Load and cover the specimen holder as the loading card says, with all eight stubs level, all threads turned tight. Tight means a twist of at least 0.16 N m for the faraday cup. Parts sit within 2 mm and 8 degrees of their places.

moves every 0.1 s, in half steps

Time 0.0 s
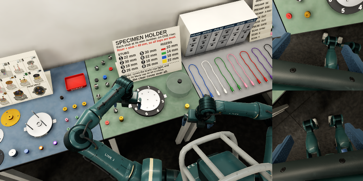C561 R567764348500600500599500488110e640720338 L483762373500600500599500488110e444693310

hold
B503501501
B511504504
B523509507
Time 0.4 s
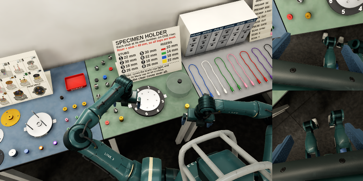C561 R566764350500600501599500488110e640720340 L481762375500600500599500489110e444693311

B535513511
B544517514
B552521517
B558523518
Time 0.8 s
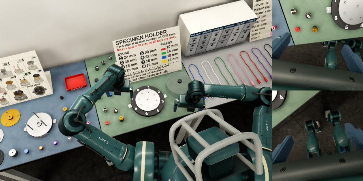C561 R557764370500600500600500493110e632720361 L471762391500600500600500493110e437693325

B562525520
B564525520
B562524520
B559523519
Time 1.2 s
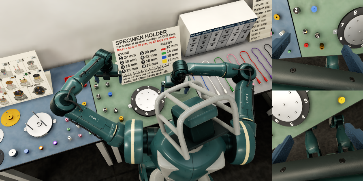C561 R543764397500600500600500498110e618720392 L456762414500600500600500499110e426693345

B553521518
B546518515
B537514512
B526510508
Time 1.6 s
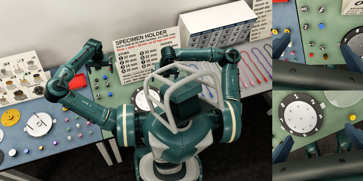C561 R532764416501600500600499503110e607720415 L445763428500600500600500503110e417693359

B514506505
hold
hold
hold
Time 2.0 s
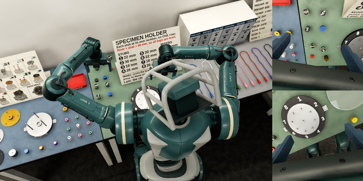C561 R531764417500600500600500503110e604720419 L443762429500600500600500504110e415693362

hold
hold
hold
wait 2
L493500497500498500500
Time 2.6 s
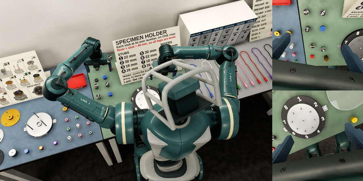C561 R531764417500600500600500503110e605720419 L443762430500600500600500504110e415693362

L481502494501494502500
L466504489501490502500
L454508483501488502500e484512470
L444512475501484502500e480516460
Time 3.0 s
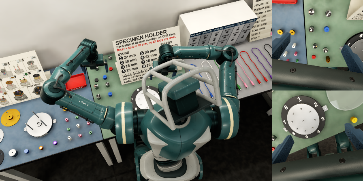C561 R531764417500600500600500503110e605720419 L437763427499600501599501510110e413695357

L440518469502482503500e477526455
L437526465501480502500e473536453
L440536461500480500500e473544453
L447544461499480498500
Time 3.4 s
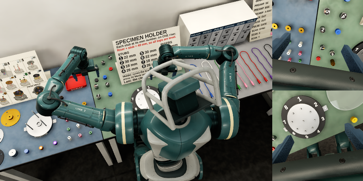C561 R531764417500600500600500503110e605720419 L424769420498600502597501524110e407702347

L458554461498482497500
L472564463497484495500e476572465
L490570468497488495500e480580478
L507574478495492493500e484582487
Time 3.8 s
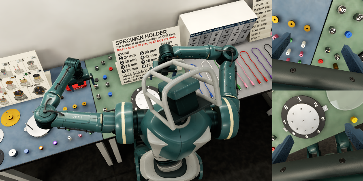C561 R531764417500600500600500503110e605720419 L418781413502600500594498535110e402717340

L525574487495498493500e488584501
L539572497497502495500e491584516
L552566508498508497500e496582527
L561558514498512497500e502574535
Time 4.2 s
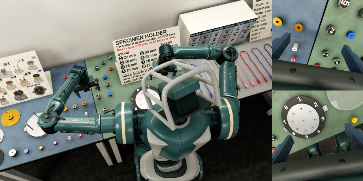C561 R531764417500600500600500503110e605720419 L426796412506600497594496534110e401734342

L566548522499514498500e507564542
L567538524501514502500e510552546
L567530524502516503500e513540551
L562522523503518505500e514532549
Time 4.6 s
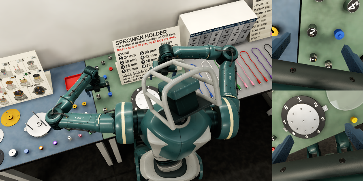C561 R531764417500600500600500503110e605720419 L440805417505600497597496523110e403745352

L553514524503516505500e513524544
L545510520505514504500e514520539
L537506516505512504500e512514531
L527504511502508503500e507504524
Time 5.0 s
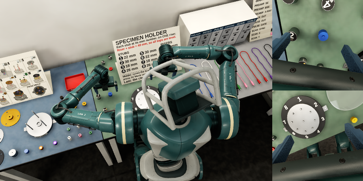C561 R531764417500600500600500503110e605720419 L449807421501600499599499513110e405750360

L516502509501506502500
L508500504
hold
hold
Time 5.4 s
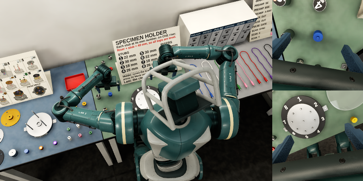C561 R531764417500600500600500503110e604721419 L452807422500600500599500510110e406750362

L500500500500500500460
L500502500500500500460
L500506500500500500460
L500508500500500500460
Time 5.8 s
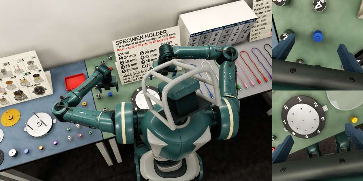C561 R531764417500600500600500503110e604721419 L452808422500600500599500510087e406750362

L500508500500500500460
L502506499500500500460
L502506499500500500462
L500506500
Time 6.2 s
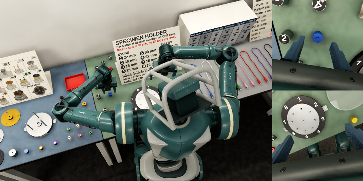C561 R531764417500600500600500503110e604721419 L452809422500600500599500510051e406751362

L500508500
L500506500
L502506499
L500506500
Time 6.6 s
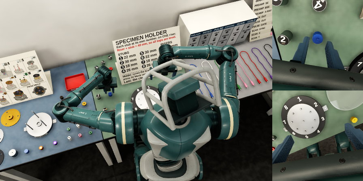C561 R531764417500600500600500503110e604721419 L452811422500600500599500510035e406751362

L499508498
L499516498
L502522499
L502528499
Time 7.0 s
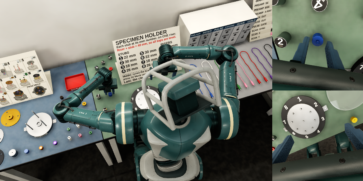C561 R531764417500600500600500503110e604721419 L452814422500600500600500510035e407752362

L500526500
L498522501
L501514502
L500508500
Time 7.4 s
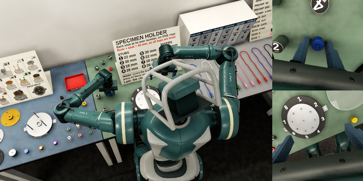C561 R531764417500600500600500503110e604721419 L452818422500600500600500510035e407753362

hold
hold
L500500500500500500482
hold
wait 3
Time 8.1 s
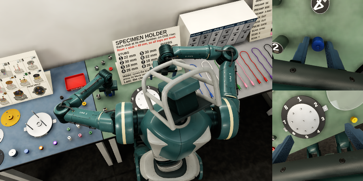C561 R531764417500600500600500503110e604721419 L452819422500600500599500510033e407754362

hold
hold
hold
L500498500
L502494499
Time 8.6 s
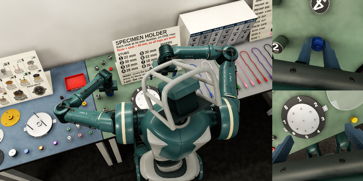C561 R531764417500600500600500503110e604721419 L452818422500600500600500510024e407754362

L504486499501500502490
L511472495
L525462490
L549458479
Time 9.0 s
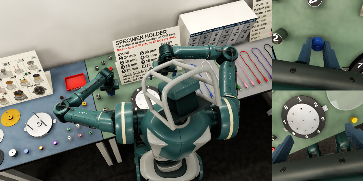C561 R531764417500600500600500503110e604721419 L456812420499600500599501510024e407753363

L571460469499500498500
L583468462
L589478461
L592486461
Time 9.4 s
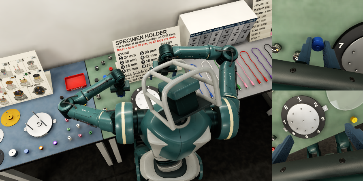C561 R531764417500600500600500503110e604721419 L473806413500600500599500510024e410756369

L594490460
L594496460
L591498459e557536558
L582502463e555524555
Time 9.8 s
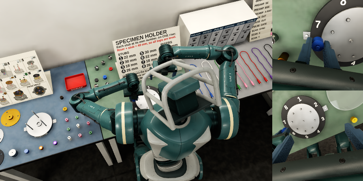C561 R531764417500600500600500503110e604720419 L492805405500600500599500510024e421764381

L566504472e544508547
L544510482e529504531
L525512490
L509508496
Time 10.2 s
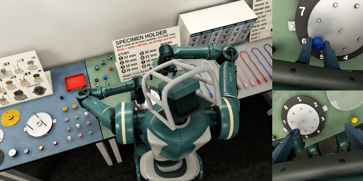C561 R531764417500600500600500503110e604721419 L501807401500600500599500510024e428766388

hold
hold
L500508500
L502516499
L501520497
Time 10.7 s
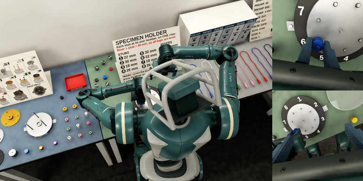C561 R531764417500600500600500503110e604720419 L501809401500600500599500510024e428767388

L500518500
L500514500
L500512500
L500512500
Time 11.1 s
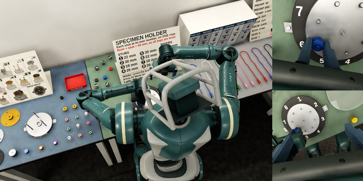C561 R531764417500600500600500503110e605720419 L501812401500600500600500510024e428768387

L500510500
hold
hold
L500502500500498500511
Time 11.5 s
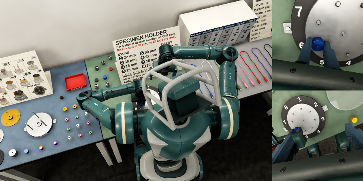C561 R531764417500600500600500503110e605720419 L501813401500600500599500510024e428768386

L500500500
L500494500497500499500
L500482500
L499466498493500500500
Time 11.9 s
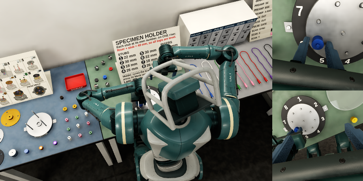C561 R531764417500600500600500503110e605721419 L501811401500600498599500510035e428768387

L494452495490500500500e492464517
L463458492490500500500e461446493
L425474486490500500500e432444454
L402488480489500498500
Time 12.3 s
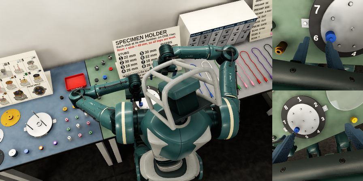C561 R531764417500600500600500503110e605720419 L491804399501600491599500511035e421759384

L396496479492500498500
L395502478490500500500
L396508479490500500500
L414518484490500500500
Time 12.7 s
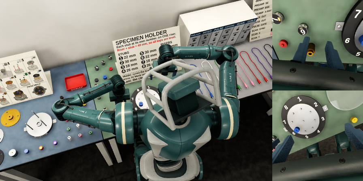C561 R531764417500600500600500503110e605720419 L469804394502599484599500511035e406749364

L435530486490500500500
L463532492493500500500
L482526495496500501500
L496516498496500501500
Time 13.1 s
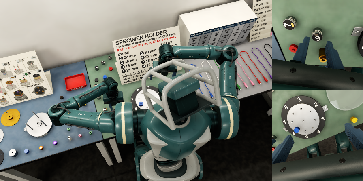C561 R531764417500600500600500503110e605720419 L462810392502598479599500510035e404746356

hold
hold
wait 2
L500510500
L498520501
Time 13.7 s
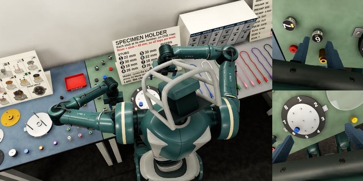C561 R531764417500600500600500503110e605720419 L462811392502598479599500511035e404746357

L498526501
L500524500
L500520500
L500514500
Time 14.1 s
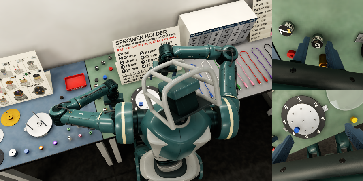C561 R531764417500600500600500503110e605720419 L462816392502598478599500511035e404748357

hold
L500502500
hold
L500500500500500500485
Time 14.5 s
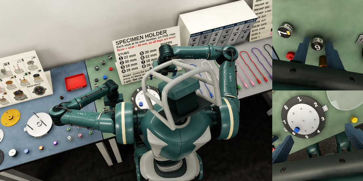C561 R531764417500600500600500503110e605720419 L462817392502598479599500511035e404748357

hold
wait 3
L500500500500500500495
L500498500500498500500
L500492500500494500500
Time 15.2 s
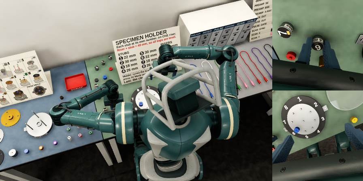C561 R531764417500600500600500503110e605720419 L462817392502598478599500511024e404748357

L508482502500488500500
L522472504500484500500
L543468509500484500500
L562470513500484500500
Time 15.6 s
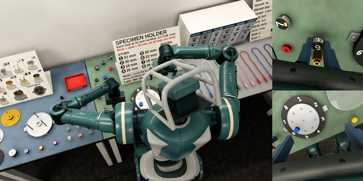C561 R531764417500600500600500503110e605720419 L467812393504598479598500521024e405749359

L579472516500484500500
L586476516500482500500
L588476519502482499500
L588478519501482497500
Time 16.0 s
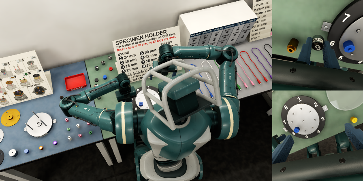C561 R531764417500600500600500503110e604720419 L484807397507598480594500533024e413757374

L582478517499484498500
L570480513500484500500
L553484510500484500500
L536488507500486500500
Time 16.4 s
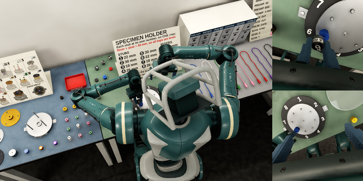C561 R531764417500600500600500503110e604720419 L498803400509598481590500544024e423762386

L521494505499490498500
hold
hold
hold
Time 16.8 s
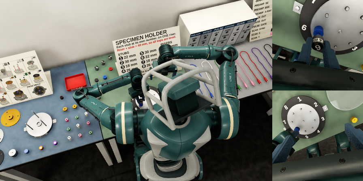C561 R531764417500600500600500503110e604720419 L501802401511598481588500548024e425762388

L500506500503500501500
L500514500504500502500
L500518500
L500516500501500502500
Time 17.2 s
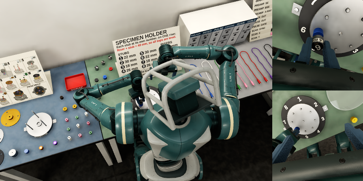C561 R531764417500600500600500503110e605720419 L501804401510598483588500548024e425763387

L500514500
L500512500
L500510500
L500508500
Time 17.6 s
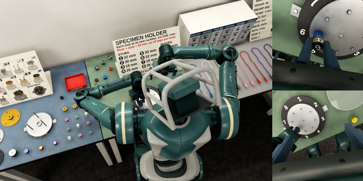C561 R531764417500600500600500503110e605720419 L501807401509598483588500548024e425764387

hold
L500502500
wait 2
R503504498498500501460 L500500500500500500511
R509510496497500499460
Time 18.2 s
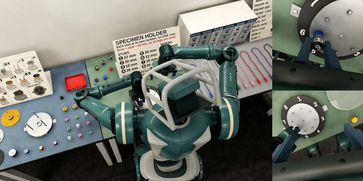C561 R531765417500600500600500503102e605721419 L501807401509598483588500548032e425764386

R517518493497498499460 L496498505501502502500
R523524491496498501460 L490498514504506502500
R528530488496498501460 L480496531508510504500
R531532486494498499460 L468496546511514505500
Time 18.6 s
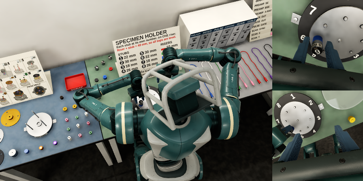C561 R536770415500600497600500505066e610724419 L498806405507599486590500543035e425763387

R533534485494498499464 L451494563516522506500
R534534486 L436494576520528508500
R534534486496500501500 L426494583523530509500
R534534486494500499500 L422496580523530506500
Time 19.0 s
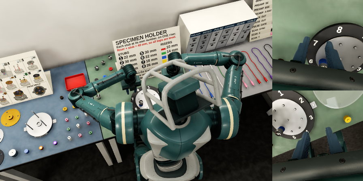C561 R543777412500600493600500505034e617729417 L484805420500600499597500525035e420758384

R534534486494498499500 L420498577522532504500
R534532486494498499500 L416500575524532503500
R534532486 L417502574524532503500e466472461
R536532485496498501500 L419504573526532502500
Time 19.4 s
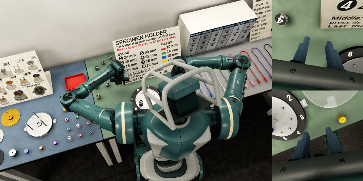C561 R550784409501600490600500506034e624733415 L467806436500599515600500502035e413753377

R536532485496498501500 L425504578524534500500
R534532486494498499500 L433506580523532499500
R536534485 L441506587525532497500
R536532485494498499500 L452508589524532496500
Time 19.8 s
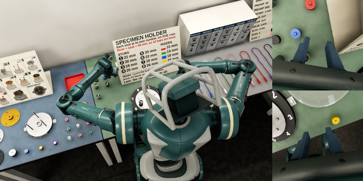C561 R558791406501599487600500508034e631737411 L453807453507595531598500479035e410751372

R536530485 L469508596523532494500
R536532485494498499500 L487508601523532491500
R536532485 L508506606523532491500
R536532485496498501500 L524504610522532490500
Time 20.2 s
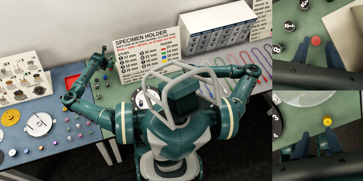C561 R565797403502599484600500509034e638741406 L451808474520588542590500457035e414754378

R536532485496498501500 L547500611520532491500e560518573
R534534486494498499500 L560500602518528490500
R525532490494500499500 L563496588515522490500
R517530493494500499500 L558498570512518492500
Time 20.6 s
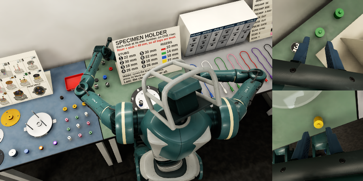C561 R571804400502598480600500509034e644744401 L461808494534581547581500441035e428758393

R508522497 L543498548508512494500
R503514498497498499500 L530498530505508497500
L515498514
R500502500
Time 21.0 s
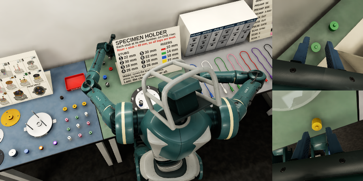C561 R572807400502598478599500511034e645746400 L466808499538579548578501437035e435759399

hold
hold
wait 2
L500514500
L502530499
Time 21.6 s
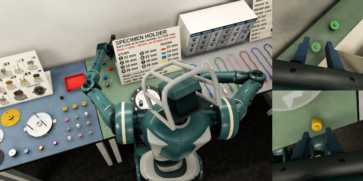C561 R572807400502598478599500511034e645746400 L466810499538579548578501437035e436759399

L502540499
L500538500
L500530500
L500520500
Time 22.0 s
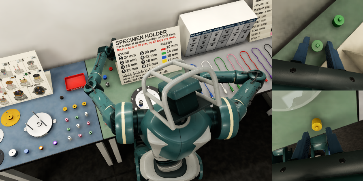C561 R572807400502598478599500511034e645746400 L466816499538579548578501437035e438762399

L500510500
L500506500
hold
L502500499500500500485
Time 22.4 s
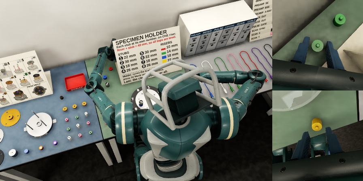C561 R572807400502598478599500511034e645746400 L467818499538579548578501437035e439763399

hold
hold
hold
L500500500500502500500
L501494497500512500493
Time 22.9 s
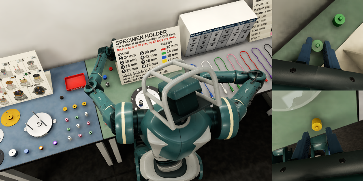C561 R572807400502598478599500511034e645746400 L467817499538579548577501437024e438763399

L501486494500522500504
L499468484500532500500
L496454469500538500500
L486448441500540500500
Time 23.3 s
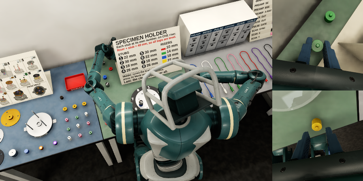C561 R572807400502598478599500511034e645746400 L466812496547579539563501422024e438760400

L478452415500540500500e432486454
L472460396500540500500e422488439
L472468388499542498500e430488437
L478480384497542499500
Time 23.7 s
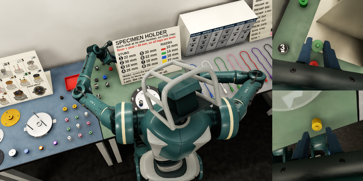C561 R572807400502598478599500511034e645746400 L461803476556579524538501407024e423758388

L486484384497540499500
L502488382500536500500
L516492382500530500500
L536494390497520499500
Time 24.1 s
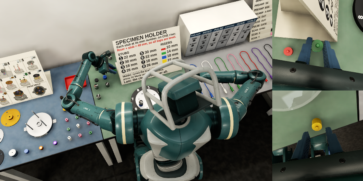C561 R572807400502598478599500510034e645746400 L461800452560579510514502401024e413756373

L551496397
L569498409e472478449
L579498417
L589498424
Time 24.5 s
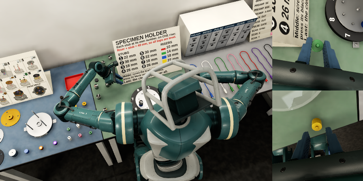C561 R572807400502598478599500510034e645746400 L474800433560580506510501400024e407752363

L592500429
L593500431
L591500435
L593500434
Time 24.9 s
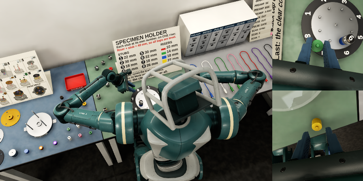C561 R572807400502598478599500511034e645746400 L493800419560580506510500401024e407754362

L593502434
L591506435
L588512434
L577518442
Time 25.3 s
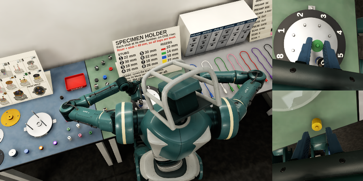C561 R572807400502598478599500511034e644746400 L512801406560579506510500400024e412762368

L560524456
L536526475
L518524488
L507516495
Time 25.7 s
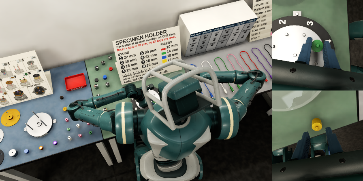C561 R572807400502598478599500511034e644746400 L521806399560579506510500400024e417769371

hold
hold
hold
R500514493e500500500 L498506501
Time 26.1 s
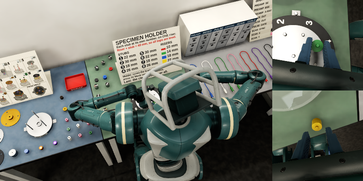C561 R572807400502598478599500510034e645746400 L522807399561579506510500400024e418769371

R499526488 L498514501
R498530489 L498518501
R499528496 L500516500
R500528500 L500514500
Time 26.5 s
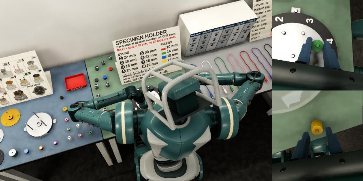C561 R572813398503598478599500511034e644748400 L522810399561579506510500400024e418770370

R500526500 L500512500
R500520500 L500510500
R500514500 L500508500
R500508500
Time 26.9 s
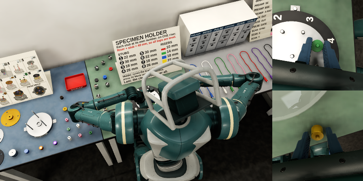C561 R572817398503598478599500511034e644750400 L522812399561579506510500400024e418771370

L500502500
hold
R500500500500500500485
hold
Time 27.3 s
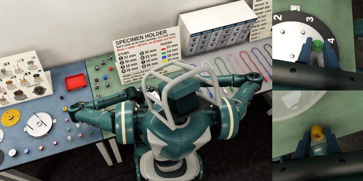C561 R572817398503598478599500511026e644750400 L522812399561579506510500400024e418771370

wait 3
R500500500500500500494
hold
hold
R498494501 L500500500500500500511
R496486501 L500498500
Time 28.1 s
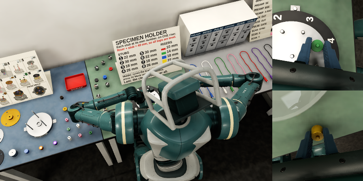C561 R572817398503598478599500511023e644750400 L522812399561579506510500400030e418771369

R491478501 L498492501500494500500
R487472502 L499482503499488503500
R479470505 L497466502499484506500
R470470506 L491450508499482506500
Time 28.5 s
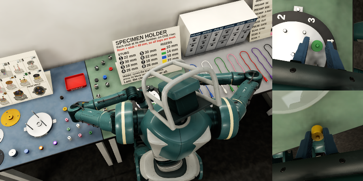C561 R569811399502598478599500511023e642748402 L521808400559580510517500401035e418771370

R461476507 L462450526499482506500
R457480508 L431462548499482506500
R455484509 L409478562498480504500
R456486511 L404490566498480504500
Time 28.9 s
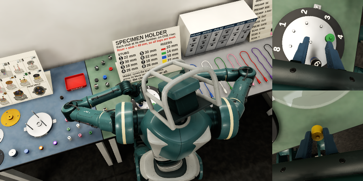C561 R561807400503598478599500511023e634747408 L509800408554583517530500405035e411761367

R456490511 L402498565499482506500
R455492509 L402500565499482506500
R455492509 L401502568498480504500
R454494510 L402502570498480504500
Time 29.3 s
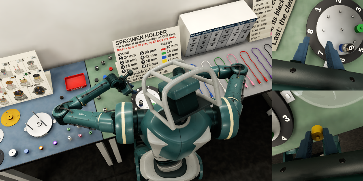C561 R552805402503598478599500511023e625748413 L488800422548585523543500410035e406752359

R455496509 L406502572499480506500
R454496507501500502500 L410502577499480506500
R455496509 L417502584496480505500e505496521
R454498510 L425504588496482505500e511506534
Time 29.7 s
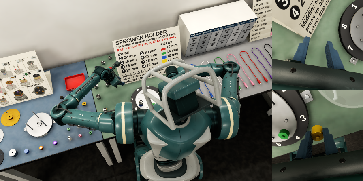C561 R542804404502598479599500511023e616748416 L469800437542586527555500417035e405750359

R454498510 L433506597496480505500
R454498510 L441510598498480504500
R454500510 L449516606498480504500
R455502509 L458524604497480507500
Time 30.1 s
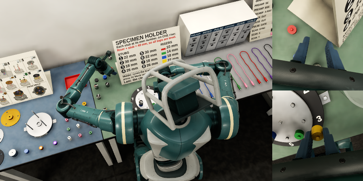C561 R532804406502598479599500510023e606748418 L456802458536588531566499425035e410754370

R461506507 L471532588497480507500
R470508506 L479538568496480505500
R482510502 L487536541498484504500
R491510501 L495530521499488503500
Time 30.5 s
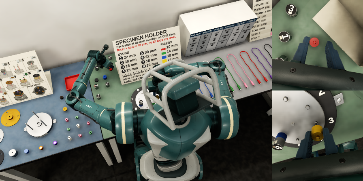C561 R526805408502598479599500511023e600749419 L451809472529590532575499434035e418758381

L499518506499492503500
hold
hold
hold
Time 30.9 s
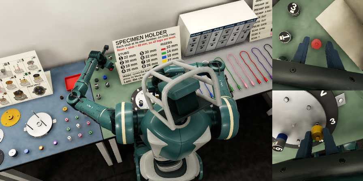C561 R526806407502598479599500511023e599750419 L451811473527590533577500437035e419759382

hold
R499506503 L500512500
R501514504 L503522501
R502518503 L503528501
R501516502 L501524502
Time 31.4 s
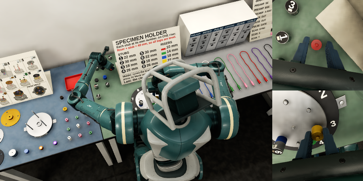C561 R526809408502598479599500510023e599751419 L451815473527590533577500437035e419761382

R501514502 L500520500
R500512500 L500514500500500500484
R500510500 L500508500
R500508500
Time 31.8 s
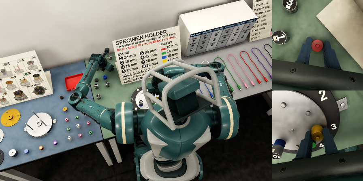C561 R526811408502598479599500511023e599752419 L451818473527590533577500437025e420762382

hold
R500502500
L500502500500500500493
L500502500500500500504
R500500500500502500511 L500500500
L501486497500496500500
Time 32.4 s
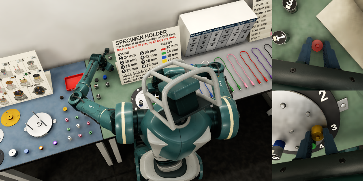C561 R526812408502598479599500510026e599752418 L451818473527590533577500437024e420762382

R500498500500500500500 L500470493500494500500
R500492500 L500448478500492500500
R498484501504500499500 L503438459500490500500
R501468502507500500500 L512438433500490500500e456464450
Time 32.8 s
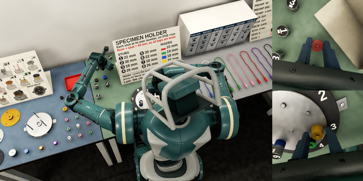C561 R526810408502598480600500510034e599751419 L451809469525590535581500441024e416758378

R506450501507500500500 L527450411499490498500e454460440
R529438504506500501500 L545466406499490498500e463470443
R558436506506500501500 L563480408499490498500
R583448511506500501500e583460489 L580490418497490499500
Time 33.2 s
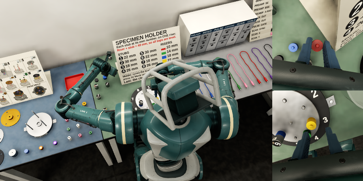C561 R532798409501599485600500510034e606745419 L460801451522590537585500448024e408752366

R594464510506500501500 L593496427497490499500
R602476510506500498500 L600500441500490500500
R606482510506500498500 L605502448500490500500
R604488511506500498500 L606500454499490498500
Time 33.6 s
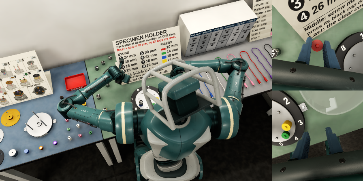C561 R552792411501599489600500510034e626739413 L480800438519590538589500454024e411756370

R604492511506500501500 L608500455499490498500
R604494511506500501500 L606500456500490500500
R607496511507500500500 L606500456500490500500
R607498511506500498500 L608502455499490498500e588544571
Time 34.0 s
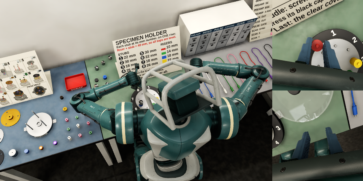C561 R574791414500600494600500510034e647738399 L502800429517590539592500461024e423766383

R604500511506500498500 L603506456499490498500
R589502509506500498500 L586518463500490500500
R572506506507500500500 L566528472500490500500
R548510506 L538532484500490500500
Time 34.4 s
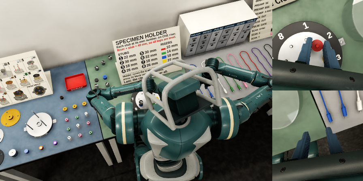C561 R593791416500600499600500510034e660737383 L520803421514590541595500468024e441775393

R529512504504500499500 L517528493500492500500
L503518498
R503504501
hold
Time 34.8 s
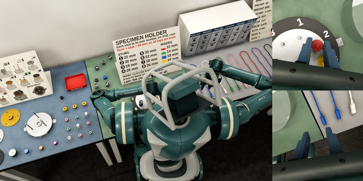C561 R597793416500600500599500510034e662737379 L523807420512590541596500471024e443777392

hold
L500506500
L499514498
L499516498
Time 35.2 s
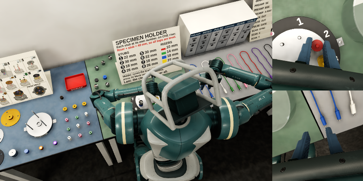C561 R597793416500600500600499510034e662737379 L522809420512590541596500471024e443778392

L500514500
L501512502
L500512500
L500510500
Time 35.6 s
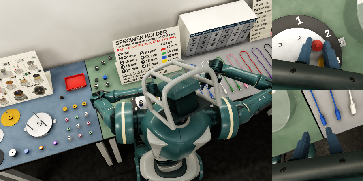C561 R597793416500600500600499510034e662737379 L523811420512590541596500471024e443779391

L500510500
hold
hold
L500500500500500500511
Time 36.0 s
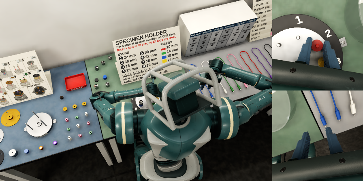C561 R597793416500600500600499510034e662737379 L523812420512590541596500471024e443779391

L500498500
L499492498496500501500
L499484498492500503500
L496470501489500502500
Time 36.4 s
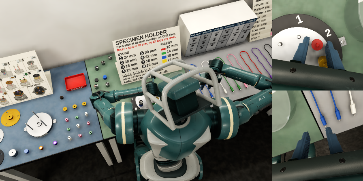C561 R596793416500600500600499510034e662737379 L522811420512592539596500471035e443778391

L485456506489500502500
L454460517489500502500
L425474532489500505500e439458489
L405488541489500505500
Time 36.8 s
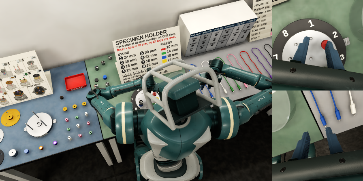C561 R597793416500600500600500510034e662737379 L514803423510594531596500471035e437773392

L400494545489500502500
L399500543488500503500
L399502543489500505500
L401502544489500505500
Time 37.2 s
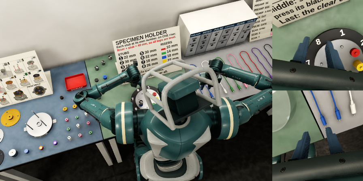C561 R596793416500600500600500510034e662737379 L493803432507597523596500471035e424765384

L400502545489500502500
L398500546489500502500
L397500544489500505500
L401502544489500505500
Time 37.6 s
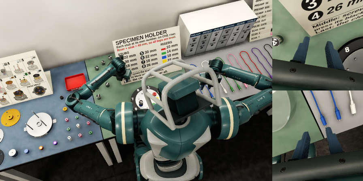C561 R596793416500600500600499510034e662737379 L472803441505599515596499471035e417759379

L401504544489498505500
L402508545491498504500
L402512545491500504500
L418520539489500505500
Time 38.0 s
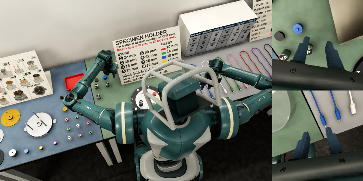C561 R597793416500600500600499510034e662737379 L451805450503600508596499471035e416757379

L437526529489500505500
L462528519491500504500
L480524509492500503500
L494516502497500502500
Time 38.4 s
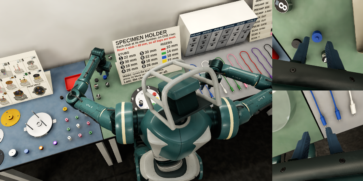C561 R596793416501600500600499510034e662737379 L442810454501600500596499471035e419757382

hold
hold
hold
L501512502
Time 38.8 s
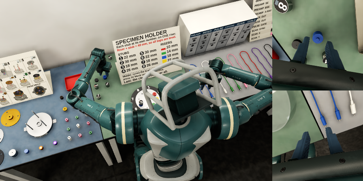C561 R597793416500600500600499510034e662737379 L441811454500600500596500471035e419758382

L501524502
L502532499
L502530499
L500526500e500500500
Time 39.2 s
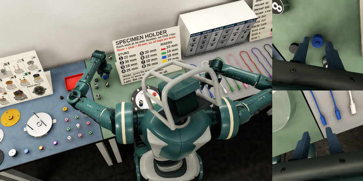C561 R596793416500600500600499510034e662737379 L442816454500600500596500472035e419760382

L501518502
hold
L500502500
hold
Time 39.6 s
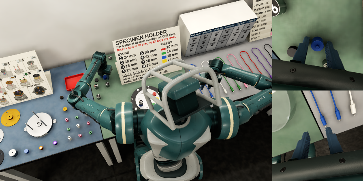C561 R597793416500600500600499510034e662737379 L442818454500600500596500471035e419759382

L500500500500500500484
hold
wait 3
L500500500500500500493
L500496500500498500504
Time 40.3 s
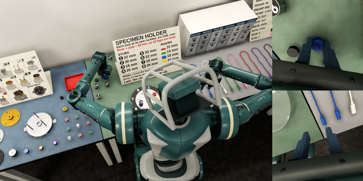C561 R597793416500600500600499510034e662737379 L442818454500600500596500471024e419759382

L502490499500492500500
L505476497500488500500
L514460493500484500500
L534448482500484500500
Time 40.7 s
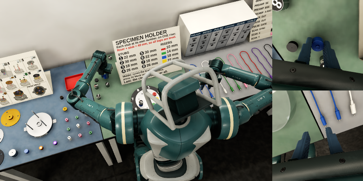C561 R596793416501600500600499510034e662737379 L443814453500600500598500479024e419758382

L559446469500482500500
L579452460500482500500
L591464457499482498500
L598474455499484498500
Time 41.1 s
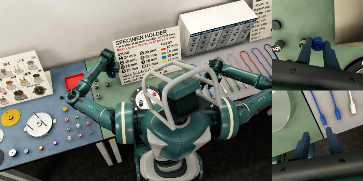C561 R597793416500600500600499510034e662737379 L458804446500600501600500492024e419758382

L602482454497484499500
L602488454497482499500
L603492456499482498500
L601496457500482500500e537508536
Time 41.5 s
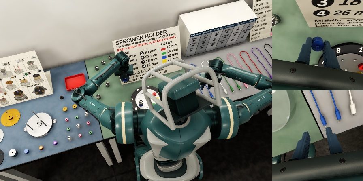C561 R597793416501600500600499510034e662737379 L479801437500600500600500504024e424761387

L604498458500482500500e539494543
L604500458499482498500e544486547
L601506457499484498500e554500543
L594514460499484498500e558516535
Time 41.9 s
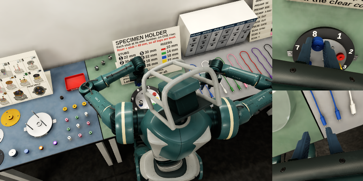C561 R597793416501600500600499510034e662737379 L501801428500600500599500516024e434761397

L575524468500482500500
L553528478500484500500
L528528488499486498500
L511520495499490498500
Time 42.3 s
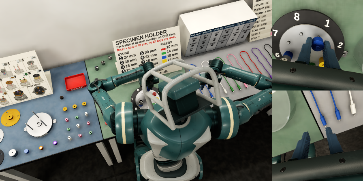C561 R597793416501600500600499510034e662737379 L513806423500600500596500527024e442765400

L503510501
hold
L500500500
hold
hold
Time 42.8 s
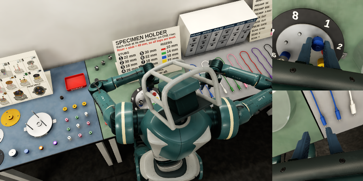C561 R597793416500600500600499510034e662737379 L513808423500600500596500529024e443766400

L500508500
L498514501
L498518501
L500516500
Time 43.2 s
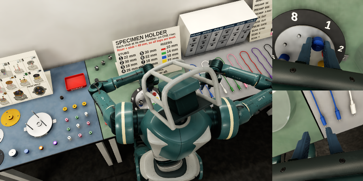C561 R597793416500600500600499510034e662737379 L513811423500600500596500529024e443767399

L500514500
L500510500
L500510500
L500508500
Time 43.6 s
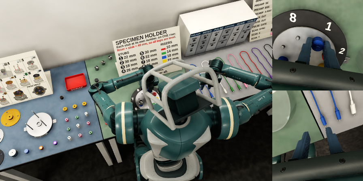C561 R597793416500600500600499510034e662737379 L513813423500600500596500529024e442768398

hold
L500502500
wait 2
L500502500500500500511
L500500500
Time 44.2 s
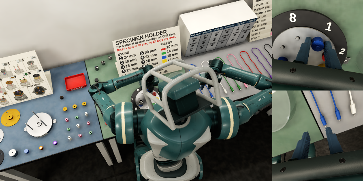C561 R597793416500600500600499510034e662737379 L513813423500600500596500529033e442768398

L500494500
L500484500
L498466501503502501500
L491450504506504501500e491470511
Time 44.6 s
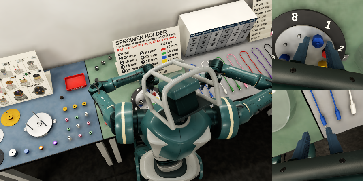C561 R597793416500600500600499510034e662737379 L512808424500600501596500528035e442767399

L467442515506506501500e468444510
L439444525504506502500e449440496
L418454532504504502500e438452477
L407468535506504501500
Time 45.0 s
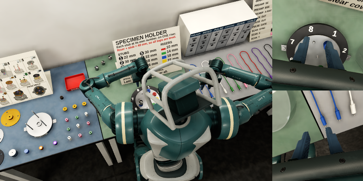C561 R596793416500600500600500510034e662737379 L499798429499600505597500525035e433757398

L402482538506506501500
L399488540506506501500
L399492540506504501500
L399496540507504503500
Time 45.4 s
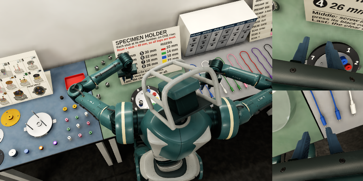C561 R597793416500600500600500510034e662737379 L478795437499600509598499522035e421752388

L404500544507504503500
L404500551507504503500
L410502557504504502500
L415504563506506501500
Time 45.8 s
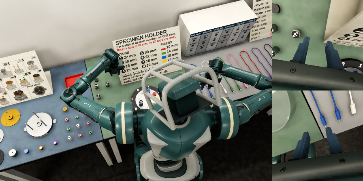C561 R597793416500600500600499510034e662737379 L459796447498599512598500518035e415749381

L422504573506506501500
L429508580507504503500
L439512588507504503500
L449518591506504501500
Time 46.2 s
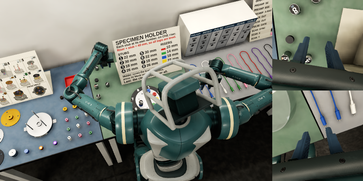C561 R597793416501600500600499510034e662737379 L445798464498599516599500515035e417749384

L457526597507506500500
L467534593508506502500
L477542576507504503500
L484546555507504503500
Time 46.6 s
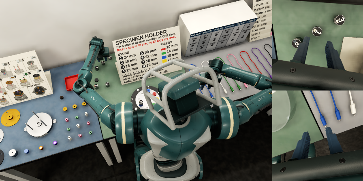C561 R597793416501600500600499510034e662737379 L438805481498598520599500511035e427751395

L493540532
L497530514
L501516504
hold
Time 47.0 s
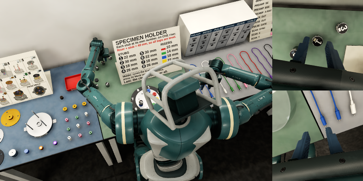C561 R596793416500600500600499510034e662737379 L437810484498598522599500510035e431753397

L503502501
hold
hold
hold
L500510500
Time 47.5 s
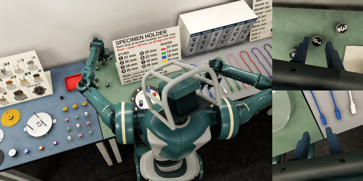C561 R597793416500600500600499510034e662737379 L437810484498598522599500510035e431753397

L500520500
L500526500
L500524500
L500520500
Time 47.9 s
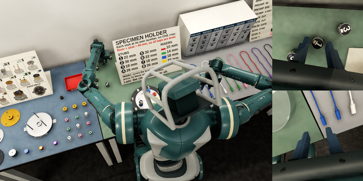C561 R597793416500600500600499510034e662737379 L437815484498598522599500510035e432755397

L500514500
L500508500
hold
hold
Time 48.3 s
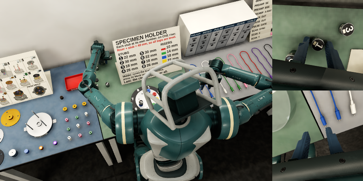C561 R597793416500600500600499510034e662737379 L437817484498598522599500510035e432756397

L500498500500500500485
hold
hold
hold
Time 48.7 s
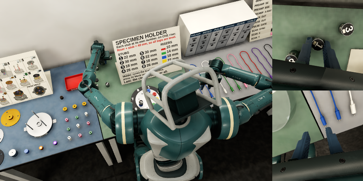C561 R597793416500600500600499510034e662737379 L437817484498598522599500510024e432756397

hold
L502494499500502500494
L502486496500506500500
L505468487500508500500
L509454474500510500500
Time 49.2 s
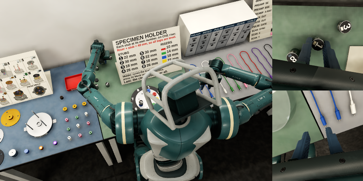C561 R597793416500600500600499510034e662737379 L437814483498598522600500507024e430755396

L517448450500510500500e447480459
L527450426500510500500e438480445
L537456409499510498500e440484437
L545466403499510498500e449486440
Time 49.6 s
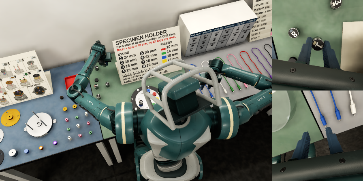C561 R596793416500600500600500510034e662737379 L443803469500597523600500500024e419752385

L555476407497510499500
L564482410497508499500
L574486417499508498500
L580490423499510498500
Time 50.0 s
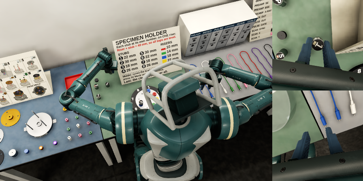C561 R597793416500600500600500510034e662737379 L455799451501597523600500493024e412750377

L591492431497510499500
L596494442497510499500
L601496450499510498500
L605498455500510500500
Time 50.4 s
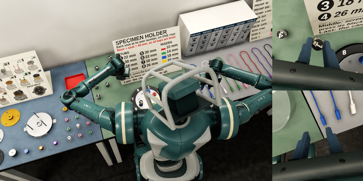C561 R597793416501600500600499510034e662737379 L475798439503598522599500486024e415752380

L606498456500510500500
L603498459500510500500e549516554
L603502459499510498500
L601504460499510498500
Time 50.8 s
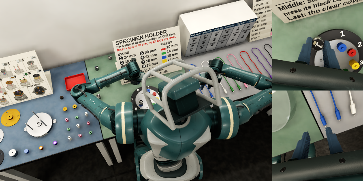C561 R596793416501600500600499510034e662737379 L496797430504598522598500479024e425756391

L588510466499510498500
L573514472500510500500
L545518481500508500500
L524520489500506500500
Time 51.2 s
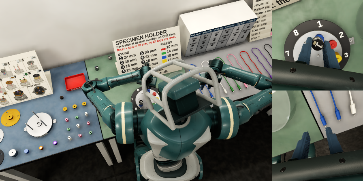C561 R597793416501600500600499510034e662737379 L512800424506598521596500473024e436761398

L508514497
hold
hold
hold
L500506500
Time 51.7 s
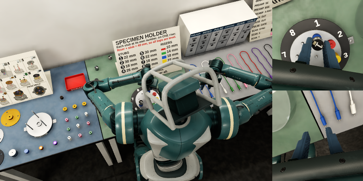C561 R597793416500600500600499510034e662737379 L513802424506598521596500471024e437762398

L500512500
L500516500
L501516502
L501514502
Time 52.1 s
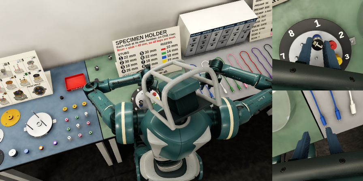C561 R597793416500600500600499510034e662737379 L513805424506598521596500471024e437763397

L502512499
L500510500
L500508500
hold
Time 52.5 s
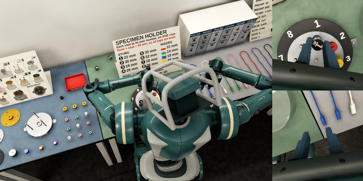C561 R597793416500600500600499510034e662737379 L513807424506598521596500471024e437764397

hold
L500500500500500500511
L500498500
L499498498
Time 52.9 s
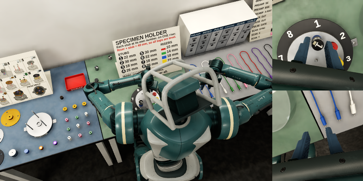C561 R597793416500600500600499510034e662737379 L513807424506598521596500471035e437764397

L498498497
L496498491500502500500
L494496487502504499500
L490496482502504499500
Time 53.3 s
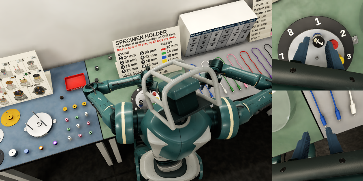C561 R597793416500600500600499510034e662737379 L512806422507597521595500470035e435764396

L486496480502504499500
L484496480500504500500
L479494480500506500500
L474494484502506499500
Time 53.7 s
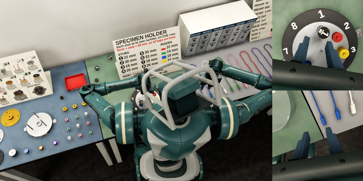C561 R597793416500600500600500510034e662737379 L509805418508597522594500467035e431763393

L470496489502504499500
L465496495503504501500
L458496502504504499500e459478468
L447496512503504498500e449472457
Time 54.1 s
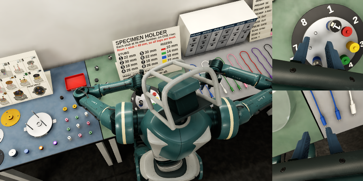C561 R597793416500600500600500510034e662737379 L502804417509597524593500464035e424760387

L439498520503504498500e446470450
L430498529504504499500
L424500538504502499500
L421500544506502498500
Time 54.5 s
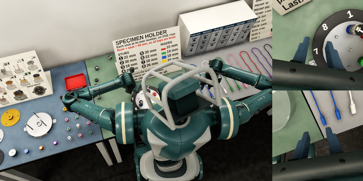C561 R597793416500600500600500510034e662737379 L487804422511596526592500462035e413754376

L422500549
L424500552506500498500
L430502553506500498500
L436502551505500497500
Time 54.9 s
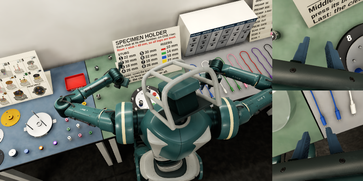C561 R597793416500600500600500510034e662737379 L472804433512595530592500461035e408749367

L445502550503500498500
L454502546504498499500
L464502539
L471504535
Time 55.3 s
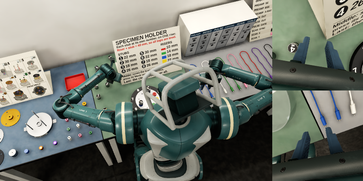C561 R597793416500600500600499510034e662737379 L462805442513594532592500462035e407748366

L473502535503500498500
L475502534
L476502536503498501500
L478504539503498501500
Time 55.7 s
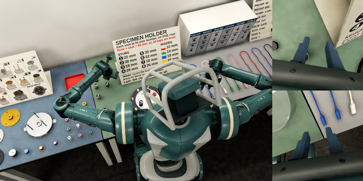C561 R596793416501600500600499510034e662737379 L456805449514593533592500462035e408749368

L479504541504498499500
L479504541
L482502541502498499500e510500522
L486504543502498499500
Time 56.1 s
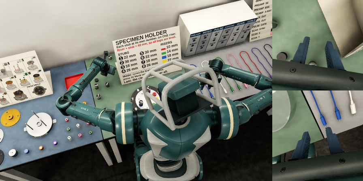C561 R596793416501600500600499510034e662737379 L452806458514593535593500463035e410750372

L486504543503498501500
L488504540503498501500
L490504538502496499500
L493504539502496499500
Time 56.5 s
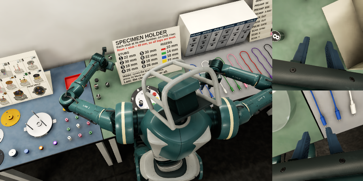C561 R597793416501600500600499510034e662737379 L450807466514592537593500465035e413751377

L494504541
L494504541503498501500
L496504539
L498504540502496499500
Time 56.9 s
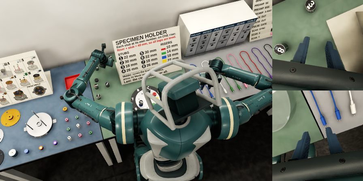C561 R597793416501600500600499510034e662737379 L448808474514592538594500466035e417753382

L499506542502496499500
L498506540
L498504540503498501500
L499504542503496501500
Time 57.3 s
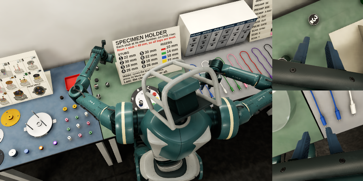C561 R597793416501600500600499510034e662737379 L448809483514591539595500468035e422754389

L501506540
L501506540502496499500
L503506539
L502504535
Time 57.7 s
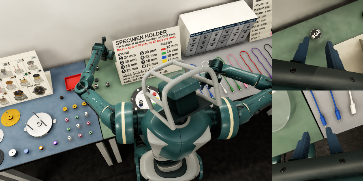C561 R597793416501600500600499510034e662737379 L448810491513591540595499470035e429755395

L502502528501498502500
L501502519
L501502512
hold
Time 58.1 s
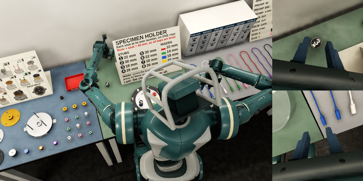C561 R597793416501600500600499510034e662737379 L449811496512591540596500471035e434755399

L499500503
hold
hold
L500510500
L499520498
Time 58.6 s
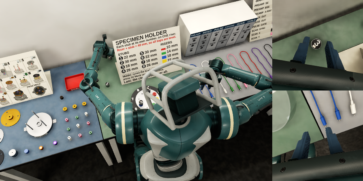C561 R597793416500600500600499510034e662737379 L448811496512591541596500471035e434755399

L499528498
L500526500
L500522500
L500514500
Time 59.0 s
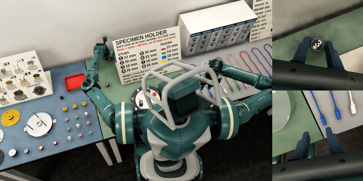C561 R597793416500600500600499510034e662737379 L448817496512591540596500471035e435757399

L500506500
hold
hold
L500502500500500500485
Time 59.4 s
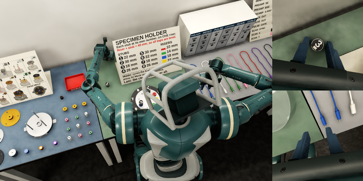C561 R597793416500600500600499510034e662737379 L448817496512591541596500471034e436758399

hold
L500500500
hold
L500496500
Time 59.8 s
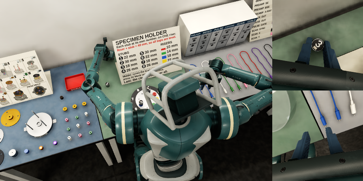C561 R597793416500600500600499510034e662737379 L448817496512591541596500471024e436758399

L499492498500500500494
L500480493e484486494
L500466486
L500454468
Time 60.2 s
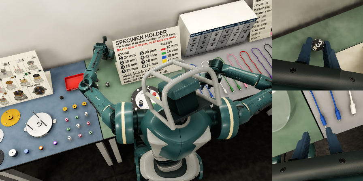C561 R597793416500600500600499510034e662737379 L448812494512591541596500471024e432756398

L500452444
L501456424
L503466413499500498500
L507474408
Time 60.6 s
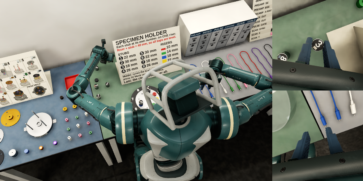C561 R596793416500600500600500510034e662737379 L449804478512590541596500471024e420753386

L511480407
L519484407
L527488409e463480443
L537490412e469480448
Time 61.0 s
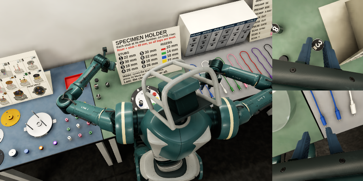C561 R597793416500600500600500510034e662737379 L453800459512590541596500471024e410749373

L544494416e478482461
L553496422
L562496428
L571496434
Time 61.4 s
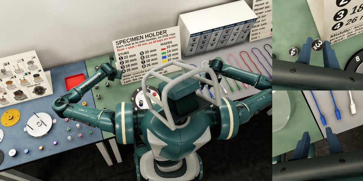C561 R597793416500600500600499510034e662737379 L465799443512590541596500471024e407747366

L577498442
L580500447
L583500451
L584500452
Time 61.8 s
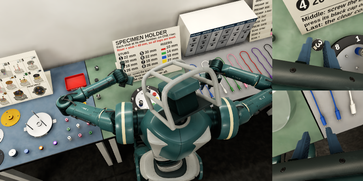C561 R597793416501600500600499510034e662737379 L482799433512590541596500471024e410751371

L585500454
L583500455
L585500454
L585500454
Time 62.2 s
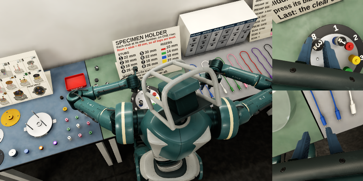C561 R596793416501600500600499510034e662737379 L499799423512590541596500471024e418758382

L583500455e569532562
L583500455499492498500e585534563
L582500456499476498500e605542564
L573502457497464499500e620536561
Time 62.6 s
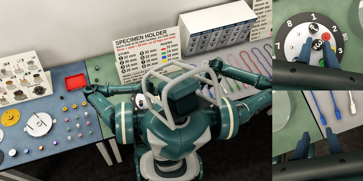C561 R596793416501600500600499510034e662737379 L517799414509591541598499482024e436766395

L562504463498460501500e613512558
L545506474500462500500e588492547
L526512485500468500500e558486531
L512512492500476500500e534490518
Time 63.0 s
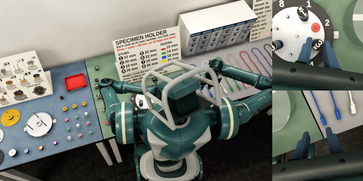C561 R597793416501600500600499510034e662737379 L525801409497590542600500507024e454766405

Le515496507
hold
L502500499499500498500
L502500499
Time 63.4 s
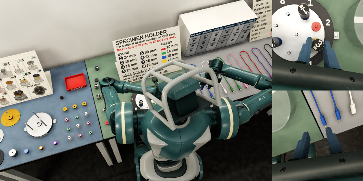C561 R596793416500600500600499510034e662737379 L525801409496591542599499510024e456766406

L500504500
L500510500e497492502
L500516500e496486505
L500516500e497484507
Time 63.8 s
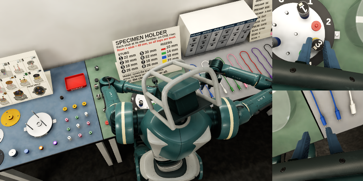C561 R597793416500600500600499510034e662737379 L525804409496591542599499510024e456765406

L500516500e499486506
L500514500e499486506
L500510500e499486506
R500500500 L500512500e501488504
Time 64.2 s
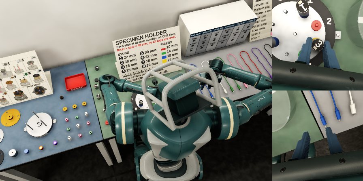C561 R597793416501600501600499510034e662737379 L525805409496590543599499510024e456762408

Le499492503
hold
hold
L500506500e499494503
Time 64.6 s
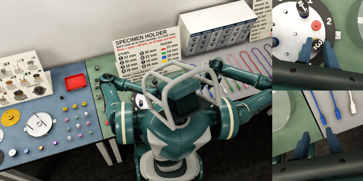C561 R597793416501600501600499510034e662737379 L525805409496590543599499510024e456760409

L500498500e500482507
L500490500e501476509
L500484500e504472509
L500486500e504474509
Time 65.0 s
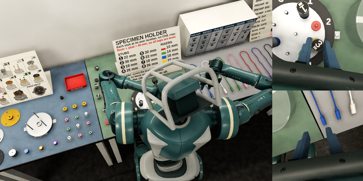C561 R597793416500600500600499510034e662737379 L525803409496591542599499510024e456756410

L500492500e503478508
L500496500
hold
hold
hold
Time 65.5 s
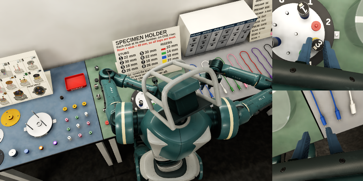C561 R597793416500600500600499510034e662737379 L525802409496591542599499510024e456753411

L499506503
L499512503
L498514501
L498512501
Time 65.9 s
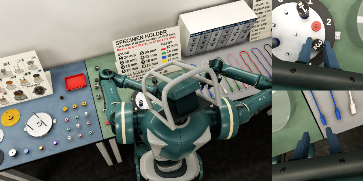C561 R597793416500600500600499510034e662737379 L525805409496591542599499510024e456754411

L500512500
L500510500
L500508500
L500506500
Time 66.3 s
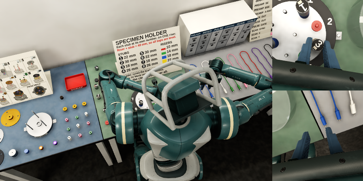C561 R597793416500600500600499510034e662737379 L525807410496591542599499510024e456755410

hold
hold
L500500500500500500511
hold
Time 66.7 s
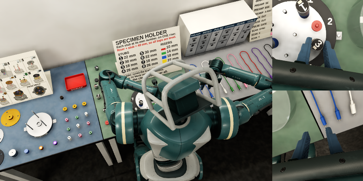C561 R597793416500600500600499510034e662737379 L525807410496590542599500510030e456755410

L500494500
L500486500
L499472498493496500500
L497460495487492499500e498464508
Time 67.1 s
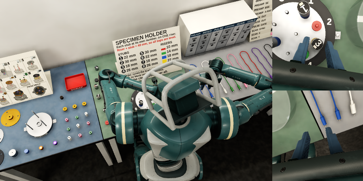C561 R597793416500600500600499510034e662737379 L525803409495592539599500512035e456754411

L478454489484490499500e477446506
L456454479483490497500e452436497
L434466470483490497500e432444482
L423482466483490497500e419466466
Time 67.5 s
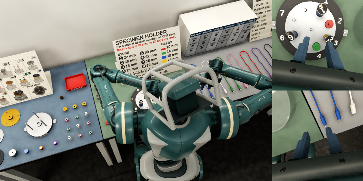C561 R597793416500600500600500510034e662737379 L515794404495596529598499519035e447742410

L422496471482490498500
L426500480483490497500
L428502491483490497500
L428504498483490497500
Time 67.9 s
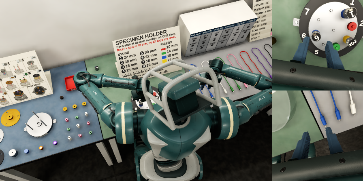C561 R597793416500600500600500510034e662737379 L500794401496599516597499526035e429740399

L422504500483490497500
L416506497485490496500
L407506489485490496500
L400508481485490496500
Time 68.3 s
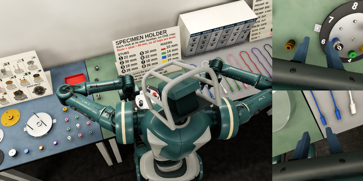C561 R597793416500600500600500510034e662737379 L481795399499600505594499533035e412739379

L398512468485490496500
L398516458485490496500
L404518445484490494500
L411522437484490494500
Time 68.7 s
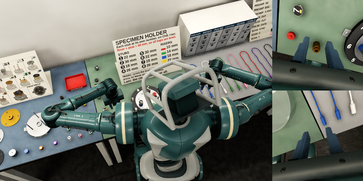C561 R597793416500600500600500510034e662737379 L461799389504600494592499540035e401735349

L427532429484490494500
L443540428485490496500
L463544436484490494500
L481544455487492495500
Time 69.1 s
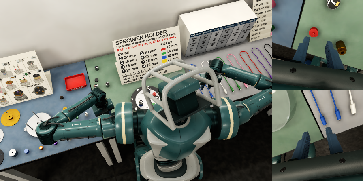C561 R597793416500600500600500510034e662737379 L451807376509598483589499546035e401730329

L491536477491494497500
L494526492
L499514498
hold
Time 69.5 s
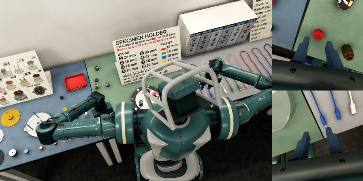C561 R597793416500600500600499510034e662737379 L450812373510598481588500548035e401730329

hold
hold
L498508501
L498520501
L500526500
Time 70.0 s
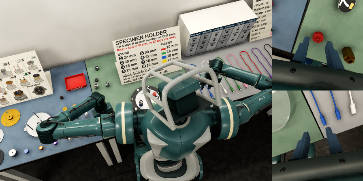C561 R597793416500600500600499510034e662737379 L450815374510598481588500548035e401730330

L501524497
L500518500
L500514500
hold
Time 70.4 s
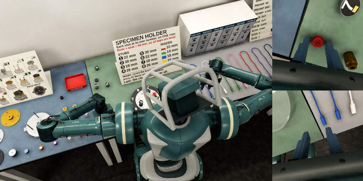C561 R597793416500600500600499510034e662737379 L450818374510598481588500548035e401731332

hold
hold
L500500500500500500485
hold
hold
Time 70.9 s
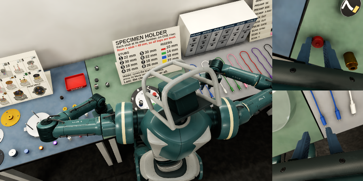C561 R597793416500600500600499510034e662737379 L450818374510598481588500548025e401731332

hold
L500496500500498500500
L501490502500492500494
L507478503500486500500
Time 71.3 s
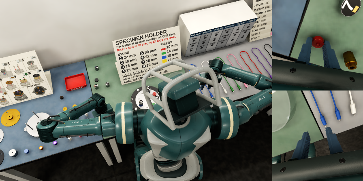C561 R597793416500600500600499510034e662737379 L450817374511598481587500550024e401731332

L516460506500482500500
L532448519500482500500
L553444539500480500500
L576452550499480498500
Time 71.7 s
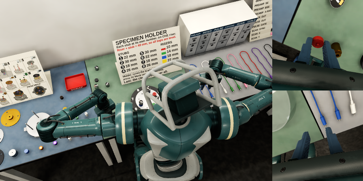C561 R597793416501600500600499510034e662737379 L456808378513598483579500561024e401732334

L592462553499480498500
L605474547500482500500e513532629
L611482538502482499500e530528635
L612488525502480499500e541522630
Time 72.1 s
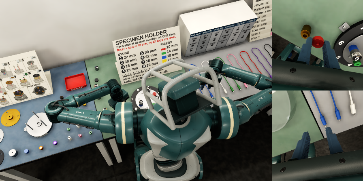C561 R597793416501600501600499510034e662736379 L477801388515598485571500571024e404738360

L611492513499478498500e550522623
L609494515499480498500
L607498526501480497500
L594510530502480499500
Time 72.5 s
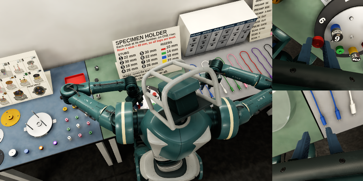C561 R597793416501600500600499510034e662737379 L500800392517598487560500580024e417743385

L571524526500480500500
L545532515499482498500
L520532508501484497500
L504524502502490499500
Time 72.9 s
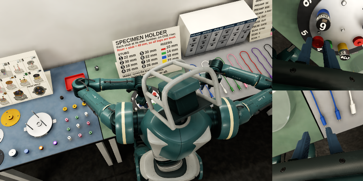C561 R597793416501600500599499510034e662737379 L511806396519598489549500587024e425749394

hold
hold
hold
L498506501
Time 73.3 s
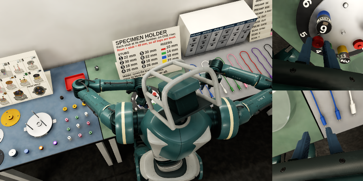C561 R597793416500600500600499510034e662737379 L510807396519598490547500588024e425750393

L498514501
L498518501500498500500
L499516503
L499514503
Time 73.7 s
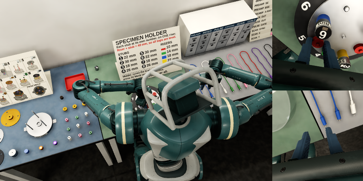C561 R597793416500600500600499510034e662737379 L510811396519598490547500588024e425751393

L500512500
L500510500
L500508500
hold
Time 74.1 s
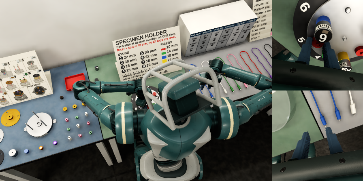C561 R597793416500600500600499510034e662737379 L510813396519598490547500588024e425752393

L500502500
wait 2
L500498500500500500511
L500496500500502500500
L498492501501506502500
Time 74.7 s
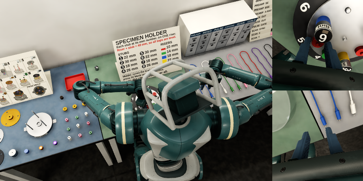C561 R597793416500600500600499510034e662737379 L510812396519598490547500588035e425752393

L498484501502508503500
L498466501502512503500e507472514
L492448503503514505500e502462513
L464442515503516505500
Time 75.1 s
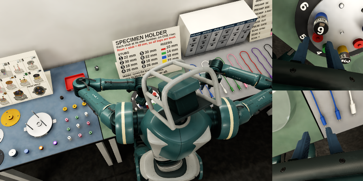C561 R597793416500600500600499510034e662737379 L510806397516598491554499584035e426747395

L434448531503516505500
L411466544503516505500
L400482549503516505500
L396494550502516506500
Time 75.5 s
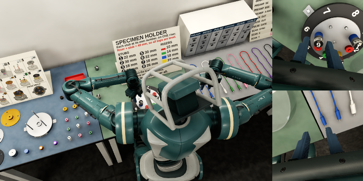C561 R597793416500600500600500510034e662737379 L493798404512599491563499577035e415740384

L394498554503516505500
L395502552503516505500
L393502552506516505500
L393502552506516505500
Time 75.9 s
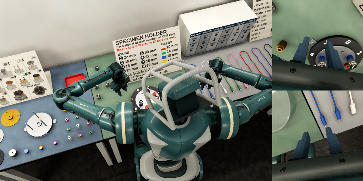C561 R597793416500600500600500510034e662737379 L471798415508599493572499570035e408738372

L395502552506516505500e482484464
Re502496499 L395506552503516505500
L395508552503516505500
L397516551506516505500
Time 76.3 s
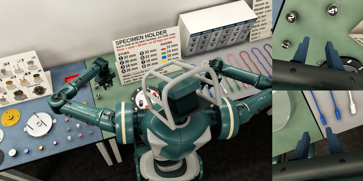C561 R597793416500600501600499510034e662736379 L449799425504600495579500561035e405735366

L400524549506516505500
L416532543505516504500
L436536534505516504500
L463536520505514504500
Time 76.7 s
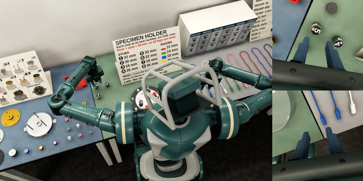C561 R597793416500600500600499510034e662736379 L431805434502600498586500552035e405737365

L484528509505510504500
L497516502504506502500
hold
hold
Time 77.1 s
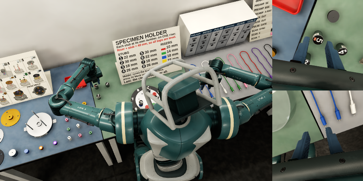C561 R597793416500600500600499510034e662736379 L429809435500600500588500547035e405738365

L500500500
L500502500
L500512500
L501522502
L501526502
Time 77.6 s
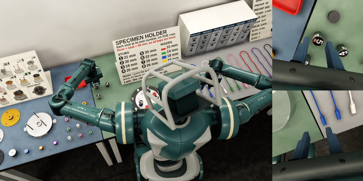C561 R597793416500600500600499510034e662736379 L429811435500600500588500547035e406738366

L500526500
L500522500
L500514500
L500508500
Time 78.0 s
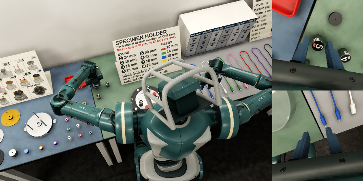C561 R597793416500600500600499510034e662736379 L429815435500600500588500548035e406740367

hold
hold
L501498502500500500485
hold
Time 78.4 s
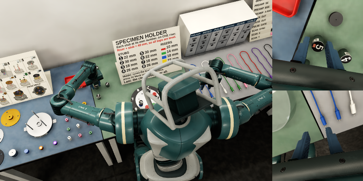C561 R597793416500600500600499510034e662736379 L429816435500600500588500548030e406740367

hold
hold
hold
L502494499
L503484498500500500495
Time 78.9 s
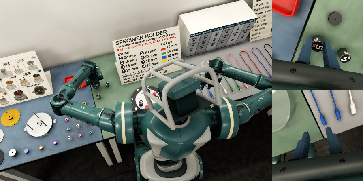C561 R597793416501600500600499510034e662736379 L429815435500600500588500547024e406740367

L511468495
L523454487
L548444474
L570442464
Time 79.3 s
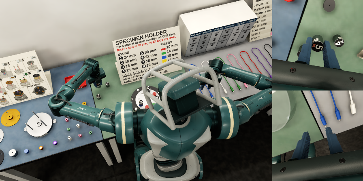C561 R596793416501600500600499510034e662736379 L436805432500600501588500548024e405738365

L589452456
L596464453
L601474450
L603480449
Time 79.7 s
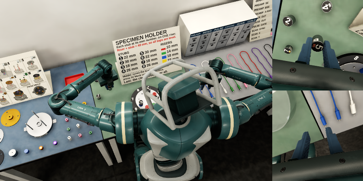C561 R597793416501600500600499510034e662736379 L456798422499600501588500548024e405737366

L603484449499500498500e514496539
Re502500499 L603488449
L603490451
L604494450
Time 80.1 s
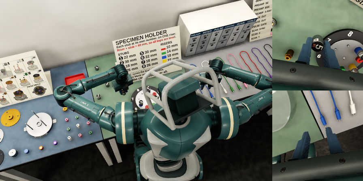C561 R597793416501600501600499510034e662736379 L478795412500600501588500548024e410736376

L603498449
L603498449
L605500448499500498500
L601504450
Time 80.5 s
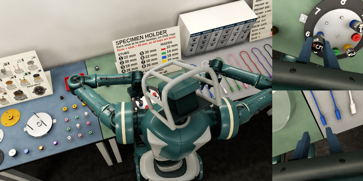C561 R597793416501600500600499510034e662736379 L499795401500600500588500548024e422739393

L581516459
L559528469
L530532484
L511528495
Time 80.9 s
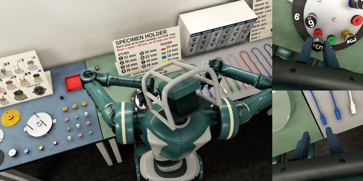C561 R597793416501600500600499510034e662736379 L510801396500600500588500548024e435744403

L501518502
hold
L500500500
hold
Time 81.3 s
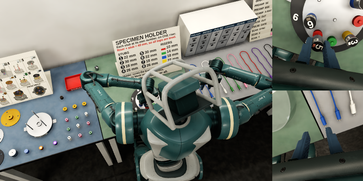C561 R597793416500600500600499510034e662736379 L510802396500600500588500548024e435746403

L500500500
L498506501
L498514501
L498516501
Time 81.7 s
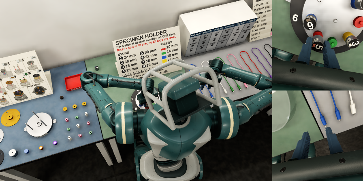C561 R597793416500600500600499510034e662736379 L510804396500600500588500548024e435746402

L500516500
L500514500
L502512499
L500508500
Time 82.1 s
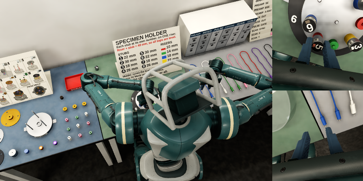C561 R597793416500600500600499510034e662736379 L510807396500600500588500548024e435748402

L500508500
hold
hold
hold
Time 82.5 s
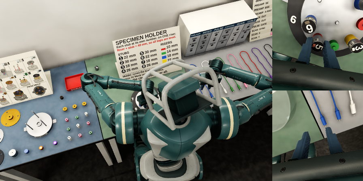C561 R597793416500600500600499510034e662736379 L510808396500600500588500548024e435749402

L500498500500500500511
L500496500
L500492500
L500484500
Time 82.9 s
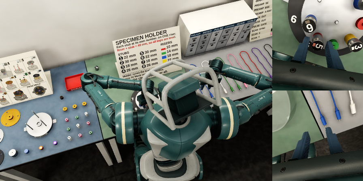C561 R597793416500600500600499510034e662736379 L510806396500600500588500548035e435748402

L498466501
L489452502
L456460513e452462472
L418478525
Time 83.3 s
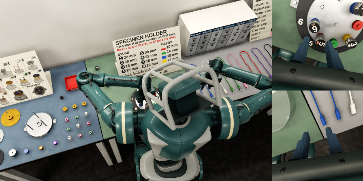C561 R597793416500600500600500510034e662736379 L504799398500600500588499548035e431743400

L396492528
L389498530
L389500530
L388500531
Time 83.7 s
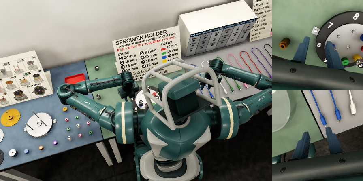C561 R597793416500600500600500510034e662736379 L481798404501600500588499548035e412739380

L391502531
L391504531
L389506530
L389508530
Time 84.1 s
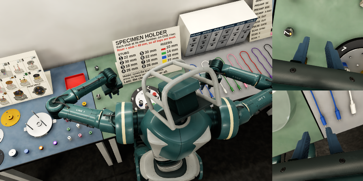C561 R597793416500600500600500510034e662736379 L458799410501600500588499548035e404736361

L391514531
L395522531
L412532524
L433536519
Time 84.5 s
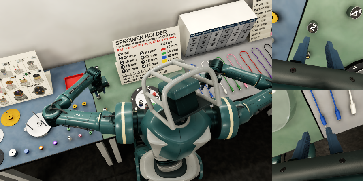C561 R597793416500600500600499510034e662736379 L438804415501600500588499548035e402736351

L462534512
L482528505
L496516501501500502500
L500506500
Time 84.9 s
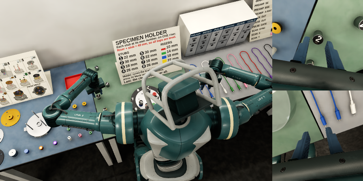C561 R597793416500600500600499510034e662736379 L434809417500600500588500548035e402736351

hold
hold
L500510500
L501520502
L501528502
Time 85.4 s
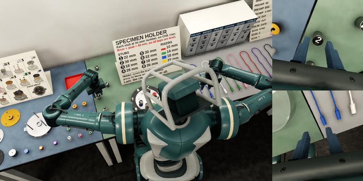C561 R597793416500600500600499510034e662736379 L434811417500600500588500548035e402737351

L500526500
L499522498
L500514500
hold
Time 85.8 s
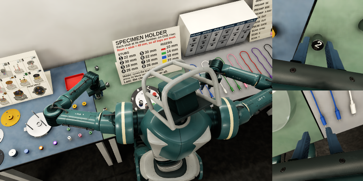C561 R597793416500600500600499510034e662736379 L434815417500600500588500548035e402738352

L500502500
L500500500500500500485
hold
hold
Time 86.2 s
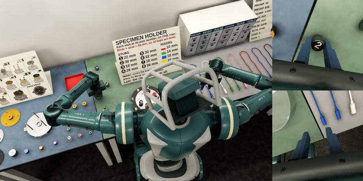C561 R597793416500600500600499510034e662736379 L434816417500600500588500548025e402738353

hold
hold
L500494500500500500494
L503486501
L510468500
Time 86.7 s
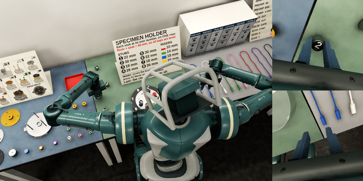C561 R597793416500600500600499510034e662736379 L435814417500600500588500548024e402738352

L523452501
L549442500e502490518
L575442500e507490534
L593450502e512494553
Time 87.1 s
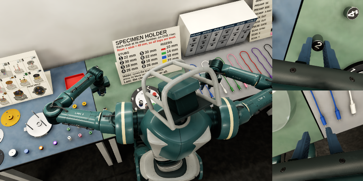C561 R596793416501600500600499510034e662736379 L444803417500600501588500548024e402736355

L602464500
L607474500
L608480501
L610484502
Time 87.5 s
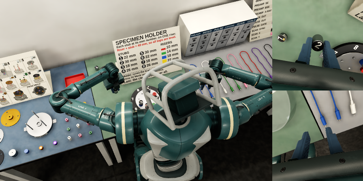C561 R597793416501600500600499510034e662736379 L466797417500600500588500548024e407737370

L612488501
L612492501e562502593
L610496502e566500588
L610496502
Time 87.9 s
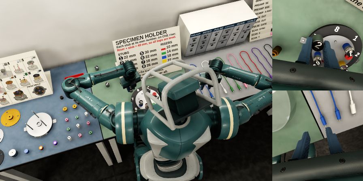C561 R596793416501600500600499510034e662736379 L489795418499600500588500548024e419737390

L610500502499500498500
L612504501
L609512500
L592520500
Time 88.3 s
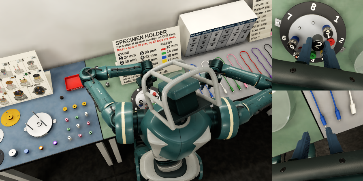C561 R597793416501600500600499510034e662737379 L512796418500600500588500548024e438740405

L570526500
L542528501e539510517
L520524501
L506514501
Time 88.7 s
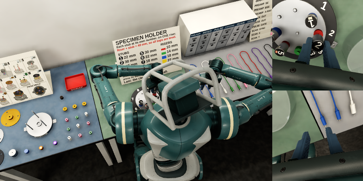C561 R597793416501600500600499510034e662737379 L522802418500600500588500548024e447743410

hold
hold
hold
L498506501
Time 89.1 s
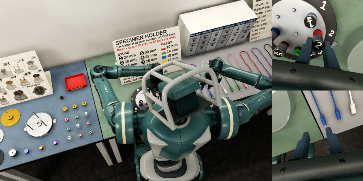C561 R597793416500600500600499510034e662737379 L522802418500600500588500548024e447743410

L499514503
L501518502
L500516500
L500514500
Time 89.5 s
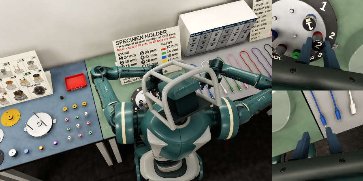C561 R597793416500600500600499510034e662737379 L522806419500600500588500548024e448745410

L500512500
L500510500
L500508500
hold
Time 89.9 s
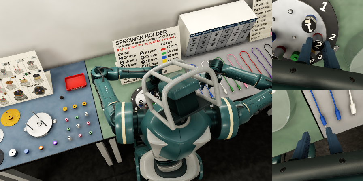C561 R597793416500600500600499510034e662737379 L522808419500600500588500548024e448746410

hold
L500500500500500500511
L500498500
L500492500
L498484501
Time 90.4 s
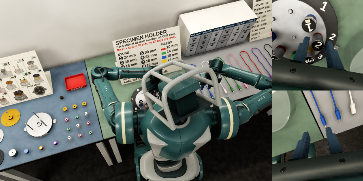C561 R597793416500600500600499510034e662737379 L522807419500600500588500548035e448746410

L496466501
L486452505
L453462513
L415484524
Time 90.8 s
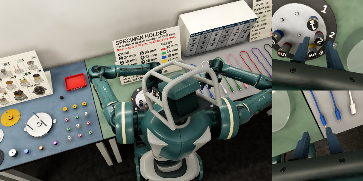C561 R597793416500600500600500510034e662737379 L518799420500600500588500548035e443742408

L395496531
L389498533e417486443
L391500531e426484442
L388502531e431486438
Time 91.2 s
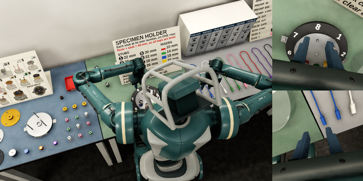C561 R597793416500600500600500510034e662736379 L496799426500600500588500548035e426739397

L388502531
L389500533
L391500531
L389502533
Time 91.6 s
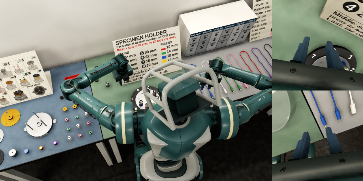C561 R597793416500600500600500510034e662736379 L472799432501600500588499548035e415738384

L391510531
L397520530
L417534523e488498479
L439544517501502502500e494506487
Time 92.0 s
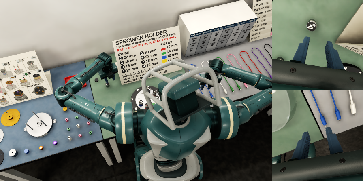C561 R596793416500600500600499510034e662736379 L451803438501600499588500548035e410738376

L468542510e498512494
L486532505e501508502
L498516501e501502502
hold
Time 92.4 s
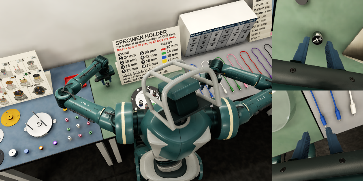C561 R597793416500600500600499510034e662737379 L447810439500600500588500547035e410740376

hold
hold
L500512500
L500522500
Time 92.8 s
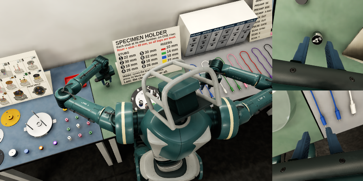C561 R597793416500600500600499510034e662736379 L447810439500600500588500547035e410740376

L499528498
L499526498
L500522500
L500516500
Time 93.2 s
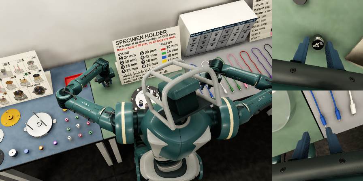C561 R597793416500600500600499510034e662736379 L447816439500600500588500547035e410742376

hold
hold
L500500500500498500485
hold
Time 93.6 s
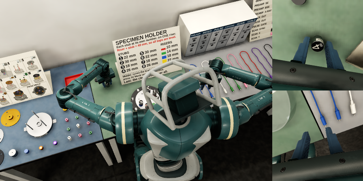C561 R597793416500600500600499510034e662736379 L447817439500600500588500547029e411742376

L500500500500500500500
hold
L500498500500502500500
L500492500500508500494
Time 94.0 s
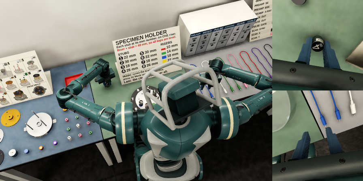C561 R597793416500600500600499510034e662736379 L447817439500600500589500546024e411742376

L503484498500516500500
L513468494500524500500
L525454487500528500500
L550446473500528500500
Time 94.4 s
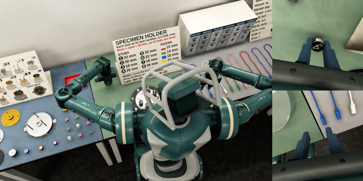C561 R597793416500600500600499510034e662736379 L450809437500600500595500530024e410740376

L574448459500528500500
L590456448500528500500e510486518
L596466446498530501500e514488527
L600478444497530499500e523496537
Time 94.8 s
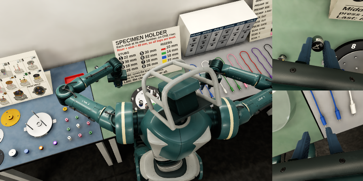C561 R597793416501600500600499510034e662736379 L469801427499600500600501510024e411738378

L601484443499530498500e529504543
L603488441499528498500e534502549
L603492441499528498500
L602494444499528498500
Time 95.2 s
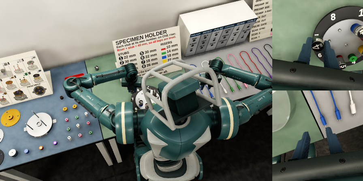C561 R597793416501600500600499510034e662736379 L491798415500600500599500489024e418738389

L602496444500530500500
L601498443500530500500
L600502444500530500500
L586508453499528498500e581510554
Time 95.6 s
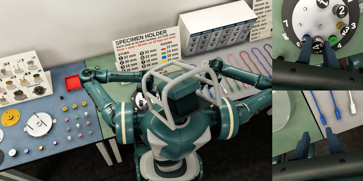C561 R597793416501600500600499510034e662736379 L512798404499600500595501468024e434741403

L569516460499528498500e569510540
L545520474499524498500
L523520487499518498500
L509512496500510500500
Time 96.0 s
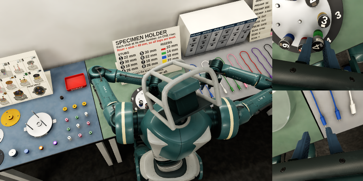C561 R597793416501600500600499510034e662736379 L520802399500600500589500454024e445743409

hold
hold
L498500501
L498502501
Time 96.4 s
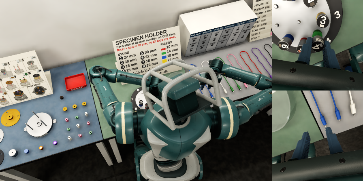C561 R597793416500600500600499510034e662736379 L520803399500600500588500453024e446743409

L498508501
L498514501
L498516501
L500516500
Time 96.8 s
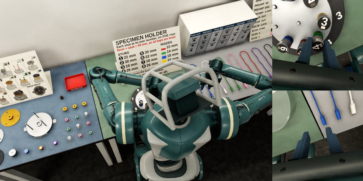C561 R597793416500600500600499510034e662736379 L520805399499600500588500453024e446745409

L501512502
L501510502
L500510500
L500510500
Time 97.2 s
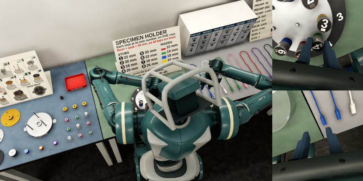C561 R597793416500600500600499510034e662736379 L520808400500600500588500453024e446746409

hold
hold
L500500500500500500511
L500498500
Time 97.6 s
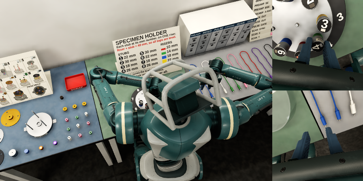C561 R597793416500600500600499510034e662736379 L520808400500600500588500453029e446746409

L500492500
L498482501
L497464499
L489448502
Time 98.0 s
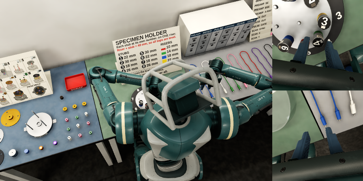C561 R597793416500600500600499510034e662736379 L519802400500600500588500453035e445744409

L462438509
L432440518
L405456524
L393476528
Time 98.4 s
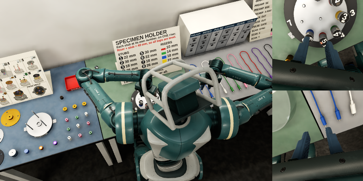C561 R597793416500600500600500510034e662736379 L504792403500600500588500453035e432737402

L387492529500500500500e395482407
L388498528
L402500524
L421502520
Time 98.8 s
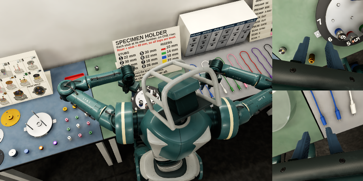C561 R596793416500600500600500510034e662736379 L483791408501600500588499453035e414735382

L451510514
L476516507
L491514501
hold
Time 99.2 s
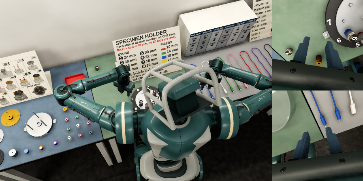C561 R597793416500600500600499510034e662736379 L478794410500600500588500453035e410736377

hold
hold
B499500497
B498499486
B497498471
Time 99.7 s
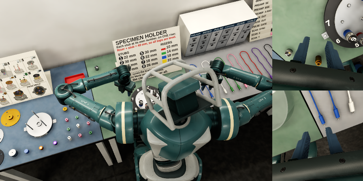C561 R599793414501600500600499508034e662736377 L480794410500600500587500451035e411736378

B495497456
B493496445
B492495434
B492495427
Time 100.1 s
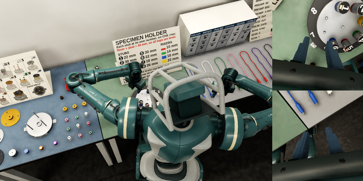C561 R614793400501600500600499491034e670736355 L496794416500600500578500437035e421736394

B492495424
B491495425
B491495428
B492496435
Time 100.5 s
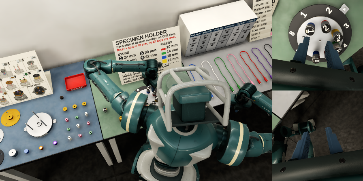C561 R629793378501600500595500470034e674736322 L518794419500600500563500422035e440736413

B494497444
B495497456
L500500500 B497498470
B499499486
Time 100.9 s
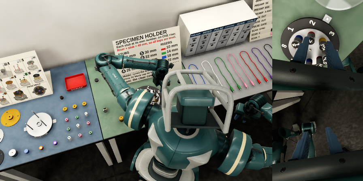C561 R635793365501600500591500459034e674736301 L529793418500600500553500415035e454736423

hold
hold
hold
hold
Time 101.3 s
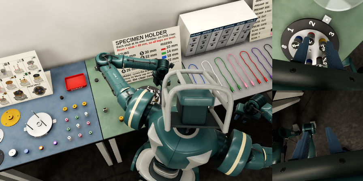C561 R635793365501600500591499459034e673736301 L529793419500600500553500415035e454736424

hold
L498496504498494501531
L497492509499488503500
L494484516499482506500
L493480522496476508500
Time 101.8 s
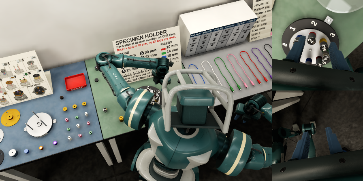C561 R635793365501600500591499459034e673736301 L529792420498600499559500420055e455735424

L490476528494468509500
L489474530494464509500
L490470531494462509500
L490470531491462508500
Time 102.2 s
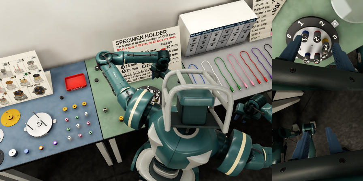C561 R635793365501600500591499459034e673736301 L527786426493600493577501437066e455733425

L490470531491462508500
L490470531491462508500
L492470530493462507500
L492472530492462506500
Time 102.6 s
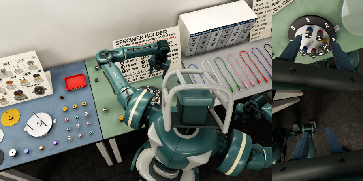C561 R635793365501600500591499459034e673736301 L524780433490598485592503460066e456732425

L492470530490462507500
L492470530489462505500
L493472529491462504500e503484501
L492472530491462504500
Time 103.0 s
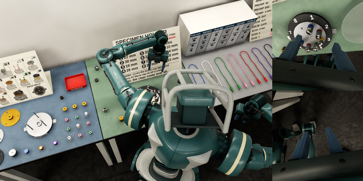C561 R635793365501600500591499459034e673736301 L523774439492597475599504487066e457730426

L493470532488462503500
L494472531488462503500
L494472531489462502500
L493472529489462502500
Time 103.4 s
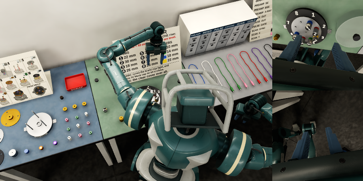C561 R635793365501600500591499459034e673736301 L521768445499594466599507514066e458728426

L493470529488462501500
L494472531488462501500
L496472529490462500500
L497472531489462498500
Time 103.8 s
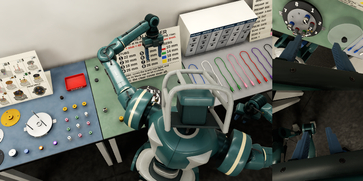C561 R635793365501600500591499459034e673736301 L520762451509591459591509540066e459727426

L495472532489462498500
L494474531487462499500
L494474531487462499500
L494474531486464497500
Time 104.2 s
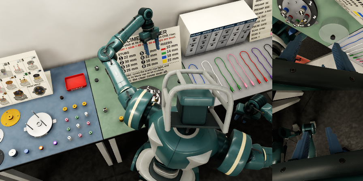C561 R635793365501600500591499459034e673736301 L519756458522587455577513562066e460726427

L495474532488464496500
L497476531488464496500
L497478531488462496500
L495480532488462496500e500490500
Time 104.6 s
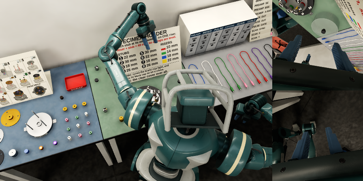C561 R635793365501600500591499459034e673736301 L518751464536582455559518579066e460725427

L494480533488462496500
L494482533487462495500
L497484534487464495500
L497486534487464495500
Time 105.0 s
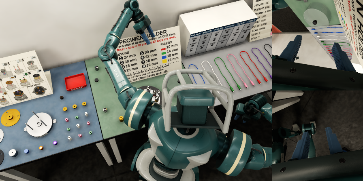C561 R635793365501600500591499459034e673736301 L517747471551576459536524590066e460724427

L497488534487464495500
L494492533485462493500
L494496533485464493500
L492498535485464493500
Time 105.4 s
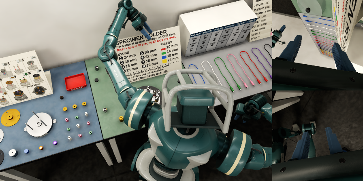C561 R635793365501600500591499459034e673736301 L516745478564570467513533594066e460725427

L493500536486464490500
L493502536486464490500
L493506536486464490500
L495506535486464490500
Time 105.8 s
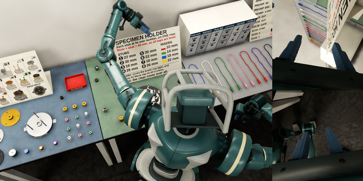C561 R635793365501600500591499459034e673736301 L514746486575562478492542590066e458727426

L494506531489468491500
L495506525490474492500
L495504518494482495500
L498504511497488495500
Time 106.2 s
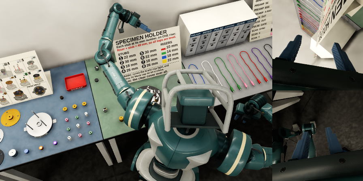C561 R635793365501600500591499459034e673736301 L513747491582556489477549584066e455729425

L499502506
L499500503500498500500
L500500500
hold
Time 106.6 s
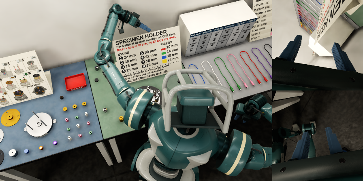C561 R635793365501600500591499459034e673736301 L513747492583556491476550583066e455730424

L499502498
L502510492
L504522485500500500488e480504489
L504530485e480506489
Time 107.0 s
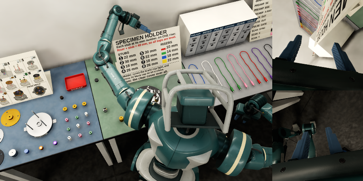C561 R635793365501600500591499459034e673736301 L514749490582556491475550583063e453730423

L503532491500500500479e487506492
L502532499
L498526504500500500489
L496518505
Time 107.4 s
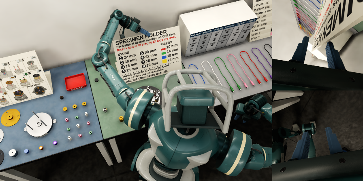C561 R635793365501600500591499459034e673737301 L514755490582556491475550583034e451732422

L498512504
hold
hold
hold
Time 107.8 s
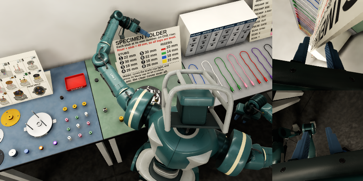C561 R635793365501600500591499459034e673737301 L513757490582556491475550583034e451732422

L501500502500500500466
hold
L500500500
hold
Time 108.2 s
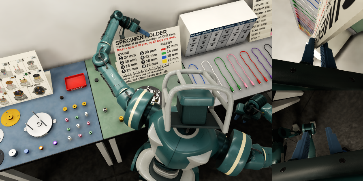C561 R635793365501600500591499459034e673737301 L514757490582556491476550583010e452732422

hold
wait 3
L500498500
L500494500
L500486500
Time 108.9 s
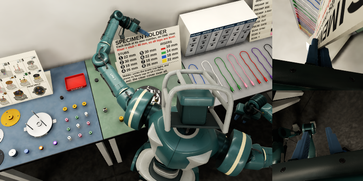C561 R635793365501600500591499459034e673737301 L514757490582556491475550583003e451732422

L500476500
L502460499
L500438500
L502414496
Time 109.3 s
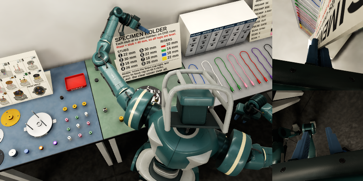C561 R635793365501600500591499459034e673737301 L513749490582556491475550583003e452730423

L503398491
L507404478
L509424464
L510448462
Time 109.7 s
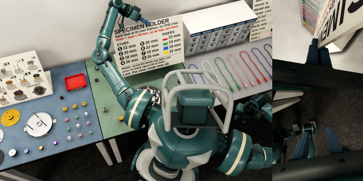C561 R635793365501600500591499459034e673737301 L515731486582556491475550583003e452724422

L508464470
L505480482e491488494
hold
L501498497499500498500
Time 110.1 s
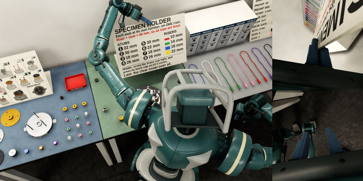C561 R635793365501600500591499459034e673736301 L516726482582556491475550583003e450723420

hold
hold
B500500502
B501500509
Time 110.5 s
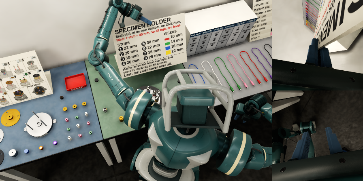C561 R635793365501600500591499459034e673736301 L516726482583556491475550583003e449723420

B501500518
B502501528
B502501538
B503501547
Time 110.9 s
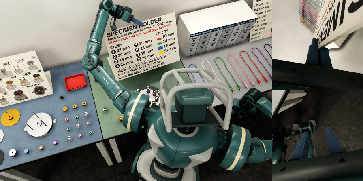C561 R631793375501600500595499468034e675736311 L501726480583556499468550581003e442723414

B504501554
B504501561
B504501568
B505501574
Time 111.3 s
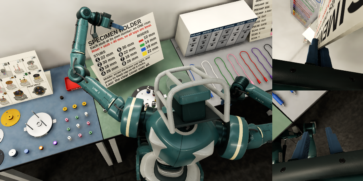C561 R620793392501600500599499485034e674736337 L473726472582556514454550573003e428723397

B505502578
B505502582
B505502584
L499498498 B506502585
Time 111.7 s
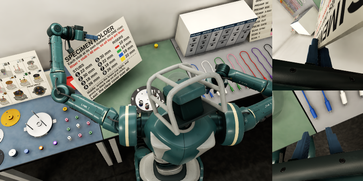C561 R601793411501600500600499509034e667736369 L439726454576556533438550560003e413723371

B506502585
B505502584
B505501581
B505501577
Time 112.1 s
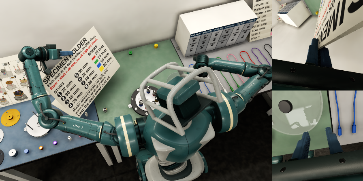C561 R578793425501600500595499532034e652736401 L411726429566556550425550544003e405723342

B505501573
B504502568
B504502561
B503501553
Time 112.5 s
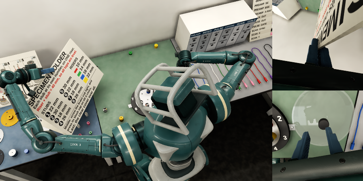C561 R557793432500600501587499550034e634736424 L392726404556556562418550529003e403723317

B503501545
B502500535
B502500526
B501500516
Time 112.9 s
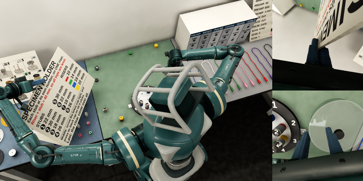C561 R547793435500600501582499558034e622736434 L385726391550556567416550521003e405723303

B501501507
hold
hold
hold
hold
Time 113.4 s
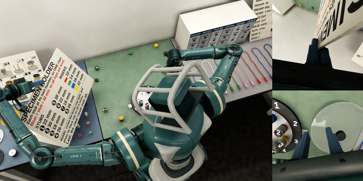C561 R546793435500600501581499558034e621736435 L385726390549556567416550521003e405723302

hold
R497502514504502502500
R494504531506502505500
R490506553509502506500
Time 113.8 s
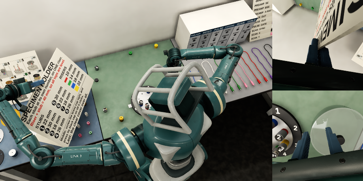C561 R545794439498600503582500558034e621736435 L385726390549556567416550520003e405723302

R487506570509502506500
R484508586510504508500
R483508599512504506500
R482508605513504508500
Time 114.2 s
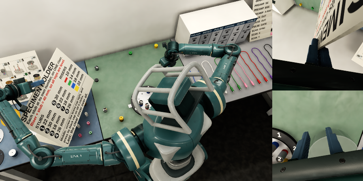C561 R541795457494599511583499555034e619737436 L385726390549556567416550520003e405723302

R482508605513504508500
R482508605511504509500
R480506606512504506500
R479506604512504506500e462502519
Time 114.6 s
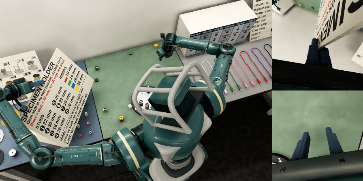C561 R537797479489598518585500553034e614739439 L385726390549556567416550520003e405723302

R479506604513504508500e464498518
R482508605513504508500
R482508605513504508500
R480510606512504506500
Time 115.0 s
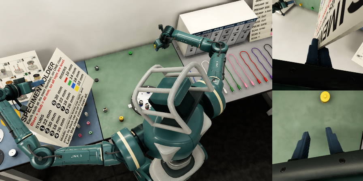C561 R534799501484595526586500551034e605740443 L385726390549556567416550520003e405723302

R481514603512504506500
R483518589512504506500
R487518570515504507500
R491518547512504506500
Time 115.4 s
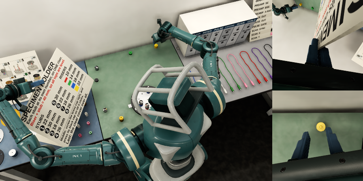C561 R530802518481592534588500548034e594743446 L385726390549556567416550520003e405723302

R494518526509502506500
hold
R499502503503500501500
hold
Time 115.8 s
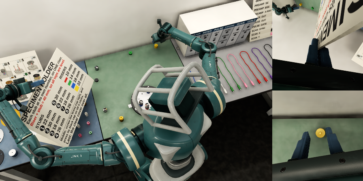C561 R530804520480591537588500548034e592744446 L385726390549556567416550520003e405723302

R500500500
R500504500
R503520501
R504538502
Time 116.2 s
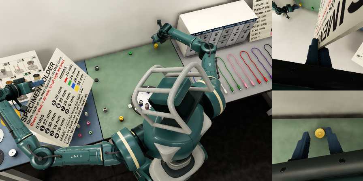C561 R530807520480591537588500548034e592745446 L385726390549556567416550520003e405723302

R503542501
R500534500
R500526500
R501526502
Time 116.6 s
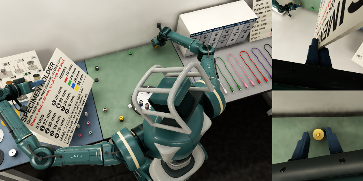C561 R530814520480591537588500548034e591748445 L385726390549556567416550520003e405723302

R500522500
R500516500
hold
hold
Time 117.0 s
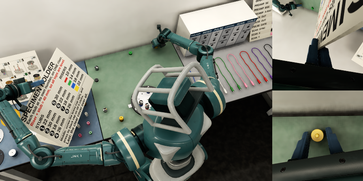C561 R531817520480591537588500548034e590750445 L385726390549556567416550520003e405723302

hold
R500500500500500500485
hold
hold
hold
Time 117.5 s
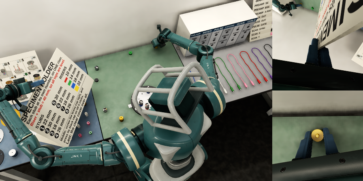C561 R531817520480591537588500548023e590750445 L385726390549556567416550520003e405723302

hold
R499500498500500500494
R501496497
R501490497
R500478493
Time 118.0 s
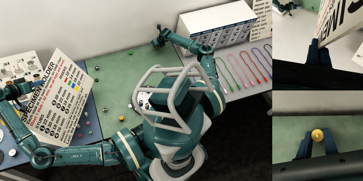C561 R530815520480591537588500548023e590749445 L385726390549556567416550520003e405723302

R494466480
R488458457
R479456430
R473464412
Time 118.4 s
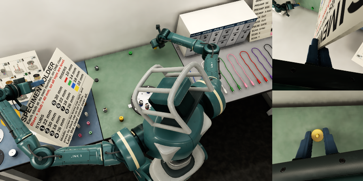C561 R527807509480590538588500548023e597745445 L385726390549556567416550521003e405723302

R471474401
R469482398
R468488396
R468492396
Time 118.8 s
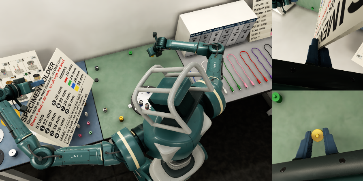C561 R521803488480590538588500548023e602744443 L385726390549556567416550520003e405723302

R469494395
R469498395
R469500395
R468500396
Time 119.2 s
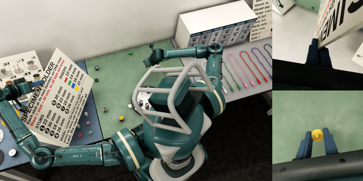C561 R514803466480590538588500547023e601744444 L385726390549556567416550520003e405723302

R468500396
R468500396
R468502393
R466500395
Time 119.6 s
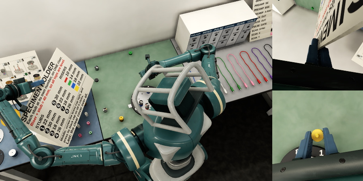C561 R508803445480590538588500547023e592747445 L385726390549556567416550520003e405723302

R468500396
R469500398
R470502397
R472502403
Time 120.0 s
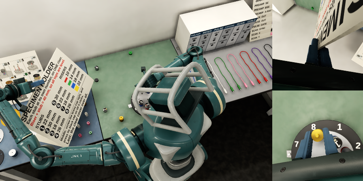C561 R501803423480590538588500547023e577752445 L385726390549556567416550520003e405723302

R474504416
R481508440
R490512464
R496512481
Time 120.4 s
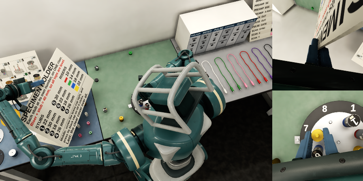C561 R498805412480590538588500547023e564756443 L385726390549556567416550520003e405723302

R497506492
hold
hold
hold
R501508502
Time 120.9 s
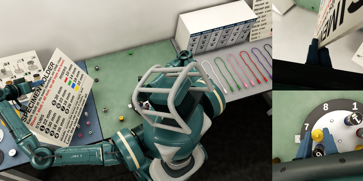C561 R498805412480590538588500548023e563756443 L385726390549556567416550520003e405723302

R501516504
R501520504
R501518504
R501516502
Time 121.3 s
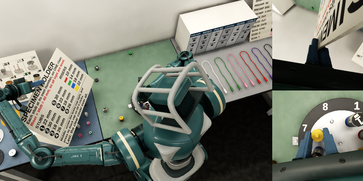C561 R498809412480590538588500548023e564758442 L385726390549556567416550520003e405723302

R500514500
R501512497
R500510500
hold
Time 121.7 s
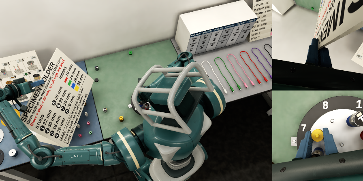C561 R498811412480590538588500548023e565759442 L385726390549556567416550520003e405723302

hold
R500500500499500498511
R500498500
R500492500
R499486503
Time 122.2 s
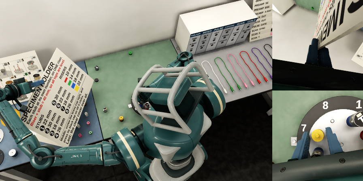C561 R498811412480591537588500548034e564758442 L385726390549556567416550520003e405723302

R499476516
R496472537
R490478567
R487490594
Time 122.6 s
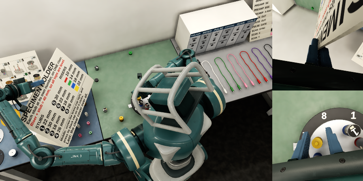C561 R497806420480591537588500548034e568754444 L385726390549556567416550520003e405723302

R485498609
R485498612
R487500611
R485498612501500502500
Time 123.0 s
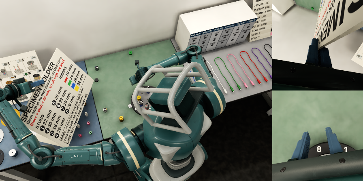C561 R493806442481591537588499548034e575750446 L385726390549556567416550520003e405723302

R485500612
R484500611
R485500612
R485498612
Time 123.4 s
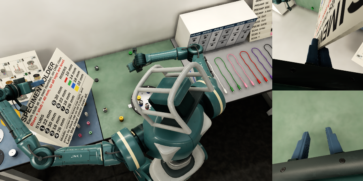C561 R490806466481591537588500547034e575748446 L385726390549556567416550520003e405723302

R485498609
R484500611
R484502611
R484504608
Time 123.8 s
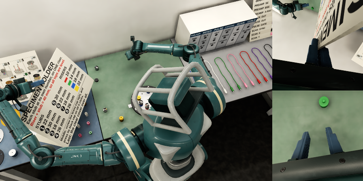C561 R487806489481591537588500547034e568747446 L385726390549556567416550520003e405723302

R487508594
R489514576
R492520549
R495520525
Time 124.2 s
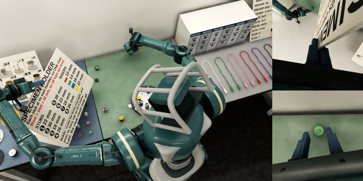C561 R485809505480591537588500548034e557748443 L385726390549556567416550520003e405723302

R497512507
hold
R499502498
hold
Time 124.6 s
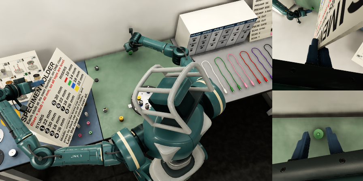C561 R485810506480591537588500548034e556749443 L385726390549556567416550520003e405723302

hold
R499512498
R499524498
R499532498
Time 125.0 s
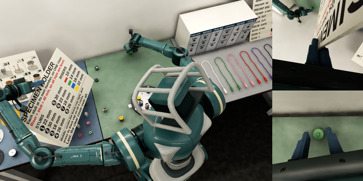C561 R484813506480591537588500548034e555750442 L385726390549556567416550520003e405723302

R498530501
R500524500
R500518500
hold
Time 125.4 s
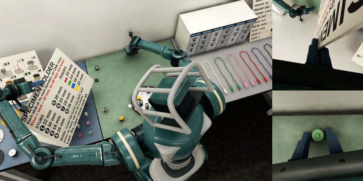C561 R484818506480591537588500548034e553752441 L385726390549556567416550520003e405723302

R500502500
hold
R500500500500500500485
hold
hold
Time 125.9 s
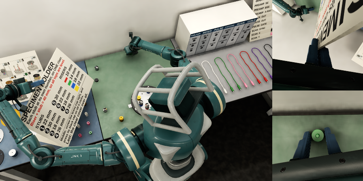C561 R484818506480591537588500548025e553752441 L385726390549556567416550520003e405723302

hold
hold
hold
R502496499500506500493
R502490499500516500504
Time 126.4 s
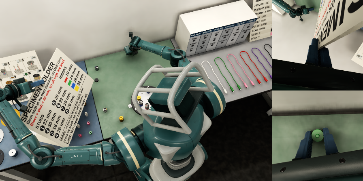C561 R484818506481591538589500545024e553752441 L385726390549556567416550520003e405723302

R506476491500524500500
R507464475500530500500
R515458451500534500500
R517460423500534500500
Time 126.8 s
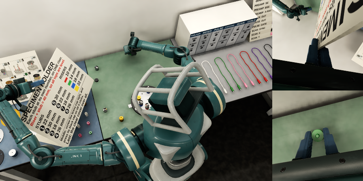C561 R486810499490590541597500525024e557749443 L385726390549556567416550521003e405723302

R524468401500534500500
R523476389499536498500
R526484385497536499500
R524490384497536499500
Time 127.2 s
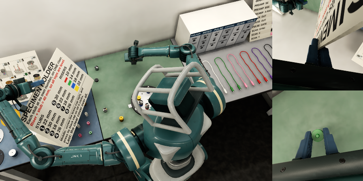C561 R491806477500590543600500500024e565746445 L385726390549556567416550521003e405723302

R527494384499536498500
R525498381499536498500e494520495
R525500381497536499500
R523502382497536499500
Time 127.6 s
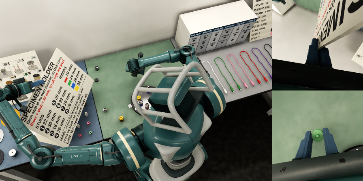C561 R497805453510591541597501474024e565749445 L385726390549556567416550520003e405723302

R523502382499536498500e469498494
R524502379499536498500e458478495
R523500389499536498500e456466496
R522504405497536499500e453470491
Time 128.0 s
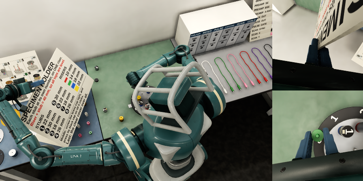C561 R502805430520590538587501451024e558746444 L385726390549556567416550520003e405723302

R516508428497532499500e460476491
R510514452497526499500e467482491
R505512475499518498500e479486495
R502506492499510498500e492492498
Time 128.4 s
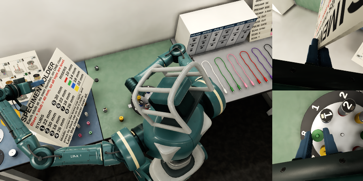C561 R504807421527590533578500437024e551742442 L385726390549556567416550520003e405723302

R501502497
hold
hold
R500506500e501494502
R500514500e494492499
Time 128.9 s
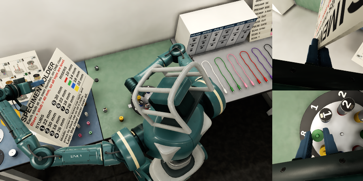C561 R504808421527591533577500437024e551742442 L385726390549556567416550520003e405723302

R500518500e494492499
R500516500e494492499
R501514502e497496499
R498512501
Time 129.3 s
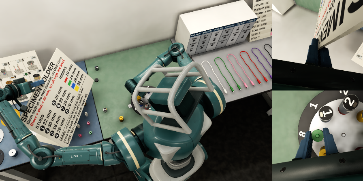C561 R504811421527590533577500437024e550740442 L385726390549556567416550520003e405723302

R500510500
R500508500
hold
hold
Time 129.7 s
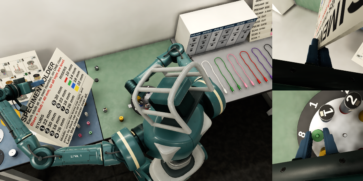C561 R504813422527590533577500437024e549741442 L385726390549556567416550520003e405723302

R500500500500500500511
R500498500
R500494500
R500486500498498501500
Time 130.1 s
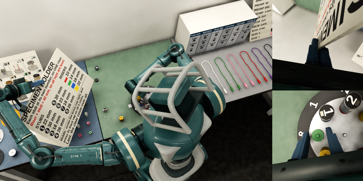C561 R504812421527590533577500437035e549741442 L385726390549556567416550520003e405723302

R499470498495490506500
R502452499490484510500
R517436500487480509500
R538432503486478507500
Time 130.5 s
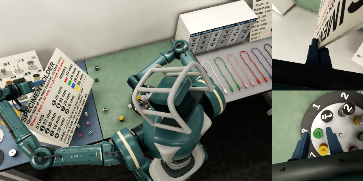C561 R505803421519594529583500445035e556735444 L385726390549556567416550521003e405723302

R562440506485478510500
R579456509484478509500
R591470508483478507500
R593480509485480506500
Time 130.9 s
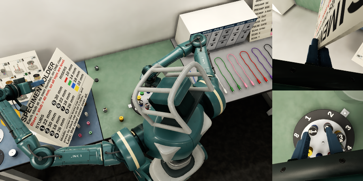C561 R520793423509597521591500459035e580730448 L385726390549556567416550521003e405723302

R596486509485480506500
R596492509485480506500
R598496508483478504500
R595498508483478504500
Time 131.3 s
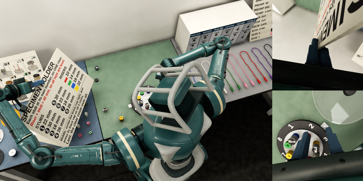C561 R540791425502599511596501473035e610731441 L385726390549556567416550521003e405723302

R585500507482478502500
R568504507485480503500
R544510504491488501500
R526514502
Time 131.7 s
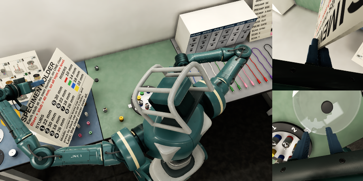C561 R554792426499600500599501486035e629732429 L385726390549556567416550521003e405723302

hold
R504504499499500498500
hold
R500500500
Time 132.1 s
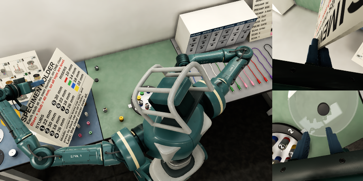C561 R556793426500600500599500486035e630733428 L385726390549556567416550520003e405723302

hold
B500500495
B499500487
B498500476
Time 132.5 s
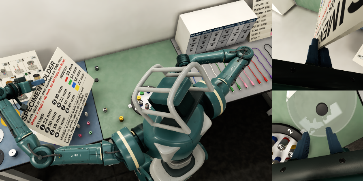C561 R557793426500600500599500485035e632733427 L386726392550556566416550522003e405723304

B498499467
B497499458
R501500502 B497499449
B496500441
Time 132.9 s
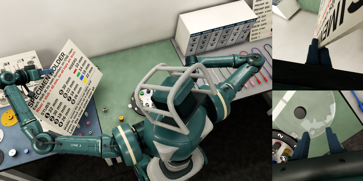C561 R569793422500600500596500473035e643733414 L395726409558556560419550531003e403723318

B496500435
B495499428
B495499423
B495499419
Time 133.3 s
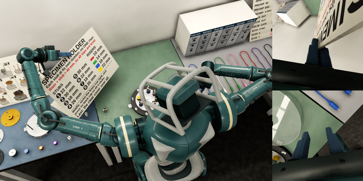C561 R588793412500600500589500454035e660733389 L415726434569556547427550547003e405723344

B495499418
B494499415
B494499415
B494499415
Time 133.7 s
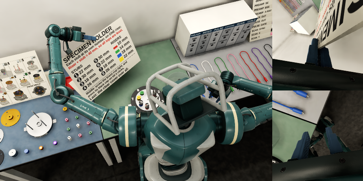C561 R608793395500600500575500434035e672733356 L446726459578556529441550563003e414723373

B495499418
B495500421
B495500426
B495499431
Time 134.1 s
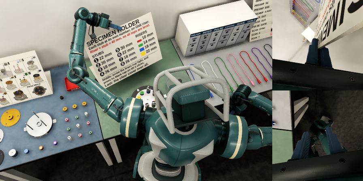C561 R622793376500600500558500419035e676733323 L479726474582556511457550575003e429723399

B496499437
B496499444
B497500452
B497500461
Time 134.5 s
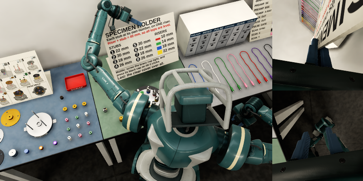C561 R630793359500600500544500410035e674733298 L505726481583556497470550581003e443723414

B498500471
B499499480
B500499490
hold
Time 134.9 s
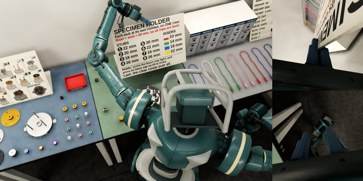C561 R632793353500600500538500408035e672733289 L515726482583556491475550583003e449723420

hold
hold
hold
L498508508
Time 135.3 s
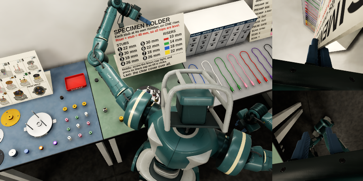C561 R632793353500600500538500408035e672733290 L515726482583556492475550583003e449723420

L496522519
L495540532
L496554539497502499500
L495576532
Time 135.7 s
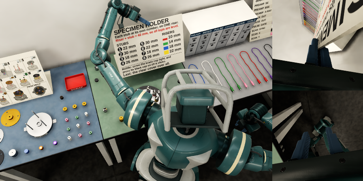C561 R632793353500600500538500408035e672733290 L514733488583555491476550583003e453725423

L498590518
L496588505
L497572499
L499550498
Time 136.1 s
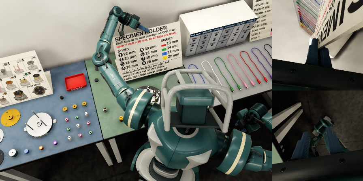C561 R632793353500600500538500408035e672733290 L513751490583555491476550583003e452731423

L500530500
L499514498
hold
hold
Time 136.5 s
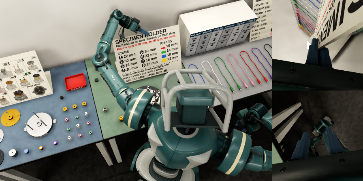C561 R632793353500600500538500408035e672733290 L513755490583556490476550583003e452733422

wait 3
L502502499
L502506499
L500508500
L498508501
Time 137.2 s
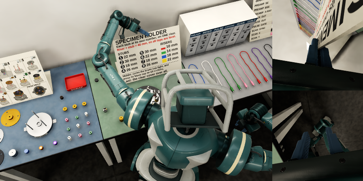C561 R632793353500600500538500408035e672733290 L514757490583556490476550583003e451733422

L500506500
L500498500
hold
hold
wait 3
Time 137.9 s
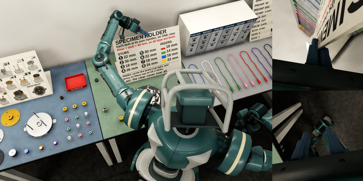C561 R632793353500600500538500408035e672733290 L514757490583556490476550583003e452733422

L499498498500500500537
L499500498
L500498500501498502540
L502488496501498502540
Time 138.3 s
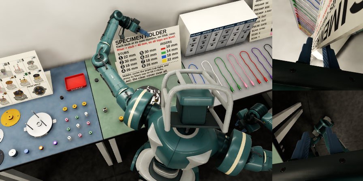C561 R632793353500600500538500408035e672733290 L514756490582556491475550583027e451733422

L503474493500500500540
L501466494500500500539
L499466503500500500532
L498468508
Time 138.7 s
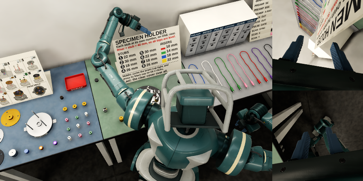C561 R632793353500600500538500408035e672733290 L514750490582556492475549583063e451731422

L498472511500502500508
L499480506501504502500
L499490496504508502500
L503496486505514504500
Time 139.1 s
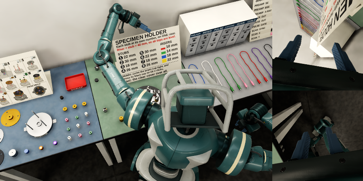C561 R632793353500600500538500408035e672733290 L513746490581557489478548585066e454730424

L504496478507522507469
L507494471510528508500
L506494467513534508500
L507494464514536510500
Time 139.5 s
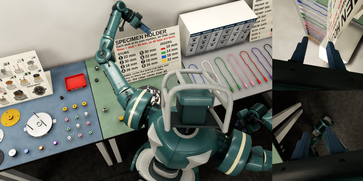C561 R632793353500600500538500408035e672733290 L515745484574563477494540591036e456728425

L508496465515536511500
L508498465514536510500
L505502465513536508500
L505506465513536508500
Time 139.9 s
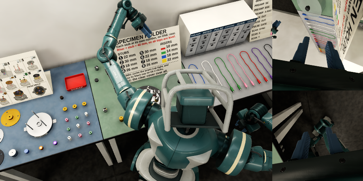C561 R632793353500600500538500408035e672733290 L516745477562571466516531594035e459726426

L506508467515538507500e506488501
L506510467515538507500e506488501
L506512467515538507500
L503518466515536507500
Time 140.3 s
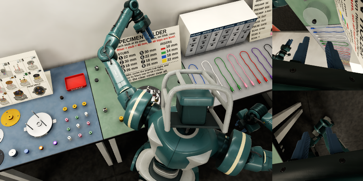C561 R632793353500600500538500408035e672733290 L517747470548578459539522589035e460725427

L505516468513536505500
L505520468512536504500
L507520468512538504500
L505524468512538504500
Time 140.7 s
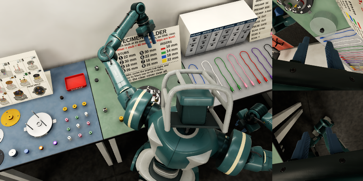C561 R632793353500600500538500408035e672733290 L518751463534583456561516578035e460726427

L505524468512538504500
L503526469512538504500
L503526469512538504500
L506526469514538503500
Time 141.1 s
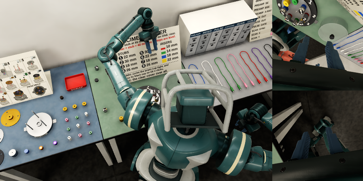C561 R632793353500600500538500408035e672733290 L519757456520588456580512559035e459727427

L506526469513538501500
L506528469511538502500
L504530471511538502500
L506528469512538499500
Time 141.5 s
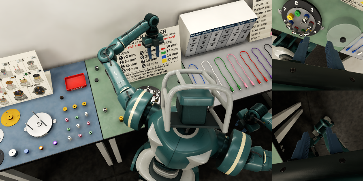C561 R632793353500600500538500408035e672733290 L520763450507592460593508536035e459728427

L506528469512538499500e492498496
L504528471512538499500e496498498
L504528471512538499500
L506530469512536499500
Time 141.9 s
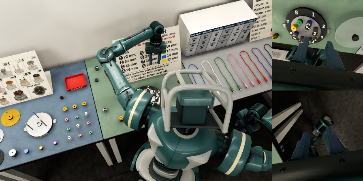C561 R632793353500600500538500408035e672733290 L521769444497595468599506510035e458729426

L507530471511536498500
L507530471511538498500
L507528471511538498500
L508528470509538496500
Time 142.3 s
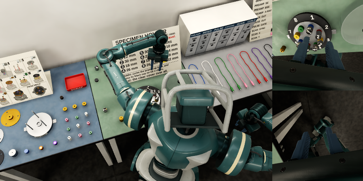C561 R632793353500600500538500408035e672733290 L523775438491597477598505483035e457731426

L508530470509538496500
L508530470510538493500
L508530470510538493500
L508530470510538493500
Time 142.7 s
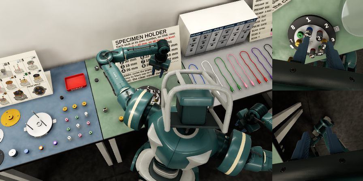C561 R632793353500600500538500408035e672733290 L525781432490599487590503457035e457733425

L510530472510538493500
L510530472507538493500
L510530469507538493500
L510530469506538491500
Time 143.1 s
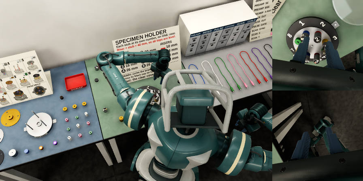C561 R632793353500600500538500408035e672733290 L527788425493600495575502434035e456735425

L510528469506538491500e498504497
L510526472506534491500
L509522474504528492500
L506518481503522493500
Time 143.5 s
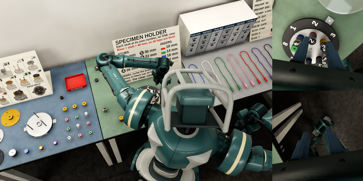C561 R632793353500600500538500408035e672732290 L529793420498600500558501418035e455737424

L504512488501516494500
L503506493501508497500
hold
hold
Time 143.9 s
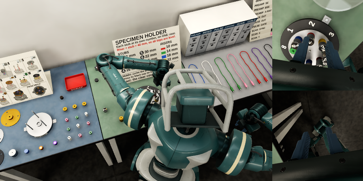C561 R632793353500600500538500408035e672732290 L530794418500600500553500415035e455738424

hold
B500500503
B501500510
B502501522
B502501535
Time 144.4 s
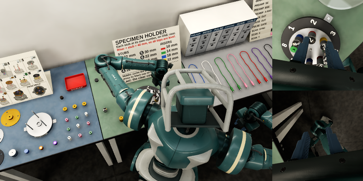C561 R632793356500600500541500409035e673732294 L527794418500600500556500417035e452738422

B503502546
B504502556
B504503564
B504503571
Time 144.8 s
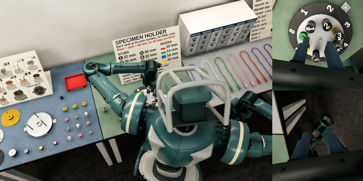C561 R625793371500600500555500416035e675732316 L512794417500600500568500427035e437738409

B505503576
B505503580
B505503582
B505503581
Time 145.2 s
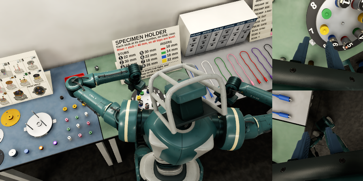C561 R610793392500600500572500431035e672732350 L490794411500600500583500444035e419738385

B506503579
B505503576
B505502570
B504502562
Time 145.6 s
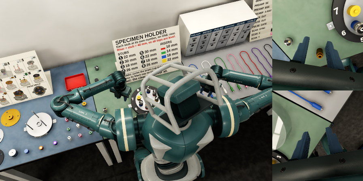C561 R593793408500600500586500448035e662732381 L471794400500600500593500464035e407738360

B503502553
B503502543
B502501533
B501501521
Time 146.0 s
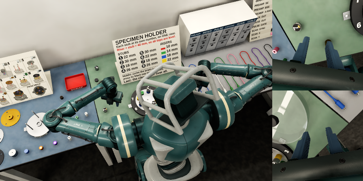C561 R580793416500600500592500460035e653732398 L461794392500600500597500476035e403738344

hold
hold
hold
hold
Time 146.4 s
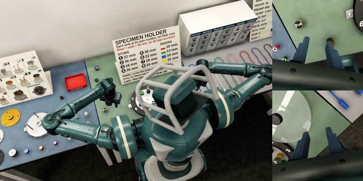C561 R579793416500600500592500461035e652732399 L460794391500600500597500478035e403738342

hold
L491512501500496500500
L482528505500494500500
L462544509500492500500
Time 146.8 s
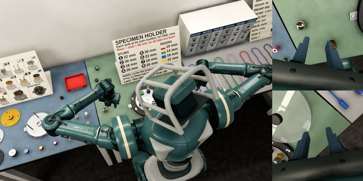C561 R579793416500600500592500461035e652732399 L457798391500600500598500480035e403738341

L449552513500490500500
L443556515500488500500
L449552513500488500500
L467542508502492499500
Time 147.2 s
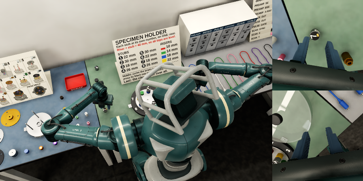C561 R579793416500600500592500461035e652732399 L447809394500600499599500488035e402741335

L485530503502494499500
L496516501
L500506500
hold
hold
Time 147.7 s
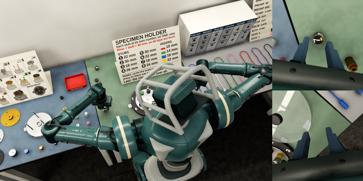C561 R579793416500600500592500461035e652732399 L445812394500600500600500490035e402742334

hold
hold
L501498502
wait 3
L500512500
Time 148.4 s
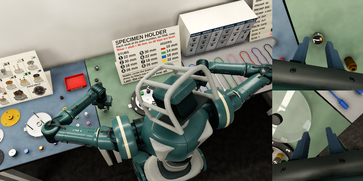C561 R579793416500600500592500461035e652732399 L446812394500600500600500490035e402742334

L500522500
L500528500
L500528500
L500522500
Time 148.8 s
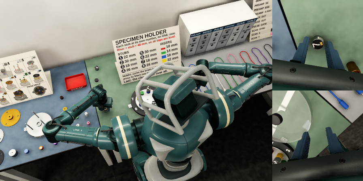C561 R579793416500600500592500461035e652732399 L446817394500600500600500490035e402744335

L500516500
L500508500
hold
hold
L500500500500498500484
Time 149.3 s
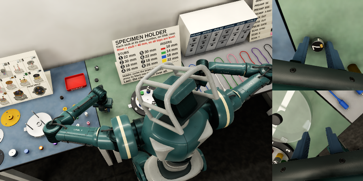C561 R579793416500600500592500461035e652732399 L446819394500600500600500490035e402745336

hold
hold
hold
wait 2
L500496500500500500493
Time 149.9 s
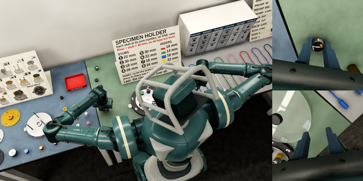C561 R579793416500600500592500461035e652732399 L446819394500600500600500491024e402745336

L503492501500500500504
L512484504
L528476510
L550474517e511500544
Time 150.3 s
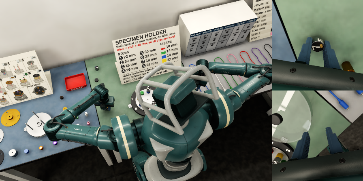C561 R579793416500600500592500461035e652732399 L450815396500600500600500491024e403745337

L571474522e518502565
L585476529e527504581
L592478529
L594480530
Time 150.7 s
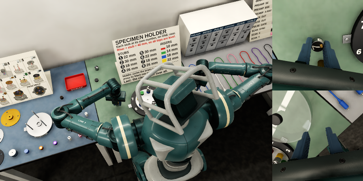C561 R579793416500600500592500461035e652732399 L467810401500600500600500491024e408746353

L592480529
L594478530
L592476529
L585476529
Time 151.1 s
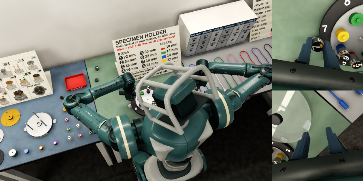C561 R579793416500600500592500461035e652732399 L486805408500600500600500491024e419748370

L572478523
L555480516
L536486509
L520492508
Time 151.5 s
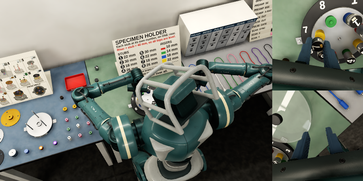C561 R579793416500600500592500461035e652732399 L497802411500600500600500491024e428748380

L508496504
Le502492503
hold
hold
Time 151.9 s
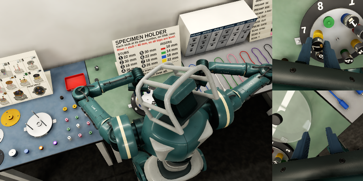C561 R579793416500600500592500461035e652732399 L497802411500600500600500491024e428746381

hold
hold
hold
L499502498
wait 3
L501508502
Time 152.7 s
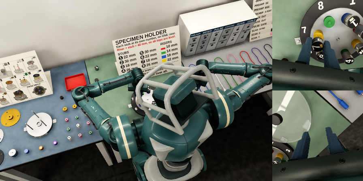C561 R579793416500600500592500461035e652732399 L497802411500600500600500491024e428747380

L503516501
L503518501
L503516501
L501514502
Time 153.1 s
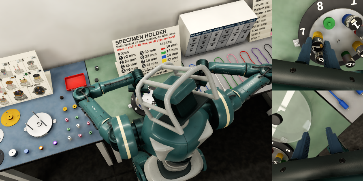C561 R579793416500600500592500461035e652732399 L497805411500600500600500491024e429748380

L500514500
L500512500
L500510500
hold
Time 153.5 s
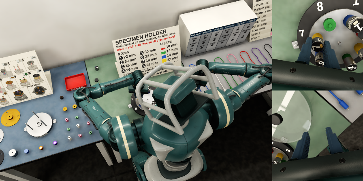C561 R579793416500600500592500461035e652732399 L497808411500600500600500491024e429750380

hold
L500500500498500501511
L500498500500500500500
L500492500503500501500
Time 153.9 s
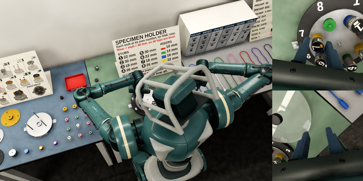C561 R579793416500600500592500461035e652732399 L497808412500600500600500491035e429750380

L500484500506500498500
L501468502509500499500
L496454508509500499500
L474452525510500500500
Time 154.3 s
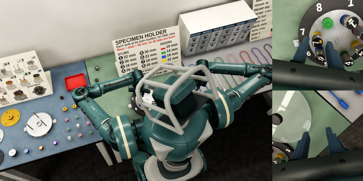C561 R579793416500600500592500461035e652732399 L497802412501600506600500491035e428747380

L448462545512500499500
L430478560511500498500
L421492569511500498500
L418500571512500499500e470486470
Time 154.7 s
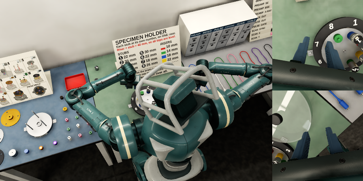C561 R579793416500600500592500461035e652732399 L484796423502599513600499491035e421744374

L418500571512500499500
L418498571512500499500
L419500570510500500500
L419500570510500500500
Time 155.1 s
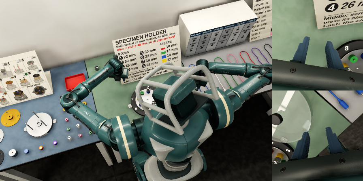C561 R579793416500600500592500461035e652732399 L467796438502598520600500491035e417742370

L418500571512500499500
L418502571512500499500
L418502571512500499500
L419506570512500499500e507498510
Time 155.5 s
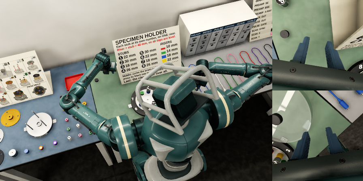C561 R579793416500600500592500461035e652732399 L450796452503596528600500490035e417743369

L421510569512500499500
L421514569512500499500
L426522565512500499500
L436530556512500499500
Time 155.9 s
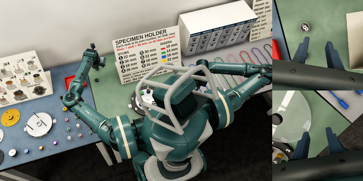C561 R579793416500600500592500461035e652732399 L433799466504594535600499490035e420744373

L455536543512500499500
L475534527510500500500
L490526514508498502500
L499514506
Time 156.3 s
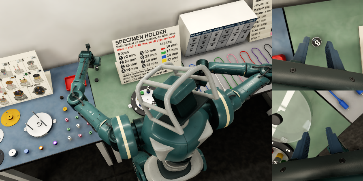C561 R579793416500600500592500461035e652732399 L426806473504591541600500490035e423748375

L500506500
L500500500502500499500
hold
hold
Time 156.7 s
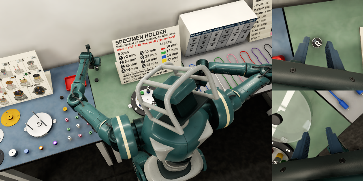C561 R579793416500600500592500461035e652732399 L426806473504591542600500491035e423749375

hold
hold
hold
L501500502
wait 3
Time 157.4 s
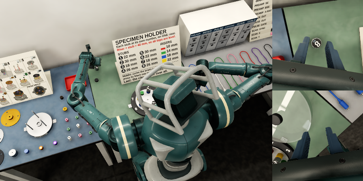C561 R579793416500600500592500461035e652732399 L426806473504591542600500491035e423749375

L502514499
L502528499
L502536499
L500534500
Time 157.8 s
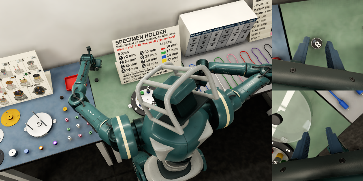C561 R579793416500600500592500461035e652732399 L427812473504591542600500491035e424751375

L500528500
L500520500
L500510500
hold
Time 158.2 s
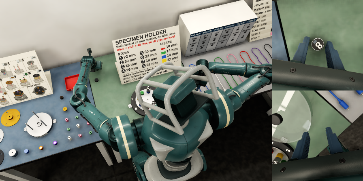C561 R579793416500600500592500461035e652732399 L427815473504591542600500491035e425753375

hold
L500500500500500500485
hold
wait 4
L500496500500502500494
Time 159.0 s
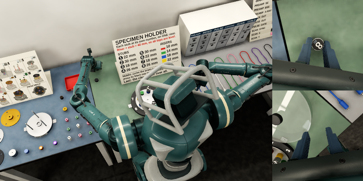C561 R579793416500600500592500461035e652732399 L427815473504591542600500491024e425753375

L502490499500506500500
L507478495500512500500
L516462489500514500500
L535450476500516500500e471474479
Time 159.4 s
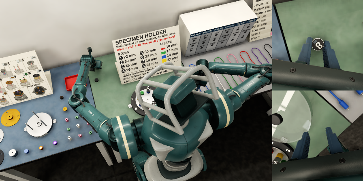C561 R579793416500600500592500461035e652732399 L428811472507591542599500484024e423751374

L557446459500516500500e462472466
L574452445500516500500e461478461
L582464436499516498500e468484464
L588474434497516499500
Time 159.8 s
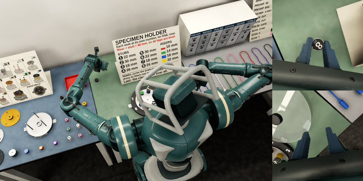C561 R579793416500600500592500461035e652732399 L442801462511590541596500473024e416747367

L591480435499516498500
L593484434499516498500
L593488434499518498500
L594492435500518500500
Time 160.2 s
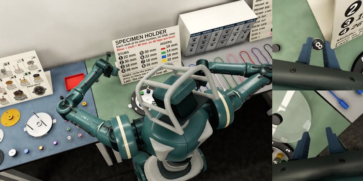C561 R579793416500600500592500461035e652732399 L461798448516591539592500462024e413746363

L594496435500516500500
L594496435499516498500e507500510
L595496437497516499500e512502518
L595498437500516500500e515504521
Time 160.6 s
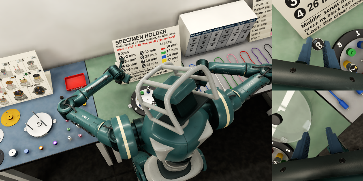C561 R579793416500600500592500461035e652732399 L480797435520591537587500451024e414746364

L596502439500516500500
L585506444500516500500
L574512452499516498500
L553518464499514498500
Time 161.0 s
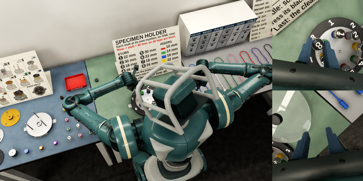C561 R579793416500600500592500461035e652732399 L499798424524591535581500442024e418749370

L531520478500512500500
L515516490500510500500
hold
L500502500
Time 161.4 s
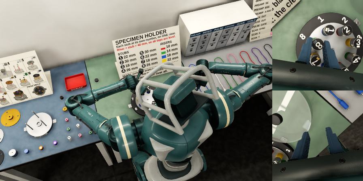C561 R579793416500600500592500461035e652732399 L503801421527591533577500436024e420751371

hold
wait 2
L499508503
L499514503
L500518500
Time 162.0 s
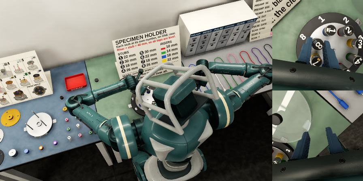C561 R579793416500600500592500461035e652732399 L503803421527591533577500437024e420752371

L500516500
L500514500
L500512500
L500512500
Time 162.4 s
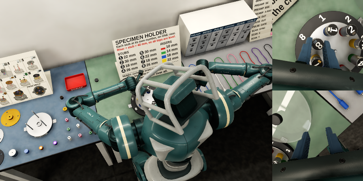C561 R579793416500600500592500461035e652732399 L503805421527591533577500437024e420754370

L500510500
hold
hold
L500500500500500500511
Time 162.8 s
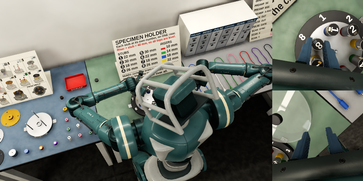C561 R579793416500600500592500461035e652732399 L503807421527591533577500437024e421754370

L500500500498498501500
L498496501497490502500
L497492502497480502500
L496484501495470503500
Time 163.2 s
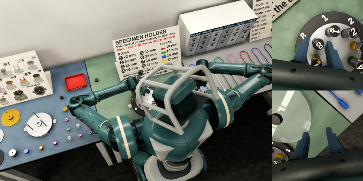C561 R579793416500600500592500461035e652732399 L502806421522592533583500444035e421754371

L496476498493464505500e516486523
L496464498492464506500
L495458496491464504500
L484464484489464502500
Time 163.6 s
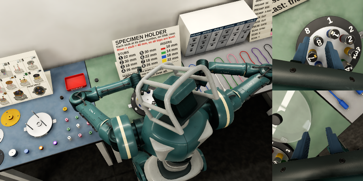C561 R579793416500600500592500461035e652732399 L501798421511594532595500468035e425751376

L473478468489464502500
L466490461492462503500
L466496458492464503500
L465500456491464501500
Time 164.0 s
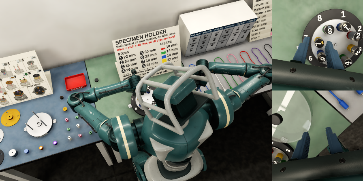C561 R579793416500600500592500461035e652732399 L494796412502596528600500494035e423750374

L467502455490464500500
L467504455490462500500
L467504455490464500500
L467504455490464500500
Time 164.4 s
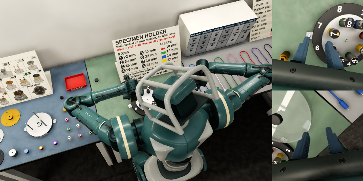C561 R579793416500600500592500461035e652732399 L488796403496598521598500520035e419751369

L467504455489464498500
L468504457491462497500
L468506457491462497500e476498465
L469508455491464497500
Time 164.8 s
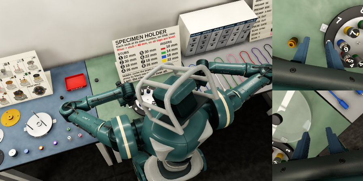C561 R579793416500600500592500461035e652732399 L481797394493599513589500546035e415752363

L469510455492464496500
L469512455492464496500
L471514457492464496500
L473520460492464496500
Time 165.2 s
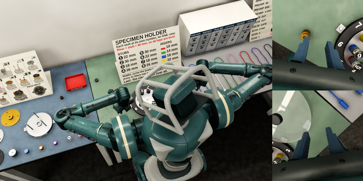C561 R579793416500600500592500461035e652732399 L475800384494600506574500567035e410752353

L474524462493464493500
L480528470494464492500
L486526480495464493500
L495522489495468493500
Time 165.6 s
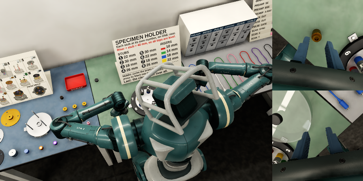C561 R579793416500600500592500461035e652732399 L471806379498600501554500584035e406753343

L499516496497476495500
L502508499498486497500
hold
hold
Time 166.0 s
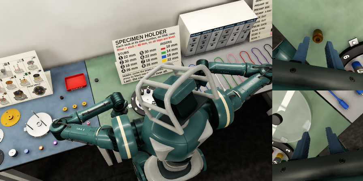C561 R579793416500600500592500461035e652732399 L471807378500600500546500589035e406754341

hold
L498512501
L498526501
L500534500
L502532499
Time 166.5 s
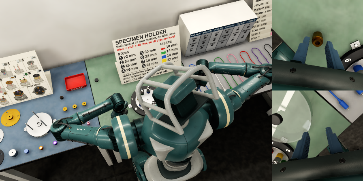C561 R579793416500600500592500461035e652732399 L471811379500600500547500589035e406756340

L500524500
L500518500
hold
hold
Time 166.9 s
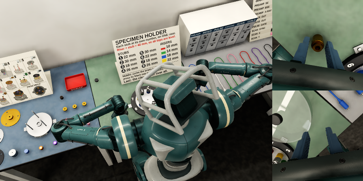C561 R579793416500600500592500461035e652732399 L471815379500600500547500589035e407757340

L500500500
L500500500500500500485
hold
hold
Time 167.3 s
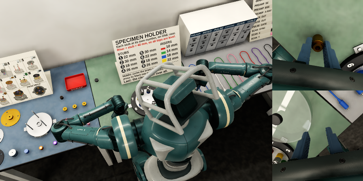C561 R579793416500600500592500461035e652732399 L471815379500600500547500589025e407757340

hold
L500496500
L500490500500498500494
L502474503500496500500
L507456507500494500500e500482522
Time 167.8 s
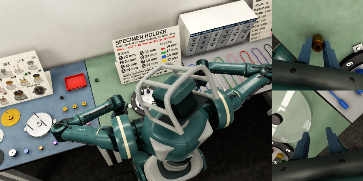C561 R579793416500600500592500461035e652732399 L471813379500600500545500589024e406757340

L521436517500492500500
L541426532500492500500
L562430547500492500500
L577448559498492501500
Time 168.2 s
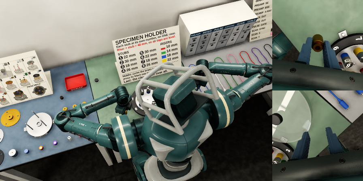C561 R579793416500600500592500461035e652732399 L479799385500600500540500592024e411755354

L589464565500494500500e576498618
L594480569500494500500e577480609
L592494570500492500500e580478595
L590508571502492499500e585494578
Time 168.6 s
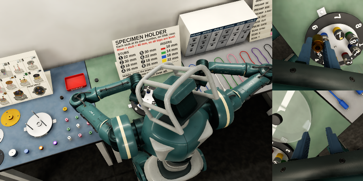C561 R579793416500600500592500461035e652732399 L497794399499600499535501594024e427752378

L581524561502492499500e577510556
L561542546502494499500
L536548528502494499500
L516540513502494499500
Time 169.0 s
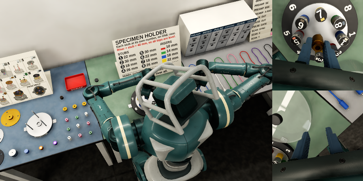C561 R579793417500600500592500461035e652732399 L511801409499600500531501595024e440755386

L502526503
L500512500
hold
hold
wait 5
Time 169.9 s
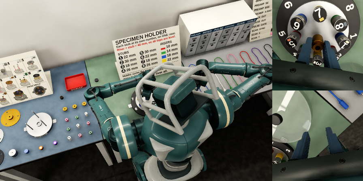C561 R579793416500600500592500461035e652732399 L511805410500600500529500596024e440757386

L498506501
L499510503
L501512502
L503512501
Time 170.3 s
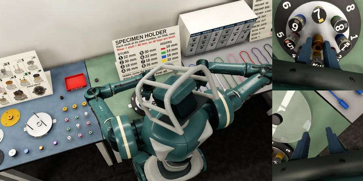C561 R579793416500600500592500461035e652732399 L511807410500600500529500596024e440758385

L500512500
L500510500
L500506500
L500506500
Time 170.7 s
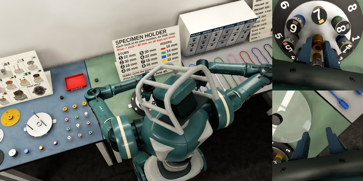C561 R579793416500600500592500461035e652732399 L511809410500600500529500596024e441759385

hold
hold
L500502500500536500500
L500502500500576500500
L500502500500600500500e496474508
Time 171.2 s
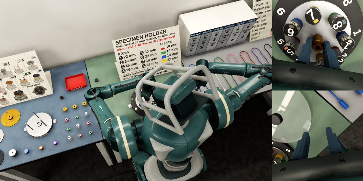C561 R579793416500600500592500461035e652732399 L511809410500600500552500585024e440758385

L500502500500608500500
L500502500500610500500
L500502500500610500500
L500502500500612500500
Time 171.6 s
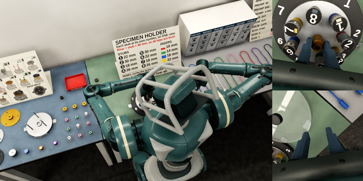C561 R579793416500600500592500461035e652732399 L511809410500600500597500524024e440753387

L500502500500612500500e499478506
L500502500502610499500
L500502500502612499500
L500502500500612500500
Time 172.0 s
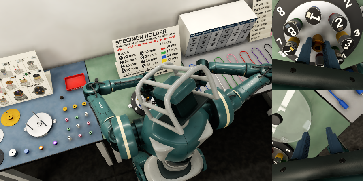C561 R579793416500600500592500461035e652732399 L511809410500600500585500447024e439749388

L500502500500610500500e502480506
L500502500500612500500
L500502500500610500500
L500502500500612500500
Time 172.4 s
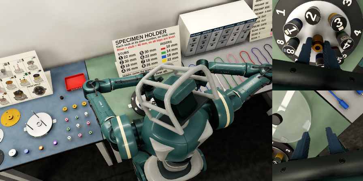C561 R579793416500600500592500461035e652732399 L511809410500600500522500403024e440745389

L500502500502612499500e502486503
L502502499502612499500
L502504499502612499500
L502502499500612500500e499484503
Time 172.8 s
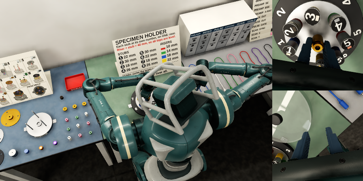C561 R579793416500600500592500461035e652732399 L511809410500600500446500416024e440742389

L502502499500610500500
L502504499500610500500
L502504499502612499500
L502504499502612499500e502484503
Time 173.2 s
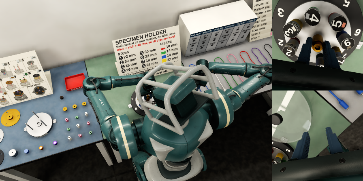C561 R579793416500600500592500461035e652732399 L511809410500600500402500480024e440740390

L502504499500612500500
L502504499500610500500
L501504497500610500500
L501504497500606500500
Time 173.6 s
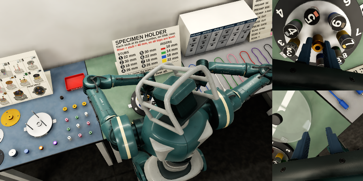C561 R579793416500600500592500461035e652732399 L511809410499600500417499555024e441737391

L502504499499586498510
L502504499499518498507
L500504500500446500500e500500500
L498500501500402500500
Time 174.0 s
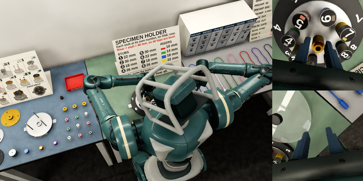C561 R579793416500600500592500461035e652732399 L511810410500600500428500569031e441737391

L500498500500388500500
L500500500500384500500
L500500500500384500500
L500500500498386501500
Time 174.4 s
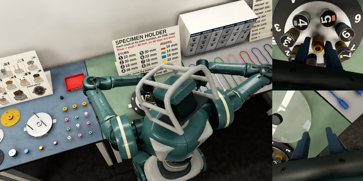C561 R579793416500600500592500461035e652732399 L511810410500600500400500495031e440739390

L500500500498384501500e499510498
L500500500500384500500
L500500500500384500500
L500500500498384501500e499510498
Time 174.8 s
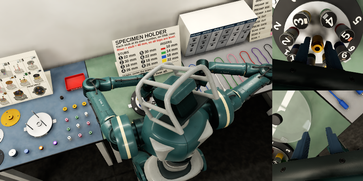C561 R579793416500600500592500461035e652732399 L511810410500600500436500423031e440742389

L500500500498384501500
L500500500500384500500
L500500500500384500500
L500500500500384500500
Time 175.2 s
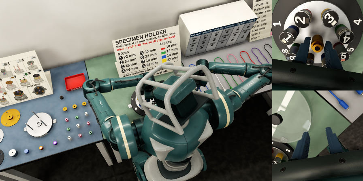C561 R579793416500600500592500461035e652732399 L511810410500600500514500401031e440745389

L500500500498384501500e501514497
L500500500498384501500
L501500502500384500500
L500502500500384500500
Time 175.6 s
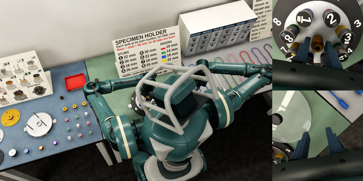C561 R579793416500600500592500461035e652732399 L511810410500600500582500443031e440749388

L500500500500384500500e499516496
L500500500500386500500
L500500500500386500500
L499500498499384498500
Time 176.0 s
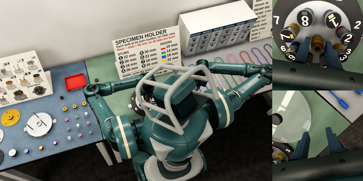C561 R579793416500600500592500461035e652732399 L511810410500600500598500522031e440753387

L500500500499382498500e500520493
L500500500500384500500
L500500500498386501500
L500500500498390501500
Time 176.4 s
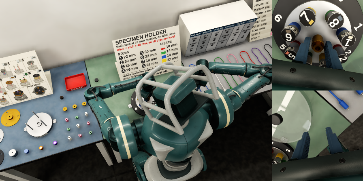C561 R579793416500600500592500461035e652732399 L511809410500600500550500587031e440758385

L498500501500404500500
L500500500500440500500e501508497
L500500500500476500500
hold
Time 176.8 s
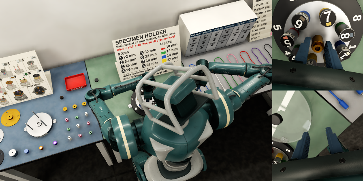C561 R579793416500600500592500461035e652732399 L511809410500600500505500600031e441760384

hold
L500502500500540500489
L500502500500582500500
L500500500502606499500
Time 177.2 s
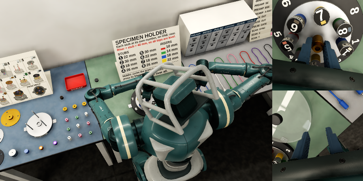C561 R579793416500600500592500461035e652732399 L511810410500600500532500595024e440759385

L500500500502612499500
L500500500500616500500e497472509
L500500500500616500494
L500500500502616499500
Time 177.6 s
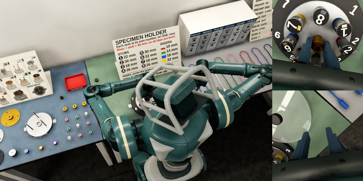C561 R579793416500600500592500461035e652732399 L511810410500600500591500542024e440754387

L500500500502616499500
L500500500502616499500e500474507
L500500500500616500500
L499500498502616499500
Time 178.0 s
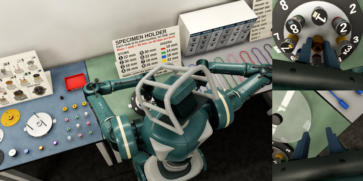C561 R579793416500600500592500461035e652732399 L511810410500600500592500462024e440749388

L499500498502616499500
L499500498500616500500
L499500498501616502500e505478507
L499500498501616502500
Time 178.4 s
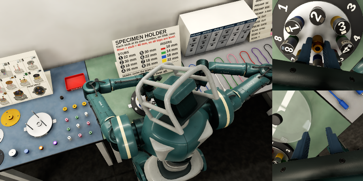C561 R579793416500600500592500461035e652732399 L511810410500600500534500406024e440746389

L500500500500616500500
L500500500500616500500
L500500500502618499500
L500500500502616499500e503478505
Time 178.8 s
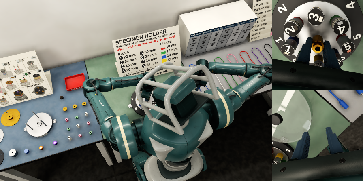C561 R579793416500600500592500461035e652732399 L511810410500600500454500411024e440743389

L500500500502616499500
L500500500502616499500
L500500500502618499500
L500500500502616499500
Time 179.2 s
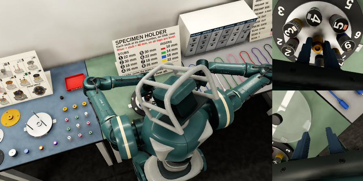C561 R579793416500600500592500461035e652732399 L511810410500600499403500475024e440740390

L500500500502614499500
L500500500502616499500e501486502
L500500500502616499500
L500500500502610499500
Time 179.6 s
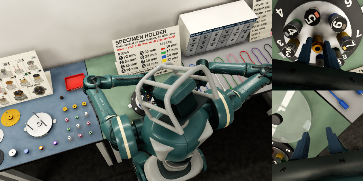C561 R579793416500600500592500461035e652732399 L511810410500600500416500554024e441737391

L502500499500590500510
L502500499500522500507
L500500500500448500500e500500500
L498500501500402500500
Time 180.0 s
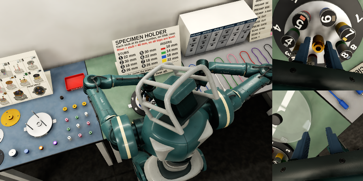C561 R579793416500600500592500461035e652732399 L511810410500600500428500569031e441737391

L500500500500388500500
L500500500500386500500
L500500500500384500500e499510498
L500500500500384500500
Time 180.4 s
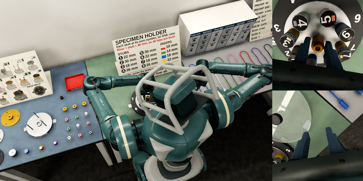C561 R579793416500600500592500461035e652732399 L511810410500600500400500495031e441739390

L500500500500384500500
L500500500500384500500
L500500500500384500500e495512496
L500500500498382501500
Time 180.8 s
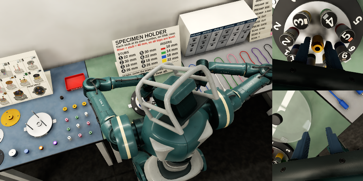C561 R579793416500600500592500461035e652732399 L511810410500600500436500423031e440742390

L500500500497384499500
L500502500499384498500e497516495
L498502501500384500500
L500500500500384500500
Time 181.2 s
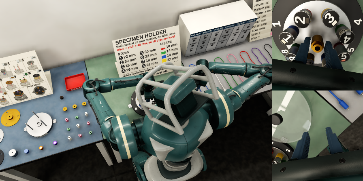C561 R579793416500600500592500461035e652732399 L511810410500600500514500401031e440745389

L500500500498384501500
L500500500498384501500e502510499
L501500502500384500500
L500500500500384500500
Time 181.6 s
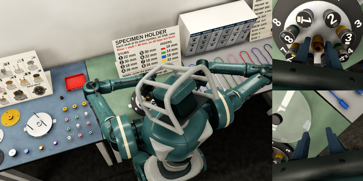C561 R579793416500600500592500461035e652732399 L511810410500600500582500443031e440748388

L499500498500384500500
L500500500500384500500
L500500500498384501500
L500500500500384500500e502516496
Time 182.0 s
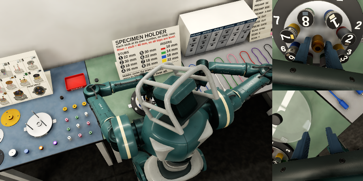C561 R579793416500600500592500461035e652732399 L511810410500600500598500522031e440753387

L500500500500384500500
L500500500500384500500
L500500500499386498500
L501500502500392500500
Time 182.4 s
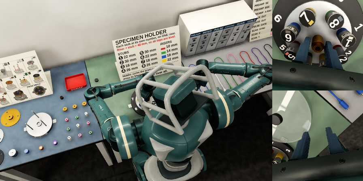C561 R579793416500600500592500461035e652732399 L511810410500600500550500587031e440758385

L500500500500402500500e504518495
L500500500500440500500
L500500500500476500500
hold
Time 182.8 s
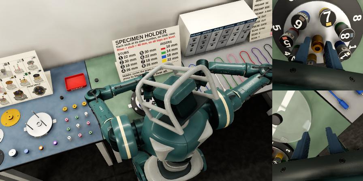C561 R579793416500600500592500461035e652732399 L511810410500600500505500600031e441760384

hold
L500500500500540500489
L500500500500580500500
L500500500500604500500
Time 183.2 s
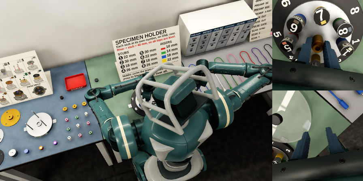C561 R579793416500600500592500461035e652732399 L511810410500600500532500595025e440759385

L500500500500612500500e496472508
L500500500500616500500
L500500500502616499494
L500500500502616499500
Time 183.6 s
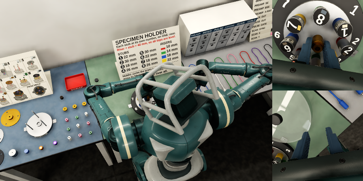C561 R579793416500600500592500461035e652732399 L511810410500600500591500542024e440754386

L500500500502616499500e497474507
L500500500500616500500
L500500500500616500500
L500500500502616499500
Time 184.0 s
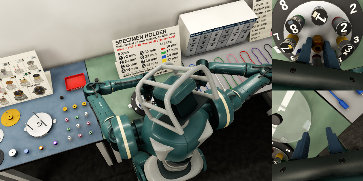C561 R579793416500600500592500461035e652732399 L511810410500600500592500462024e440749388

L500500500502616499500
L500500500500618500500e502478506
L500500500500618500500
L500500500500616500500
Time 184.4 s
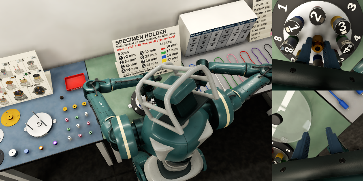C561 R579793416500600500592500461035e652732399 L511810410500600500534500406024e440746389

L500500500502616499500
L500500500502616499500e503480505
L500500500502616499500
L500500500500616500500
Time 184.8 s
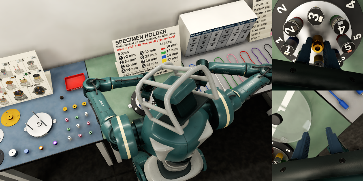C561 R579793416500600500592500461035e652732399 L511810410500600500453500412024e440742390

L500500500502616499500
L500500500502616499500
L500500500502616499500e502482503
L500500500502616499500
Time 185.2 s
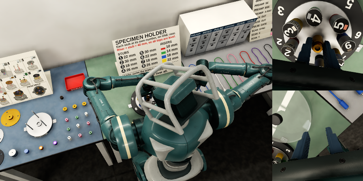C561 R579793416500600500592500461035e652732399 L511810410500600499403500475024e440739390

L502500499502616499500
L502500499502616499500
L502500499502614499500
L502500499502610499500e501486502
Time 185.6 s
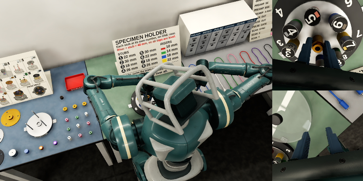C561 R579793416500600500592500461035e652732399 L511810410500600500416500554024e441737391

L500500500500590500510
L500500500500522500507
L500500500500448500500
L500500500500402500500
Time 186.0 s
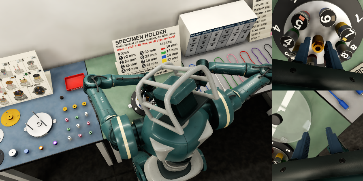C561 R579793416500600500592500461035e652732399 L511810410500600500428500569031e441737391

L500500500500388500500
L498500501500384500500e499508498
L500500500500384500500
L500500500500384500500
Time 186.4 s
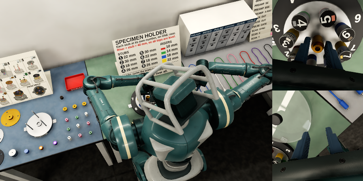C561 R579793416500600500592500461035e652732399 L511810410500600500400500496031e441739390

L500500500500382500500
L498500501498384501500e499508498
L500500500500384500500
L500500500500384500500
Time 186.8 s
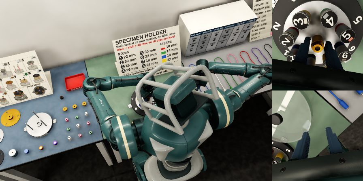C561 R579793416500600500592500461035e652732399 L511810410500600500436500423031e440741390

L500502500500384500500
L500502500498384501500
L500500500498382501500
L500500500500384500500e498512497
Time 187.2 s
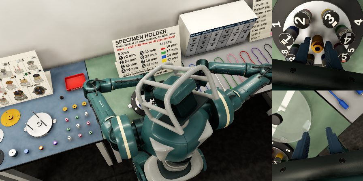C561 R579793416500600500592500461035e652732399 L511810410500600500514500401031e440745389

L500500500500384500500
L500500500500384500500
L500500500500386500500
L500500500500386500500e499516496
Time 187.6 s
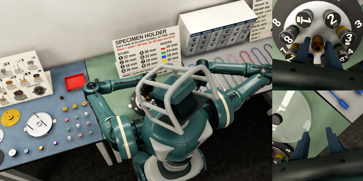C561 R579793416500600500592500461035e652732399 L511810410500600500582501443031e440749388

L500500500499384498500
L500500500499382498500
L500500500498384501500
L500500500498384501500e502516496
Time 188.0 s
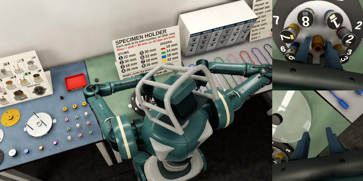C561 R579793416500600500592500461035e652732399 L511810410500600500597500522031e440753387

L500500500500384500500
L500500500500384500500
L500500500500386500500
L500500500500390500500
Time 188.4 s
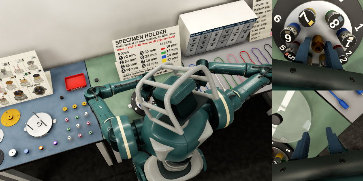C561 R579793416500600500592500461035e652732399 L511810410500600500550500587031e440758385

L500500500500408500489e504516495
L500502500500478500500
L500500500500554500500
L500500500500600500500
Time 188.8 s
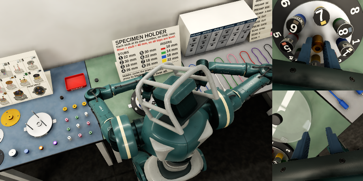C561 R579793416500600500592500461035e652732399 L511810410500600500532500595024e440759385

L500500500500612500500
L500500500500616500494e497472509
L500500500502616499500
L500500500502616499500
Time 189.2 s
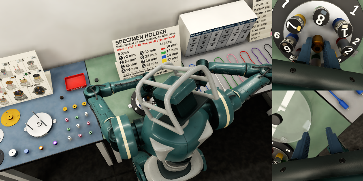C561 R579793416500600500592500461035e652732399 L511810410500600500591500542024e440754387

L500500500502614499500
L500500500502614499500e499476506
L500500500502616499500
L500500500500616500500
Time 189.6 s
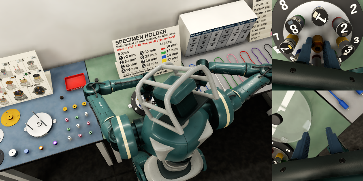C561 R579793416500600500592500461035e652732399 L511810410500600500593500462024e440749388

L500500500500616500500
L500500500502608499500
L500500500502598499500e501480504
L500500500500582500500
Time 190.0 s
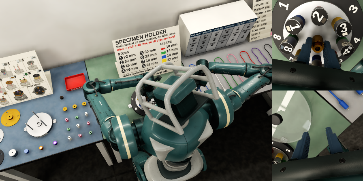C561 R579793416500600500592500461035e652732399 L511810410500600500540500409025e440746389

L500500500500562500500
L500500500500536500500
hold
hold
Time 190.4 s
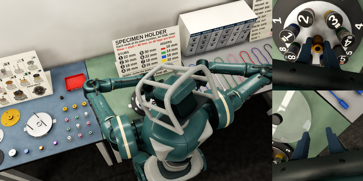C561 R579793416500600500592500461035e652732399 L511810410500600500513500401024e440745389

hold
L500500500500502500511
L500498500500500500500
L500492500500492500500
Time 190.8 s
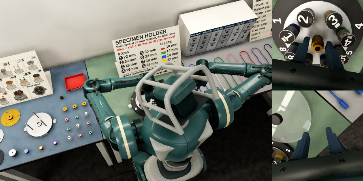C561 R579793416500600500592500461035e652732399 L511810410500600500513500401035e440745389

L500482500500482500500
L500466500500474500500
L496450501500468500500
L472446512500466500500
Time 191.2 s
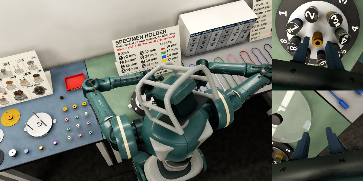C561 R579793416500600500592500461035e652732399 L511804410500600500530500404035e439742389

L443454527500468500500
L418472539500468500500
L406490547500466500500
L402500548498466501500e452492462
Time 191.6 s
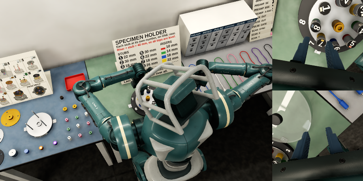C561 R579793416500600500592500461035e652732399 L496797417500600500551500414035e429739383

L400502549498466501500e454488461
L400502549500468500500
L400502549500468500500
L401504546500468500500
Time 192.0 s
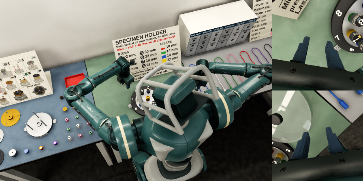C561 R579793416500600500592500461035e652732399 L475797427500600500570499429035e421737375

L399506547501466502500
L400510549501466502500
L402512548500468500500
L404516547500468500500
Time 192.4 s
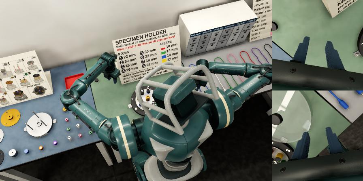C561 R579793416500600500592500461035e652732399 L454799437501600499585499447035e418738371

L404520547501466502500
L405530546501466502500e508508509
L410538545501468502500e515508514
L430546536501468502500
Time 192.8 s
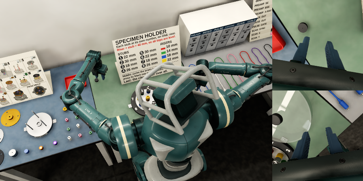C561 R579793416500600500592500461035e652732399 L434805446500600499595499469035e419740373

L450548527501468502500
L473542514500472500500
L487532506500480500500
L498516504501488502500
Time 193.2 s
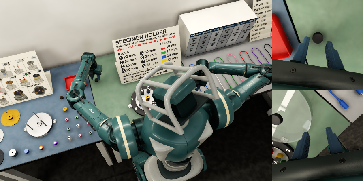C561 R579793416500600500592500461035e652732399 L427813449501600499599499489035e423744376

L501506502
hold
hold
R500498500500498500505 L500508500
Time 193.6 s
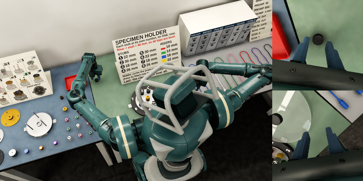C561 R579793416500600500592500461035e652732399 L427814450500600500600500491035e423745376

R498496501 L502514499
R496492505500496500500 L502518499
R493492507500494500500 L500518500
R491492511500494500500 L500516500
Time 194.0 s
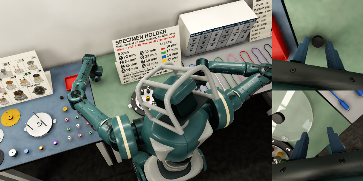C561 R578792417500600500593500464040e651732400 L427817449500600500600500491035e424746376

R489494512500494500500 L500510500500500500482
R487496513500494500500 L500504500
R487498513500494500500
R487498513500496500500
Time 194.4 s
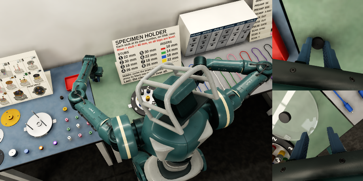C561 R576791420500600500595500468040e649732404 L427819449500600500600500491024e424747376

R487498513500496500500
R487500513500494500500 L502494499
R486500515500494500500 L503486498500500500490
R486500515500494500500 L511468495
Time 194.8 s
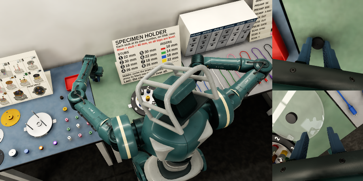C561 R573791423500600500596500472040e646731407 L428818449500600500600500490024e423747376

R489500515500494500500 L524454489
R489500515500494500500 L549446476
R487500513501496502500 L573446465
R486500515501496502500 L589454456e483474485
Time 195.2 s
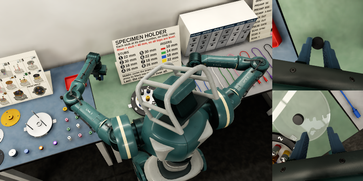C561 R571791426500600500597500475040e644731410 L437807445499600500600501490024e419742372

R487500513500494500500 L594464453499500498500e489478491
R487498513500494500500 L600474451
R487498513500494500500 L601480450
R487500516500494500500 L601484450
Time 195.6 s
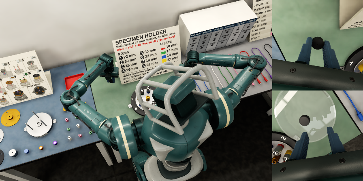C561 R568790429500600500598500479040e641731412 L457801435500600501600500491024e418739371

R487502516500494500500 L603488451
R487502513 L603490451
R487500513503496501500 L603492449e528498530
R487500513502494499500 L601494450e533496533
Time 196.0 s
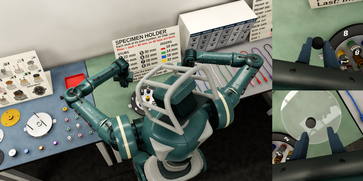C561 R565791432500600500599500483040e638731415 L479799425500600500600500491024e422739376

R489502515500494500500 L600496451
R487504513500494500500 L601498450
R487506513500494500500 L600500451
R491506511500494500500 L589502456
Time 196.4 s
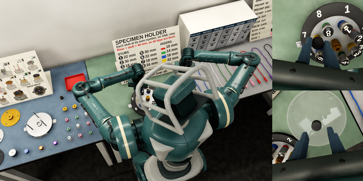C561 R563791435500600500599500487040e635732417 L500798415500600501600500491024e431740384

R493508507500494500500 L571506466
R496506505 L547510477
R497504502500498500500 L527512486
R498502501 L513508494
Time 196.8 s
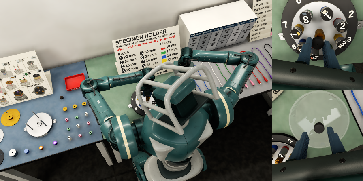C561 R562793436500600500600500490040e634732418 L510800410500600500600500491024e438742389

hold
hold
hold
R504520495 L498508501
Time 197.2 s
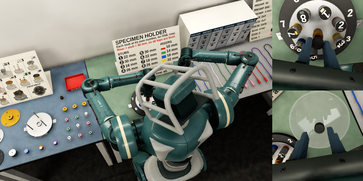C561 R561793436500600500600500490040e634732418 L511801409500600500600500490024e439742389

R506538491 L498514501
R504540492 L501518502
R502528496 L501514502
R500524500 L500514500
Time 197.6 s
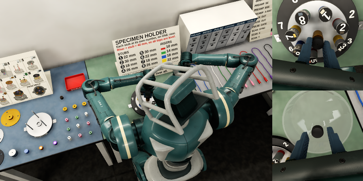C561 R562800434500600500600500490040e635735418 L511804410500600500600500490024e439744389

R500524500e497502502 L500514500
R500520500 L500514500e500502500
R500512500501498502480 L500514500
R500506500 L500512500
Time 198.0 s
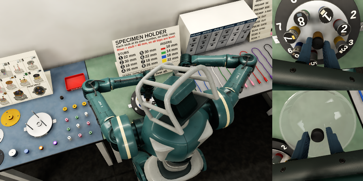C561 R562804434500600500600500491031e634736418 L511806410500600501600500490024e439745389

R500504500500500500500 L500514500
L500504500
L500498500
L500496500
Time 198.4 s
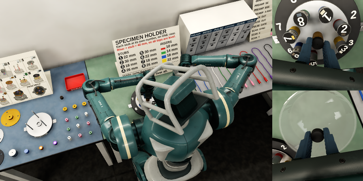C561 R562804434500600500600500491025e634736418 L511806410500600500600500490024e439745389

R501502502500500500493
hold
hold
R500502500500500500504
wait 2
R500490500 L500494500499500498511
R497478499 L500492500
R492460496 L499486498
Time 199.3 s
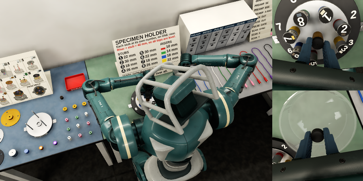C561 R562802435500600500600500491025e634735418 L511806410500600500600500490024e439745389

R483446490 L497478499
R467440484 L489458498
R454442476 L475450493
R444452471 L449452486
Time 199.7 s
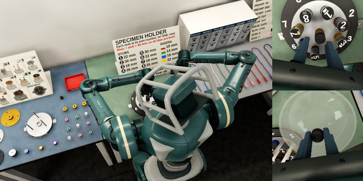C561 R556791431500600500600500491025e630731421 L509799409501600500600499490035e436741388

R437462468 L423456480
R430472465 L404466474e417474436
R427478465e429482534 L398480471e417476426
R429484464e426480529 L395492470
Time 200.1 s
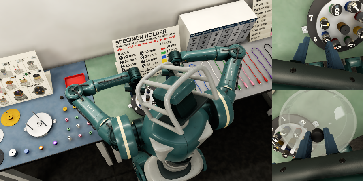C561 R542785424500600500600500491025e617728428 L491792404501600500600499490035e421736375

R429490464 L395498470
R428494462 L395500470
R426496463 L393502472
R428496462 L393502472
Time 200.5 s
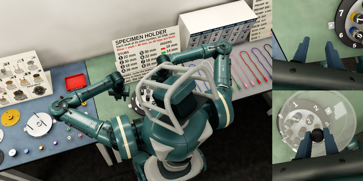C561 R527783417500600500600500491025e601726433 L469791398501600500600499490035e407735354

R429498464 L396500472501500502500
R437500468 L410500475
R449504475 L426504480
R467508484 L450510488
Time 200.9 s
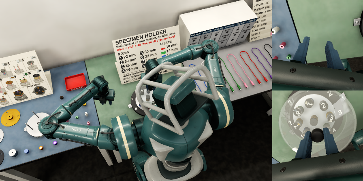C561 R514783410500600500600500491025e585726434 L450792392501600500600499490035e401735335

R484512491 L474514494
R496508498 L491512497
hold
R500500500
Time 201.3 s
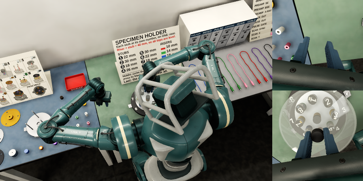C561 R512785409500600500600500491025e583727434 L446794392501600500600499490035e401735331

hold
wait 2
R499514503
R496530505
R498542504
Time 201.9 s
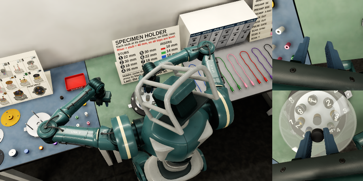C561 R512788410500600500600500491025e583729434 L446794392501600500600500490035e401735331

R498542501
R502540499
R500534500
R500528500
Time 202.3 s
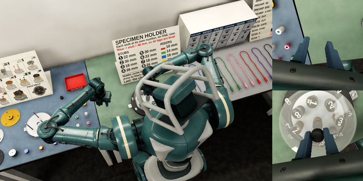C561 R512797410500600500600500491025e582734434 L446794392501600500600500490035e401735331

R500518500
R500512500
R500508500
R500504500
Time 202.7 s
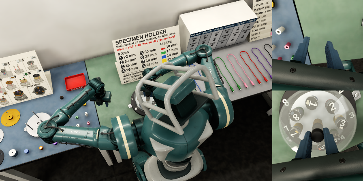C561 R512800410500600500600500491025e582736434 L446794392501600500600500490035e401735331

R500502500
hold
hold
R500498500
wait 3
R500500500500500500519
hold
hold
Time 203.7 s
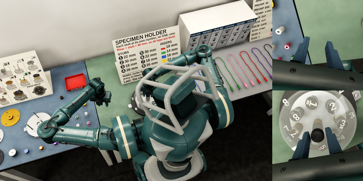C561 R512800410500600500600500491037e582735434 L446794392501600500600499490035e401735331

hold
R500498500
R500494500
R501482502
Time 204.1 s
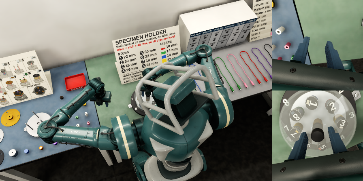C561 R512800410500600500600500491044e582735434 L446794392501600500600500490035e401735331

R503464501
R512446506
R535436519
R560438534
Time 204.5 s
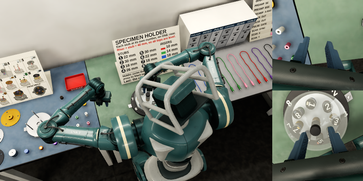C561 R515790411500600501600501491044e587730434 L446794392501600500600499490035e401735331

R579454545
R588472551
R593484555
R588492551
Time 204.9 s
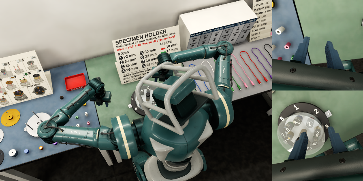C561 R533782422499600500600501491044e607727431 L446794392501600500600499490035e401735331

R577498544
R560506534
R538512520
R520514511
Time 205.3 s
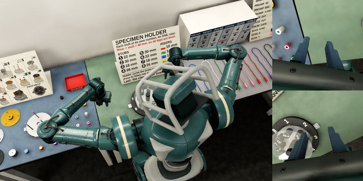C561 R545783429499600500600501491044e621729426 L446794392501600500600499490035e401735331

R508508504
hold
hold
hold
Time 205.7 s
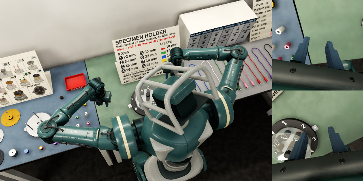C561 R546784430500600500600500491044e621729426 L446794392501600500600499490035e401735331

hold
hold
hold
hold
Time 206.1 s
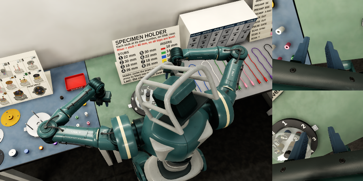C561 R546784430500600500600500491044e621729426 L446794392501600500600500490035e401735331

hold
hold
hold
hold
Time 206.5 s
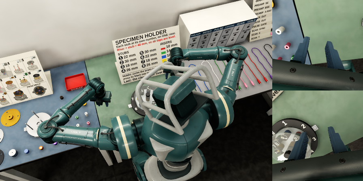C561 R546784430500600500600500491044e621729426 L446794392501600500600499490035e401735331

done
